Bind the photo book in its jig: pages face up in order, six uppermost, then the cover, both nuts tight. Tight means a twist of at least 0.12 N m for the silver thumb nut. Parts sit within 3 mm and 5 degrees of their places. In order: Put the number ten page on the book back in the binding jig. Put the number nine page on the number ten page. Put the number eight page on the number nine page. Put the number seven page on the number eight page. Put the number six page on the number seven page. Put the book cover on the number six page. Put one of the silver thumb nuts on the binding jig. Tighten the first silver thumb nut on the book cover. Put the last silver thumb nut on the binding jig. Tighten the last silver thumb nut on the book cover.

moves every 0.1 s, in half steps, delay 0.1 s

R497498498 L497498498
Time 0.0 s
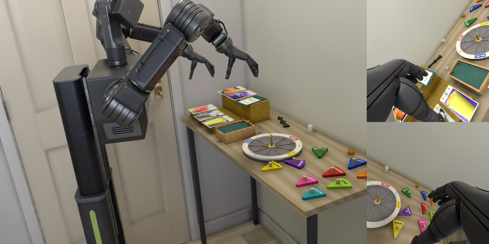C522 R540610611500600500600500504081t513490603i518589604m503590605r489590602l476588586e499546538 L506632699500600500400500496081t513510603i518411604m503410605r489410602l476412586e410567699

R497494498 L498494496
R497482498e501484503 L498480496e502484501
R499464497e501466503 L499462497e502466501
R499444497e500450500 L498444499e500452500
R498436496e500446500 L497436498e500448500
R498436496e500446500 L497436498e500448500
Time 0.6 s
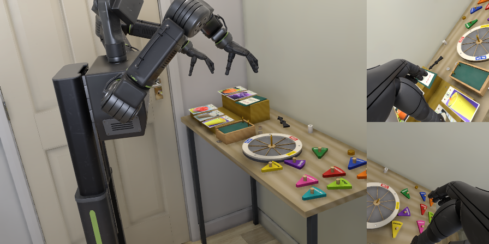C522 R540605611500600500600500504081t513490603i518589604m503590605r489590602l476588586e498542538 L506627699500600500400500496081t513510603i518411604m503410605r489410602l476412586e410563699

R498442496e499446502 L498442496e500448500
R497448498e501450503 L499448497e502450501
R497452498e501452503 L499450497e502450501
R497454498e502452504 L498454499e503452502
R498464496e504454505 L497464498e505452503
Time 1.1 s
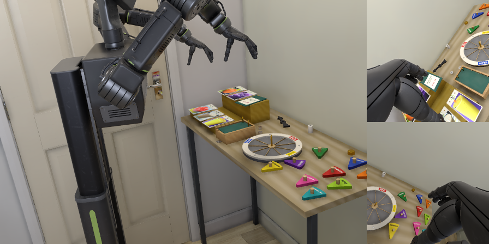C522 R540593611500600500600500504081t513490603i518589604m503590605r489590602l476588586e498530538 L506614699500600500400500496081t513510603i518411604m503410605r489410602l476412586e410552698

hold
L498492496
R498498499
hold
hold
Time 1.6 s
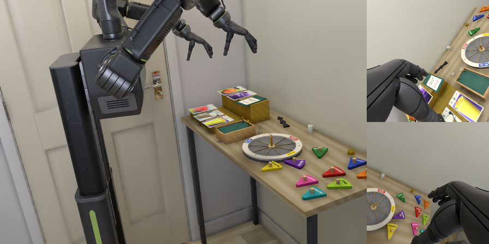C522 R540589611500600500600500504081t513490603i518589604m503590605r489590602l476588586e499524538 L506610699500600500400500496081t513510603i518411604m503410605r489410602l476412586e411546699

hold
B502499501
B509497507
B522493516
B536490526
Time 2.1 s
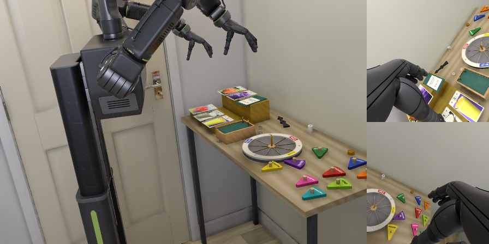C522 R540588612500600500600500505081t513490603i518589604m503590605r489590602l476588586e500524538 L505610700500600500400500495081t513510603i518411604m503410605r489410602l476412586e411546698

B545487532
B549486535
B548486534
B541488530
B530491522
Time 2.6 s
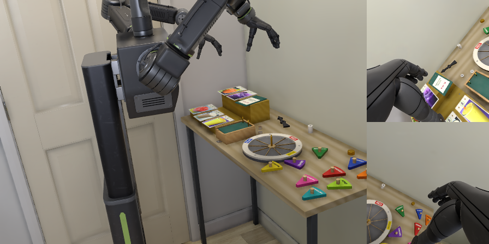C522 R563589620499600500599501517081t513490603i518589604m503590605r489590602l476588586e527524542 L518610703500600500401500483081t513510603i518411604m503410605r489410602l476412586e421546691

B516495512
R486494496
hold
L495496497
hold
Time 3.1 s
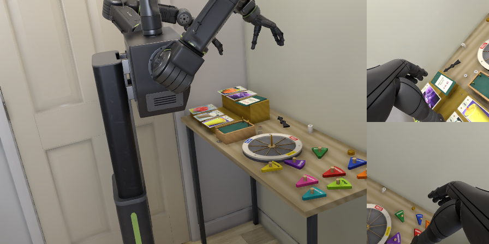C522 R565588623500600500598500520081t513490603i518589604m503590605r489590602l476588586e537524544 L517610704500600500402500480081t513510603i518411604m503410605r489410602l476412586e424546688

hold
hold
hold
hold
hold
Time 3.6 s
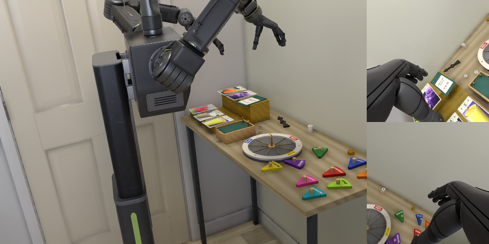C522 R566589623500600500598500520081t513490603i518589604m503590605r489590602l476588586e537524544 L519610704500600500402500480081t513510603i518411604m503410605r489410602l476412586e425546689

hold
Li501500500r500509501l500502501
R502500497 Lm501500500r500536496l502520506
Li502500500m502500500r502553473l505545497
Lr502543457l506551473
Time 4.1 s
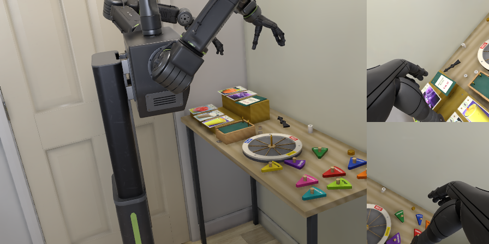C522 R566588623500600500598500520081t513490603i518589604m503590605r489590602l476588586e537524544 L518610705500600500402500480081t513510603i519411604m504410605r489435601l478425591e425546689

Lr502519463l503531461
Ll502510471
Ll500500487
Lr500500496l501500495
L502500497r500499497l500499497
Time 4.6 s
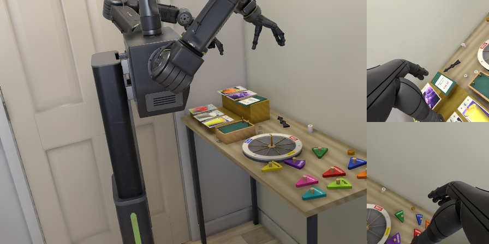C522 R566588623500600500598500520081t513490603i518589604m503590605r489590602l476588586e537524544 L518610704500600500402500480081t513511603i520411604m505411605r491467559l482468552e424546689

L511500490497498501500l500500499
L528502482492496502500r500500499
L548506468485492502500
L570512454476488501500
L589518439467482501500
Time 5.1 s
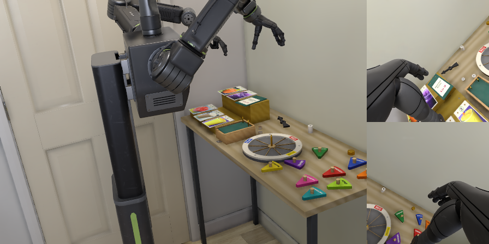C522 R566588623500600500598500520081t513490603i518589604m503590605r489590602l476588586e537524544 L524611701499600494403497478081t513511603i520411604m505411605r491466556l482468551e428546692

L603522425458472500500
L608524416446462500500
L610524413436448498500e597614557
L605524421424434498500e588638544
L595526441413416501500e569660526
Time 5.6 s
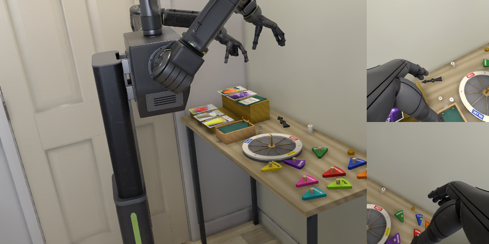C522 R566588623500600500598500520081t513490603i518589604m503590605r489590602l476588586e537524544 L546616684504591459411484457081t513511603i520411604m505411605r491466556l482468551e447561704

L578530475402400503500e544678508
L557536518395384506500e518686485
L535542561393380502500e486690461
L508552601394380496500e462684439
L475570633401380493500e444670419
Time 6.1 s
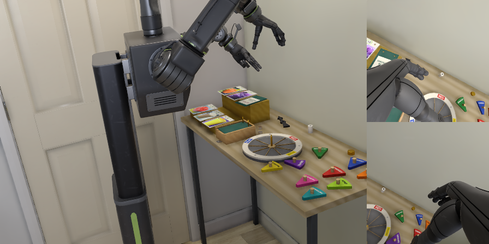C522 R566588623500600500598500520081t513490603i518589604m503590605r489590602l476588586e537524544 L562621684550545426458438433081t513511603i520411604m505411605r491466556l482468551e456597706

L437592652407380495500e431648406
L399612656414384499500e425622397
L368624647423390502500e421598395
L349624628434398504500e426574398
L344614601445410506500
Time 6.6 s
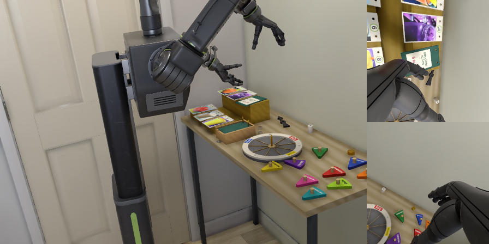C522 R566588623500600500598500520081t513490603i518589604m503590605r489590602l476588586e537524544 L547641717597508476501404472081t513511603i520411604m505411605r491466556l482468551e442628686

L358596575456426506500
L385572549471444506500
L427544528481464505500
L464520513
hold
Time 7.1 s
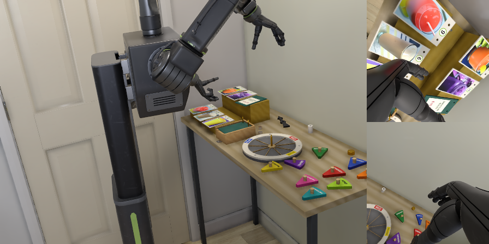C522 R566588623500600500598500520081t513490603i518589604m503590605r489590602l476588586e537524544 L522659733598512519512401502081t513511603i520411604m505411605r491466556l482468551e430636671

hold
hold
hold
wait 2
L499496494
L499494494
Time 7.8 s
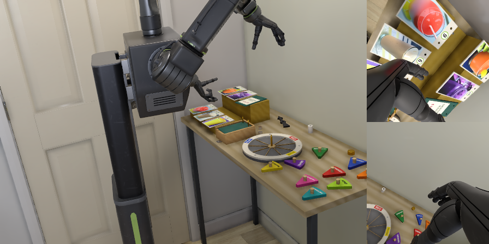C522 R566588623500600500598500520081t513490603i518589604m503590605r489590602l476588586e537524544 L521660733597512520512401503081t513511603i520411604m505411605r491466556l482468551e430636670

hold
hold
hold
R506512478500496500500 L511514502t500498501i500505501m500502500
R516526456500492500500 L521532508t500493501i500510501m500508500
R529546426500488500500 L530546512503500499500t500489501i500514501m500512500
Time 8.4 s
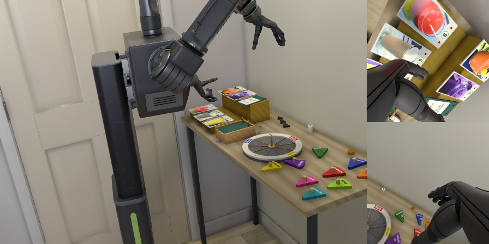C522 R566589622500600500598500520081t513490603i518589604m503590605r489590602l476588586e537524543 L521660733597512520512401503081t513510603i520413605m505411605r491466556l482468551e430636670

R539560406500484500500e540530412 L535550512t500488501i500512500m500512500
R543570392500482500500e546546394 L531546510t500488500i500511500m500512500
R544574386500482500500 L527540510500500500500t500489500i500511500m500512500
R543572388500482500500 L521530508t500489500i500511500m500512500
R543572388500480500500 L517524506t500489500i500512500m500512500
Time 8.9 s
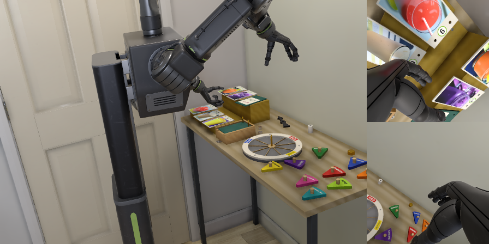C522 R574601604500600500595500531081t513490603i518589604m503590605r489590602l476588586e545531524 L528670736597512520511401502049t513493605i520432606m505429605r491466556l482468551e437639672

R543572388500480500500e510552396 L515520507t500490500i500506500m500512500
R543574388500480500500e508566392 L516516505t500490500i500505500m500505500
R543574388500482500500e505590385 L517512506t500496500m500504500
R543574388500482500500e497602386 L519508507t500496500
R547574386500482500500e484602392 L521504508t500493498i500505499m500506499r500500499l501499499
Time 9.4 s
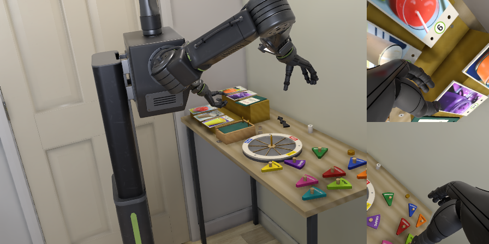C522 R583615583500600500590500544081t513490603i518589604m503590605r489590602l476588586e548545500 L532674738597511519511401502024t513479605i520443606m505443605r491466556l482468551e442640673

R546572387498482499500e474592404 L521500508t500498500i500501500m500501500
R543570392498482499500e468588415 L519500507
R538566399498482499500e468570433 L519498507
R531554418500486500500e473548453 L518498509t500501500i500499500
R523538439500490500500e479532469 L518498509
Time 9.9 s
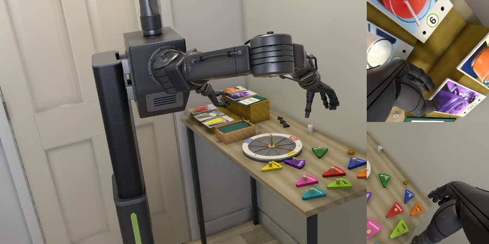C522 R594633557500600500582500557081t513490603i518589604m503590605r489590602l476588586e543564480 L537675740597512520511401502018t513476605i520446606m505445605r492466555l482467550e447640675

R512520465e489520484
R505508484e495512492
hold
L498498499
hold
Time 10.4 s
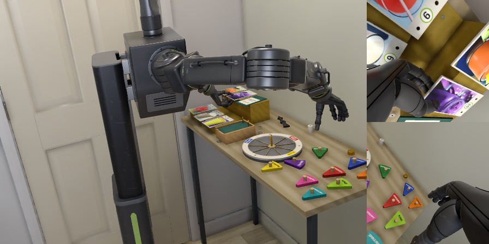C522 R597638549499600500580500561081t513490603i518589604m503590605r489590602l476588586e540569475 L540675741597512520511401502019t513477604i520445606m505445605r492466555l482467550e449640677

hold
hold
R497498498 L498500499
L497500501
hold
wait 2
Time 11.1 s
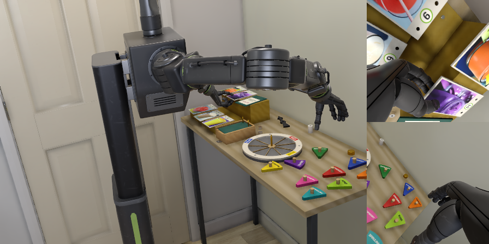C522 R597638549500600500580500560081t513490603i518589604m503590605r489590602l476588586e540569475 L540675741597512520511401502019t513477604i520445606m505445605r492466555l482467550e450640677

Lt500497500i500503500m500503500
Lt500495500i500506500m500505500
Lt500495500m500505500
Lt500495500i500506500m500505500
Lt500495500i500506500m500505500
Lt500496500i500506500m500506500
Lt500495500i500506500m500506500
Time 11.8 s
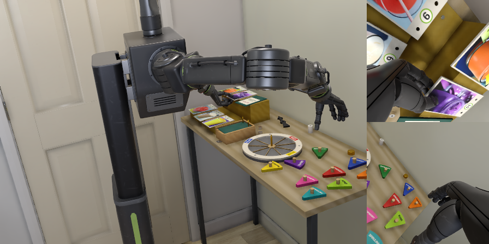C522 R597638549500600500580500560081t513490603i518589604m503590605r489590602l476588586e540569475 L540675741597512520511401502005t513470605i520453606m505452606r492466555l482467550e450640677

Lt500498499i499503499m500501499
Lt501491497i499504498m500502498r500500499
Lt502485494i498505497m499505496r500500497l500500498
Lt502483493i499504497m499506496
Ll500500498
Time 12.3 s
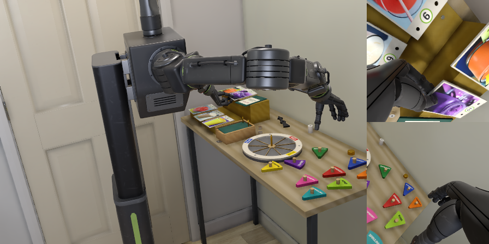C522 R597638549500600500580500560081t513490603i518589604m503590605r489590602l476588586e540569475 L540675741597512520511401502000t512469605i520458605m505455605r492466554l482467549e450640677

Li499506497m500505497r500500498l500500498
Lt502487495m500506497r500500498
hold
Lr500500498l501499498
Ll501501501
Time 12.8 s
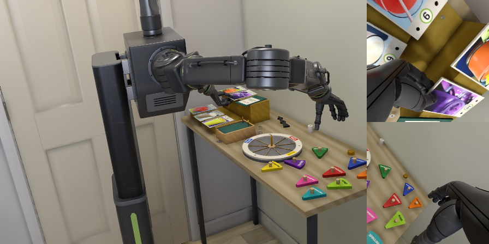C522 R597638549500600500580500560081t513490603i518589604m503590605r489590602l476588586e540569475 L540675741597512520511401502000t513467604i521456606m505455605r492466551l482467546e450640677

hold
Ll501501502
hold
Ll501501501
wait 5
L494478491
L488462481
L478462449499500502500
L466476414496500502500
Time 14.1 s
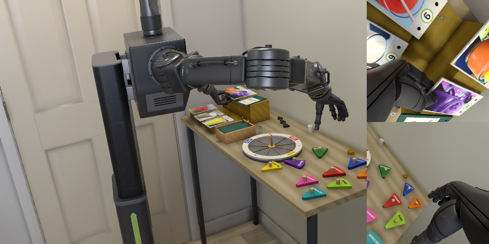C522 R597638550499600500580500560081t513490603i518589604m503590605r489590602l476588586e540569475 L539673740597512520512401502000t513467604i521456606m505455605r492466550l483468547e448639676

L459488388496500502500
L456496377496502502500
L455498374496502502500e429508424
L455502374493502503500
L458506373
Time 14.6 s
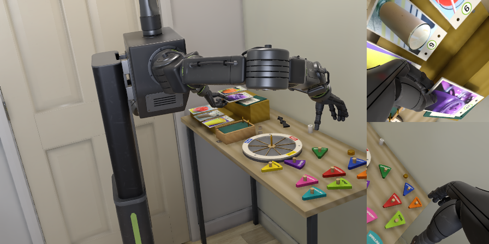C522 R597638549500600500580500560081t513490603i518589604m503590605r489590602l476588586e540569475 L531670719597515519514401504000t513467604i521456606m505455605r492466550l483468547e434642664

L461510373494502501500e455510397
L466516371496500502500e462508390
L471522372
L480526380
L489526392498502499500
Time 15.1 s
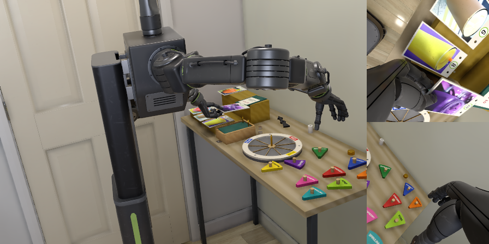C522 R597638549500600500580500560081t513490603i518589604m503590605r489590602l476588586e540569475 L523673692597518519516402507000t513467604i521456606m505455605r492466550l483468547e423643642

L500520416
L507512439
L509504466
hold
L499500497
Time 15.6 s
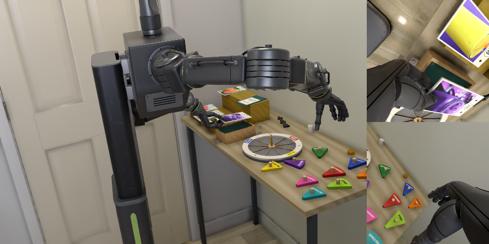C522 R597638549499600500580500560081t513490603i518589604m503590605r489590602l476588586e540569475 L523677674597517519516402508000t513467604i521456606m505455605r492466550l483468547e422643627

hold
hold
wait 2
L499500502
L498500503
hold
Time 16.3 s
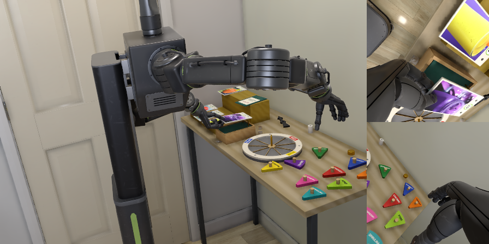C522 R597638549500600500580500560081t513490603i518589604m503590605r489590602l476588586e540569475 L523677674597517518516402508000t513467604i521456606m505455605r492466550l483468547e422643627

hold
L497500501
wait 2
L497506501
L497512501497500501500
L497516501
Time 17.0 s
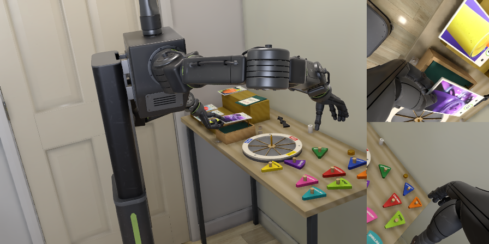C522 R597638549500600500580500560081t513490603i518589604m503590605r489590602l476588586e540569475 L523677674597517518516402508000t513467604i521456606m505455605r492466550l483468547e422643627

L499514502497500501500
L499514502
L498516499499498502500
L498518499e501502503
L498518499e500500504
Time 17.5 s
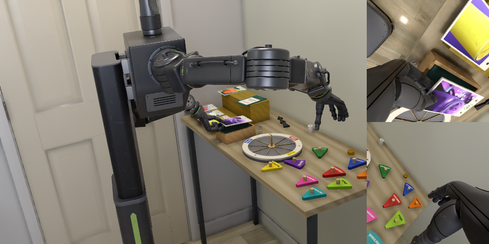C522 R597638549500600500580500560081t513490603i518589604m503590605r489590602l476588586e540569475 L523681674597518518517402510000t513467604i521456606m505455605r492466550l483468547e423644627

L497512501500500500500e499500506
L497506501
L497502501
hold
hold
L492498498t501490497i498505498m500505498l500501501
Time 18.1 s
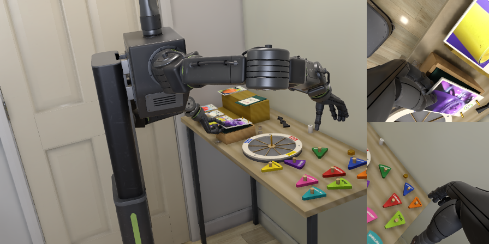C522 R597638549500600500580500560081t513490603i518589604m503590605r489590602l476588586e540569475 L523683674596519519517402510000t513467604i521456606m505455605r492466550l483468547e422644628

L486496496t500497499i499502499m500502499l500500501
L476496493t500501500i500499500m500499500l500499500
L471496489m500498500l500499499
L466498486t500501500i500498500m500498500
L464498485t500502500i500497500m500498500
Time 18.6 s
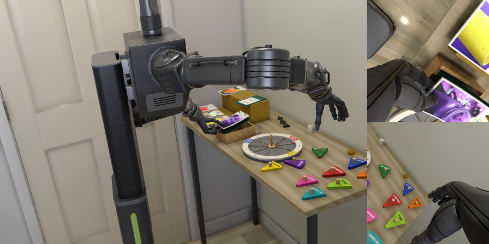C522 R597638549499600500580500560081t513490603i518589604m503590605r489590602l476588586e540569475 L519682673596519519517402510003t512469604i521454606m505453605r492466550l482468547e420642626

L466500486t500505500i500492500m500495500r500500501l501500501
L470500488t500508500i500491500m500492500r500500502
L478500494t500508500l500500502
Lt500503500m500497500r500500502l500499502
Ll500500501
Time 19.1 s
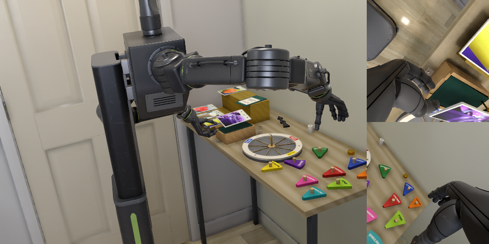C522 R597638549499600500580500560081t513490603i518589604m503590605r489590602l476588586e540569475 L513682670596519519517402510021t512478605i520445606m505444605r492466551l482468549e415638623

Lr500500502l500499501
Lt500499500
Li499501500r500500502
Lr500500502
hold
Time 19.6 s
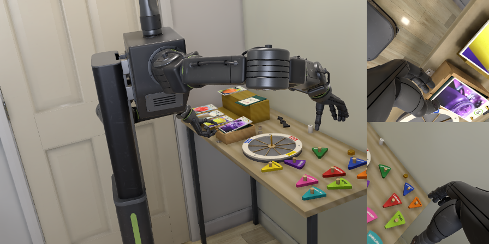C522 R597638549499600500580500560081t513490603i518589604m503590605r489590602l476588586e540569475 L513682670596519519517402510020t512477604i520445606m505444605r492466554l482467550e414637623

hold
L505490503501504506500
L513478506503508514500
L528462512503514525500
L544456520504516531500e549538581
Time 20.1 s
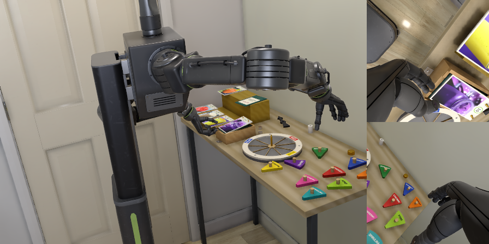C522 R597638549500600500580500560081t513490603i518589604m503590605r489590602l476588586e540569475 L515680671596523516522403508019t512477604i519445606m505444605r492466555l482467550e415638624

L574462532505514526500e569542617
L599478542504508517500e593546620
L614492547502504508500e617548588
L615502545
L596510535
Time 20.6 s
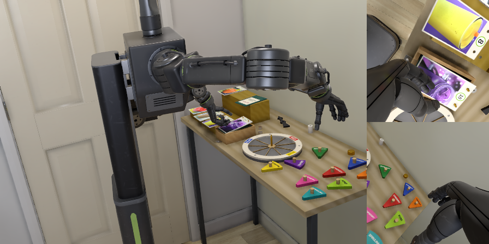C522 R597638549500600500580500560081t513490603i518589604m503590605r489590602l476588586e540569475 L533676678593537510537407503019t512477604i519445606m505444605r492466555l482467550e431647644

L568518523
L535522512
L513522506
hold
hold
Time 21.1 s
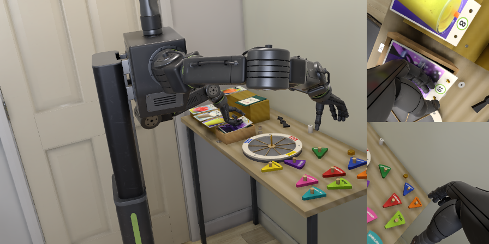C522 R597638549500600500580500560081t513490603i518589604m503590605r489590602l476588586e540569475 L545680682592537509537407503019t512477604i519445606m505445605r492466555l482467550e446652648

L498502499
hold
hold
L501488503499498502500t500502500i500497500m500497500
L504474505t500508500i500491500m500490500
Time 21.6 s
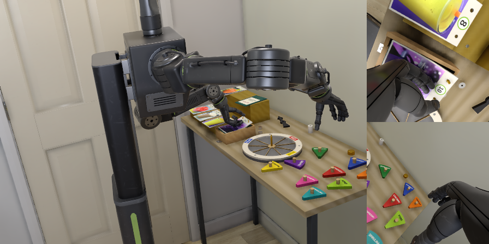C522 R597638549500600500580500560081t513490603i518589604m503590605r489590602l476588586e540569475 L545680682592537509537407503019t512477604i519445606m505445605r492466555l482467550e446652648

L507464507501496503500t500513500i500486500m500483500
L512464507500496504500t500516500i500485500m500484500
L517470510e527500526
L520480513m500496500e526498530
L524488515
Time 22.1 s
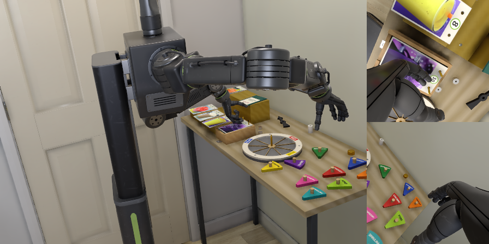C522 R597638549500600500580500560081t513490603i518589604m503590605r489590602l476588586e540569475 L547674683591539511539408505054t512494605i520428606m505426605r492466555l482467550e450652650

L522496514
L517504510
L509512505
L503516502
L500516500
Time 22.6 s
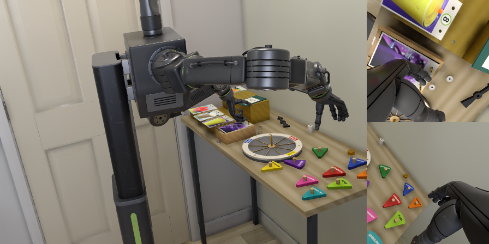C522 R597638549500600500580500560081t513490603i518589604m503590605r489590602l476588586e540569475 L552674686591540511539408505056t512495605i520427606m505426605r492466555l482467550e454652654

L498518499
L497516501
L497512501
hold
hold
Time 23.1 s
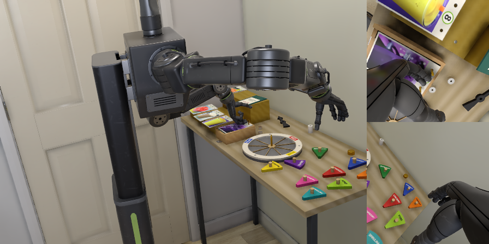C522 R597638549500600500580500560081t513490603i518589604m503590605r489590602l476588586e540569475 L552677686591539511539408505055t512495605i520427606m505427605r492466555l482467550e454652653

hold
hold
L483484497t500494500i500504500m500505500
L459470494502500497500t500488500i500510500m500511500
L422472490502496489500t500488500i500510500m500512500e419488476
L391484487504494482500t500489500i500511500m500512500e379478452
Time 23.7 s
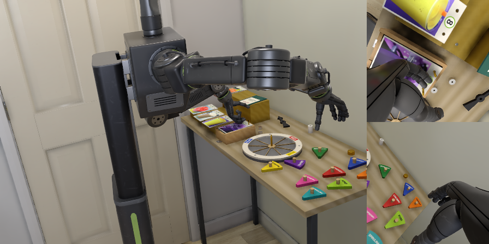C522 R597638549499600500580500560081t513490603i518589604m503590605r489590602l476588586e540569475 L548675685591539512539408504040t512487605i520434606m505435605r492466555l482467550e452652652

L369496488503492476500t500491500i500506500m500505500e355464430
R496498500 L359502489505492473500t500497500i500507500m500504500e350448415
L357506492505490473500t500497500m500502500e356432414
L359510500505490473500t501496499i500504499m500504499e366418425
L367518522505492477500t500498500i500501500m500501500e385412458
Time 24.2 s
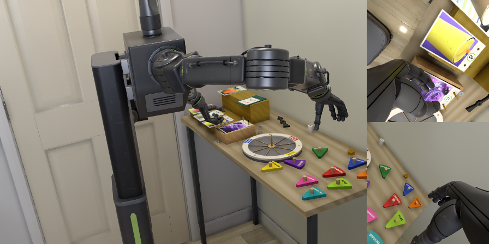C522 R596638549500600500580500560081t513490603i518589604m503590605r489590602l476588586e540569475 L521674683596522518522402504021t512478605i520445606m505444605r492466555l482467550e423644639

L377528547504494482500e407414499
L393540575
L407546598e464454555
L419546610501498498500e492480556
L428544613
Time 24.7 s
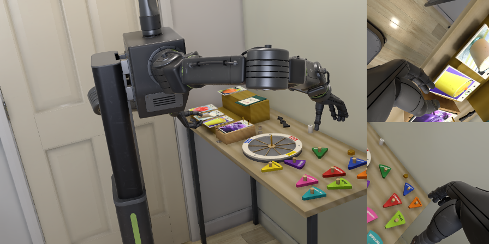C522 R597638549500600500580500560081t513490603i518589604m503590605r489590602l476588586e540569475 L497681696597512521512401502019t512477605i520445606m505445605r492466555l482467550e405628639

L436540616
L441534619
L449526626
L454520629
L462514627
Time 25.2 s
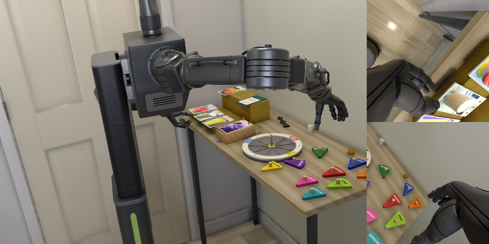C522 R597638549500600500580500560081t513490603i518589604m503590605r489590602l476588586e540569475 L485688719597511521511401502019t512477605i520445606m505445605r492466555l482467550e408628652

L470512618
L494508590
L514504558
L521500527
hold
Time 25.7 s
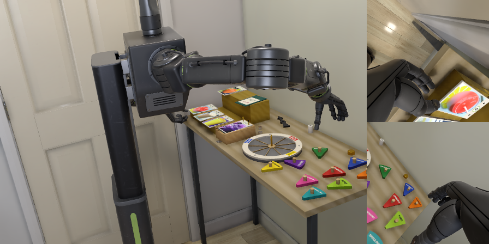C522 R597638550500600500580500560081t513490603i518589604m503590605r489590602l476588586e540569475 L482691742597511522511401502019t512477605i520445606m505445605r492466555l482467550e420631667

hold
hold
L498500499
hold
hold
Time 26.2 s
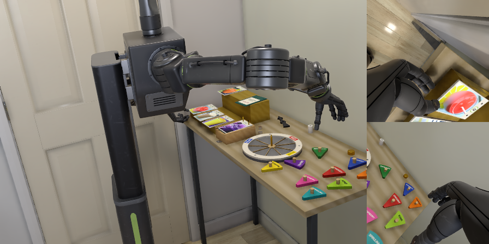C522 R597638549500600500580500560081t513490603i518589604m503590605r489590602l476588586e540569475 L483691743597512522512401502019t512477605i520445606m505445605r492466555l482467550e421631668

hold
hold
L499498497
hold
L498498496
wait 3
L512498503
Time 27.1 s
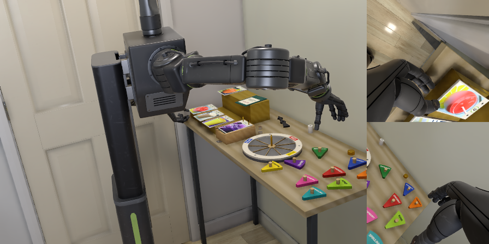C522 R597638549500600500580500560081t513490603i518589604m503590605r489590602l476588586e540569475 L483691743597512522512401502019t512477605i520445606m505445605r492466555l482467550e421631668

L525498508
L530498512
L524500507
L512500503
hold
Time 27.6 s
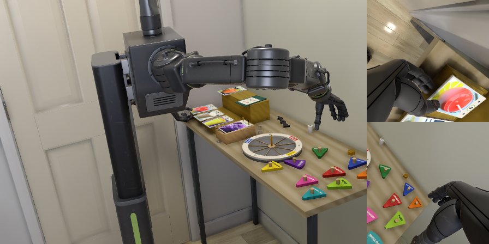C522 R597638550500600500580500560081t513490603i518589604m503590605r489590602l476588586e540569475 L488691744597512522512401502019t512477605i520445606m505446605r492466555l482467550e423632670

hold
Lm500499500
hold
Lt500497500i500505500m500502500
Lt500494500i500507500m500505500
L497500498i500507499
Lt500494500i500507499m500505500
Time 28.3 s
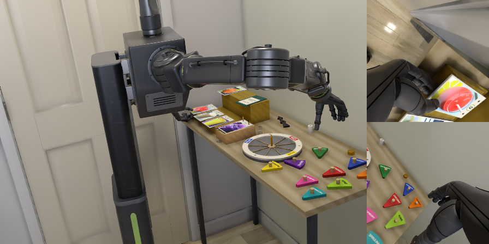C522 R597638549500600500580500560081t513490603i518589604m503590605r489590602l476588586e540569475 L488691745597512522512401502013t513474605i520449606m505448605r492466555l482467550e423632670

Lt500495500i500506500m500505500
Lt500495500i500505500m500505500
L498498499t500497500m500505500
Lt500496499m500501500
Lt501491496i499504498m500502498r500500499l500500499
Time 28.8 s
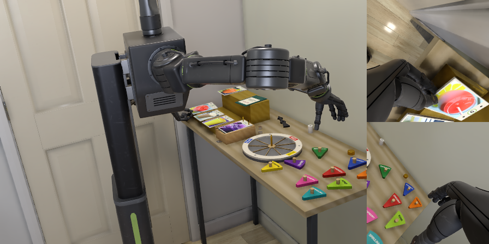C522 R597638549500600500580500560081t513490603i518589604m503590605r489590602l476588586e540569475 L488691744597512522512401502001t512469605i520456606m505455606r492466555l482467550e423632670

Lt501486495i498506498m499503497r500500497l500500498
Li498507497m499505497l501500498
Ll501500498
Lt502488496r500500498l501500498
Lr500500498l500500498
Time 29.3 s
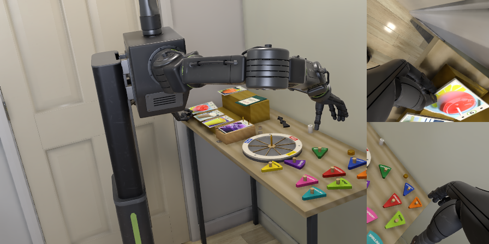C522 R597638549500600500580500560081t513490603i518589604m503590605r489590602l476588586e540569475 L488691744597512522512401502000t512467604i520456606m505455605r492466552l483467548e423632670

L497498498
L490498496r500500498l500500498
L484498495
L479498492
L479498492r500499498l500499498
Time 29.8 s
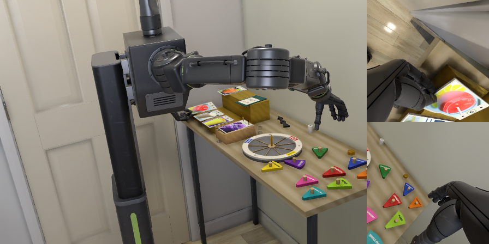C522 R597638550499600500580500560081t513490603i518589604m503590605r489590602l476588586e540569475 L487691744597512522512401502000t512467605i520456606m505455605r492467549l482467545e423631670

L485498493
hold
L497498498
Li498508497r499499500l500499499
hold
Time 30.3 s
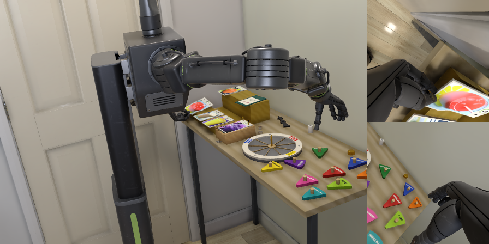C522 R597638549500600500580500560081t513490603i518589604m503590605r489590602l476588586e540569475 L484691743597512522512401502000t512466604i520456606m505456604r492466548l482466543e421631668

Lt502492497i499506498m500502499r500499500
Lt501497499i499502499m500501500r501500500l500501500
Lt500501500i500499500m500499500r501501500
Lt500501500i500499500r500501500
Lt500502500i500498500m500498500
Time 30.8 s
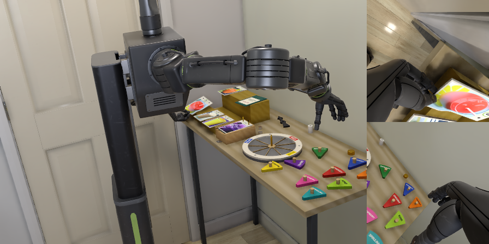C522 R597638549500600500580500560081t513490603i518589604m503590605r489590602l476588586e540569475 L484691743597512522512401502000t512467604i520455606m505456604r492465548l482466543e421631668

Lt500502500i500498500m500497500
Lt500506500i499493499m500494500r500500501l501500501
Lt501508500i500491500m500491501l501501504
Li500493500r500500504
hold
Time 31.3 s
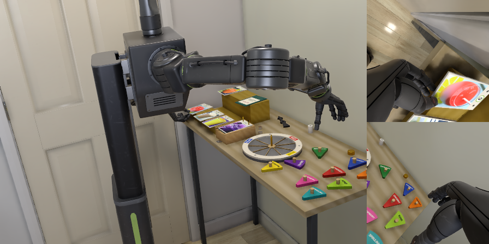C522 R597638549500600500580500560081t513490603i518589604m503590605r489590602l476588586e540569475 L484691743597512522512401502011t512473604i520449605m505449604r492466548l482466544e421631668

Lm501499500l500500503
Lr499499503
Ll500500502
Lr500500502
Ll500500501
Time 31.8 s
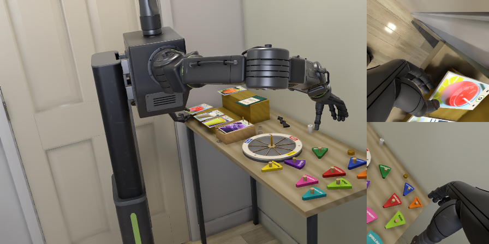C522 R597638549500600500580500560081t513490603i518589604m503590605r489590602l476588586e540569475 L484691743597512522512401502018t512476604i520445606m506445605r491465553l482467549e421631668

L502500501r500500501l500500501
L506500501r500500501
L510500504
L508500502r500501501
hold
hold
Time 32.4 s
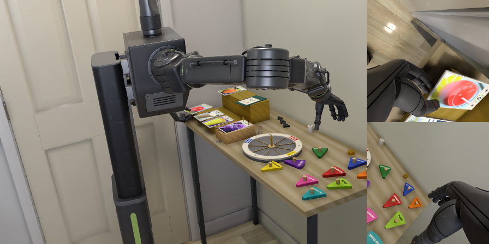C522 R597638549500600500580500560081t513490603i518589604m503590605r489590602l476588586e540569475 L486691744597512522512401502018t512476604i520445606m506445605r492466555l482467550e422631669

hold
L499498502500494500500
L498498503500488500500
L496498507500482500500
L493498507500478500500
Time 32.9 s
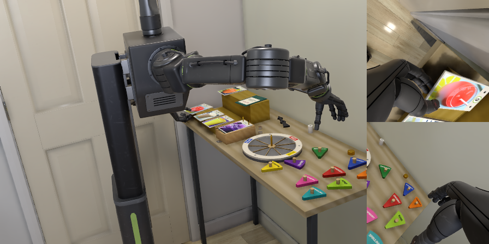C522 R597638550500600500580500560081t513490603i518589604m503590605r489590602l476588586e540569475 L486691745596512526512401503018t512476604i520445606m506445605r492466556l482467550e422632669

L493498507500478500500
L493498507501478498500
L496498507501480498500
L497498505501484498500
L498498503500490500500
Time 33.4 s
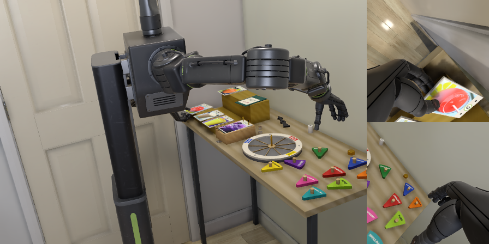C522 R597638549500600500580500560081t513490603i518589604m503590605r489590602l476588586e540569475 L485691747591512540511401504018t512476604i520445606m506445605r492466556l482467550e420632667

hold
hold
hold
Lt500497500i500504500m500503500
Lt500495500i500506500m500505500
Li500506500
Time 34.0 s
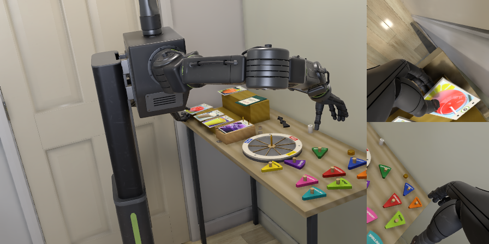C522 R597638549500600500580500560081t513490603i518589604m503590605r489590602l476588586e540569475 L485691747589512543511401505017t512476604i520446606m506446605r492466556l482467550e420632666

Lt500496500i500507500m500505500
Lt500496500i500507500m500505500
Lt500496500i500507499m500505500
Lt500496500m500505500
Lt500498499i499503499m500501499
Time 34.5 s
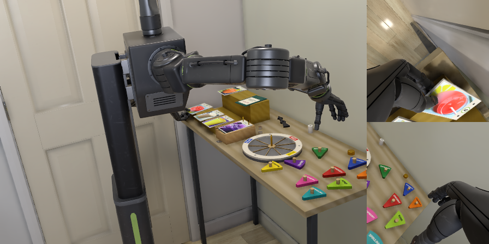C522 R597638549500600500580500560081t513490603i518589604m503590605r489590602l476588586e540569475 L485691747589512543511401505003t513470605i521455606m506453605r492466556l482467550e420632666

Lt501492497i498505498m499502498r500500499l500500499
Lt502486494i498507497m499504497r500500497l501500498
Lt502485494i498508497m499506497
Lr500500497l501500498
Li497508497l500500498
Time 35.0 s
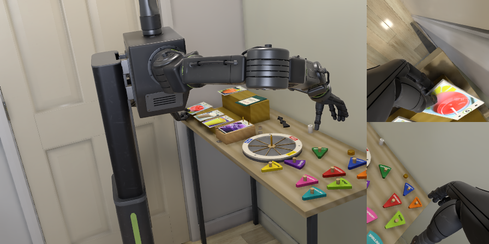C522 R597638549500600500580500560081t513490603i518589604m503590605r489590602l476588586e540569475 L485691747589512543511401505000t513468604i521457606m505455605r492466553l482467548e420632666

Lr500500498
Lr500500498l500500498
hold
Lr500500498l501501501
Ll501500502
Ll501500502
Ll501501502
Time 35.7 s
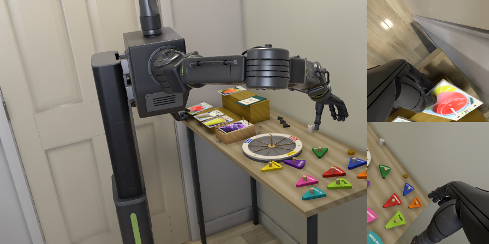C522 R597638549500600500580500560081t513490603i518589604m503590605r489590602l476588586e540569475 L485691747589512543511401505000t512468604i520457606m505455605r492467549l483467547e420632666

Ll501501501
Ll501501501
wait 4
L500478493
L505458484500502500500
L521448454499506502500e455464493
L537454424496510502500e453462488
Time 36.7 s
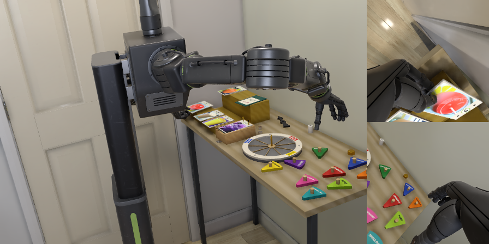C522 R597638550500600500580500560081t513490603i518589604m503590605r489590602l476588586e540569475 L485687746590512543511401505000t512468604i520457606m505455605r492467549l483469548e418630666

L551464398492514502500e457466483
L557470387490516501500e470490468
L559474384490516501500e483512455
L560474382492516502500e500534439
L560476382492516502500e511548429
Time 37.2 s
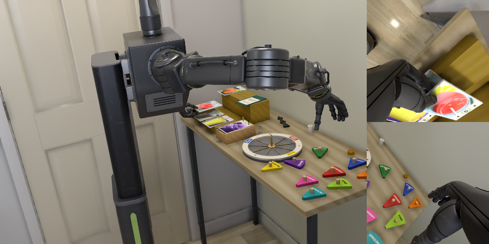C522 R597638549499600500580500560081t513490603i518589604m503590605r489590602l476588586e540569475 L496680724593516534514401509000t512468604i520457606m505455605r492467549l483469548e410626661

L562478383492516502500e519552427
L562484383e528554423
L565490383497508501500e531548423
L566496381e534544422
L565498383e534540425
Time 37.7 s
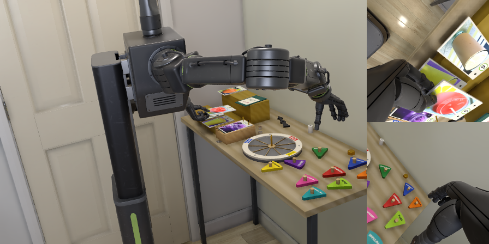C522 R597638549500600500580500560081t513490603i518589604m503590605r489590602l476588586e540569475 L510677699595519525516402512000t512468604i520457606m505455605r492467549l483469548e414636645

L561500389e536534426
L554500400e535530428
L540500419e536524430
L528502440
L515502464
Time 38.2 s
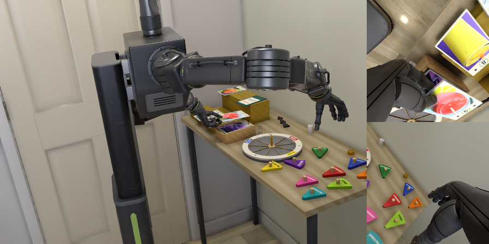C522 R597638549500600500580500560081t513490603i518589604m503590605r489590602l476588586e540569475 L521677677595519525516402512000t512468604i520457606m505455605r492467549l483469548e421643629

hold
hold
hold
hold
hold
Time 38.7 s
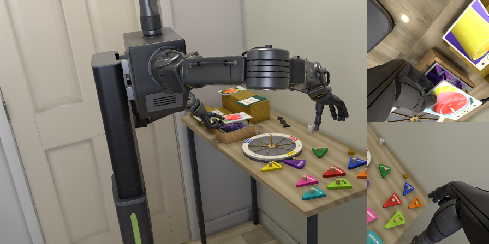C522 R597638549500600500580500560081t513490603i518589604m503590605r489590602l476588586e540569475 L523677674595519524516402512000t512468604i520457606m505455605r492467549l483469548e423644625

L496500502
hold
hold
L498500503
hold
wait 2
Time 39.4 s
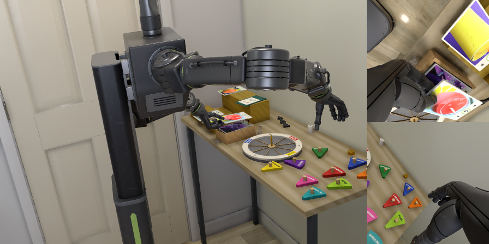C522 R597638549500600500580500560081t513490603i518589604m503590605r489590602l476588586e540569475 L523677675595519524516402512000t512468604i520457606m505455605r492467549l483469548e423644625

L498504499497498501500
L497508501
L499510502496498502500
L499512502496498502500
L499512502
L497512501
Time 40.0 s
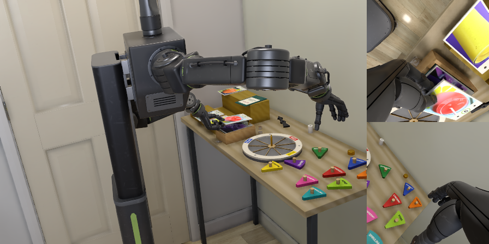C522 R597638549500600500580500560081t513490603i518589604m503590605r489590602l476588586e540569475 L523679675595520525517403514000t512468604i520457606m505455605r492467549l483469548e424645625

L497508501499500502500
L497508501498500503500
L500508500497500505500
L499508502497500505500
L500506500499500506500
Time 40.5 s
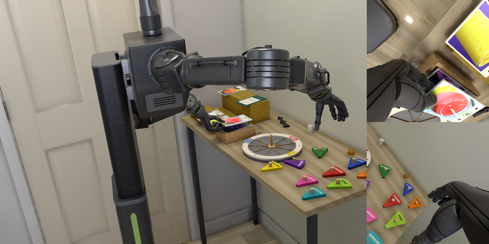C522 R597638549500600500580500560081t513490603i518589604m503590605r489590602l476588586e540569475 L523681675594523525519403516000t512468604i520457606m505455605r492467549l483469548e425645625

L497504501499500506500
hold
L497502501
hold
hold
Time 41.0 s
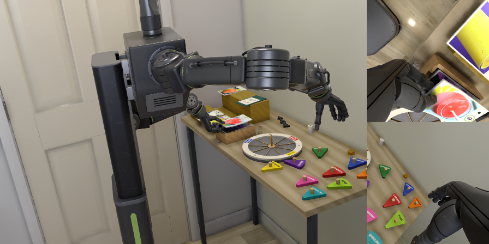C522 R597638549500600500580500560081t513490603i518589604m503590605r489590602l476588586e540569475 L523682675593526525522404517000t512468604i520457606m505455605r492467549l483469548e426646626

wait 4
L496498500
L497498498
L498500496
L499500497
L501500498
L502500501
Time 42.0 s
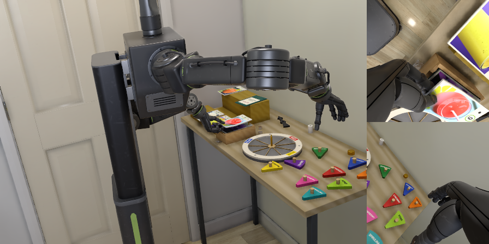C522 R597638549500600500580500560081t513490603i518589604m503590605r489590602l476588586e540569475 L523682674593526525522404517000t512468604i520457606m505455605r492467549l483469548e426646625

L501500503
L500500504
hold
L495498504
hold
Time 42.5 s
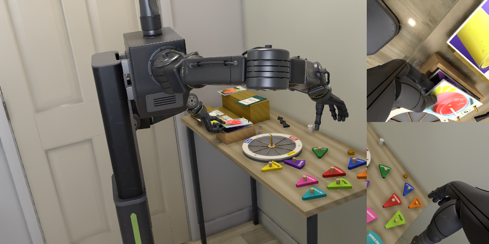C522 R597638549500600500580500560081t513490603i518589604m503590605r489590602l476588586e540569475 L523682675593526525522404517000t512468604i520457606m505455605r492467549l483469548e426646625

L496500500
hold
L499500497
hold
hold
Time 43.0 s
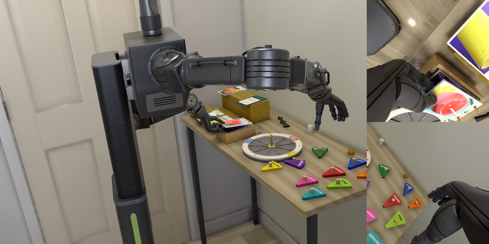C522 R597638549500600500580500560081t513490603i518589604m503590605r489590602l476588586e540569475 L523682675593526525522404517000t512468604i520457606m505455605r492467549l483469548e426646625

hold
L491498499t502490496i498506498m500504498l500501501
L486496496t501497499i499502499m500501499l500500501
L476496493t500501500i500499500m500499500l500499500
L470498488t500501500l500499499e472480492
L464498485t500501500i500498500m500498500e461474499
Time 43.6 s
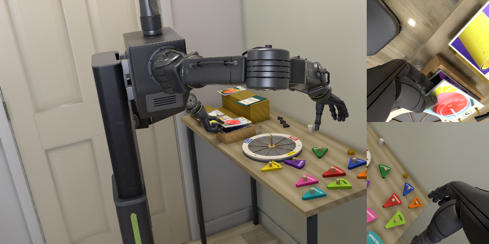C522 R597638549499600500580500560081t513490603i518589604m503590605r489590602l476588586e540569475 L521682674593526525522404516001t512469604i520456606m505454605r492467549l483469549e425645624

L463498484t500502500i500498500m500498500e460472501
L463498487t500505500i500493500m500494500r500500501l501500501
L468500487t500508500i500489499m500491500r500500503l500500501
L479500492t501508500i500491499m500494500
L489500495t501503500i500495500
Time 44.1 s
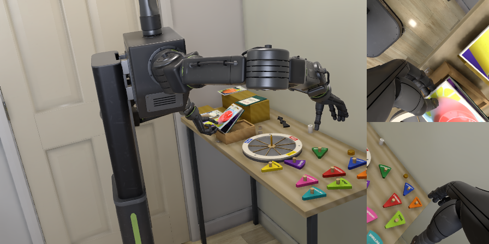C522 R597638549500600500580500560081t513490603i518589604m503590605r489590602l476588586e540569475 L514682671593526525522404516014t512475604i520449606m505448605r492467550l483468548e417640623

Lt500499500i500499500r500500502l500499501
hold
Lr500500502
Lr500500502
hold
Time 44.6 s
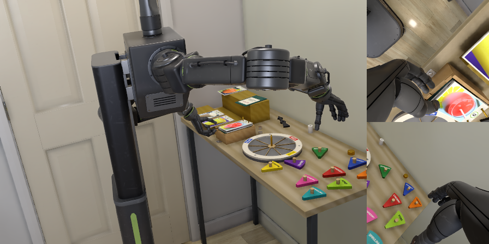C522 R597638549499600500580500560081t513490603i518589604m503590605r489590602l476588586e540569475 L513682671593526525522404517020t512477604i520445605m505445605r492467553l482467550e416639622

L495500504
L483504516502502497500
L468508530507504493500
L446514554515508488500
L430520572519510484500
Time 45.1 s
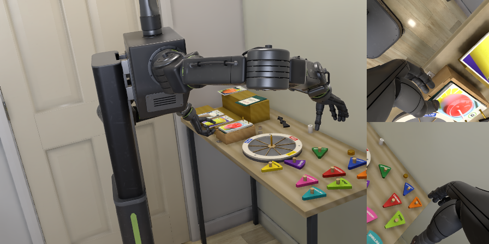C522 R597638549499600500580500560081t513490603i518589604m503590605r489590602l476588586e540569475 L511682672594524524521403515019t512477604i520445605m505445605r492467555l482467550e414637624

L430530591519510484500e444442592
L442536598516508486500e463450611
L469538596e489472606
L493534585e512494584
L514522561e523512554
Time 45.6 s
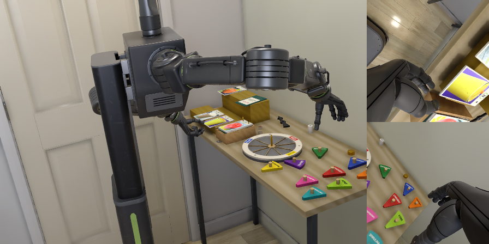C522 R596638549500600500580500560081t513490603i518589604m503590605r489590602l476588586e540569475 L499688690597512520511401503019t512477604i520445605m505445605r492467555l482467550e405627643

L526510537e526520530
L530502521e524522515
L528500512502498501500e521520508
L516500508e514512504
Le509506501
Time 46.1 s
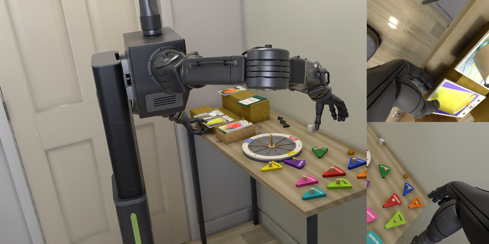C522 R597638549500600500580500560081t513490603i518589604m503590605r489590602l476588586e540569475 L504691699597511520511401502019t512477604i520445605m505445605r492467555l482467550e410630651

hold
hold
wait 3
L499498497
hold
hold
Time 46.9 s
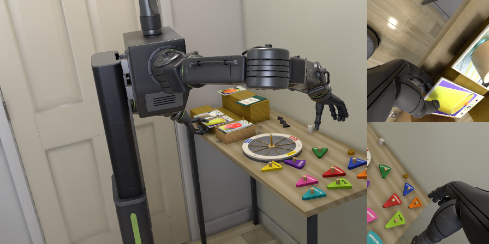C522 R597638549500600500580500560081t513490603i518589604m503590605r489590602l476588586e540569475 L506691700597512521512401502019t512477604i520445605m505445605r492467555l482467550e411631651

hold
Lt500498500i500502500m500502500
Lt500496500i500504500m500504500
Lt500496500i500504500m500504500
Lt500496500i500504500m500505500
Lt500496500i500504500m500504500
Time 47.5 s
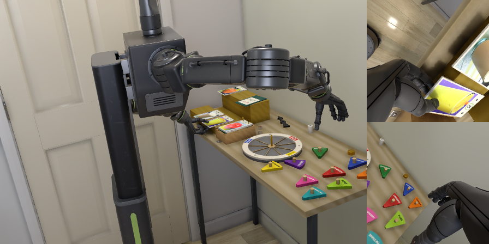C522 R597638549500600500580500560081t513490603i518589604m503590605r489590602l476588586e540569475 L506691699597512521512401502013t512474604i520448605m505448605r492467555l482467550e411631650

Lt500496500i500504500m500505500
Lt500496500i500505500m500505500
Lt500496500i500505500m500505500
Lt500496500i500505500m500505500
Lt500497499i499501499m500501499
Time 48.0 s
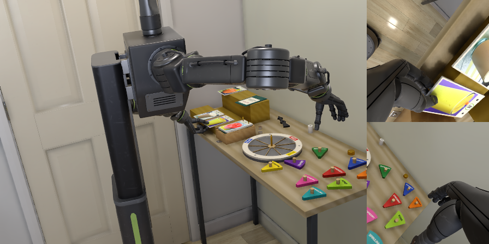C522 R597638549500600500580500560081t513490603i518589604m503590605r489590602l476588586e540569475 L506691699597512521512401502002t513469605i520454605m505455606r492467555l482467550e411631650

Lt501491496i499503498m500503497r500499499l500500499
Lt502485494i498505497m500505496r500500497l501500498
Lm500506496
Li498506498m499507497r500500498l501500498
Lr500500498l500500498
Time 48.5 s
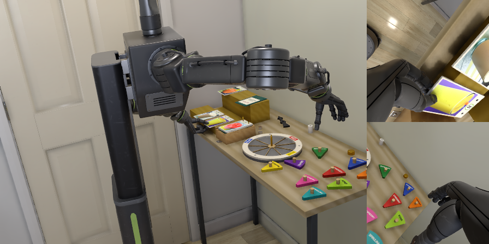C522 R597638549500600500580500560081t513490603i518589604m503590605r489590602l476588586e540569475 L506691699597512521512401502000t513467604i520455605m506455605r492467553l483467548e411631650

L498500499r500500498l500500498
Lr500500498l500500498
hold
Lr499500498l501500502
hold
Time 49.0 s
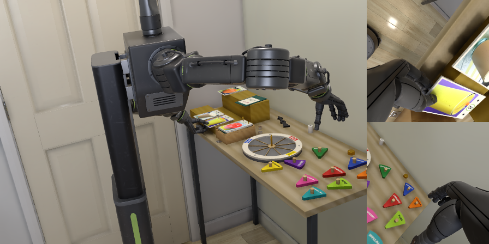C522 R597638549500600500580500560081t513490603i518589604m503590605r489590602l476588586e540569475 L506691699597512521512401502000t513467604i519455605m505456605r492467550l483467545e411631650

hold
Ll501501501
Ll501501501
hold
Ll501501501
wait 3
L499478497
L505456491499502502500
L522432476499504506500e502516462
L538422457499506513500e520534451
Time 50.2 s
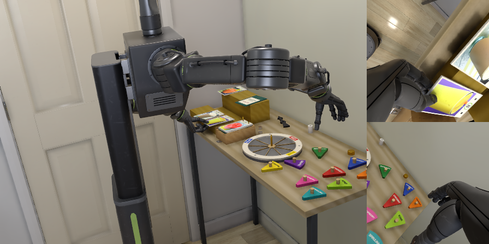C522 R597638549500600500580500560081t513490603i518589604m503590605r489590602l476588586e540569475 L506688699597512521512401502000t513467604i519455605m505456605r491467549l483469548e410631650

L554432435499506513500e533546445
L562454418498504511500e540544450
L563478409e541542448
L557492411e539536444
L543500426
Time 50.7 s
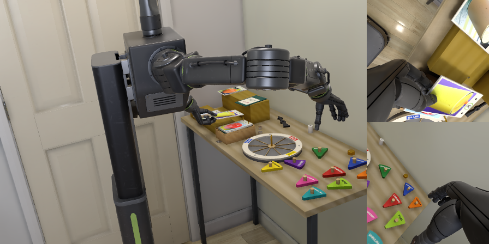C522 R597638549500600500580500560081t513490603i518589604m503590605r489590602l476588586e540569475 L517677685596520517520402503000t513467604i519455605m505456605r491467549l483469548e416639639

L530502443
L515502467
L505500484500502500500
L499500497
hold
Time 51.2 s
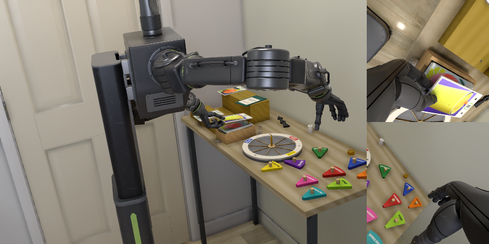C522 R597638549500600500580500560081t513490603i518589604m503590605r489590602l476588586e540569475 L523677674596520517520402503000t513467604i519455605m505456605r491467549l483469548e421643631

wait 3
L497500501
hold
hold
L497502501503498499500
L497506501
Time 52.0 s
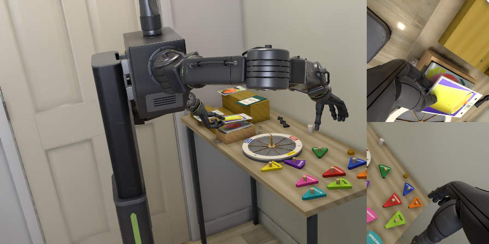C522 R597638549500600500580500560081t513490603i518589604m503590605r489590602l476588586e540569475 L523677674597520516520402502000t513467604i519455605m505456605r491467549l483469548e421643631

L497508501504496500500
L499510502504496500500
L499510502
L497512501
L497510501
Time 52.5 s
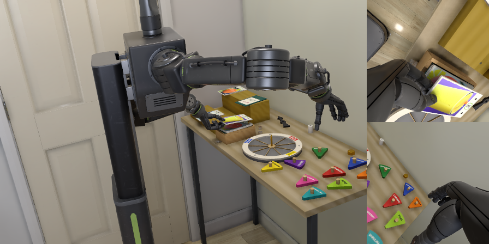C522 R597638549500600500580500560081t513490603i518589604m503590605r489590602l476588586e540569475 L523679674596520519520402500000t513467604i519455605m505456605r491467549l483469548e421643629

L498508499499500502500
L500506500498500503500
L500504500497500505500
L499502502498500508500
L497500501498500508500
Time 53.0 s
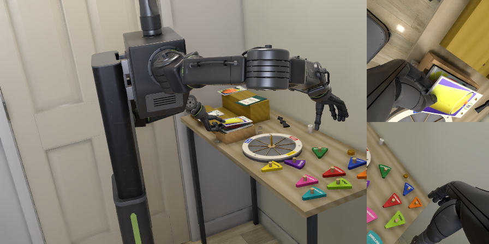C522 R597638549500600500580500560081t513490603i518589604m503590605r489590602l476588586e540569475 L523681674596522519522403501000t513467604i519455605m505456605r491467549l483469548e422644628

L499500502499500506500
L499500502497500505500
L499500502497500505500
L499500502497500505500
hold
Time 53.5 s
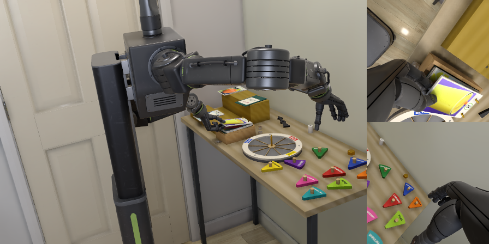C522 R597638549500600500580500560081t513490603i518589604m503590605r489590602l476588586e540569475 L523681674594527519527404503000t513467604i519455605m505456605r491467549l483469548e424645630

hold
hold
L496498500t501490497i499505499m500505498l500500501
L490496496t500497499i500502499m500502499
L481496493t500501500i500500499m500499500l501500500
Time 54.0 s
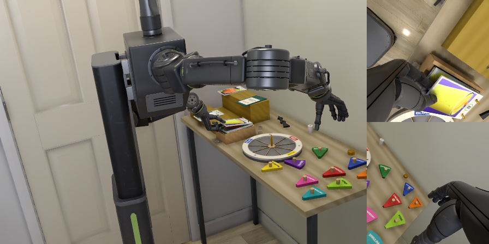C522 R597638549500600500580500560081t513490603i518589604m503590605r489590602l476588586e540569475 L523681674594528518528404503000t513467604i519455606m505456605r491467549l483469548e424645630

L470498488t500501500i500499500l501500500e473482490
L463498487t500501500i500498500m500498500e467476489
L460498485t500502500i500497500m500497500
L460498485t500506500i500493500m500493500r500500501
L464500485t500508500i500492500m500492500r500500502l500499500
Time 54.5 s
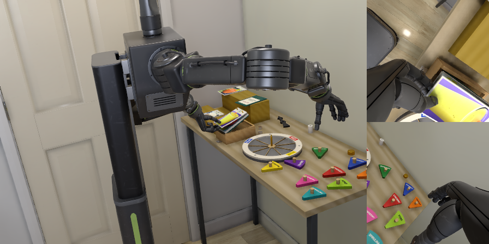C522 R597638549500600500580500560081t513490603i518589604m503590605r489590602l476588586e540569475 L517680672594528518528404503006t512471604i519452605m505452605r491467549l483469548e419641628

L476500490t500505500r500499504l500498501
Lr500500503
Li501499500r500501503l500499501
Lr500500502
Lr500500502
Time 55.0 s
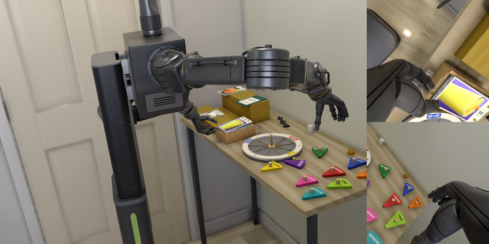C522 R597638549499600500580500560081t513490603i518589604m503590605r489590602l476588586e540569475 L513680670594528518528404503019t512477604i519445605m505445605r492467553l482467549e415638625

L495498504
L485496521500498496500r500500501
L473494544502498489500r500499501
L457492577502496482500e458466549
L448488604503494476500e453456570
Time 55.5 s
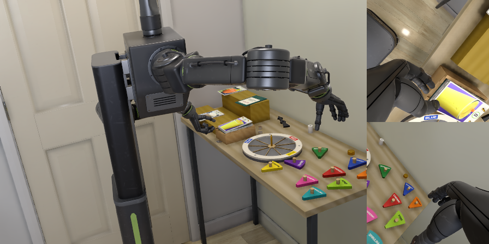C522 R597638549499600500580500560081t513490603i518589604m503590605r489590602l476588586e540569475 L511680674595525519525403503019t512477604i520445605m505445605r492466555l482467550e413637627

L451488625504492479500
L463488637503494483500e489480580
L483490639502496489500e512496584
L499492640e528502592
L508494641e536502602
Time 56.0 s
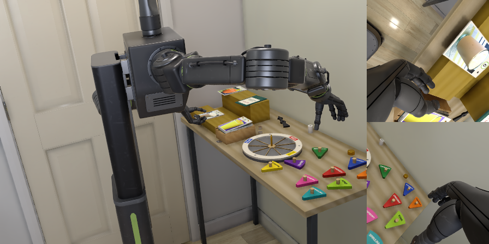C522 R597638549500600500580500560081t513490603i518589604m503590605r489590602l476588586e540569475 L504677701597512523512401503019t512477604i520445605m505445605r492466555l482467550e408631643

L512494641e545500603
L512496641e552498600
L512496641e559496595
L512496641e566496592
L516496639e577496589
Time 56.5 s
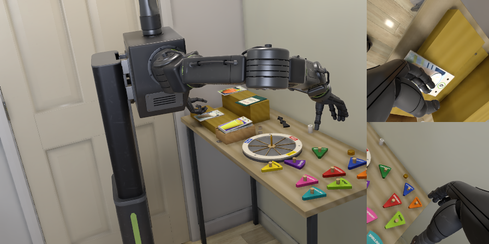C522 R597638549500600500580500560081t513490603i518589604m503590605r489590602l476588586e540569475 L507676732597511523511401502019t512477604i520445605m505445605r492466555l482467550e418630665

L530496631e591494589
L548496621e605490585
L571498598e611488575
L585498571
L582498543
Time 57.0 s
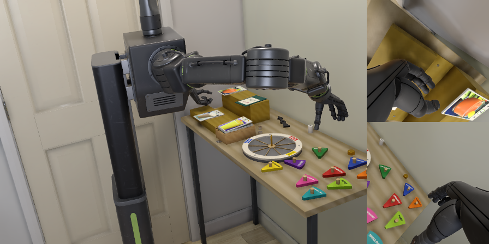C522 R597638550500600500580500560081t513490603i518589604m503590605r489590602l476588586e540569475 L516676758597511523511401502019t512477604i520445605m505445605r492466555l482467550e437629683

L566498526
L549500516
L535500512
L522500506
hold
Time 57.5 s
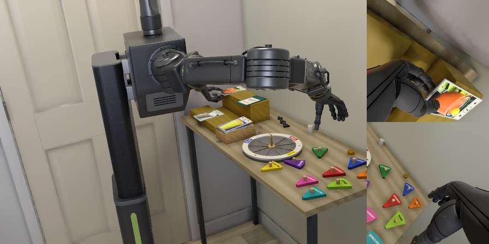C522 R597638550500600500580500560081t513490603i518589604m503590605r489590602l476588586e540569475 L529676764597512523511401502019t512477604i520445605m505445605r492466555l482467550e453628690

hold
hold
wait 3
L500496496
hold
hold
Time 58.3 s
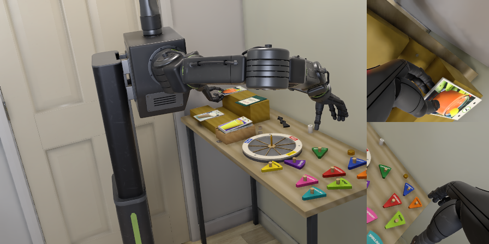C522 R597638550500600500580500560081t513490603i518589604m503590605r489590602l476588586e540569475 L530676764596512523512401502019t512477604i520445605m505445605r492466555l482467550e455628690

hold
Lt500497500i500503500m500503500
Lt500495500i500505500m500505500
Lm500505500
Lt500495500i500505500m500506500
Lt500496500i500505500m500505500
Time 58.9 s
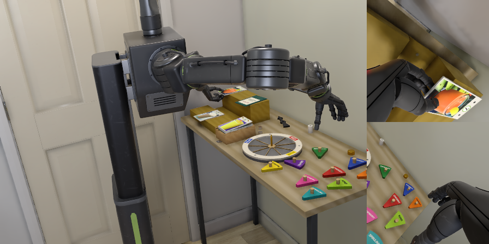C522 R597638550500600500580500560081t513490603i518589604m503590605r489590602l476588586e540569475 L530676764596512523512401502011t512473604i520449605m505449606r492466555l482467550e454628690

Lt500496500i500505500m500506500
Lt500495500i500506500m500506500
Lt500495500i500505500
Lt501496498i499502499m500502498
Lt501490496i498503498m500504497r500500498l500500499
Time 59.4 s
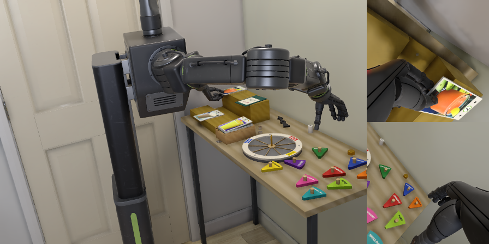C522 R597638550500600500580500560081t513490603i518589604m503590605r489590602l476588586e540569475 L530676764596512523512401503001t512469605i521455606m505456607r492466555l482467550e454628690

Lt502484493i498505496m499506495l500500498
Li498506497r500500498l501500498
Li498507497m499508496r500500498l501500498
Lr500500498l501500498
Lt502487495r500500498l500500498
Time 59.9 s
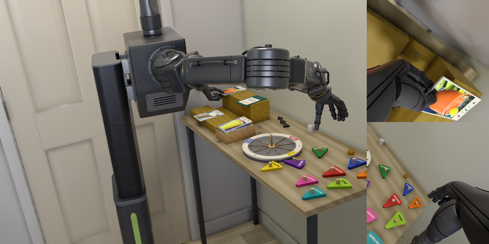C522 R597638550500600500580500560081t513490603i518589604m503590605r489590602l476588586e540569475 L530676764596512523512401502000t512467604i519455605m504456605r492466553l483467548e454628690

hold
Lr500500498l500500498
hold
Lt501486495r500500498l501500502
hold
hold
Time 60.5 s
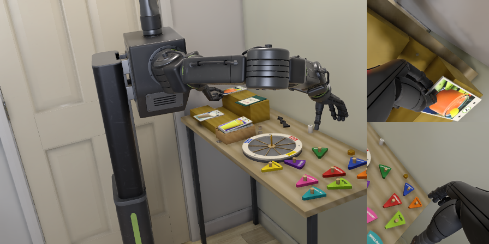C522 R597638550500600500580500560081t513490603i518589604m503590605r489590602l476588586e540569475 L530676764596512523512401502000t512467604i519455605m504456605r492466549l483467546e454628690

Lt502486495l501501501
Ll501501501
hold
Ll501501501
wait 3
L495478492
L491462480
L486460447502500501500
L480474410501500503500
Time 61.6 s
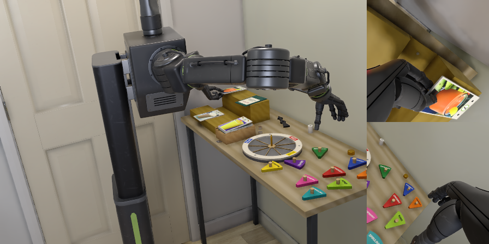C522 R597638550499600500580500560081t513490603i518589604m503590605r489590602l476588586e540569475 L530673763596512524512401503000t512467604i519455605m504456605r492466549l484469548e452627690

L478488383502500504500
L478494371501500503500
L480498368500500504500e416506446
L480498368500500504500e427506443
L479500370500500504500e440522426
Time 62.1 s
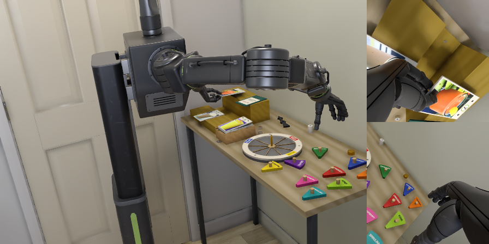C522 R596638549500600500580500560081t513490603i518589604m503590605r489590602l476588586e540569475 L526670744596515524515401502000t512467604i519455605m504456605r492466549l484469548e432628681

L479500370500500504500e460550398
L482502369e481572371
L484504368501500503500e497576355
L489508369501500503500e499558363
L495514370e495536377
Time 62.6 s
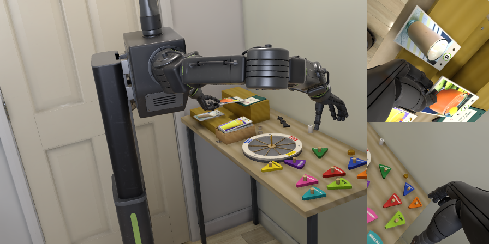C522 R597638549500600500580500560081t513490603i518589604m503590605r489590602l476588586e540569475 L521671713595518525518402502000t512467604i519455605m504456605r492466549l484469548e423638659

L500520371e491520392
L502522374e491512396
L505520381e497506402
L509518393e502502409
L512512416e508502430
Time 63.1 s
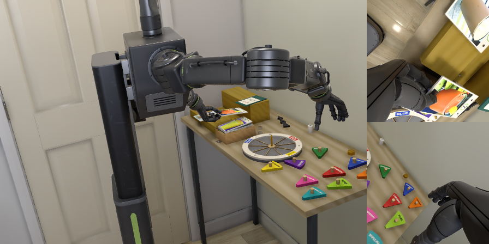C522 R597638549499600500580500560081t513490603i518589604m503590605r489590602l476588586e540569475 L521675686595519526519402502000t512467604i519455605m504456605r492466549l484469548e422644635

L513508440e510504452
L510504469e508504475
L504502486e506502490
Le501500498
hold
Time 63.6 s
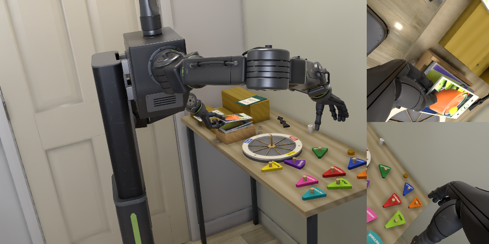C522 R597638549499600500580500560081t513490603i518589604m503590605r489590602l476588586e540569475 L523677674595519525519402502000t512467604i519455605m504456605r492466549l484469548e423644624

hold
hold
hold
L499500502
L498502503
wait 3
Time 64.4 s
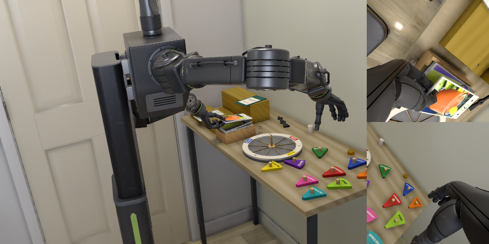C522 R597638549500600500580500560081t513490603i518589604m503590605r489590602l476588586e540569475 L523677674595519525519402502000t512467604i519455605m504456605r492466549l484469548e423644624

L497502501502500501500
L499506502504498500500
L499510502506498499500e498498499
L499510502e495496504
L497510501502500501500e495498509
L497508501501500503500e500500507
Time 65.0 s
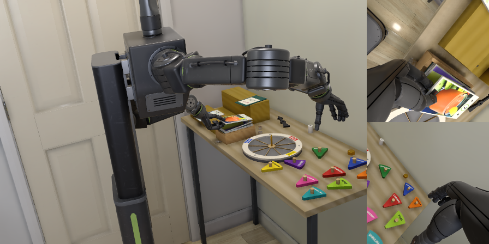C522 R597638549500600500580500560081t513490603i518589604m503590605r489590602l476588586e540569475 L524678674595518526519402500000t512467604i519455605m504456605r492466549l484469548e423644624

L497508501500500504500
L499504502499500506500
L499502502497500505500
L499500502497500505500
L500500500497500505500
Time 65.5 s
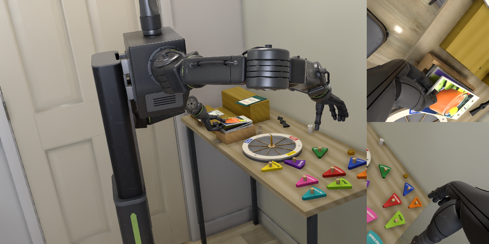C522 R597638549500600500580500560081t513490603i518589604m503590605r489590602l476588586e540569475 L523680674594521526522402500000t512467604i519455605m504456605r492466549l484469548e423644625

L500498500498500508500
L500498500498500508500
L499498502496500507500
L499500502496500507500
hold
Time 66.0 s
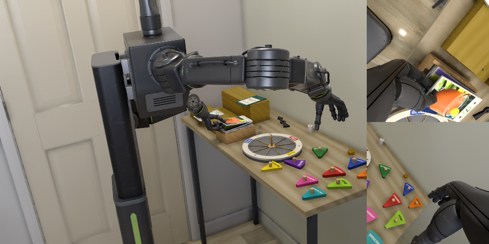C522 R597638549500600500580500560081t513490603i518589604m503590605r489590602l476588586e540569475 L524680674593527526527404502000t512467604i519455605m504456605r492466549l484469548e425645626

L499500502498500503500
hold
hold
hold
hold
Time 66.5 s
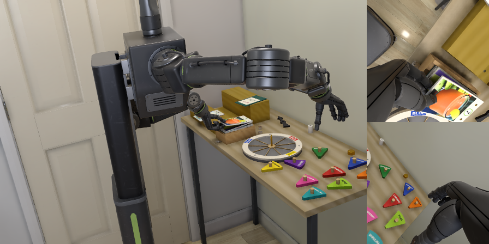C522 R597638549500600500580500560081t513490603i518589604m503590605r489590602l476588586e540569475 L524680674592529525530405504000t512467604i519455605m504456605r492466549l484469548e426646627

hold
L498498503
L496498502
L496500500
L497500498
L499500497
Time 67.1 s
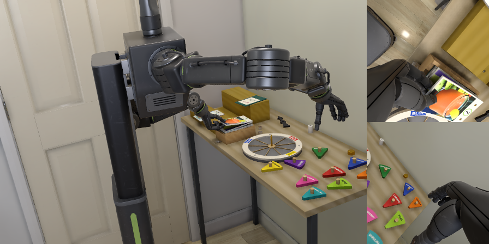C522 R597638549500600500580500560081t513490603i518589604m503590605r489590602l476588586e540569475 L523680675592529525530405504000t512467604i519455605m504456605r492466549l484469548e426646627

hold
L501500498
L502500501
hold
L500500504
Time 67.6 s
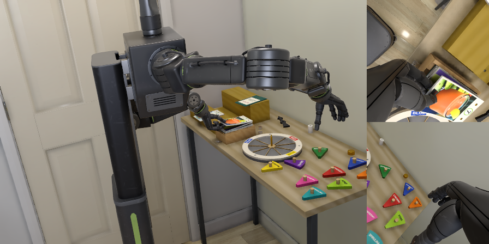C522 R597638549500600500580500560081t513490603i518589604m503590605r489590602l476588586e540569475 L524680674592529525530405504000t512467604i519455605m504456605r492466549l484469548e426646627

hold
L498500503
L496498502
L497498501
hold
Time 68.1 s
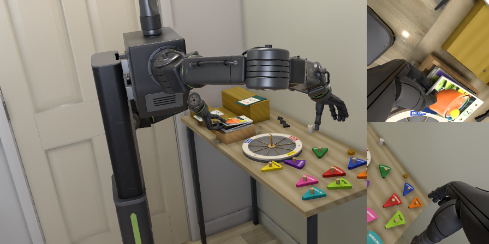C522 R597638549500600500580500560081t513490603i518589604m503590605r489590602l476588586e540569475 L524680675592529525530405504000t512467604i519455605m504456605r492466549l484469548e426646627

L498500499
hold
hold
L494500501
hold
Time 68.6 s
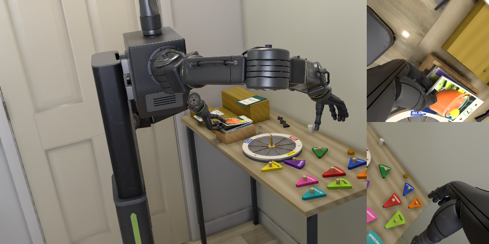C522 R597638549500600500580500560081t513490603i518589604m503590605r489590602l476588586e540569475 L524680675592529525530405504000t512467604i519455605m504456605r492466549l484469548e426646627

L493500500
hold
L495500497
hold
L498498496
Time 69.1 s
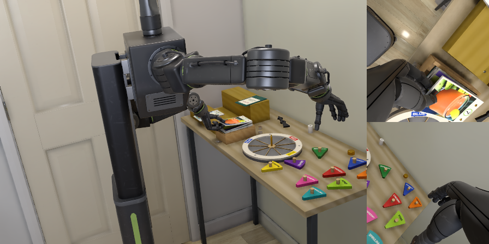C522 R597638549500600500580500560081t513490603i518589604m503590605r489590602l476588586e540569475 L523680674592529525530405504000t512467604i519455605m504456605r492466549l484469548e425645627

L499498497
L502498497
hold
L503500499
L502500501
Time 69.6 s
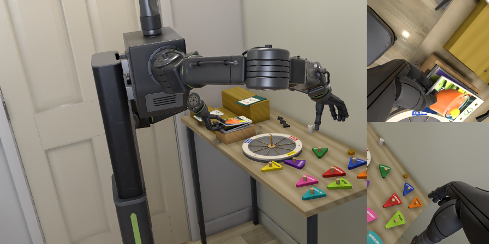C522 R597638549500600500580500560081t513490603i518589604m503590605r489590602l476588586e540569475 L523680674592529525530405504000t512467604i519455605m504456605r492466549l484469548e426646626

L502500504
hold
L500500504
L499500506
L497500505
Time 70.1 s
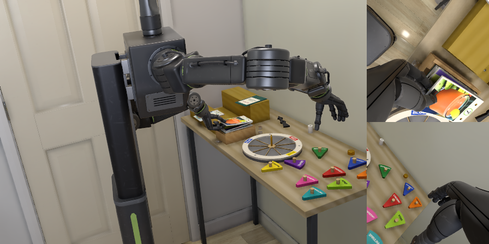C522 R597638549500600500580500560081t513490603i518589604m503590605r489590602l476588586e540569475 L524680674592529525530405504000t512467604i519455605m504456605r492466549l484469548e426646626

L495500504
L493500503
hold
L496498500
L498500496
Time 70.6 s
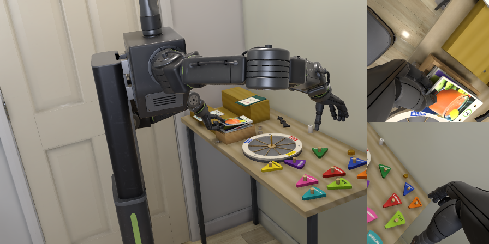C522 R597638549500600500580500560081t513490603i518589604m503590605r489590602l476588586e540569475 L523680675592530525530405504000t512467604i519455605m504456605r492466549l484469548e426646627

hold
L499500497
hold
hold
hold
Lt501493498i499504499m500504498l500500501
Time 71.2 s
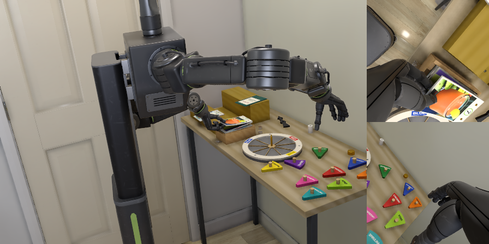C522 R597638549500600500580500560081t513490603i518589604m503590605r489590602l476588586e540569475 L523680674592529525530405504000t512467604i519455605m504456605r492466549l484469548e426646626

Lt499500500i500501500m500501500l500500501
Lt500501500i500499500m500499500l501500500
Lt500501500i500498500m500498500l500500499
Lt500501500i500497500m500498500
Lt500502500i500497500m500497500
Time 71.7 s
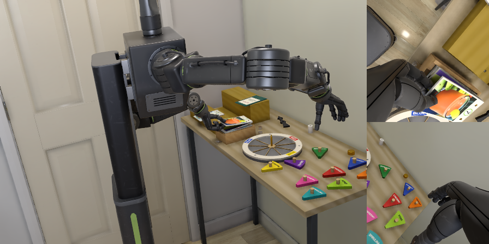C522 R597638549500600500580500560081t513490603i518589604m503590605r489590602l476588586e540569475 L523680674592529525530405504003t512470605i519453605m504454606r492466549l483469548e426646626

Lt500504500i500496500m500494500r500500502l500499501
Lt501503500i500496500m501495500l500499502
Li501497500r500499504l500499502
Lr500500503l500499501
Lm501499500r500500504
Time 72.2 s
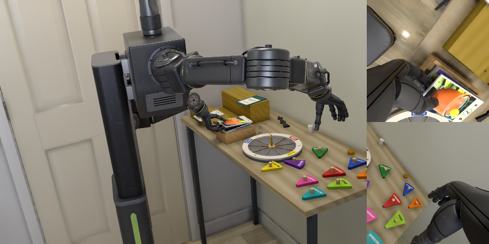C522 R597638549500600500580500560081t513490603i518589604m503590605r489590602l476588586e540569475 L523680674592529525530405504012t513473605i520448605m505449606r492466552l482468550e426646626

Lr500501502
Lr500500502
hold
hold
L496498500
L491496499m500499500
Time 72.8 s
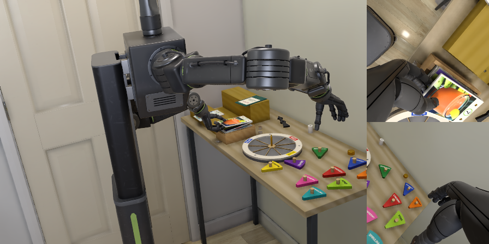C522 R597638549500600500580500560081t513490603i518589604m503590605r489590602l476588586e540569475 L523680674592530525530405504012t513473605i520448605m505448605r492466555l482468550e426646626

L488496497e488494500
L486498496e487492499
L484500495e486492496
L484502495e487492494
L483500494e486492492
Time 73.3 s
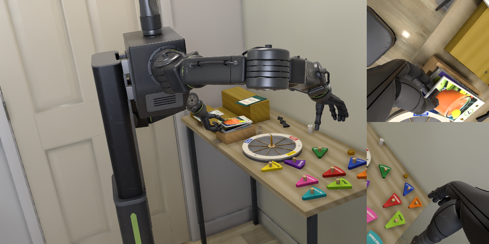C522 R597638549500600500580500560081t513490603i518589604m503590605r489590602l476588586e540569475 L521680673592529525530405504013t513473605i520448605m505447605r492466555l482468550e424644626

L483500494e486490492
L477498491e483486490
L477498491e480484490
L481498493e484488492
Le491494495
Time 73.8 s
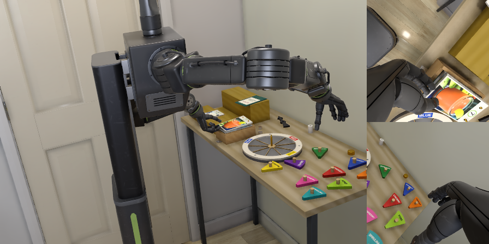C522 R597638549500600500580500560081t513490603i518589604m503590605r489590602l476588586e540569475 L518680672592530525530405504013t513473605i520448605m505447605r492466555l482468550e420642624

hold
hold
L502486504498506503500t500503500i500498500m500498500
L510472506496512507500t500508500i500492500m500492500
L533456518492520509500t500513500i500487500m500487500e526520584
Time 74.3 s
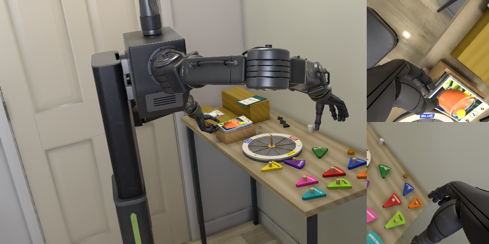C522 R597638549499600500580500560081t513490603i518589604m503590605r489590602l476588586e540569475 L517679671592530525530405504014t513474605i520448605m505447605r492466555l482468550e419641624

L558450528491522511500t500517500i500483500m500484500e548528621
L585460541493518507500t500515500i500486500m500486500e578536625
L603474547e602538605
L613488548e618536579
L616492548500500500500e621528563
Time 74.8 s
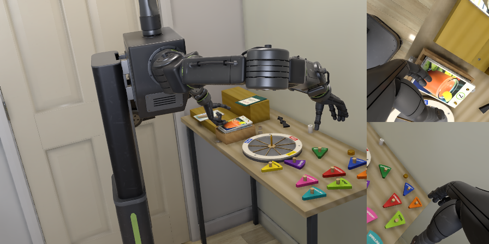C522 R597638549500600500580500560081t513490603i518589604m503590605r489590602l476588586e540569475 L530671677592537511536407504053t512493605i520428605m506427606r492466555l482468550e431647645

L607494544e614518551
L592496538e597508541
L561508526
L534518514
L511524505
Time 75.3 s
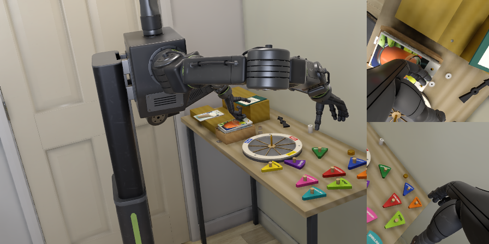C522 R597638549500600500580500560081t513490603i518589604m503590605r489590602l476588586e540569475 L552671686592537511537407504056t513495605i520427605m506426605r492466555l482468550e453651655

L502520501
L498514499
hold
hold
L497500501
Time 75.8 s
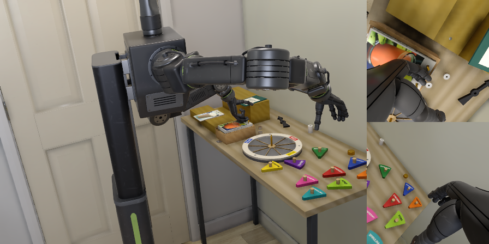C522 R597638549500600500580500560081t513490603i518589604m503590605r489590602l476588586e540569475 L554675686592537511536407504056t513495605i520427605m506426605r492466555l482468550e454651655

hold
L494496499t500498500i500503500m500503500
L482484496t500492500i500508500m500508500
L462472493t500489500i500512500m500512500
L431472490502498492500t500489500i500512500m500512500
L401484486502496485500t500490500i500511500m500511500e393484460
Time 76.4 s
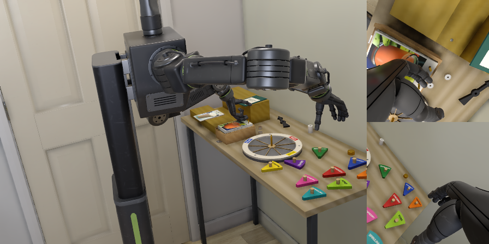C522 R597638549499600500580500560081t513490603i518589604m503590605r489590602l476588586e540569475 L551673686592537511536407504042t513489605i520434606m506434606r492466555l482468550e452651654

L377496483503496480500t500491500i500506500m500506500e363472440
L368504482502496478500t500496500i500503500m500504500e355456427
L364508485505496477500t500500499i500501500e357442419
L365512487505494477500t500495499i499503499m500503499r500500499e364426419
L368518501504494479500t500498500i500501500m500500499r499500500
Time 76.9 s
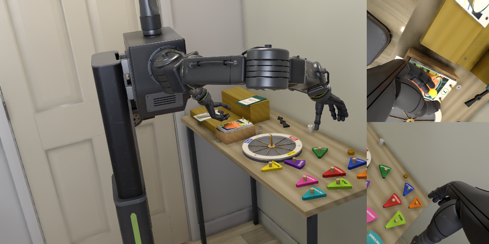C522 R596637549500600500580500560081t513490603i518589604m503590605r489590602l476588586e540569475 L527671683596524514524403503021t513478605i520445606m505445606r492466555l482468550e426645642

L374526519503496480500
L387542546501496487500i500499500m500499500r500500501
L402554569502498492500
L418562588e482472545
L430562598e502492550
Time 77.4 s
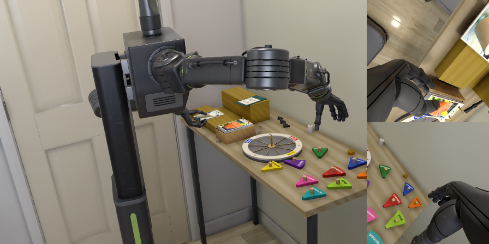C522 R597638549499600500580500560081t513490603i518589604m503590605r489590602l476588586e540569475 L502677688598512517512401502019t513476605i520445605m506445605r492466556l482467550e405628637

L443556608500498500500
L454546613
L469534612
L484522603
L507512577
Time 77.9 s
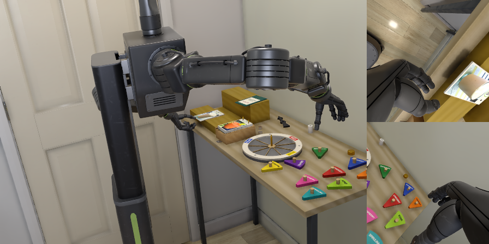C522 R597638549500600500580500560081t513490603i518589604m503590605r489590602l476588586e540569475 L490689711598511518511401502019t513477605i520445605m506445605r492466556l482467550e408629650

L524506550
L531502526
L531500514
L519498507
L510498504
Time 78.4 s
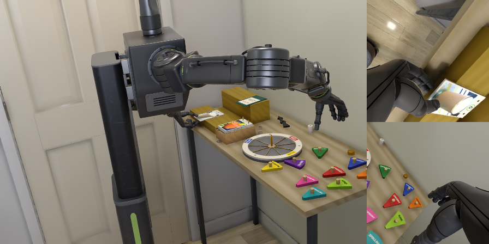C522 R597638549500600500580500560081t513490603i518589604m503590605r489590602l476588586e540569475 L494691722598512518512401502019t513477605i520445605m506445605r492466556l482467550e414631658

hold
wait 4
L499498497
hold
hold
hold
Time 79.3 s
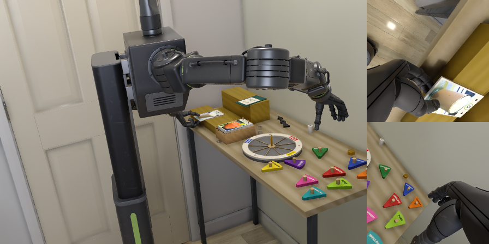C522 R597638549500600500580500560081t513490603i518589604m503590605r489590602l476588586e540569475 L496691723598512518512401502019t513477605i520445605m506445605r492466556l482467550e415632659

Lt500497500i500502500m500502500
Lt500494500i500504500m500504500
Li500504500m500504500
Lt500495500i500504500m500504500
Lt500495500i500504500m500504500
Lt500495500i500504500m500504500
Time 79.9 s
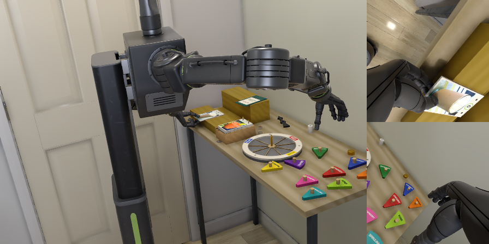C522 R597638549500600500580500560081t513490603i518589604m503590605r489590602l476588586e540569475 L496691723598512518512401502008t513470605i520450605m505450605r492466556l482467550e415632659

Lt500495500i500505500m500505500
Lt500495500i500505500m500505500
Lt500498499i500503500m500501500
Lt501492497i499502499m499502499r500500499
Lt501486494i499504497m499504497r500500497l500500498
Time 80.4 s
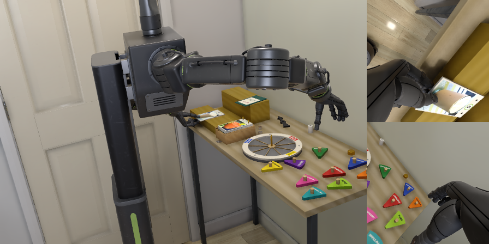C522 R597638549500600500580500560081t513490603i518589604m503590605r489590602l476588586e540569475 L496691723598512518512401502001t513468605i520454606m506454606r492466556l482467550e415632659

Lt502483493i498506497m499506496l501500498
Lm500507496l501500498
Li498508497r500500498l501500498
Lr500500498
Lr500500498l500500498
hold
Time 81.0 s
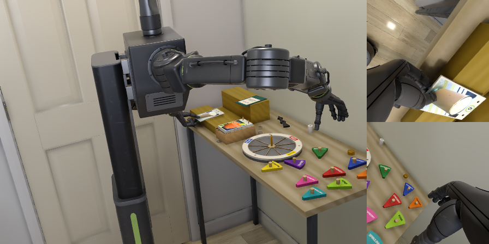C522 R597638549500600500580500560081t513490603i518589604m503590605r489590602l476588586e540569475 L496691722598512518512401502000t513465604i519454605m506453605r492466551l483467546e415632659

Lr500500498l500500498
Ll501500502
hold
hold
Ll501501502
hold
hold
Ll501501501
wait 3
L500480493
L504458486
L520440463499500506500
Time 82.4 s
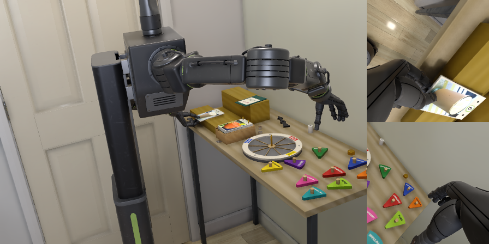C522 R597638549500600500580500560081t513490603i518589604m503590605r489590602l476588586e540569475 L496690722598512518512401502000t513465604i519454605m506453605r492467550l484469549e415631659

L538436439495500511500
L555440414494500513500e482490487
L562450402494500513500e507534450
L563466393e528564421
L562482391e539570409
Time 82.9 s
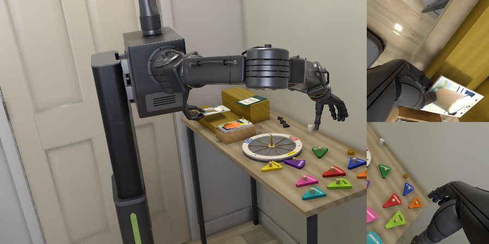C522 R597638549500600500580500560081t513490603i518589604m503590605r489590602l476588586e540569475 L504678709596519518519402504000t513465604i519454605m506453605r492467550l484469549e410628656

L562492388499500502500
L562498388
L558500395
L552500403
L538500423
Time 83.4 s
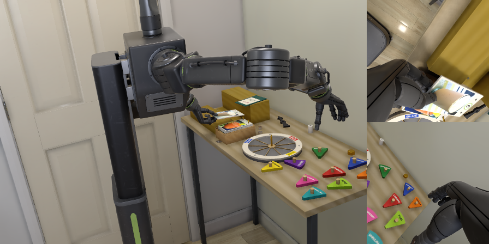C522 R597638549500600500580500560081t513490603i518589604m503590605r489590602l476588586e540569475 L517676686596522518522403505000t513465604i519454605m506453605r492467550l484469549e418640638

L526502443
L513502468
L504502486
hold
hold
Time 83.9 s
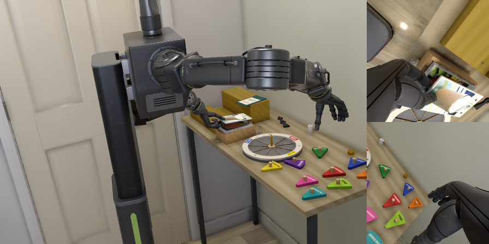C522 R597638549500600500580500560081t513490603i518589604m503590605r489590602l476588586e540569475 L523677674596522518521402505000t513465604i519454605m506453605r492467550l484469549e422644629

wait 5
L499500502
hold
hold
L499504502
L498508503498500499500
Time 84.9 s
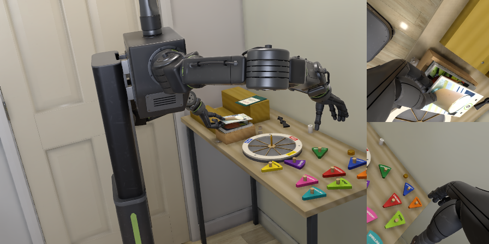C522 R597638549500600500580500560081t513490603i518589604m503590605r489590602l476588586e540569475 L523677674596522518521402505000t513465604i519454605m506453605r492467550l484469549e422644630

L498508503
L497506501499500502500
L497504501498500503500
L498504499
L499502502497500505500e504502509
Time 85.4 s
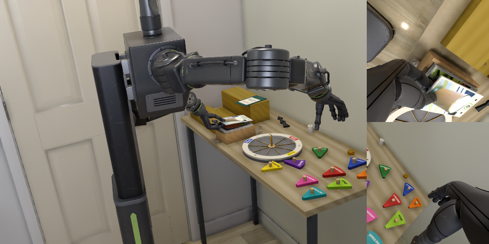C522 R597638549500600500580500560081t513490603i518589604m503590605r489590602l476588586e540569475 L523678674596523518522403507000t513465604i519454605m506453605r492467550l484469549e422644630

L499502502499500506500e505502510
L499500502498500508500e507504511
L500500500496498507500e508504510
L500498500496500507500e508506510
L499500502497500505500e508504510
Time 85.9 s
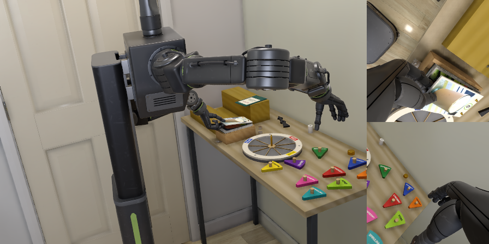C522 R597638549500600500580500560081t513490603i518589604m503590605r489590602l476588586e540569475 L523679674594528517527404509000t513465604i519454605m506453605r492467550l484469549e424645632

L499500502500500504500
hold
hold
hold
Lt501489496i499506498m499505498l500501501
Lt500496499i500502499m500502499
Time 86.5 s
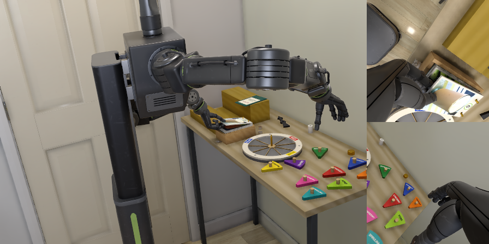C522 R597638549500600500580500560081t513490603i518589604m503590605r489590602l476588586e540569475 L524679674594530517529405509000t513465604i519454605m506453605r492467550l484469549e425645633

Lt500501500i500499500m500499500l500499500
Lt500501500l500499499
Lt500501500i500498500m500498500
Lt500502500i500497500m500497500
Lt500506500i500495500m500495500r500500501
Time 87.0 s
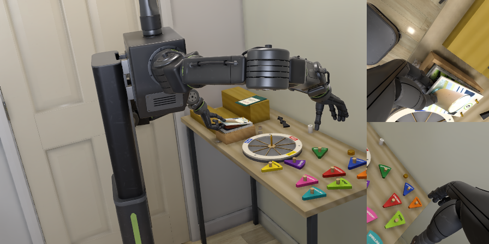C522 R597638549500600500580500560081t513490603i518589604m503590605r489590602l476588586e540569475 L524679674594530517529405509003t513468605i520452605m506451605r492466549l483469549e425645633

Lr500500502l500499501
Li500498500m500498500
Lt500502500r499499503l500498501
Lm499499501r499500503l500499500
Lm499498501r500500504l500499500
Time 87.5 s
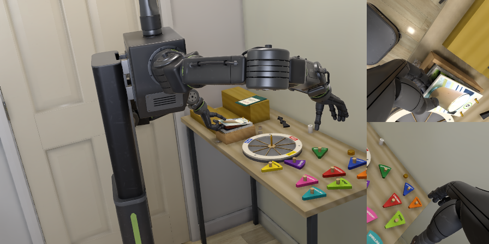C522 R597638549500600500580500560081t513490603i518589604m503590605r489590602l476588586e540569475 L524679674594530517529405509013t512473605i520447605m506448605r492466552l483468550e425645633

Lr500500502
L496498500
L494498499r500500501
L489498495
L486498496
L483498494m501501500
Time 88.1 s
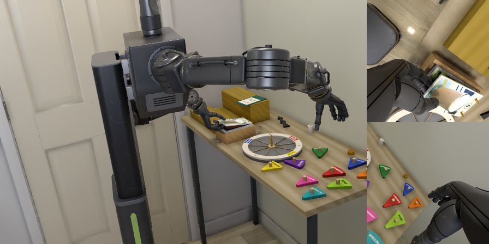C522 R597638549499600500580500560081t513490603i518589604m503590605r489590602l476588586e540569475 L523679674594530517529405509014t512473605i520447605m505447606r492466555l482467550e424645632

L481500493
L479500492
L476500490
L470498488
L470496488
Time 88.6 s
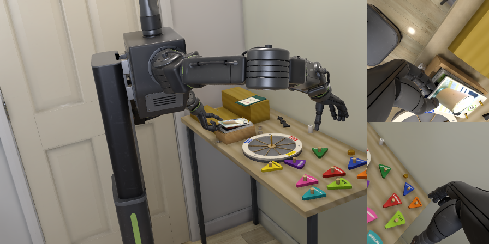C522 R597638549500600500580500560081t513490603i518589604m503590605r489590602l476588586e540569475 L519679673594530517529405509013t512473605i520447605m506448606r492466556l482467550e421643630

L476496493
hold
hold
L497500501
hold
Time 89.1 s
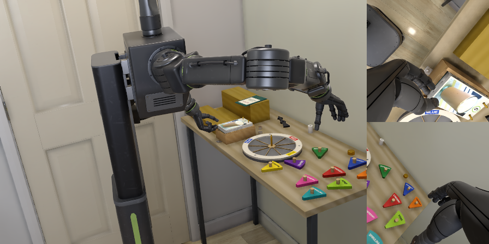C522 R597638549500600500580500560081t513490603i518589604m503590605r489590602l476588586e540569475 L515678671594530517529405509013t512473605i520447605m506448606r492466556l482467550e417640628

L496500502t500503500i500498500m500498500
L488496519501496494500m500497500
L479492541505492489500i500498500e481486507
L472488572510486480500e478482512
L475484595513482475500e484488523
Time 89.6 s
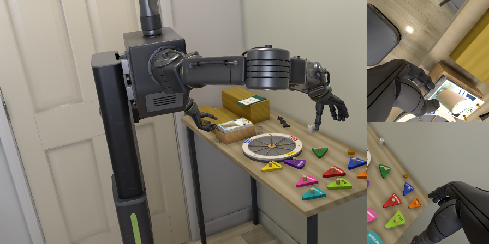C522 R597638549500600500580500560081t513490603i518589604m503590605r489590602l476588586e540569475 L513678675594526520525404509018t512476605i520445605m506445606r492466556l482467550e416639628

L504486608514482478500e511510540
L537490607510486483500
L571496598506492490500
L595502586
L605504578e613554565
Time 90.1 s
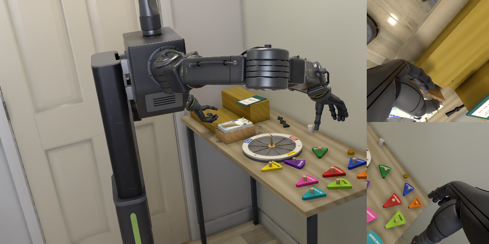C522 R597638549500600500580500560081t513490603i518589604m503590605r489590602l476588586e540569475 L519675697594512531511401503019t512476605i520445605m506445606r492466556l482467550e420642637

L609502571500498500500e625548553
L601498564e622540542
L590498555e618530530
L571498541e594520523
L554498531e569510517
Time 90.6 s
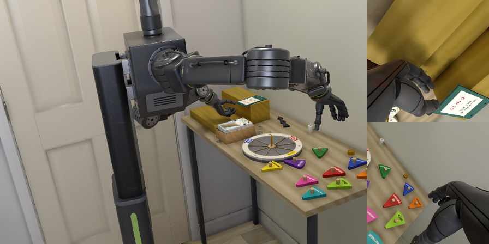C522 R597638549500600500580500560081t513490603i518589604m503590605r489590602l476588586e540569475 L541676711594511531511401503019t512476605i520445605m506445606r492466556l482467550e444651649

L538498523e551506513
L529498518e542504507
L517498510e529504502
hold
hold
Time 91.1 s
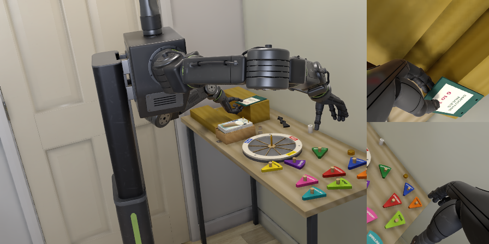C522 R597638549500600500580500560081t513490603i518589604m503590605r489590602l476588586e540569475 L548676715594512531511401503019t512476605i520445605m506445606r492466556l482467550e455653651

hold
Lt500496500i500503500m500504500
Lt500494500i500505500m500506500
Lt500494500i500505500m500506500
Lt500495500i500505500m500506500
Lt500495500i500505500m500506500
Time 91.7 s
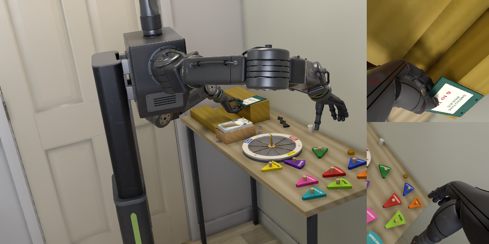C522 R597638549500600500580500560081t513490603i518589604m503590605r489590602l476588586e540569475 L548676715594512532511401503009t512471605i520449605m506450606r492466556l482467550e456653651

Lt500495500i500505500m500506500
Lt500494500i500506500m499505500
Lt500496498i500502499m499503498
Lt501490496i499504498m499505496r500500498l500500499
Lt502484493i498505497m499507495l500500498
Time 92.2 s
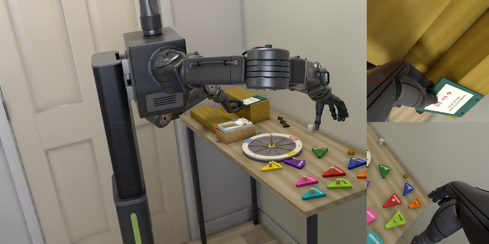C522 R597638549500600500580500560081t513490603i518589604m503590605r489590602l476588586e540569475 L548676715594512532511401503001t512468606i520455606m505455607r492466556l482467550e456653651

Li498506497m499508496r500500497
Lt502485494l501500498
Li499507497r500500498l502501500
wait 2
Ll501501501
hold
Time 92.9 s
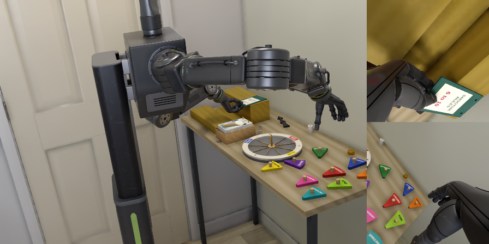C522 R597638549500600500580500560081t513490603i518589604m503590605r489590602l476588586e540569475 L549676715594512532511401503000t512467604i520455605m504455606r492466552l483468548e456653651

Ll501501501
hold
hold
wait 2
L491480495
L482462484500502500500
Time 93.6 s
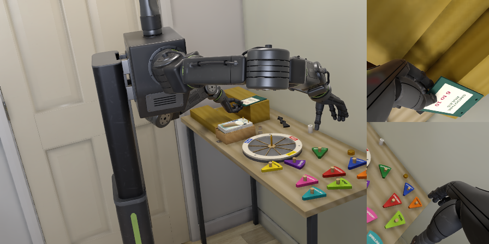C522 R597638549500600500580500560081t513490603i518589604m503590605r489590602l476588586e540569475 L548676715594512532511401503000t512467604i520455605m504455606r492466552l484469549e456653651

L460460454501508503500
L438474425500512504500
L422490401498516503500e411492443
L416500392498516503500e403484433
L417510390498516503500e401476428
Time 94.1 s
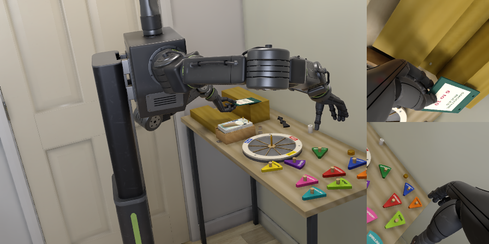C522 R597638549499600500580500560081t513490603i518589604m503590605r489590602l476588586e540569475 L538670702596514525514401503000t512467604i520455605m504456606r492466552l484469549e446653645

L419518391498514503500
L427528397499510502500
L440534407e427462427
L465528422500504500500e447468453
L489518442e469480474
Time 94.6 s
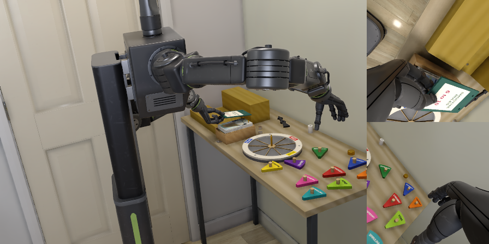C522 R597638549499600500580500560081t513490603i518589604m503590605r489590602l476588586e540569475 L523675680597516518516401502000t512467604i520455605m504456606r492466552l484469549e427647628

L503508464
hold
hold
hold
hold
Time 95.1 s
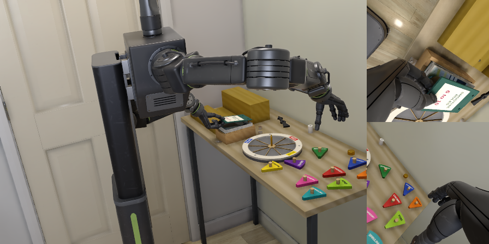C522 R597638549499600500580500560081t513490603i518589604m503590605r489590602l476588586e540569475 L523677674597517517516401502000t512467604i520455605m504456606r492466552l484469549e424644624

Le498498508
L499502502e493498515
L499502502499500502500e492496521
L499504502e494498522
L499502502500500504500e497498517
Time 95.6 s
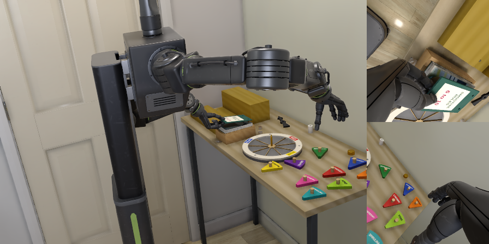C522 R597638549499600500580500560081t513490603i518589604m503590605r489590602l476588586e540569475 L523677674597517517517401503000t512467604i520455605m504456606r492466552l484469549e423644626

L499504502500500504500e501500510
L499502502500500504500e503502507
L500502500498500503500
L500500500497500505500
L498500499497500505500
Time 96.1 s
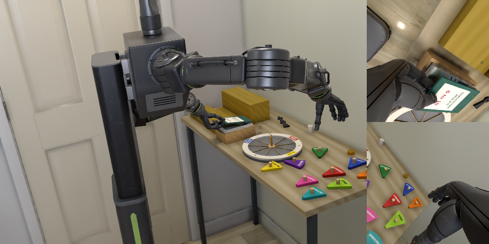C522 R597638549499600500580500560081t513490603i518589604m503590605r489590602l476588586e540569475 L523678675597520517520402503000t512467604i520455605m504456606r492466552l484469549e422644628

hold
L497500501
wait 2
Lt501492497i499503498m500504498l500501501
Lt499500500i500501500m500501500l500500501
Lt500501500i500499500m500499500l500499500
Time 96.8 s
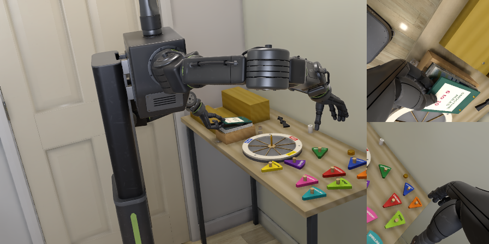C522 R597638549500600500580500560081t513490603i518589604m503590605r489590602l476588586e540569475 L523678674596522517522403505000t512467604i520455605m504455606r492466552l484470549e423644629

Lt500501500i500498500m500498500l500499499
Lt500501500i500497500m500497500
Lt500502500i500497500m500497500
Lt500505500i500495500m500494500r500500502l500500501
Ll500499501
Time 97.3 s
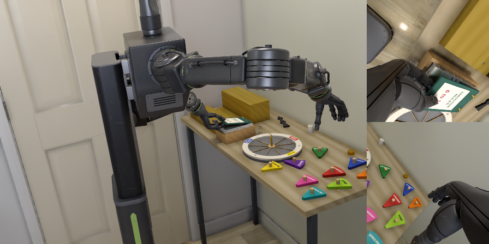C522 R597638549500600500580500560081t513490603i518589604m503590605r489590602l476588586e540569475 L523678674596522517522403505006t512470605i520451605m504452606r492466552l483469548e423644629

Li500497500m501497499
Lt501501500m501497500r500500502l500499500
Ll500499500
Ll500499501
Lm501496501
L496498500
L491498499
L488498497m501496501
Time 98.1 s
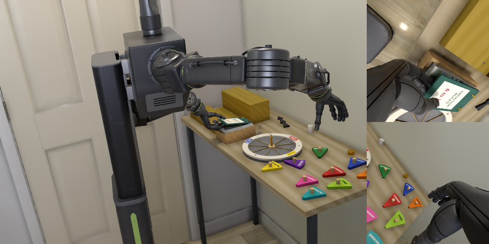C522 R597638549500600500580500560081t513490603i518589604m503590605r489590602l476588586e540569475 L523678674596522517522403505013t513474605i520447605m505449605r492466555l482467550e423644628

L484500495
L483500494m500499500
L481500493m499501500
L477498491m499502500
L473498490
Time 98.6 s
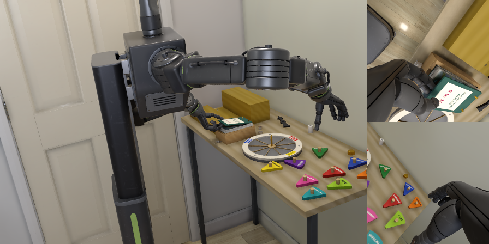C522 R597638549500600500580500560081t513490603i518589604m503590605r489590602l476588586e540569475 L520678673596522517522403505015t513474605i520447605m506445605r492466555l482467550e421642627

L470498488
L473498490
L483498494
hold
hold
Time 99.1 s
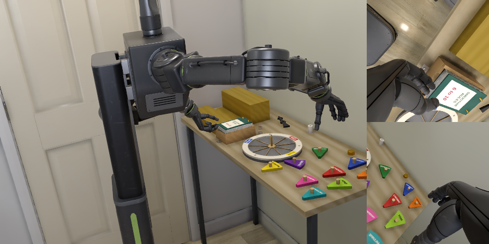C522 R597638549500600500580500560081t513490603i518589604m503590605r489590602l476588586e540569475 L515678671596522517522403505014t513474605i520447605m505447606r492466555l482467550e416639624

hold
B500500502
B501500510
B503501522
B505501534
L499500502 B507502545
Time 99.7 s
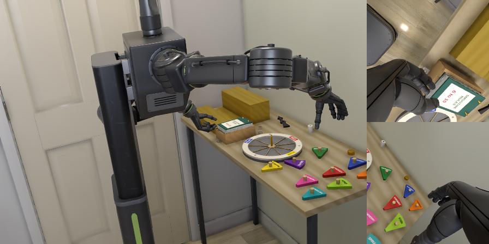C522 R598638553500600500578500563081t513490603i518589604m503590605r489590602l476588586e543569478 L513677673596522520522402505014t513474605i520447605m505447606r492466555l482467550e415639623

B508502555
B509503564
B510503571
B511503576
B511503580
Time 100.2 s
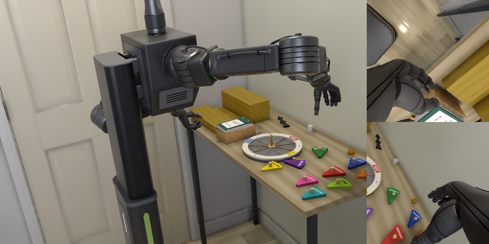C522 R603638585499600500564500577081t513490603i518589604m503590605r489590602l476588586e565569500 L496677684589522539520403509014t513474605i520447605m505447606r492466555l482467550e410639616

B511503582
B511504582
B512504581
B511503577
B510503572
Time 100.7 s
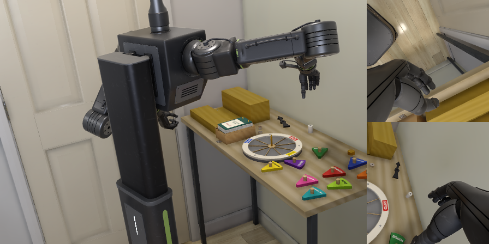C522 R600638630499600500538500592081t513490603i518589604m503590605r489590602l476588586e588569538 L468677694575522563517403515014t513474605i520447605m505447606r492466555l482467550e406639604

B509503565
B508502557
B507501547
B505501537
B503501525
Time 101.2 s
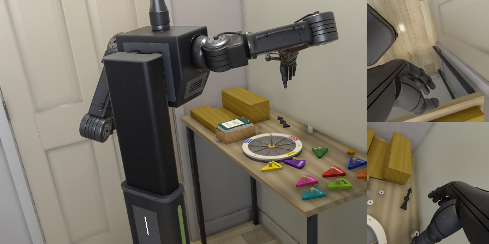C522 R588638663500600500517500599081t513490603i518589604m503590605r489590602l476588586e597569570 L445678696559522578513403518014t513474605i520447605m505447606r492466555l482467550e405639594

B502501513
hold
hold
hold
Rm500498500
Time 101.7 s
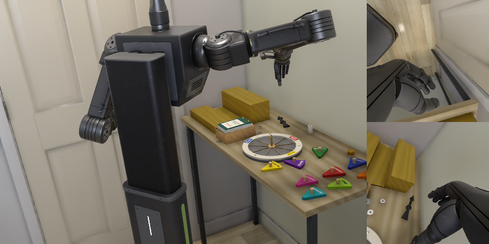C522 R585638670500600500512500599081t513490603i518589604m503590605r489590602l476588586e598569577 L441678696555522581512403519014t513474605i520447605m505447606r492466555l482467550e405639592

Ri498500500m500484499r500491501l500498501
Ri496500500m500463488r500464495l502480506
Ri496500500m501454468r502447473l505455497
Ri497500500m502466463r502458456l506449473
Rl503469461
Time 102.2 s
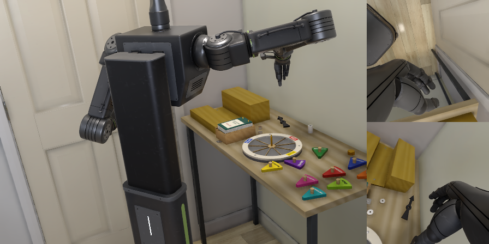C522 R585638670500600500512500599068t513490603i514589604m504551592r489552595l478565591e598569577 L441678696555522581512403519014t513474605i520447605m505447606r492466555l482467550e406639592

Rl501490471
Rm500499494l500500487
Rm500500496r500500496l501500495
R493506503t500506501i500495501
R490516508t500511501i500489501
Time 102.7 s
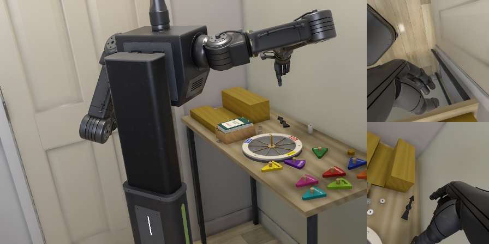C522 R585638670500600500512500599061t513489603i513589604m505537563r491534558l482532552e598569577 L441678696555522581512403519014t513474605i520447605m505447606r492466555l482467550e406639592

R481534519t500512501i500488501
R475552529500502500500t500512500i500487500
R468568537t500512500i500487500
R465576542t500512500i500488500
R464578544501502498500t500507500i500494500r500500499
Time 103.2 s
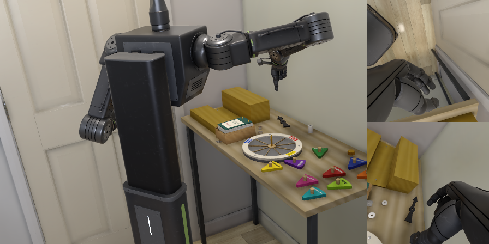C522 R581646674499600499513501599035t513506605i513570605m505537563r491534556l482532550e598572585 L441677696555522581512403519014t513474605i520447605m505447606r492466555l482467550e406639592

R464578544t501522496i502480496m500500498r500500498l500500498e483546569
R464580544501504498500t500501500i500498500m500500499r500500499l500501500e481550566
R463580545t500501500i500499500e477554564
R463580545t500494501i499508501m500500501r500500501l500500501e473558563
R464580544t500498500e469560563
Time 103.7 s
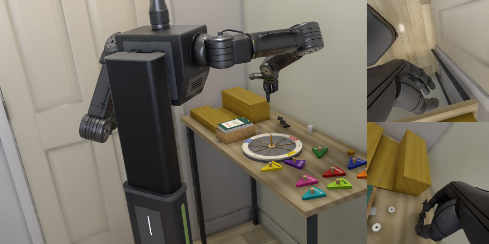C522 R574663684500600499515501599016t513519604i513559605m505537561r491534555l482533550e595582599 L441677696555522581512403519014t513474605i520447605m505447606r492466555l482467550e406638592

R465578542503502499500
R466578540
R473576533
R479572522501502498500
R488560512
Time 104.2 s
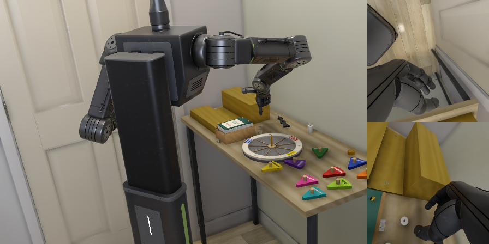C522 R567680693500600500515500599020t513517604i513562605m505537562r491533556l482533550e587595611 L441678696555522581512403519014t513474605i520447605m505447606r492466555l482467550e406639592

R495546504
R500528500
R499514497
hold
hold
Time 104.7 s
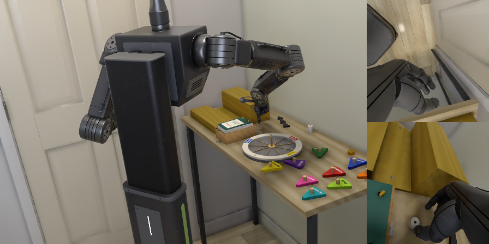C522 R566690695500600500516500599020t513517604i513562605m505537562r491533556l482533550e584603614 L441678696555522581512403519014t513474605i520447605m505447606r492466555l482467550e405639592

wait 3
R497498501
hold
hold
R500498500
hold
hold
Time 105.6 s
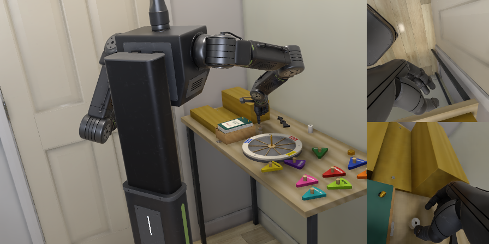C522 R566690695500600500516500599020t513517604i513562605m505537562r491533556l482533550e583603614 L441678696555522581512403519014t513474605i520447605m505447606r492466555l482467550e405639592

R499502497
R498514499
R498528499e488514509
R500534500
R501532498
R499528497
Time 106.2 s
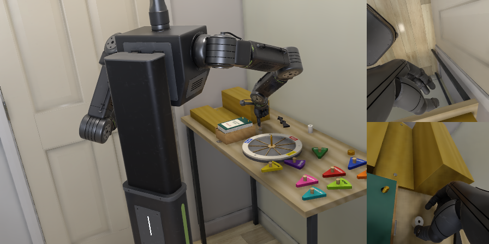C522 R566694695500600500516500599020t513517604i513562605m505537562r491533556l482533550e582605615 L441678696555522581512403519014t513474605i520447605m505447606r492466555l482467550e405639592

R499524497
hold
hold
hold
R498500499
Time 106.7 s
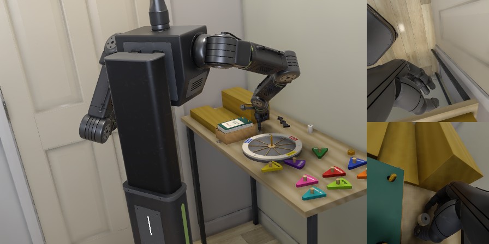C522 R566698695500600500516500599020t513517604i513562605m505537562r491533556l482533550e580608616 L441678696555522581512403519014t513474605i520447605m505447606r492466555l482467550e406639592

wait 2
R499502497
R499504497
hold
Rt500501500
Rt500508499i500493499m500500499r500501499l500500499
Rt501514498i501486498m500500497r500500497l501500498
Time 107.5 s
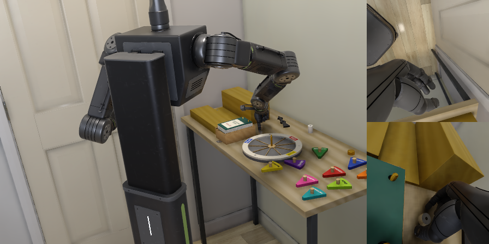C522 R566699695500600500516500599020t513517604i513563605m505537562r491533556l482533550e580608616 L441678696555522581512403519014t513474605i520447605m505447606r492466555l482467550e406639592

Rt501519496i502482496
Rt501513497i501490498m500500497l501500498
R503496499t500507499i500495499m500500497r500500498l501500498
R504492498r500500498
R504490498t501507499i501494499m500500497r500500498l500500498
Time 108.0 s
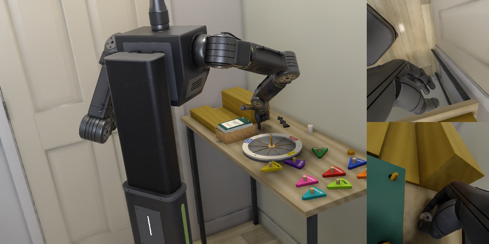C522 R566699695500600500516500599004t513528603i513552604m505537557r492533552l483533547e580608616 L441678696555522581512403519014t513474605i520447605m505447606r492466555l482467550e406639592

Rt501504499i501496499r500500498l500500498
Rt500501500i500498500m500500498r500500498
Rr500501499l500501499
hold
Rt500503499i501496499m500500501
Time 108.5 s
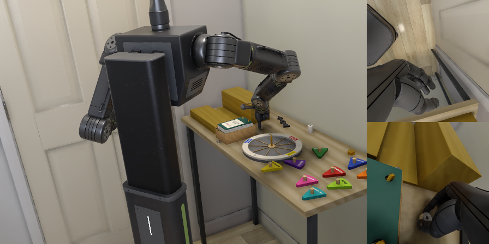C522 R566698695500600500516500599006t513527604i513553605m505537555r492534550l482533545e580608615 L441678696555522581512403519014t513474605i520447605m505447606r492466555l482467550e405639592

Rr500501500
hold
hold
Rl500500501
hold
Rm500500501
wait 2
R498490499 L504498498499508502500t500503500i500498500m500498500
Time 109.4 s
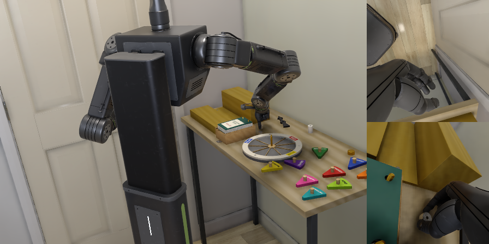C522 R566698695500600500516500599005t513527604i514552604m505537556r492535550l482534546e580608615 L441678696555522581512403519014t513474605i520447605m505447606r492466555l482467550e406639592

R498480499 L511496497500518504500
R498468499 L521494496499530506500t500502500
R497460501 L526492495499538509500
R495448497 L532490494499544509500
R491442495e520458494 L534490495498546511500
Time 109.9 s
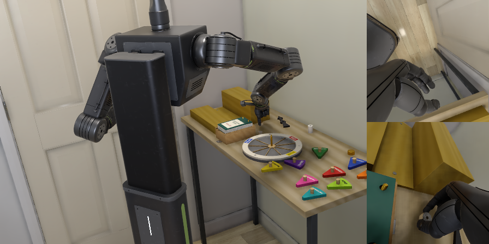C522 R566692695500600500516500599005t513527604i514552604m505537556r492535550l482534546e582605614 L445677695567525570519403517019t513476605i520445605m505445606r492466555l482467550e400638596

R492434490 L535490496498548511500
R490430489500498500500 L535490496498548511500
R488428485499492502500t500504499i500496499 L535490496498548511500e451494573
R486430484499484502500t500506499i500494499m500501499r500501499l500500499 L535488496498548511500
R486442484499474502500i500493498m500501498l500501498 L535488496498548511500
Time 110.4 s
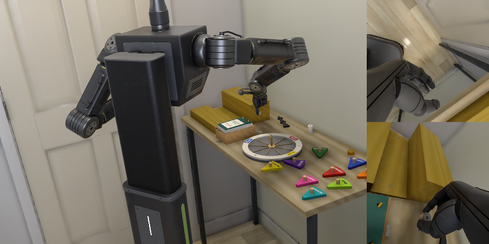C522 R564678693500600500514500599005t513527604i513552604m505537556r492535550l482534546e587596612 L453675694585532543531405509019t513476605i520445605m505445606r492466555l482467550e390638609

R486458484500466500500t500508498i501492497r500501498 L535488496498548511500e458488592
R486474484500460500500t501509497i502491497m500500498 L535490496498546511500e449474610
R488486485500458500500t501505499i501496499 L537490497498546511500e445462624
R487494487499456502500t500503500i500498500 L537490497496546510500e458460626
R489498487499458502500t500503499i500497499m500500501r500500501l500500501e492458521 L537488497496548510500e470456629
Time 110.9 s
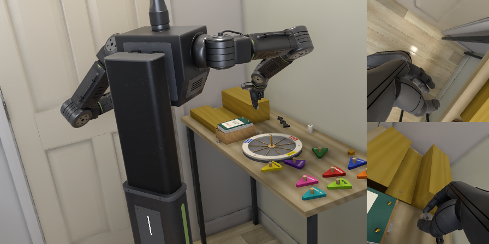C522 R561671691500600500488500599005t513527604i514552605m505537553r492536548l482535544e590586610 L461673692591540512540408498019t513476605i520445605m505445606r492466555l482467550e380634629

R489498487500458500500m500500502e488460523 L537488497496548510500e482450632
R489498487500458500500t500503499i500497499r500499501l501499501e490470520 L538488495498548511500e494446632
R491498488500458500500t500504499i500496499e497496505 L540490496498548511500e508450625
R491498488500458500500 L540490496498548511500e522460614
R488500485500458500500 L540488496498548511500e534472601
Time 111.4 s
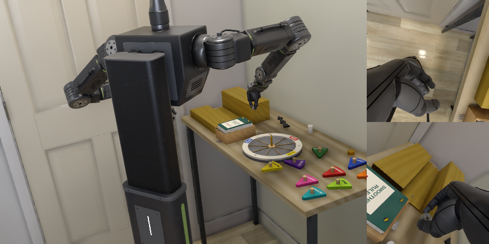C522 R559671689500600500461500592005t513527604i513552605m505537555r492535549l482534545e588579614 L469672691587546482544411486019t513476605i520445605m505445606r492466555l482467550e376624656

R488498485500456500500 L546488493498546511500e546486589
R491498485500456500500 L570490489499540509500e569508582
R489498487502456501500 L598494482499534506500e593524578
R489498487502456501500 L620498477500522504500e610532572
R489498487502456501500 L632500473e618528568
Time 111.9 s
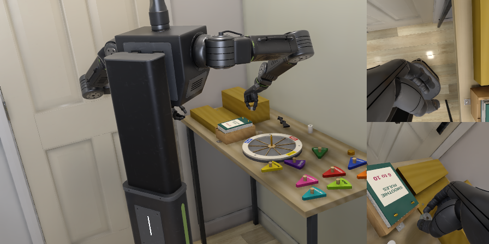C522 R557671686500600500432500573005t513527604i513552605m505537555r492535549l482534545e590589608 L483670688573552454543414472019t513476605i520445605m505445606r492466555l482467550e388622676

R489500487500458500500 L637502472e624520562
R488502485500458500500 L638502470e626510559
R484508483500462500500 L636502469e631498554
R482514480500468500500 L635502470e634488549
R480520479500478500500 L630504472e631488536
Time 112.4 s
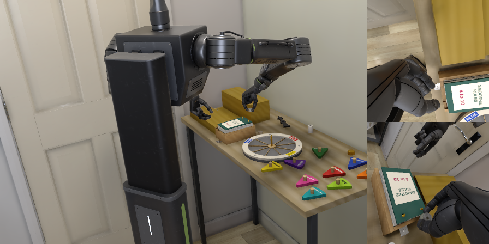C522 R554672684500600500413500549005t513527604i513552605m505537555r492535549l482534545e589595609 L512671682570552452544415471019t513476605i520445605m505445606r492466555l482467550e414626689

R480524479500486500500 L619508474e622496516
R484520481 L585522480
R486516484 L551530486
L519526493
R493504496
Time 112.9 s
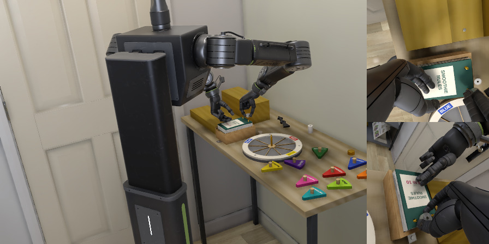C522 R551676680500600501409500542005t513527604i513552605m505537555r492535549l482534545e588598609 L533675678570553452544415471019t513476605i520445605m505445606r492466555l482467550e436626692

L498504499
hold
hold
R501500494 L499502497
R502504489 L499506497
R502508489 L498510499
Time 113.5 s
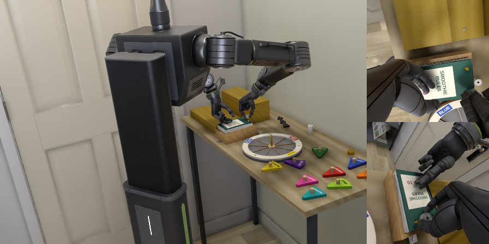C522 R551677680500600500409500542005t513527604i513552605m505537555r492535549l482534545e588598608 L533677678571552452543415471019t513476605i520445605m505445606r492466555l482467550e437627691

R501508491 L498512499
R500506496 Lm500498500
hold
Lm500494501
Lm500493502
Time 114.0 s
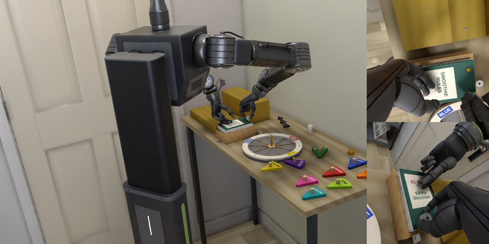C522 R551678678500600500409500542005t513527604i513552605m505537555r492535549l482534545e588599608 L533678678571553453544415471016t513476605i520445605m505449604r492466555l482467550e437627691

Lm500492502
Lm501491502
R498500499 L499506497
R498504499 Lm501490502
R498506499 Lm501489503
R498508499 L498508499m501488503
R498508499
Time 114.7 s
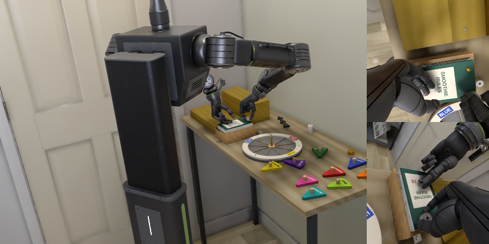C522 R551679678500600500409500542005t513527604i513552605m505537555r492535549l482534545e588600608 L533678678570553453544415470017t513476605i520445605m505449604r492466555l482467550e438627691

R500500500 L500500500500500500500m500487503
R500496500 Lm500486503
Lm500485503
hold
hold
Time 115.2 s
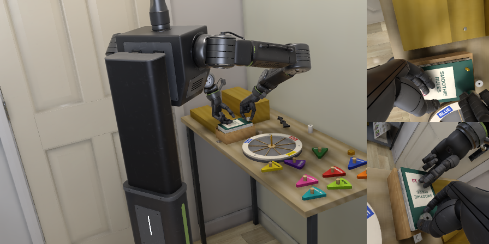C522 R551679678500600500409500542005t513527604i513552605m505537555r492535549l482534545e588600608 L533678678570553453544415470018t513476605i520445605m505446605r492466555l482467550e438627691

Lm501487502
Lm501487502
R497500501
R497502501 Lm501486503
R497506501
R498506499
hold
R498502499t499503499i501495499m500500501r500500501l500500501
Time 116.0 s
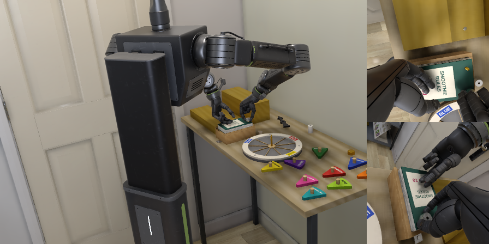C522 R551680678500600500409500542005t513527604i513552605m505537555r492535549l482534545e588601608 L533677678570553453544415470019t513476605i520445605m505445605r492466555l482467550e438627691

hold
hold
hold
Ri500497499
Rt500501500i500499500
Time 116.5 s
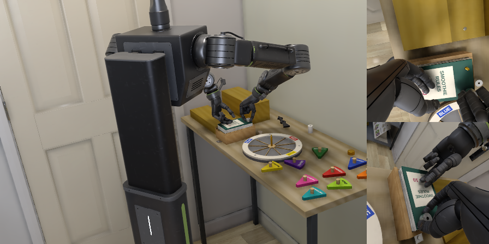C522 R551681678500600500409500542005t512527604i513551605m505537556r492535550l482534546e588601608 L533677678570553453544415470019t513476605i520445605m505445605r492466555l482467550e438627691

Rt500499500i500501500
Rt500498500i500501500
Rt500498500i500502500
Rt500497500i500503500
hold
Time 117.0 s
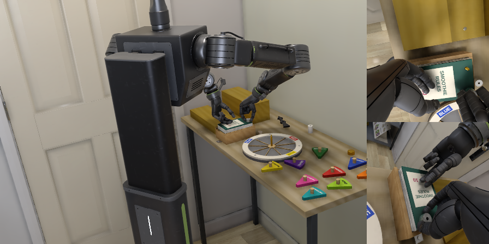C522 R551681678500600500409500542008t511525604i513554605m505537556r492535550l482534546e588601608 L533677678570553453544415470019t513476605i520445605m505445605r492466555l482467550e438627691

Rt501497500i500503500m500500502r500500502l500500501
Rm500501503l500499503
Ri499502500m500500505r499500503l500499503
Rm500500502
R501500506m500500502r500500502l500500501
R501500510m500500501l500500501
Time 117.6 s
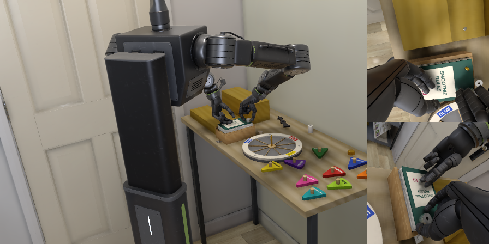C522 R551681678500600500409500542014t512521604i513558605m505537560r491535553l482533549e588601608 L533677678570553453544415470019t513476605i520445605m505445605r492466555l482467550e438627691

R499500509498500499500
Rm500500501r500499501
hold
R500500500500500500500m500499501
Rt500499500
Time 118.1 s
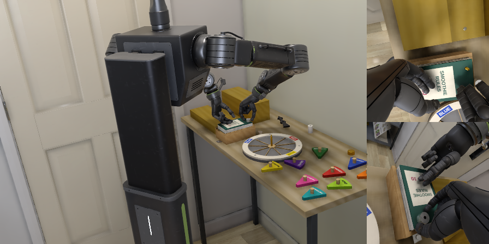C522 R551681680500600500409500542014t512521604i512558605m506537561r492534555l482533550e587601609 L533677678570553453544415470019t513476605i520445605m505445605r492466555l482467550e438627691

hold
R498498496
R492498486
R490498475
R500500469
R514500478
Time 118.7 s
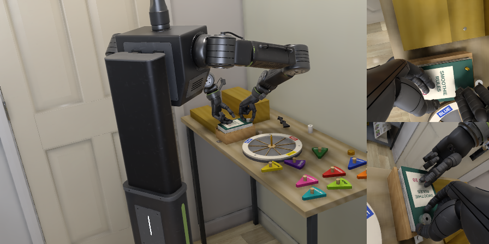C522 R551681678500600500409500542014t512520604i512558605m506536562r492534555l482533550e588601608 L533677678570553453544415471019t513476605i520445605m505445605r492466555l482467550e438627691

R523500500
R521498523
R519500538
R514498546i500499500
R492500544i500495500e476504539
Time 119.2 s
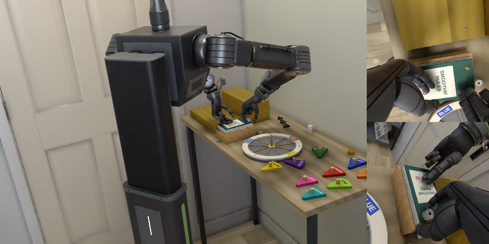C522 R554681678500600500409500542017t512520604i513563606m506536562r492534555l482533550e588602607 L533677678570553453544415470019t513476605i520445605m506445605r492466555l482467550e438627691

R464500532i500494500e480498537
R455498505i500498500
R461498479
R473498460i500501500
R482500454
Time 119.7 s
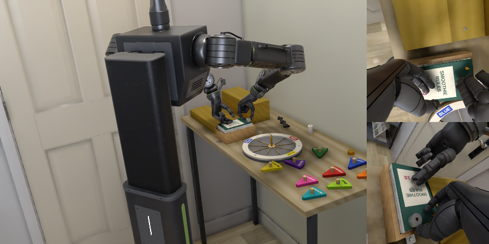C522 R550681683500600500409500542016t510519604i513557605m506536562r492534555l482533550e585601612 L533678678570553453544415471019t513476605i520445605m505445605r492466555l482467550e438627691

R508500456t508506501
R532498468t508509500
R541498495t503504500
R535500519t499500500
R524500538e482506529
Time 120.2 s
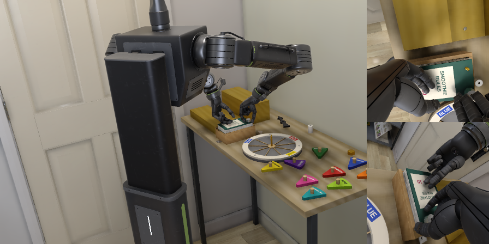C522 R552681676500600500409500542013t514522605i513558605m506536562r492534555l482533550e589601606 L533677678570553453544415470019t513476605i520445605m505445605r492466555l482467550e438627691

R515500544
R491500541i499495499
R465500530i500494499
R455498505i500498500
R461498479
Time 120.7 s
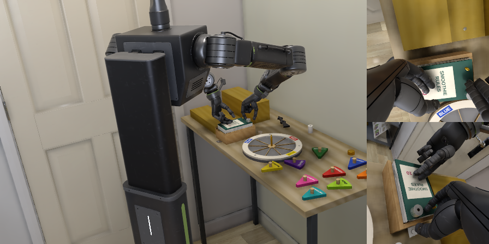C522 R553681683500600500409500542014t513521605i513558605m506536562r492534555l482533550e585602612 L533678678570553453544415471019t513476605i520445605m505445605r492466555l482467550e438627691

R473498460i500501500
R482500454e518488474
R507500455t507506500e519488472
R530500467t507508499 Lm501487502
R541498495t503503499
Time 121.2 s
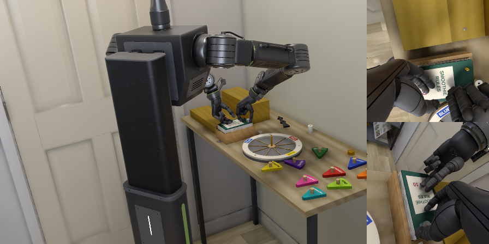C522 R548681677500600500409500542016t511518605i513558605m506536562r492534555l482533550e588600608 L533677678570553453544415470019t513476605i520445605m505445606r492466555l482467550e438627691

R537500520t500501500
R524500538t499499500
R515498544
R490500543i499494499 Lm500487502
R465500530
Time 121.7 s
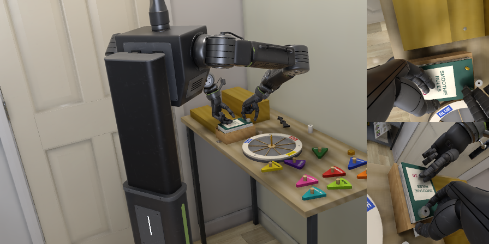C522 R555681680500600500409500542016t513521604i513562606m506536562r492534555l482533550e587602609 L533677678570553453544415470019t513476605i520445605m506445605r492466555l482467550e438627691

R456500503i500498500
R462498477e508490495
R473498460i500501500e516486482
R482498454
R507498458t506506500
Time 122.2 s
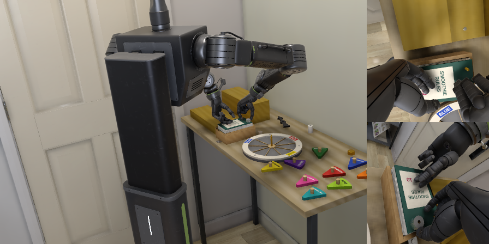C522 R549681681501600500409501542019t507515604i513558605m506536562r492534555l482533550e586601611 L533678678570553453544415471019t513476605i520445605m505445605r492466555l482467550e438627691

R532500468t506508500
R541500495t502503500
R535500519t499500500
R524498538t499499500
R515500544t499499500i500498500
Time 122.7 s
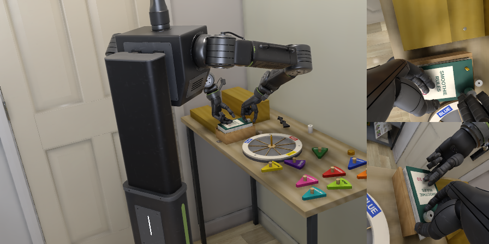C522 R553681676500600500409500542013t514521605i513559605m506536562r492534555l482533550e588601606 L533677678570553453544415470019t513476605i520445605m505445605r492466555l482467550e438627691

R490500543e476504539
R462500531i500494500e480500537
R455498505i500498500e493492515
R462498477i499500500e508492491 Lm501487503
R473498460i500501500e516490477
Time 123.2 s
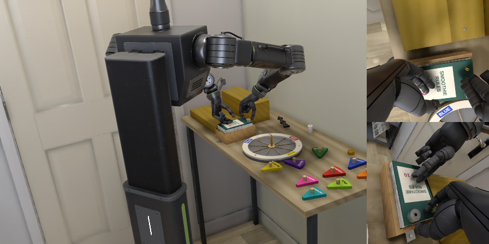C522 R551681684500600500409500542014t513520605i513557606m506536562r492534555l482533550e585602613 L533677678570553453544415470019t513476605i520445605m505445605r492466555l482467550e438627691

R482500454e518490474
R508500456t507506500
R532500468t507509500
R541498495t502504500 Lm501487502
R535500519t500501500
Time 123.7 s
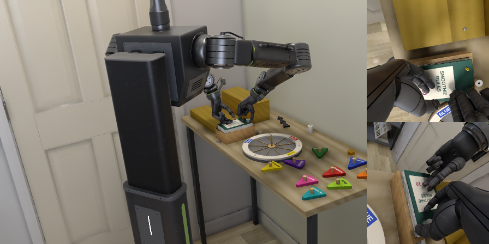C522 R550681676500600500409500542014t513520605i513558606m506536562r492534555l482533550e589600607 L533677678570553453544415470019t513476605i520445605m505445606r492466555l482467550e438627691

R524500538t499499500 Lm501488502
R515498544
R490500543i499494499
R465500530i500494499e479500534
R456500503i500499500
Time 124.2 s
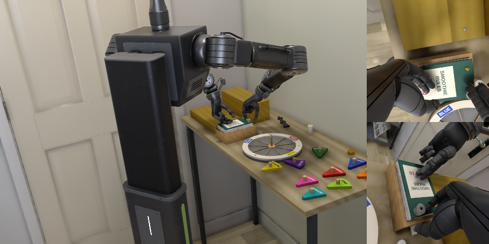C522 R555681682500600500409500542014t513521605i513559606m506536562r492534555l482533550e586602611 L533677678570553453544415470019t513476605i520445605m505445606r492466555l482467550e438627691

R464498478
R473498460
R481498455
R496500465t507505500
R512500481t507508499
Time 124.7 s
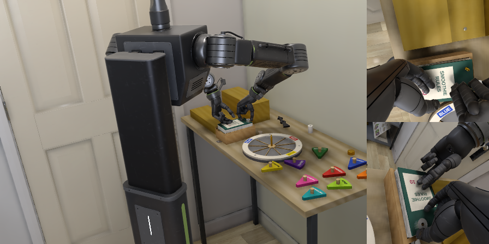C522 R548681679501600500409500542021t508514605i513558606m506536562r492534555l482533550e587600610 L533678678570553453544415471019t513476605i520445605m505445606r492466555l482467550e438627691

R523500505t502504499 Lm500488502
R521498520t500501500
R512498519t499499500
Rt499499500
hold
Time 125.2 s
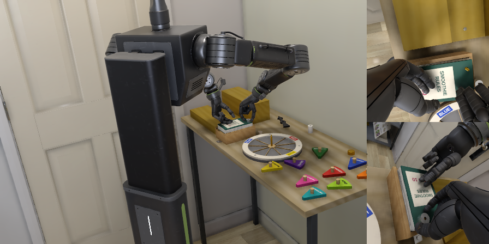C522 R551681679500600500409500542013t514521604i513558606m506536562r492534555l482533550e587601609 L533678678570553453544415470019t513476605i520445605m505445605r492466555l482467550e438627691

L497504498
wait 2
R498500499
R494500487
R490500475e509490489
R498498468
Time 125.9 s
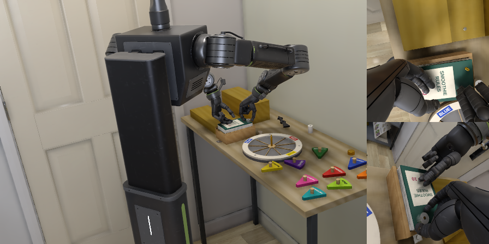C522 R551681679500600500409500542014t513521604i513558606m506536562r492534555l482533550e587601609 L533677678570553453544415470019t513476605i520445605m505445605r492466555l482467550e438627691

R511498474
R521498496
R521500520
R519500538
R515498544
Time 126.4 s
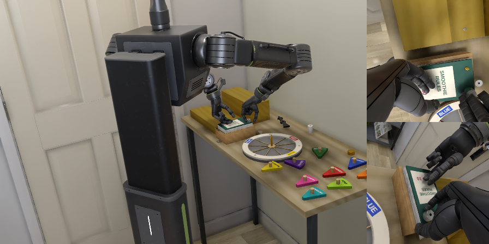C522 R553681677500600500409500542015t513521604i513560606m506536562r492534555l482533550e589600606 L533677678570553453544415470019t513476605i520445605m505445605r492466555l482467550e438627691

R494500544
R467500534i500494499
R456500506e491496518
R463498480i500499500e507488497 Lm501488502
R472498462
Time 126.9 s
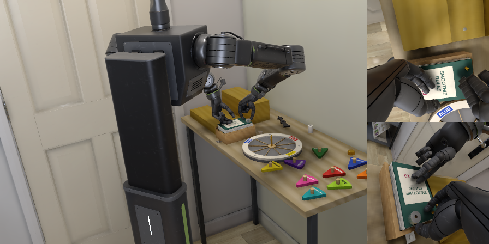C522 R550681684500600500409500542014t512520604i513557605m506536562r492534555l482533550e585602613 L533677678570553453544415470019t513476605i520445605m505445605r492466555l482467550e438627691

R479498454
R504500455t507505500
R529500461t509508500
R541500490
R536500518t501501500
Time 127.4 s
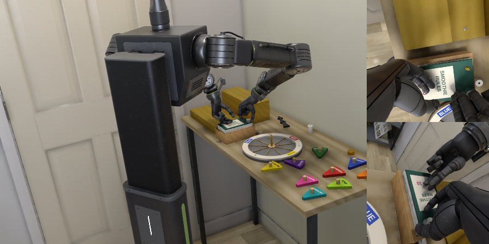C522 R551681675500600500409500542014t513521604i513558606m506536562r492534555l482533550e588600607 L533677678570553453544415470019t513476605i520445605m506445605r492466555l482467550e438627691

R524498538t499499500 Lm500488502
R515498544
R495498546e478502540
R471500536
R457500509
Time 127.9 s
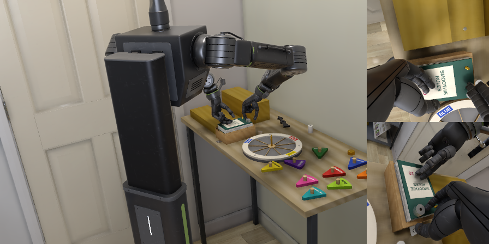C522 R554681683500600500409500542014t513521604i513559606m506536562r492534555l482533550e586602610 L533677678570553453544415470019t513476605i520445605m505445605r492466555l482467550e438627691

R460498480
R471498459
R480498452
R505500454
R528500458t515506501
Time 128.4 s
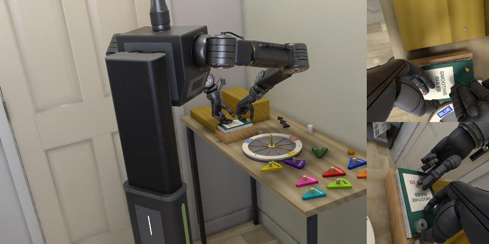C522 R548681679501600500409500542019t502515604i513558606m506536562r492534555l482533550e587600610 L533677678570553453544415471019t513476605i520445605m505445605r492466555l482467550e438627691

R539500486t511507500e507502485
R536500518t502502500e493502512
R525500539t498499500e482508529
R517500545e478512531 Lm500489503
R495498546e477510533
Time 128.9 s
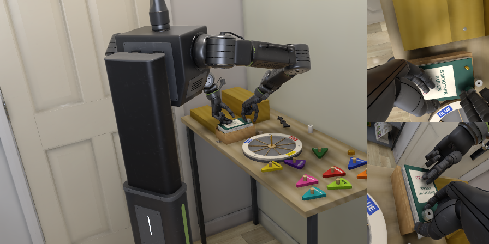C522 R554681678500600499409500541015t514521604i515562606m506536562r492534555l482533550e588600608 L533677678570553453544415470019t513476605i520445605m506444605r492466555l482467550e438627691

R471500539i498494499e478504536
R457500509
R462498481i500499500
R471498459
R480498452t503502500i500501500
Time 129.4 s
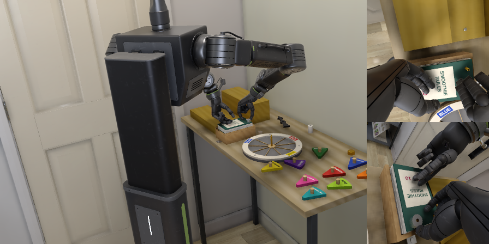C522 R549681682501600500409501542017t508518605i513558606m506536562r492534555l482533550e585601612 L533677678570553453544415471019t513477605i520445605m505445606r492466555l482467550e438627691

R505500454t508505500
R529500461t511508500 Lm501488502
R541498490t506505500
R536500518t500501500e493506512 Lm501489502
R526500537t498499500
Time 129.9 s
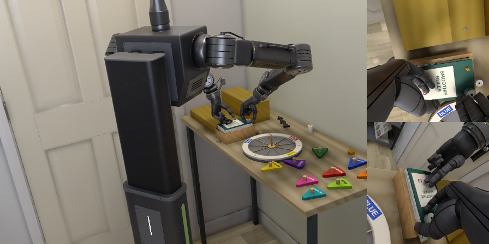C522 R553681676500600500409500542013t515522605i513558606m506536562r492534555l482533550e589600606 L533677678570553453544415470019t513477605i520445605m505444606r492466555l482467550e438627691

R515500544
R495498546 Lm501490501
R470500541i498494499 Lm500490501
R457500509i499496499
R463498480i500499500
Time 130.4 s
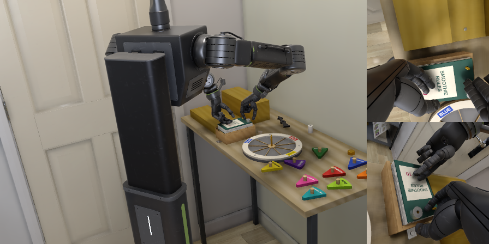C522 R552681684500600499409500542014t513521604i513558605m506536562r492534555l482533550e585602612 L533678678570553453544415471018t513477605i520445605m505446605r492466555l482467550e438627691

R473498460e516484482
R479498454 Lm501488503
R495500462t508504500
R510500473t514505501 Lm501488503
R519502493t519507501
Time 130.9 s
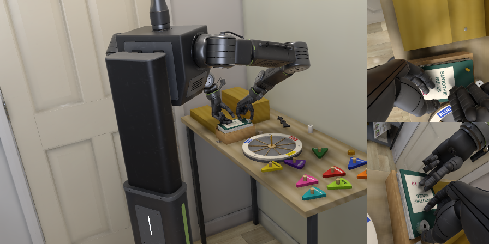C522 R548681678501600500409500542018t504516604i513558606m506536562r492534555l482533550e587599610 L533678678570553453544415471018t513477605i520445605m505446605r492466555l482467550e438627691

R519498514t508504500
R514500520t499500500
hold
hold
R500498500 Lm501488502
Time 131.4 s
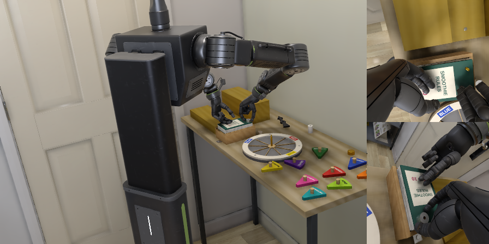C522 R551681680500600500409500542014t514521605i513558606m506536562r492534555l482533550e587600609 L533677678570553453544415470019t513477605i520445605m505445605r492466555l482467550e438627691

hold
hold
hold
R498500499500510500500
R498500499500520500500t499500500 L498506499
R500500500500520500500
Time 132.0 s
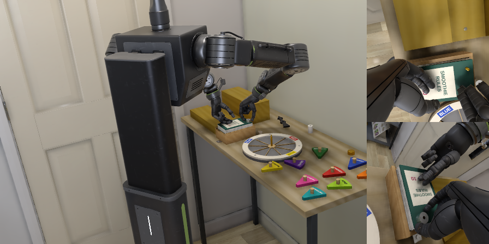C522 R551681680500600500410500544014t513521605i513558606m506536562r492534555l482533550e587600609 L533677678570553453544415470019t513477605i520445605m505445605r492466555l482467550e438627691

hold
hold
hold
R497498498
R498498496
hold
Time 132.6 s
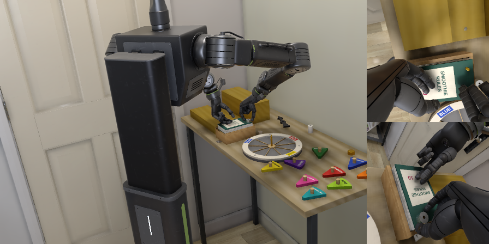C522 R551681680500600500414500551014t513521605i513558606m506536562r492534555l482533550e588600608 L533677678570553453544415470019t513477605i520445605m505445605r492466555l482467550e438627691

hold
R498500499
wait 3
R500500500
hold
hold
Lm500487502
hold
hold
Rt500505500i500494500
hold
Rt500505500i500494500
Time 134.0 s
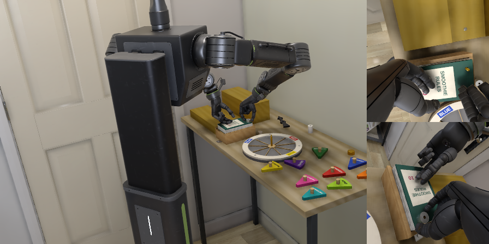C522 R551681679500600500414500551014t513521605i513558606m506536562r492534555l482533550e588600608 L533677678570553453544415470018t513477605i520445605m505445605r492466555l482467550e438627691

Rt500505500i500494500
Rt501508498i502491497
Rt503524490i505476489m500500498r500500498l501500499 Lm501487503
Rt505537479i508464477m500500497l501500498
Rt506540475i509462473r500500497
Rt506540475i509461473m500500497l501500498
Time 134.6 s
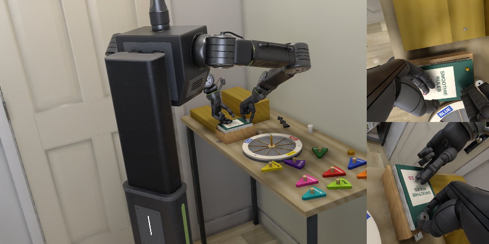C522 R551681679500600500414500550004t512527604i513551605m506536560r492534554l482533549e588600608 L533677678570553453544415470019t513477605i520445605m505445605r492466555l482467550e438627691

Rr500500498l500500498
Rm500500497r500500498
Ri509460472r500500498l500500498
hold
Rt507539476m500500497r500500498l500501498
R497498501500508500500
R497498501500520500500
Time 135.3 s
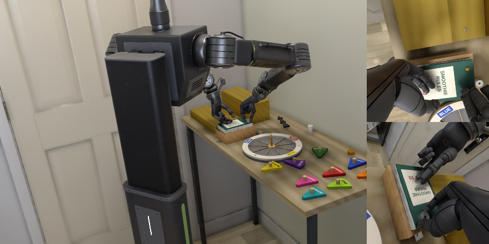C522 R552681679500600500414500551003t512528604i513552605m506537555r492534550l482533545e588600608 L533677678570553453544415470019t513477605i520445605m505445606r492466555l482467550e438627691

R498498499500532500500m500501499r500501499l500501499e508478498
R498498499500538500500
R498498499500540500500
R497498501501542498500
R499498502501534498500t512538476r499501499
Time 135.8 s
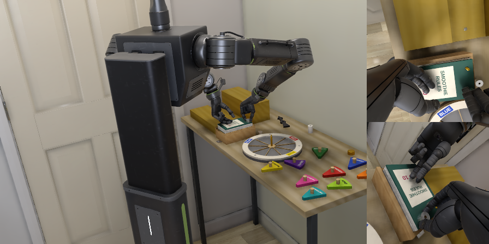C522 R551681679500600500426500567003t509529604i514552605m506537553r492535548l482535543e589595607 L533677678570553453544415470019t513477605i520445605m505445606r492466555l482467550e438627691

Lm500488502
R500498500500508500500
hold
Rt515538476i508461473r500501499
hold
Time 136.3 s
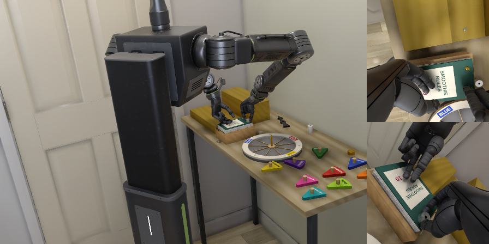C522 R551681679500600500437500578003t507529603i514551605m506537553r491536547l482535543e589590610 L533677678570553453544415470019t513477605i520445605m505445605r492466555l482467550e438627691

R500498500498508499500e499498502
R500498500498522499500t516539475e494478517
R498498499500532500500e496476514
R497498498500538500500
R498498499500540500500
R500498500500542500500
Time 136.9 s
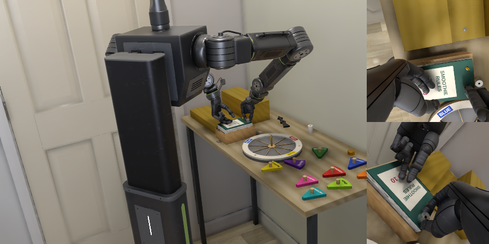C522 R551681679500600499449500586003t506529603i515551605m506537553r491536547l482535543e589588611 L533677678570553453544415470019t513477605i520445605m505445605r492466555l482467550e438627691

R502498501501544498500t519539474i509462474
R502498501501544498500
R502498501501542498500
R502498501503542499500t521539473
R502498501503534499500
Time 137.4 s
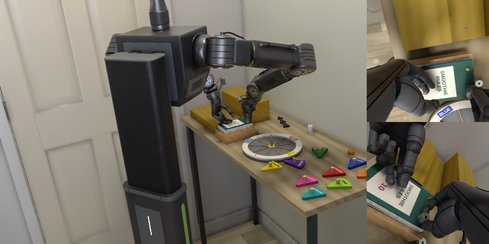C522 R551681679500600499477501597003t505529603i514551605m506537553r491536547l482535543e591601601 L533677678570553453544415470019t513477605i520445605m505445605r492466555l482467550e438627691

R503498499500522500500
R501498498500510500500
hold
Lm500487502
R500498500
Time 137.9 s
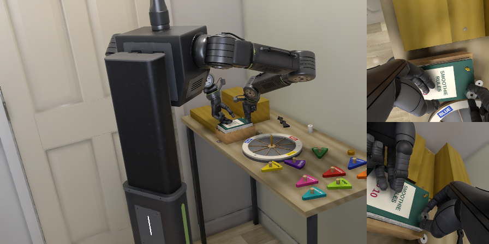C522 R551681679500600500492500600004t509528604i514551605m506537553r491536547l482535543e590605599 L533677678570553453544415470019t513477605i520445605m505445605r492466555l482467550e438627691

R503498499498508499500t510537476
R504500493498522499500t494508496i508465475
R504496486500532500500t492497506
R502496485500532500500t492498505 Lm501485503
R502496485500522500500 Lm501484503
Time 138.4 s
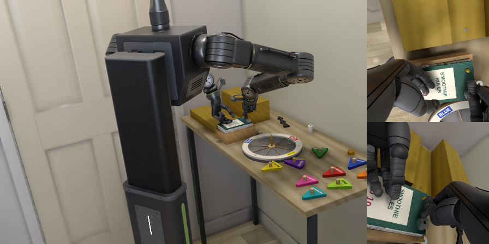C522 R551681681500600500501500600000t524561587i514542603m506537553r491536547l482535543e589607599 L533678678570553453544415471018t513477605i520445605m505447605r492466555l482467550e438627691

Ri508468475 Lm501484503
R504498486t493499502 L499506497
Rt492495505i506471480m500501498r500501499l499501499 Lm501484503
Rt492490509i504477486r500501498 Lm502483503
R500498496500500500500t492484511i502484491m500500498l500501498 L500498496
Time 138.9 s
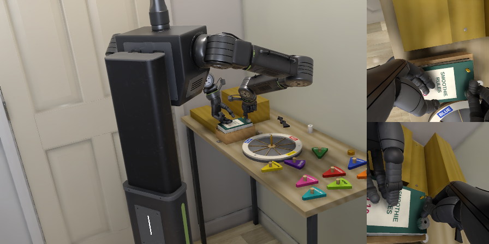C522 R550681681499600501511500599000t524561588i514543603m506538553r491537546l481535543e588609598 L533678678570553453544415471018t513477605i520445605m505447605r492466555l482467550e438627691

Rt491478513i499492495m500501498r500501498
Rt491472515i497501499l500501499
R501498494i497502499m500500501r500500501l500499501
Rm500498504r500499503l501498503 Lm501488501
Rt495494502i499494498m500498505r500498504l502498504 Lm500489501
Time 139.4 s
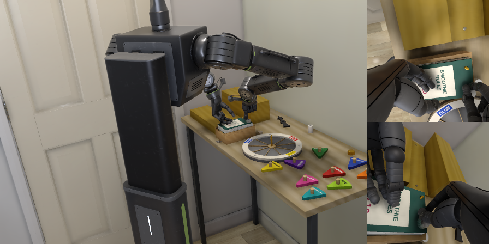C522 R550681681499600501511499599000t521541602i514547604m506539550r492537545l481536541e588610599 L533677677570553453544415471020t513477605i520445605m506441606r492466555l482467550e438627691

R501502498t496501499i500490497m500500502r500499502l501500501 Lm500490501
R496498502t494494500i499498499m500500502r500500501l501500501 Lm500491501
R492490505t493484502i498511501m499499506r500499505l501499505 Lm500491501
R495470504t493479502i498517501m499499504r500499504l500499504 Lm500492501
R509460501500496500500t493480502
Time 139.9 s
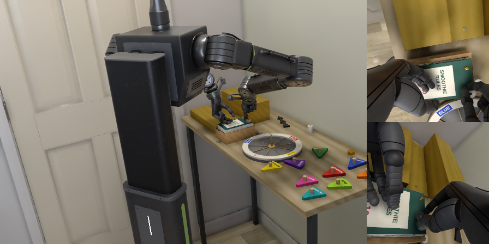C522 R550680682499600501511499599000t519534603i514547604m506537556r492535549l482534545e588609599 L533677678570553453544415471020t513477605i520445605m506442606r492466555l482467550e438627691

R544464494500486500500m500500502r500500502l500500501 Lm500493502
R572484490498478499500t499496500l500500501
R582516489498476499500i501501501l500500501 Lm500494502
R566542491498480499500t500501500m500500502r500500502l500500501
R538564495e495510504 Lm500495501
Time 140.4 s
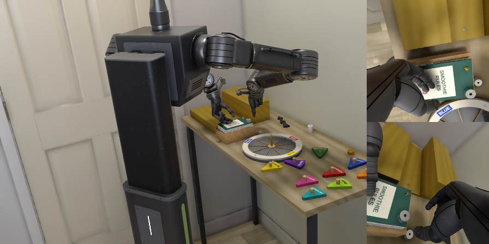C522 R559676681500600500501500600021t513515604i512562605m505536560r492534554l482533549e592603596 L533677678570553453544415470020t513477605i520445605m505443606r492466555l482467550e438627691

R517572496
R503564499l501500501 Lm500495501
R498546499 Lm500495501
R498526499 L499502497m500496501
hold
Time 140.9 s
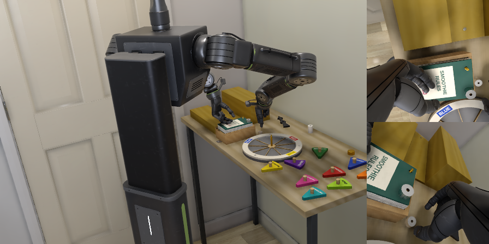C522 R565689680500600500496500600021t513516605i513563606m505536562r492534555l482533550e590607597 L533677678570553453544415470020t513477605i520445605m505443606r492466555l482467550e438627691

hold
Lm500496501
Lm500497501
R498502499 Lm500497500
R498516499
R498528499
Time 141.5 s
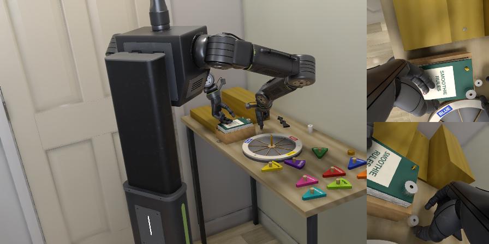C522 R565690680500600500496500600021t513516605i513563606m505536562r492534555l482533550e590608597 L533677678570553453544415470019t513477605i520445605m505444605r492466555l482467550e438627691

R498532499 Lm500497501
R498530499
R498524499
R499520497 Lm501498501
hold
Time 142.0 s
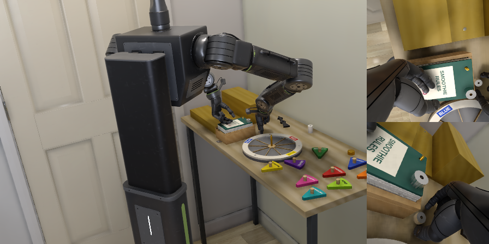C522 R564696681500600500496500600021t513516605i513563606m505536562r492534555l482533550e587612598 L533677678570553453544415470019t513477605i520445605m505444605r492466555l482467550e438627691

R499504497
Lm500498501
R498500499
hold
Rt500504500i500495500
Rt500505500i500494500 Lm500498500
R497498498t500505500i500494500
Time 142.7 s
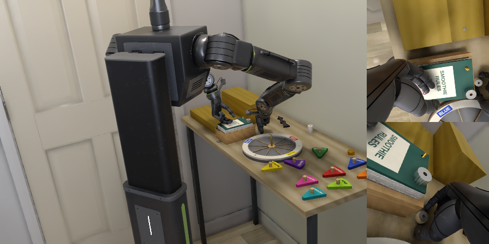C522 R564698680500600500496500600018t513518605i513560606m505536562r492534555l482533550e587613598 L533677678570553453544415470019t513477605i520445605m506445606r492466555l482467550e438627691

Rt500504500i500493500
Rt500504500i500494500
Rt500504500i500493500
Rt500504500i501493500
Rt500502499i500496498
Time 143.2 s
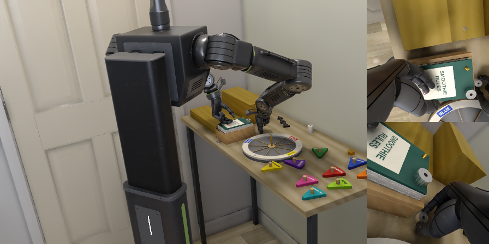C522 R564698680500600500496500600009t513523605i513552606m505536562r492534555l482533550e587613598 L533677678570553453544415470019t513477605i520445605m505445605r492466555l482467550e438627691

Rt500507498i501492497m500500499r500500499l500500499
R498500499t501512496i502489495m500500497r500500497l500500498
Rt501513496i502489496 Lm499497501
Rt501513496i502488496m500500497l500500498
Rm500500497r500500498l500500498
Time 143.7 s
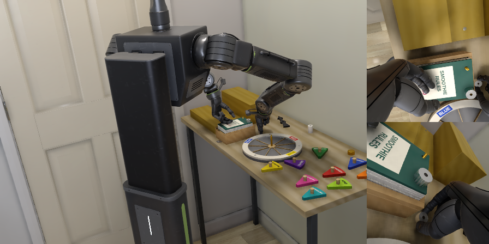C522 R564698680500600500496500600006t513524604i514550605m505536559r492534553l482533548e587613598 L533677678570553453544415470019t513477605i520445605m505445605r492466555l482467550e438627691

Rr500500498
Rm500500497r500500498l501500498
hold
Rm500500498r500500498l500501498 Lm500498501
hold
Rm500501498r500500498l500500498 Lm501498501
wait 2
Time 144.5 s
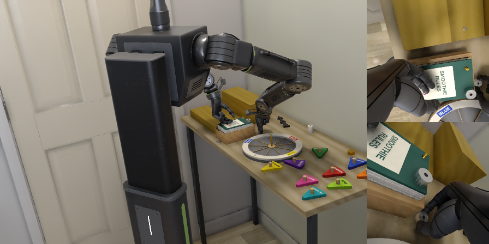C522 R564698680500600500496500600007t513525604i513550606m505537553r492534548l482534544e587613598 L533677678570553453544415470019t513477605i520445605m505445606r492466555l482467550e438627691

R499476497t501511497r500501499l500501499 L498502499
R499450497 L498504499m500497500
R494414501e526450492 L498506499m500497500
R487392506500496500500e527436498
R477384511500482500500r499501499e525422508
R470392514500462500500 L499504497m500494502
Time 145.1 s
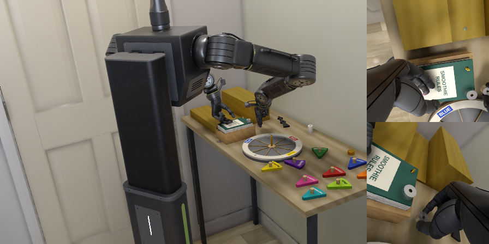C522 R564686681500600500496500600007t513525604i513550606m505538553r492535547l482535543e590606597 L533678678570553453544415470018t513477605i520445605m505447604r492466555l482467550e438628691

R467422515499442502500
R467456515499428502500 Lm500493502
R473482517500420500500
R474492519500418500500 Lm500492502
R474496519502418501500
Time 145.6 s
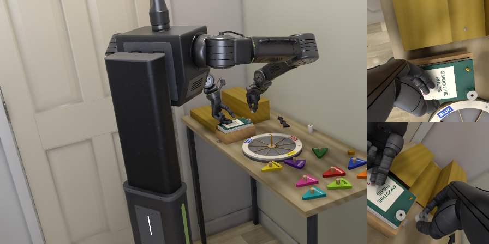C522 R557672684500600499457501590007t513525604i513550606m505538553r491536547l482535543e592590604 L533678678570553453544415470017t513477605i520445605m505448604r492466555l482467550e438627691

R469498516501418503500 Lm500491503
R465506516501422503500
R460516520502430501500 Lm500490503
R460528520502452501500
R465532519502474501500 Lm501490502
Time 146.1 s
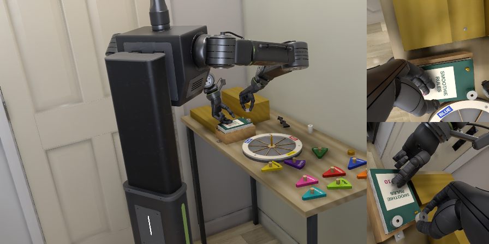C522 R551672688500600500415500552007t513525604i513550606m505538553r491536547l482535543e586599612 L533678678570553453544415470018t513477605i520445605m505447605r492466555l482467550e438627691

R478524510
Lm501489502
R497504501501500498500
Lm500488502
hold
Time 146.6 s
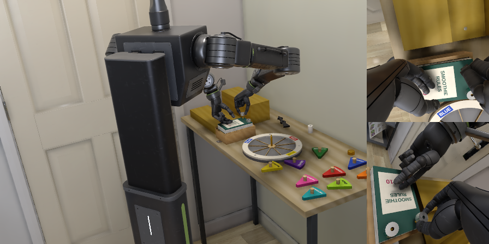C522 R547677691499600500409499542007t513525604i513550606m505538553r491536547l482535543e582604616 L533678678570553453544415470018t513477605i520445605m506447605r492466555l482467550e438627691

hold
Lm500488503
R499498497
Lm500487503
R501498498
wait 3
R498504499 Lm501487503
R496506500
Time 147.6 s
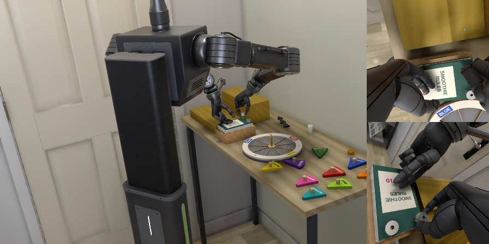C522 R547677691500600500409500542007t513525604i513550606m505538553r491536547l482535543e582604616 L533678678570553453544415470018t513477605i520445605m505446605r492466555l482467550e438627691

R496508500 Lm501486503
R497508501
Lm500487502
hold
hold
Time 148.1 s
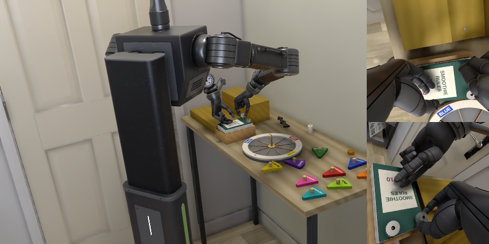C522 R547679691500600500409500542007t513525604i513550606m505538553r491536547l482535543e581605617 L533678678570553453544415470019t513477605i520445605m505445606r492466555l482467550e438627691

hold
Lm500486502
R498502499
R498504499
R498506499
R500506500
R500508500
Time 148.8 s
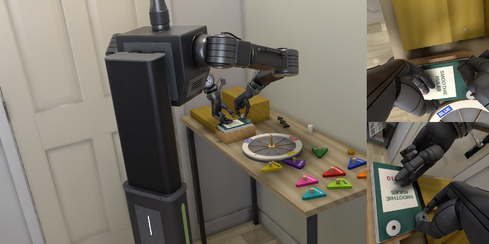C522 R547679691500600500409500542007t513525604i513550606m505538553r491536547l482535543e580605617 L533677678570553453544415470018t513477605i520445605m505445605r492466555l482467550e438627691

hold
hold
Lm501486503
R499500497
hold
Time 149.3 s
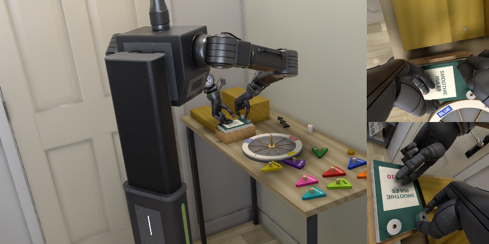C522 R547680691500600500409500542007t513525604i513550606m505538553r491536547l482535543e580606617 L533677678570553453544415470019t513477605i520445605m505445605r492466555l482467550e438627691

hold
Rt500506499i501493498
Rt500499500i500499500
Ri500501500
Rt500499500i500501500
Rt500498500i500502500
Rt500497500i500502500 Lm500486502
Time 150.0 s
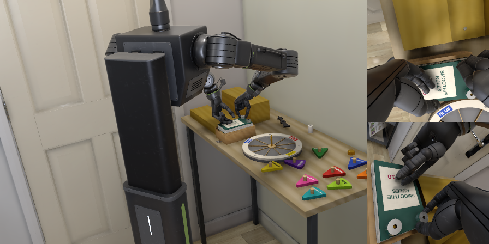C522 R547681691500600500409500542010t513522604i513553606m505538553r491536547l482535543e580606617 L533677678570553453544415470019t513477605i520445605m505445605r492466555l482467550e438627691

Rt501497500i500503500
Rt500499500i499505499m500499502r500499502l500499501
Rm500500504r500498505l500498504 L498506499
Rm500500505r500499504l500499503 Lm500486503
Ri500501500m500500504l501498503
Rm500500502r500500502l501500504
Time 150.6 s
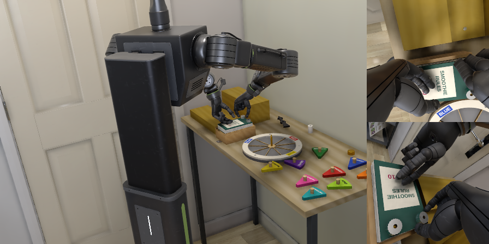C522 R547681691500600500409500542015t513520604i512558605m505537557r491534551l482533546e580606617 L533677678570553453544415470019t513477605i520445605m505445605r492466555l482467550e438627691

R499500497m500500502
R500500496m500500502r500500502
R501502494r500500502e502496501
Rm500500502l500500501
R502500497r500500502
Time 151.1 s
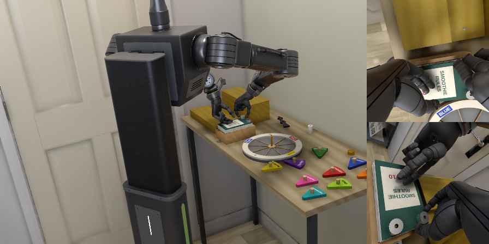C522 R547681690500600500409500542015t513520604i513559605m505537560r491534553l482533549e580606617 L533677678570553453544415470019t513477605i520445605m505445606r492466555l482467550e438627691

Rm500500502
Lm501486502
hold
R495498492
R491498480
R495500474
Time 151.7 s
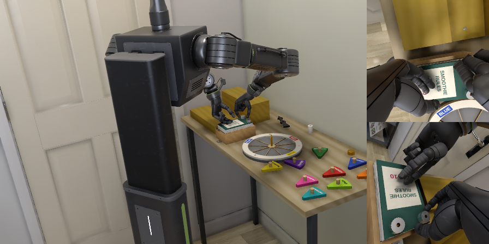C522 R547681690500600500409500542015t513520604i513559605m505537562r491534555l482533550e581605617 L533677678570553453544415470019t513477605i520445605m505445605r492466555l482467550e438627691

R509500470
R518500485
R524500507
R520498529
R519498542
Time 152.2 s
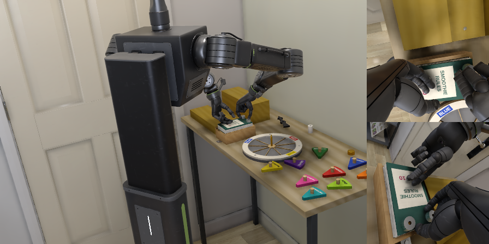C522 R549681686500600500409500542015t513520604i513559605m505537562r491534555l482533550e583605613 L533677678570553453544415470019t513477605i520445605m505445605r492466555l482467550e438627691

R508498547i499497500
R483502543i499491499
R460500520i500493499e481500528 Lm500486502
R458498493i500499499e501494503
R468498468i500501500e517488487
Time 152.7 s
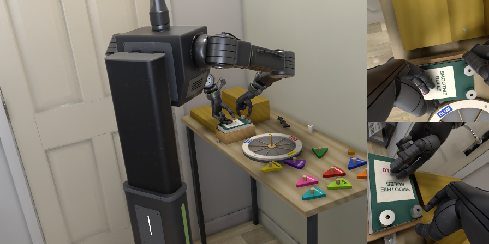C522 R548681695500600500409500542014t513520604i513557605m505537562r491534555l482533550e577607620 L533677678570553453544415470019t513477605i520445605m505445605r492466555l482467550e438627691

R475500457500500500500
R492500455t503503500
R521500459t504506500 Lm501486503
R540498477t502503500
R540498503t500501500
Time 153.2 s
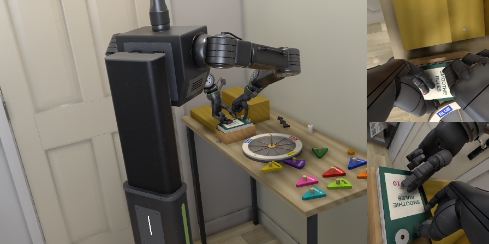C522 R545681687500600500409500542015t513520604i513558605m505537562r491534555l482533550e582605615 L533677678570553453544415470019t513477605i520445605m505445605r492466555l482467550e438627691

R530500528
R522500541t499499500
R508498547
R481500542i499492499 Lm500487502
R460500523i500492499e480500525
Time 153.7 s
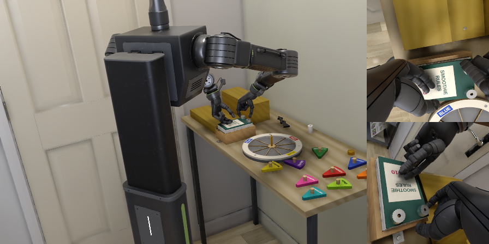C522 R551681691500600500409500542017t513521605i513563606m505537562r491534555l482533550e579606618 L533677678570553453544415470019t513477605i520445605m506445606r492466555l482467550e438627691

R458500493i500498500e500492504 Lm500486503
R468498468 Lm500486503
R476498455i500501500
R493498454t504503500
R521500459t505506500
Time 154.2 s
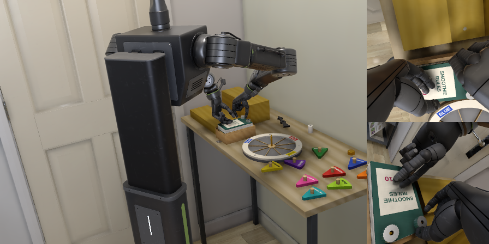C522 R544681691500600500409500542019t509516605i513557605m505537562r491534555l482533550e580605618 L533677678570553453544415470019t513476605i520445605m505445606r492466555l482467550e438627691

R540500477t502503500 Lm501487502
R539500505t500501500
R530498528
R522498541
R508498547
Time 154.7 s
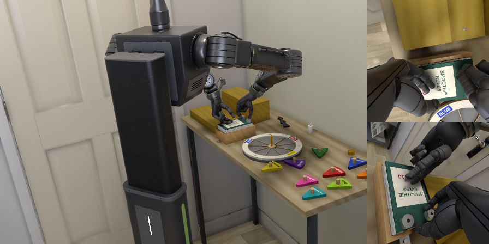C522 R549681687500600500409500542014t513521605i513558605m505537562r491534555l482533550e582606614 L533677678570553453544415470019t513476605i520445605m505445606r492466555l482467550e438627691

R483502543i499492499e468502541
R460500523i499493499 Lm500487502
R458498493i500498500
R468498468i500500501
R476498455i500501500
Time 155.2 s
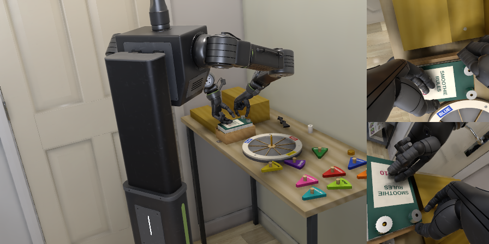C522 R546681694500600500409500542014t513521605i512557605m505537562r491534555l482533550e577606620 L533678678570553453544415470018t513476605i520445605m505446605r492466555l482467550e438627691

R493500454
R521498459t504505499
R540500477
R539498505
R530500528t500499500e483504525 Lm500486502
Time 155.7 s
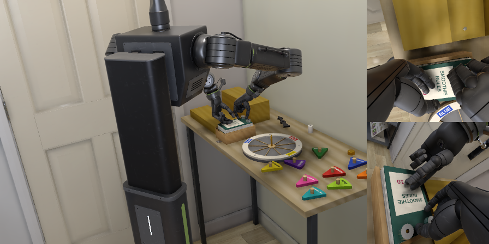C522 R547681686500600500409500542014t513521604i513558605m505537562r491534555l482533550e583605613 L533677678570553453544415470018t513476605i520445605m505445605r492466555l482467550e438627691

R522498541
R509498546
R483500543i499491499
R459500522i500492499
R458498493i500498500
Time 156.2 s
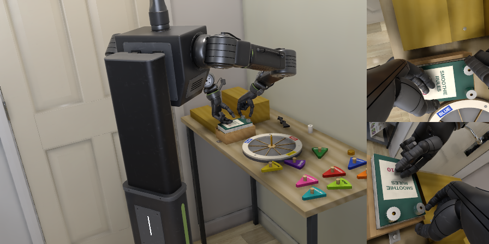C522 R550681693500600500409500542015t513520604i512559605m505537562r491534555l482533550e578606619 L533678678570553453544415470018t513476605i520445605m505446605r492466555l482467550e438627691

R468498468 Lm501486503
R475500457i500501500
R492500455t503503500i500501500e526490473
R521500459t503506500 Lm501486503
R541498478t501503500
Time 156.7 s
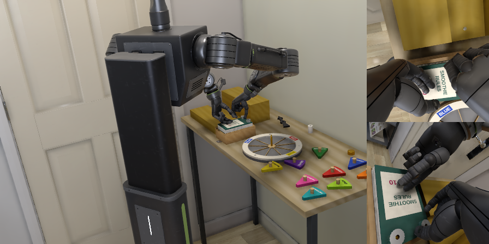C522 R544681689500600500409500542016t512518604i513558605m505537562r491534555l482533550e581605616 L533677678570553453544415470019t513476605i520445605m505445605r492466555l482467550e438627691

R540500503t500501500
R530500528
R522500541t500499500
R508498547
R483500543i499492499
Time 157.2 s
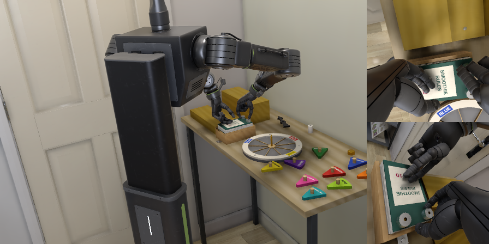C522 R550681689499600500409500542017t513521604i514565606m505537562r491534555l482533550e581606616 L533677677570553453544415470019t513476605i520445605m506444606r492466555l482467550e438628691

R460500523i500492499 Lm500487502
R458498493i500498500e500492504
R468498468
R476498455i500501500
R486500458t504503500
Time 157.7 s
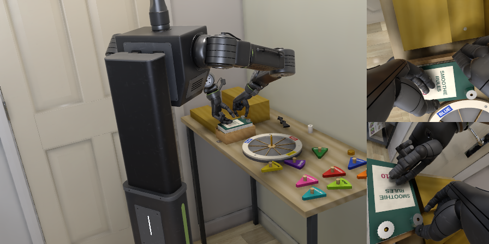C522 R545681693500600500409500542017t509518605i513557605m505537562r491534555l482533550e579605619 L533677678570553453544415470019t513476605i520445605m505445605r492466555l482467550e438627691

R504500467t506505500
R520500491
R524500510t500501500
R518500520
R508498517
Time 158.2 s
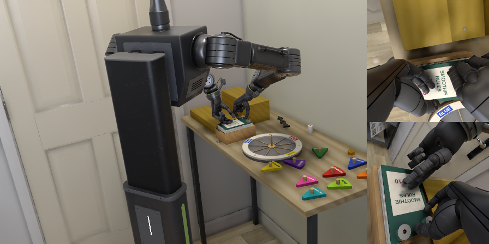C522 R546681688500600500409500542014t513521605i513558605m505537562r491534555l482533550e582605615 L533677678570553453544415470019t513476605i520445605m505445605r492466555l482467550e438627691

hold
hold
hold
hold
R494500487
R490500475
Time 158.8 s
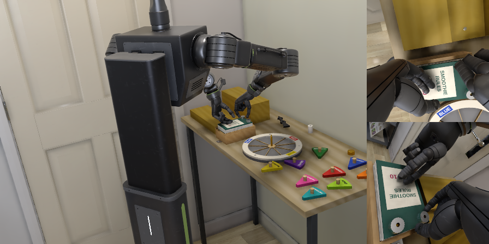C522 R547681690500600500409500542014t513521605i513558605m505537562r491534555l482533550e580605617 L533677678570553453544415470019t513476605i520445605m505445605r492466555l482467550e438627691

R500500469
R514500473e515492483
R521500496
R523498519
R519498538
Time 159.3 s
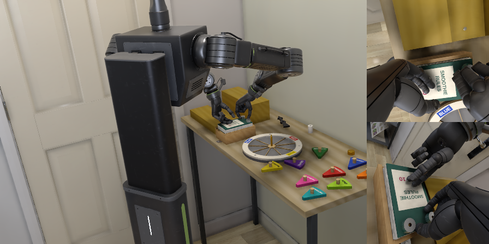C522 R548681686500600500409500542014t513521605i513558605m505537562r491534555l482533550e583604614 L533677678570553453544415470019t513476605i520445605m505445605r492466555l482467550e438627691

R518498544
R497498547i498498500
R474500543i498493499 Lm499487502
R458502512i499495499
R463500480i499499500 Lm500486503
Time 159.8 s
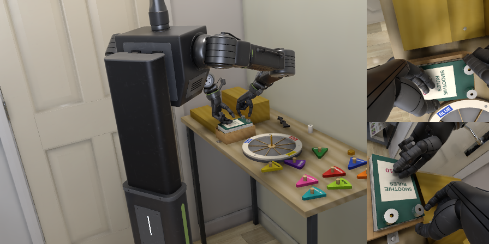C522 R549681694500600500409500542015t513521605i513559606m505537562r491534555l482533550e578606620 L533678678570553453544415470019t513476605i520445605m505445605r492466555l482467550e438627691

R471498459e524488477
R483498452
R504498455t506504500 Lm501486503
R530500462t508506500
R542500488
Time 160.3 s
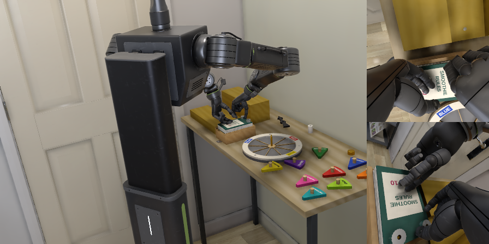C522 R544681688500600500409500542016t511519605i512558606m505537562r491534555l482533550e582604616 L533677678570553453544415470019t513476605i520445605m505445606r492466555l482467550e438627691

R536500518t501500500 Lm501487502
R526500537t499499500
R517498545
R497498550 Lm500488502
R475500548e471498539
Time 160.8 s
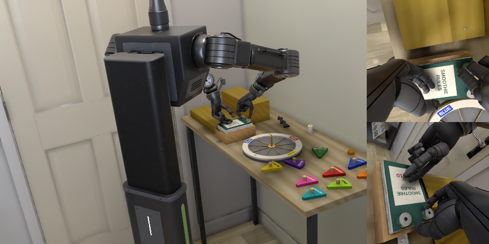C522 R550681689499600499409500541016t513520605i517561606m505537562r491534555l482533550e580606616 L533677677570553453544415470019t513476605i520445605m506444606r492466555l482467550e438627691

R464504520i497494499
R466500484 Lm500488502
R471496459i500499500
R480496452
R495500462t507503500
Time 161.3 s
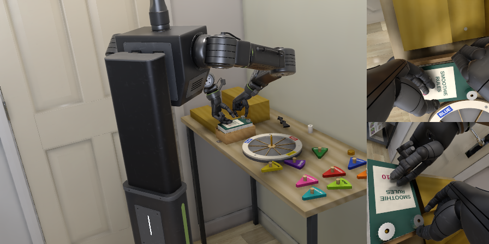C522 R545681692500600500409500542017t507518604i512558606m505537562r491534555l482533550e579605619 L533678678570553453545415471018t513476605i520445605m504446605r492466555l482467550e438628691

R511500474t513505501 Lm502487502
R521498496t510506500 Lm502486502
R521500515t502501500 Lm502487502
R514500520t499500500
R506500513
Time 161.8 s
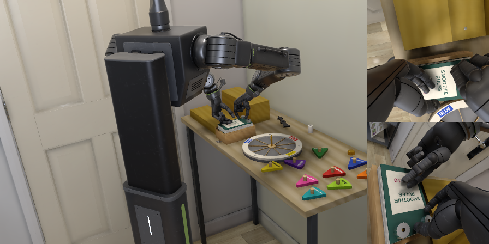C522 R546681689500600500409500542013t515521605i512558606m505537562r491534555l482533550e581605616 L533677677570553453544415470019t513476605i520445605m505445605r492466555l482467550e438628691

Rt498499500
hold
hold
R499500502500510500500
R496500502500520500500
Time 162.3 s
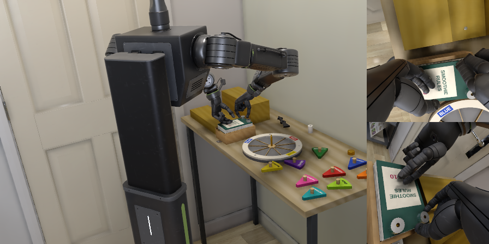C522 R547681690500600500409500542014t513520605i512558606m505537562r491534555l482533550e580605617 L533677677570553453544415471019t513476605i520445605m505445605r492466555l482467550e438628691

R496500502500520500500
hold
Lm501487503
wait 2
Rt500506500i501494500
hold
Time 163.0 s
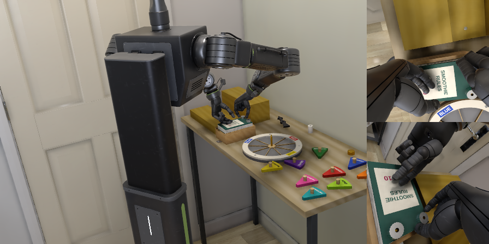C522 R547681691500600500414500551014t513520605i512558606m505537562r491534555l482533550e581605616 L533677678570553453545415471019t513476605i520445605m505445605r492466555l482467550e438628691

R500500500t500506500i501493500
Rt500501500i500494500
Rt501509497i501491497
Rt503526489i505476488m500500498r500500498l500500498
Rt505539478i508465476m500500497
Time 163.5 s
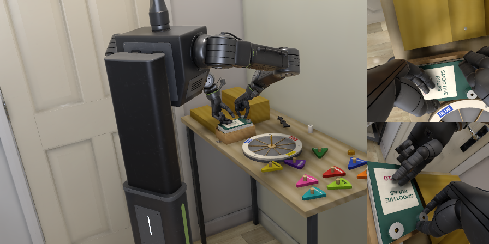C522 R547681691500600500414500551006t513525605i513551606m505537562r491534555l482533550e581605616 L533677677570553453544415471019t513476605i520445605m505445606r492466555l482467550e438628691

Rt506542475i509462473r500500498l501500498
Rm500500497r500500498l501501498
Rr500500498
Rm500500497r500500498l500500498
Rr500500498l500500498
hold
Rt507540475m500500498r500500498l500500498
R498500499500506500500e502492501
R498500499500520500500m500500498r500501498l500501498e509486494 Lm502488502
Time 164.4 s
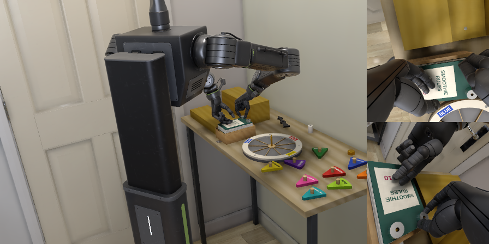C522 R547681691500600500414500551004t512527604i513551605m506537556r492534550l482534545e581605616 L533677678570553453545415471019t513476605i520445605m505445606r492466555l482467550e438628691

R498498499500532500500
R498498499500538500500m500501498
R500500500501540498500
R500500500501540498500r500501499e510462504
R500498500500534500500
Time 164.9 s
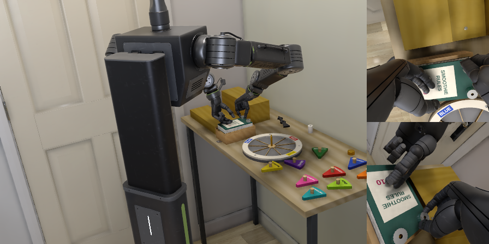C522 R547681691500600500426500568004t509528604i514551605m506538553r492535548l482535543e584601615 L533677677570553453545415471019t513476605i520445605m506445605r492466555l482467550e438628691

hold
Rt513539475
Lm501487502
Rt515539475
hold
R501498503501508498500
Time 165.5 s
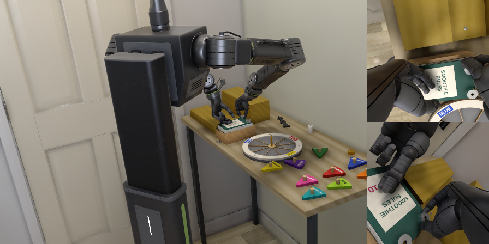C522 R547681690499600500437500578003t507528603i514550605m506538553r492536547l482535543e585597616 L533678677570553453545415471019t513476605i520445605m505445605r492466555l482467550e438627691

R501500503501520498500
R502500501501532498500e497464517
R502498501500538500500t516540475i508463474
R502498501500540500500
R502498501500542500500
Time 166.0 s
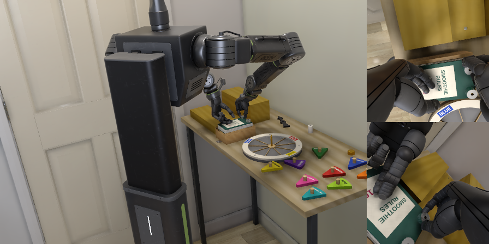C522 R547681691500600500447500585003t506528603i515550605m506538553r492536547l482535543e584592618 L533677677570553453544415470019t513476605i520445605m505445605r492466555l482467550e438627691

R502498501500542500500t519540474
R503498502501542498500 Lm501487503
R503498502501542498500
R503498502501542498500t522540473i508464475
R503498502500536500500
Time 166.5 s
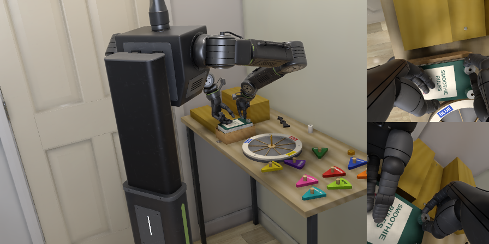C522 R546681691500600500476500597003t504529603i515549605m506538553r492536547l482535543e586600612 L533677678570553453544415471019t513476605i520445605m505445605r492466555l482467550e438627691

R504500500500524500500
Rt511535478i507466475
hold
hold
R501508498498514499500
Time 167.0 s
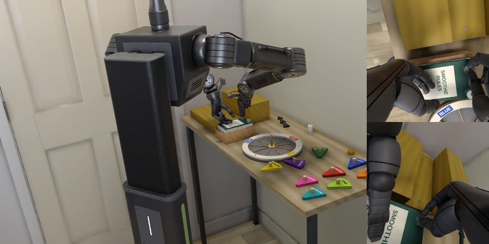C522 R547680691500600501492499600000t509531603i515547604m506538553r492536547l482535543e585604610 L533677677570553453544415470019t513476605i520445605m505445606r492466555l482467550e438627691

R501508498498526499500
R501508498500536500500 Lm500488502
R502508497500540500500e489524503
R502508497500540500500
R502508497498542499500
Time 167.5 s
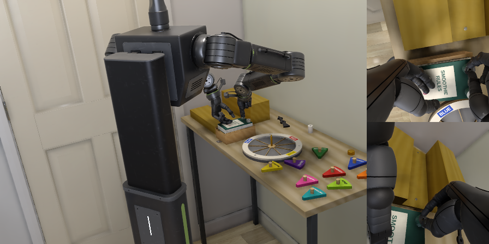C522 R546680691500600501510499600000t506531602i515546604m506538553r492536547l482535543e584608610 L533677678570553453544415470019t513476605i520445605m505445605r492466555l482467550e438627691

R502508497497542501500 Lm501487502
R503506495497540501500
R503506495498528499500
hold
hold
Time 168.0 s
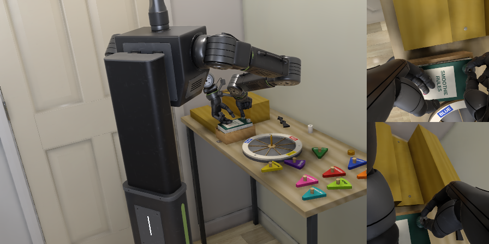C522 R546680692500600501537499593000t503532602i515545604m506538553r492536547l482535543e581612611 L533678678570553453544415471018t513476605i520445605m505446605r492466555l482467550e438628691

hold
R501500498500500500500
hold
hold
hold
R501500498500500500500
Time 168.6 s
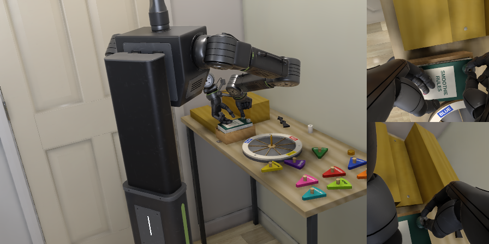C522 R546680692500600502540498592000t502532602i515545603m506538553r492536547l482535543e581613611 L533677678570553453544415471019t513476605i520445605m505445605r492466555l482467550e438628691

hold
Lm502486503
hold
Ri506468476
Rt514531483i505472480m500500501
Rt512515494i502487493m500499504r500500503l501498502
Rt510495502i499507501m500498507r500497505l500499504 Lm501487502
Rt510488503i498513502r500499505l500499506
Rt512488503i498516502m500500503
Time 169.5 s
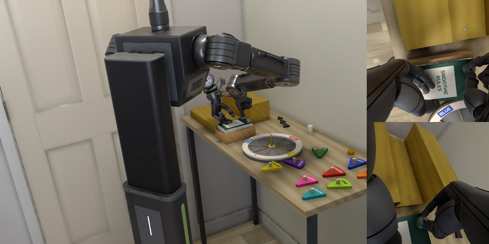C522 R546680692500600502540498592000t504530602i514547603m506536558r492534551l482533546e581613611 L533677678570553453544415471019t513476605i520445605m505445606r492466555l482467550e438628691

Rt510488502i499510501m500500502r500500502
Rt508489501i499503500r500500502
Rt502496500i500499500m499500502
Rt498502500r500500502
Rt496503500
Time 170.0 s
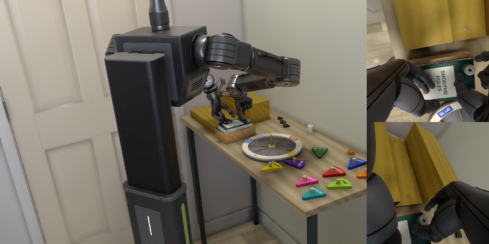C522 R546680692500600502540498592018t516517604i512559605m505536561r492534554l482533549e581613611 L533677678570553453545415471019t513476605i520445605m505445605r492466555l482467550e438628691

R501502498497494501500t497503500
R502504497496486500500
R503506495496474500500t500501500
R503504495498464499500 Lm501487502
R502502497500456500500
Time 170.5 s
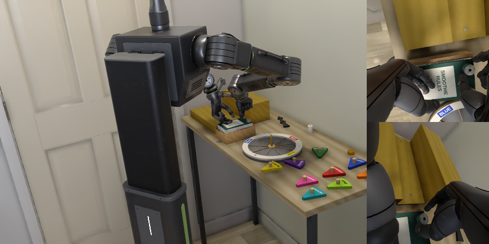C522 R547681691500600500531500595015t513520604i513559605m505536562r492534556l482533549e581612611 L533677678570553453544415471019t513476605i520445605m505445605r492466555l482467550e438628691

R501498498500452500500
R501498498500452500500
R499498497499452502500e514464504
R501500498499452502500
R501500498500452500500
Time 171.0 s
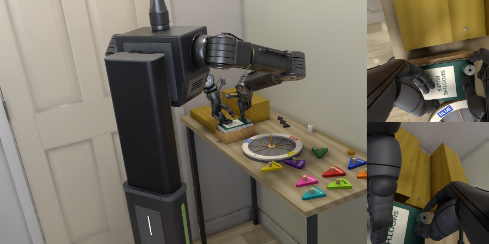C522 R547681691500600500496500600015t513520604i513559605m505536562r492534556l482533549e585607609 L533677678570553453545415470019t513476605i520445605m505445605r492466555l482467550e438628691

R501500498500452500500
R499500497500452500500
R499498497499452502500 Lm502487503
R501498498499452502500e489442540
R502498501500452500500
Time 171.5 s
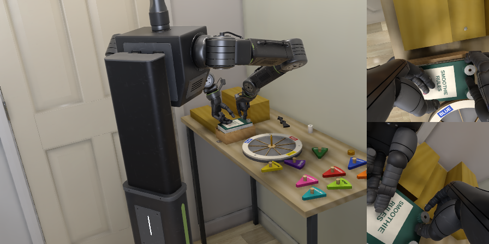C522 R547681690500600500461500592015t513520604i513559605m505536562r492534556l482533549e586597614 L533677678570553453545415470019t513476605i520445605m505445605r492466555l482467550e438628691

R502498501500454500500
R498498499500452500500
R498498496501450503500 Lm501488502
R499498494501450503500
R499500497502452501500
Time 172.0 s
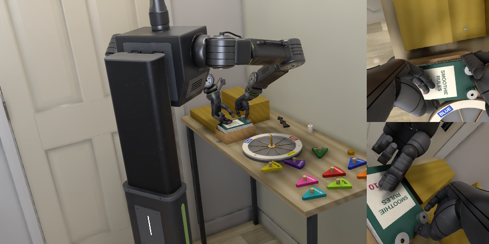C522 R547681691500600500432500573015t513520604i513559605m505536562r492534556l482533549e584597616 L533677678570553453545415471019t513476605i520445605m505445606r492466555l482467550e438628691

R499500497500452500500
R498500499500454500500
R499500497500460500500
R500498500500470500500
R501500498500482500500
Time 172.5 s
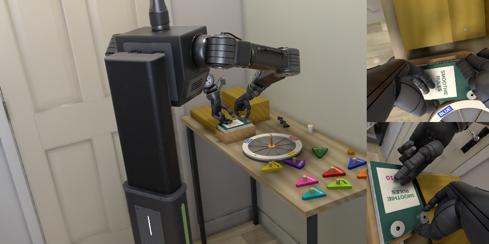C522 R547681690500600500412500547015t513520604i513559605m505536562r492534556l482533549e581605616 L533677678570553453545415471019t513476605i520445605m505445605r492466555l482467550e438628691

hold
hold
R498498499
hold
hold
R496500491
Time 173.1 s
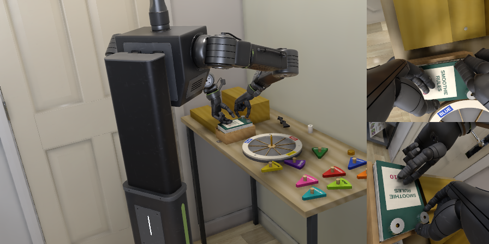C522 R547681690500600500409500542015t513520604i513559605m505536562r492534556l482533549e580606617 L533677678570553453545415471019t513476605i520445605m505445605r492466555l482467550e438628691

R491500480
R496500472
R511500471e517490484
R520500486500498500500e508494491
R524500510
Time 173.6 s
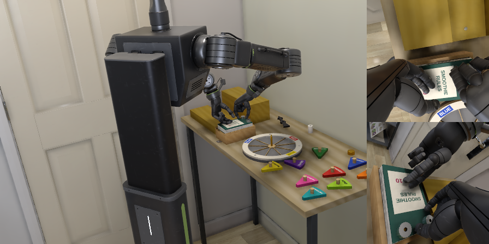C522 R546681687500600500409500542015t513520604i513559605m505536562r492534556l482533549e583605614 L533677678570553453544415471019t513476605i520445605m505445605r492466555l482467550e438628691

R521500531
R521500543
R507498546 Lm501488502
R485500552
R464502527i498493499
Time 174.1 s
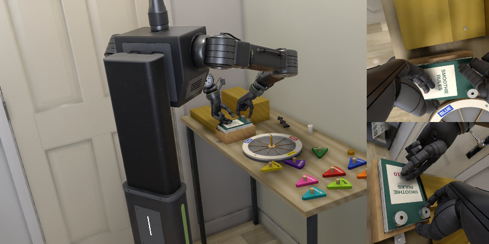C522 R550680691499600500409499541017t513520604i515564606m505536562r492534556l482533549e579606618 L533677677570553453544415470019t513476605i520445605m506444606r492466555l482467550e438628691

R460500492i499498500
R468496464i500499500e522486483
R477498453
R496500453
R522500457t509506500
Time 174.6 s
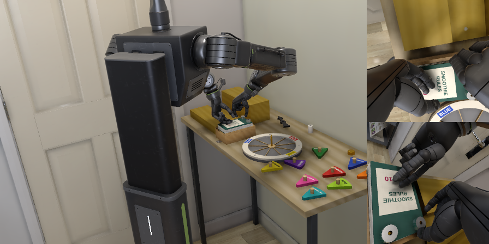C522 R544681691500600500409500542019t505516604i513558605m505536562r492534556l482533549e580605618 L533678678570553453545416471018t513476605i520445605m505446605r492466555l482467550e438628691

R540500477t508506500
R539500505t502502500
R529500529t499500500
R522500541t498499500
R506498548
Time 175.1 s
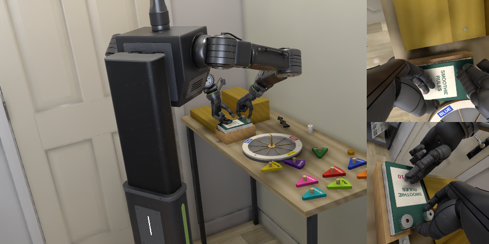C522 R549681688499600500409499541014t514522604i514559606m505536562r492534556l482533549e582605615 L533677678570554453545416470019t513476605i520445605m506445605r492466555l482467550e438628691

R483500551
R465502530i497493499
R461500495i499498499e503490502 Lm500488503
R469496467 Lm501487503
R477498453
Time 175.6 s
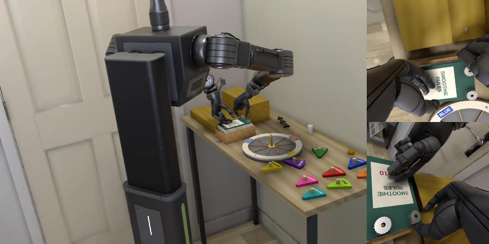C522 R546681695500600500409500542014t512520604i513558605m505536562r492534556l482533549e577606621 L533678678570553453545415471018t513476605i520445605m505446605r492466555l482467550e438628691

R495500450
R523500455t509505500
R538498476t509506500i500500501
R539500505t502502500
R531500530t499500500
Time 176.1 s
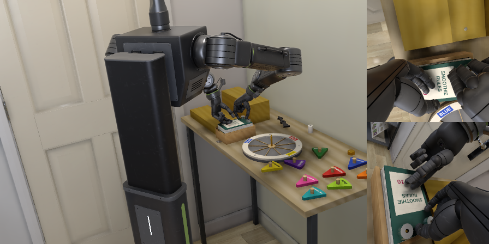C522 R547681686500600500409500542014t513520604i513558605m505536562r492534556l482533549e583604614 L533677678570553453544415470019t513476605i520445605m505445606r492466555l482467550e438628691

R523500542 Lm501488502
R507498546i499499499
R482500548i497495499e468500541
R462502524
R460500492
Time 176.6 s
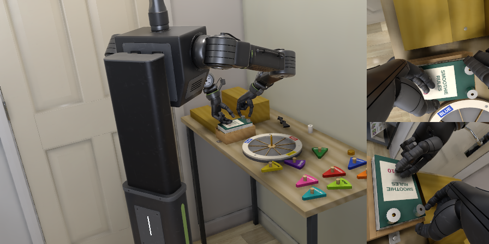C522 R549681693499600500409499541015t513521604i513560606m505536562r492534556l482533549e578607620 L533677678570553453544415470019t513476605i520445605m505445605r492466555l482467550e438628691

R469498467i500499500
R476498455i500500499
R488498458t505503500i500501500
R505500468t509506500
R520498491t509507500
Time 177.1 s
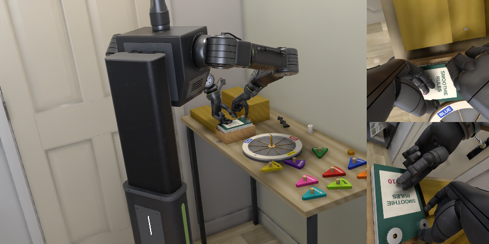C522 R544681689500600500409500542019t507516604i513558605m505536562r492534556l482533549e581605617 L533678678570554453545416471018t513476605i520445605m505445605r492466555l482467550e438628691

R525500513t503502500i500499500
R518500520t499500500i500499500
Rt498499500
hold
hold
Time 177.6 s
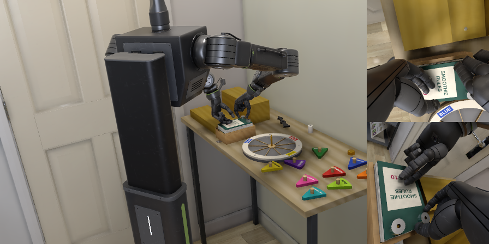C522 R547681690500600500409500542014t513521604i513558606m505536562r492534556l482533549e580606617 L533678678570553453545415470019t513476605i520445605m505445605r492466555l482467550e438628691

R500498500500502500500
R499500502500512500500 L501506498
R498502503500520500500e506490494
R499502502500518500500
hold
R498500499500504500500
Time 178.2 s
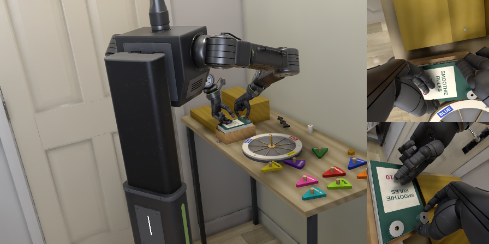C522 R547681691500600500413500549014t513521604i513558606m505536562r492534556l482533549e581605617 L533677678570553453545415470019t513476605i520445605m505445605r492466555l482467550e438628691

hold
hold
R501500498
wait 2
R501500498
R503500499
hold
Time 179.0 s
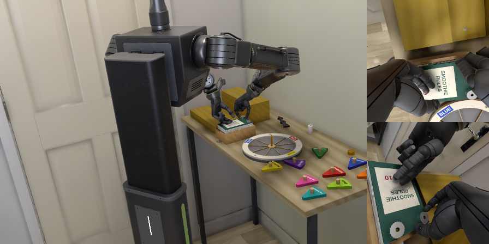C522 R547681691500600500414500551014t513521604i513558606m505536562r492534556l482533549e581604616 L533677678570553453545415470019t513476605i520445605m505445605r492466555l482467550e438628691

R501500498
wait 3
Rt500505500i500494500 Lm501488503
hold
R499500497t500505500i500494500
Rt500504500i500498500
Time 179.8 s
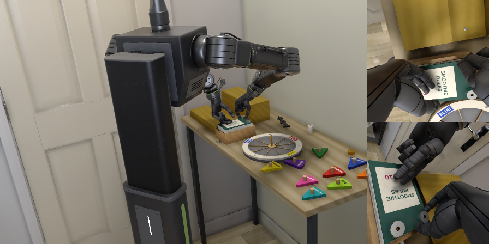C522 R547681691500600500414500551009t513524605i513555606m505536562r492534556l482533549e581604616 L533677678570553453545415470019t513476605i520445605m505445606r492466555l482467550e438628691

Rt500505499i501492498
R501500498t502519493i504478491m500500498r500500498l501500499
Rt504531485i507467482m501500497l501500498 Lm501488502
Rt504531484i504467481r500500497
Rt504531483i502468481m500500497l500500498
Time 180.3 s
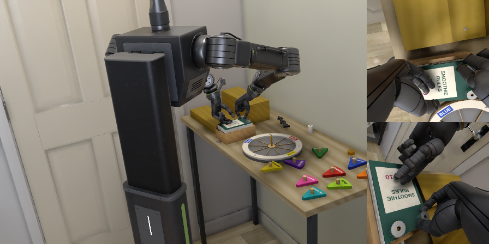C522 R547681690500600500414500551003t513528604i516550605m505536560r492534554l482533548e581604616 L533677678570553453545415470019t513476605i520445605m505445606r492466555l482467550e438628691

Rt505533482i505467480r500500498l500500498
Rt506532482m500500497r500500498
Rr500500498l500500498
hold
Rm500500498r500500498l500501498
R503498502501508498500
R503498502501520498500
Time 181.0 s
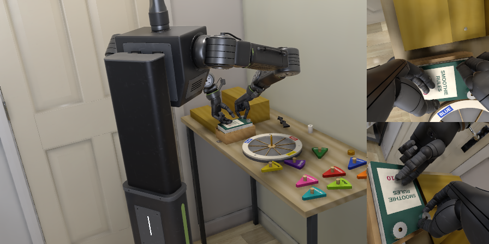C522 R547681690500600500414500550003t512528604i514550605m506536555r492534550l482534545e581605616 L533677678570553453544415470019t513476605i520445605m505445606r492466555l482467550e438628691

R502498504501532498500t507532482m500501498r500501498l500501499
R502498504500540500500
R504498505500542500500
R505498503500542500500e510462504 Lm500489501
R505498503503534499500t511533482r499501499
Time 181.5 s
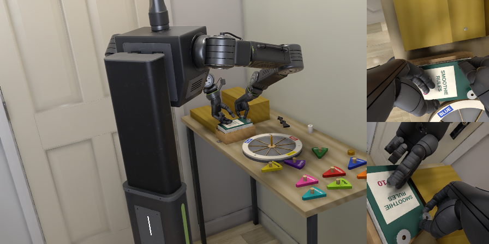C522 R546681690500600499428501569003t509528603i515550605m505537553r492535548l482535543e584602615 L533677678570553453544415470019t513476605i520445605m506445606r492466555l482467550e438628691

R505498503503522499500
hold
hold
Rt514533481r500501500 Lm500488503
hold
R507498504500508500500
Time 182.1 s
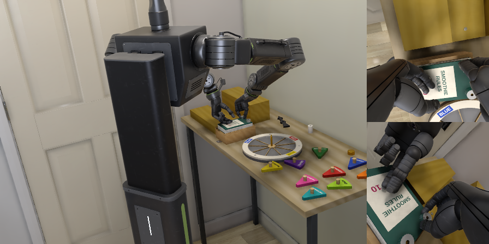C522 R546681690500600500436500577002t508528603i515549605m505537553r491536547l482535543e585597616 L533677678570553453544415470019t513476605i520445605m505445605r492466555l482467550e438627691

R509498505500516500500
R507498507501522498500t515533481i505469481 Lm501488503
R509498508501526498500e497470517
R509498508501528498500e498480511
R509498508500530500500t516534480e503502495
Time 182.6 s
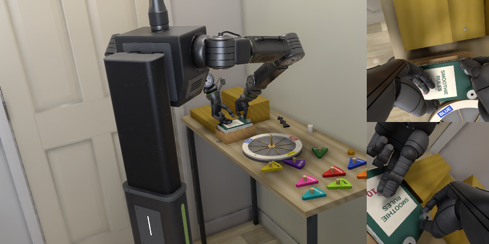C522 R546681690500600500444500583002t508528603i516549605m505537553r491536547l482535543e584593618 L533677678570553453544415470019t513476605i520445605m505445605r492466555l482467550e438628691

R510498506503526499500
Lm500489502
hold
hold
Rt507534481i506469482
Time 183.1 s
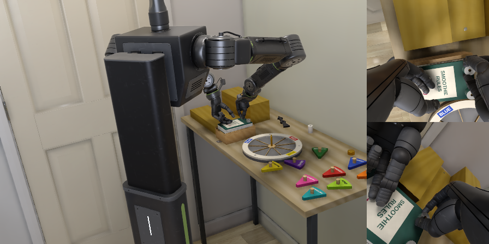C522 R547681691500600500457500590003t518528604i514550605m505537553r491536547l482535543e585594616 L533677678570553453544415470019t513476605i520445605m505445605r492466555l482467550e438628691

hold
R507498500500506500500t503532482
R504498500498514499500
R504498500498524499500
R506498501500528500500
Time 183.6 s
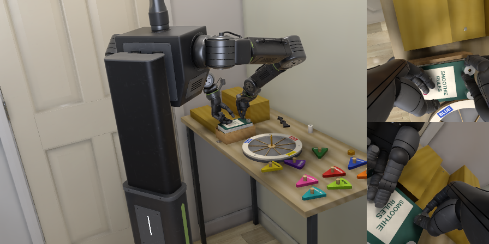C522 R547681691500600500460500592002t521529603i513550605m506537553r491536547l482535543e585595616 L533677678570553453544415470019t513476605i520445605m505445605r492466555l482467550e438628691

R506498501500530500500t501531483i507469481
R506498501503530499500 Lm501488502
R506498501501524498500
R506498501501516498500
Rt501532482
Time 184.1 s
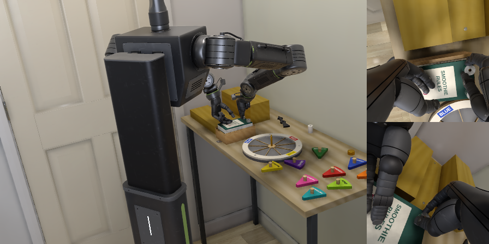C522 R547681691500600500478500598003t519528604i513550605m506537553r491536547l482535543e586602611 L533677678570553453544415470019t513476605i520445605m505445605r492466555l482467550e438628691

hold
hold
R509498501500510500500
R509498501500520500500
R509498501500528500500t500532482
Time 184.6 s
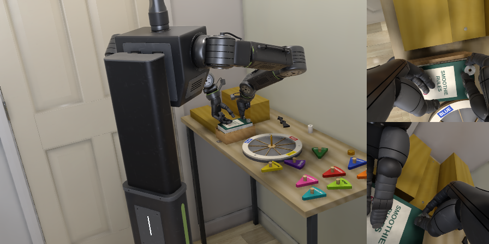C522 R546681691500600500482500598003t519528604i514549605m506537553r491536547l482535543e585603611 L533677678570553453544415470019t513476605i520445605m505445605r492466555l482467550e438628691

R508498502500530500500
R509498501501530498500
R509498501501528498500
R511498502501528498500
R511498502501528498500
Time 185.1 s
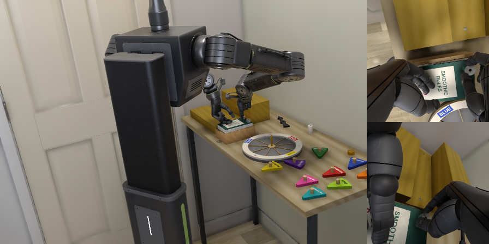C522 R546681691500600500501500600004t515527604i514549605m506537553r491536547l482535543e584607610 L533677678570553453544415470019t513476605i520445605m505445605r492466555l482467550e438628691

hold
R511498502501512498500
hold
Rt505535481
hold
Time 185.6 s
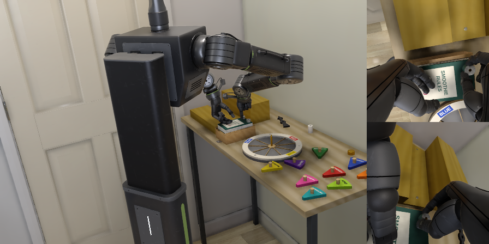C522 R546681691500600500511500599004t514526604i514548604m506537553r491536547l482535543e583610609 L533677678570553453544415470019t513476605i520445605m505445605r492466555l482467550e438628691

Rt504527488i504477488
R510498499t501510497i501491497 L501498498
Rt500499500i500501500 L501492498
R507498497500502500500t500499500i500501500 L500484500m500488503
R503498495t500499500i500501500 L497476501
R499492494t499499499i500501499 L491470504498498499500m500494501e490478517
R496484495t498495499i499505499m500500501r500499501l500499501 L484466507498498496500m500503499e481470523
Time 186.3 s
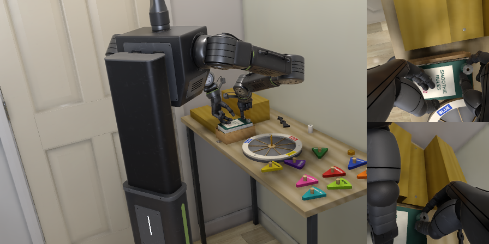C522 R547681691500600500512500599009t515523604i514552605m505537553r491536547l482535543e584610609 L533675678570553453544415471023t513476605i520445605m505435608r492466555l482467550e438627692

R496466495t498490500i499513500m500499505r500500503l500500502 L471470520497496493500m500509498e465470523
R498450492t499488501i499516501m500500505r500499503l500499503 L462476528495494490500m500510498e449478514
R506440464500504500500i499511501m500500505r500497504 L454482537493492489500
R512440430500508500500t500496500m500500505r500498504l501498504 L451486538493492489500m500503499
R520452395500512500500e546474418 L455486536495492490500e440498494
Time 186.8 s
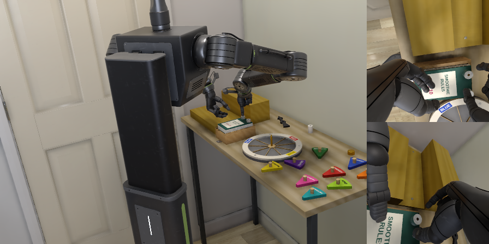C522 R547674689500600500512500599028t513512605i513567605m505537558r492534551l482534546e586606607 L527670683574548454541412475019t513477605i520445605m505444606r492466555l482467550e429622695

R525464375500514500500m500500503r500500502l501499503e543476402 L460488532495494490500
R527476369500516500500r500500502e537480394 L465490526495494492500
R524482376500514500500l500500501e529482396 L472492523495496492500
R518488398500512500500r500501501 L478494517497496493500
R513492426497508501500 L483496513
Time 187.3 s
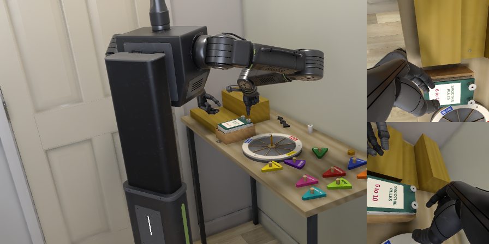C522 R552666665500600501522499597029t513511604i513568606m505537562r492533555l482533550e595601587 L519667690580541456536409480019t513477605i520445605m505445605r492466555l482467550e418621694

R506496456
R503498480
R500498493 L497498501
R499498497500500500500
L498498499
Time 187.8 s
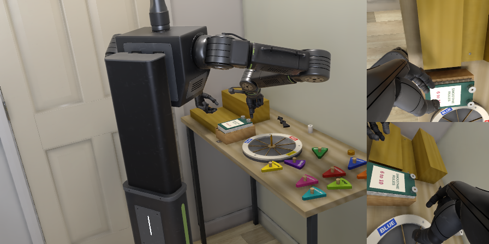C522 R554665656500600500526500597029t513511604i513568606m505537562r492534555l482533550e596600578 L517667691581539456535408481019t513477605i520445605m505445605r492466555l482467550e416620694

hold
hold
hold
hold
hold
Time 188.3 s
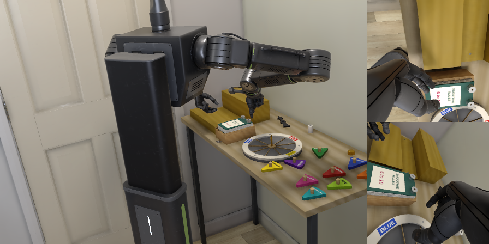C522 R554665656500600500526500597029t513511604i513568606m505537562r492534555l482533550e596600578 L517666692581539456535408481019t513477605i520445605m505445605r492466555l482467550e416620694

hold
hold
hold
hold
hold
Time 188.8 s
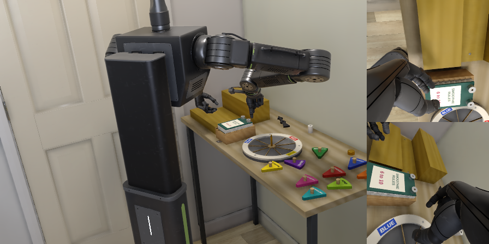C522 R554665656500600500526500597029t513511604i513568606m505537562r492534555l482533550e596600578 L517666692581539456535408481019t513477605i520445605m505445605r492466555l482467550e416620694

done
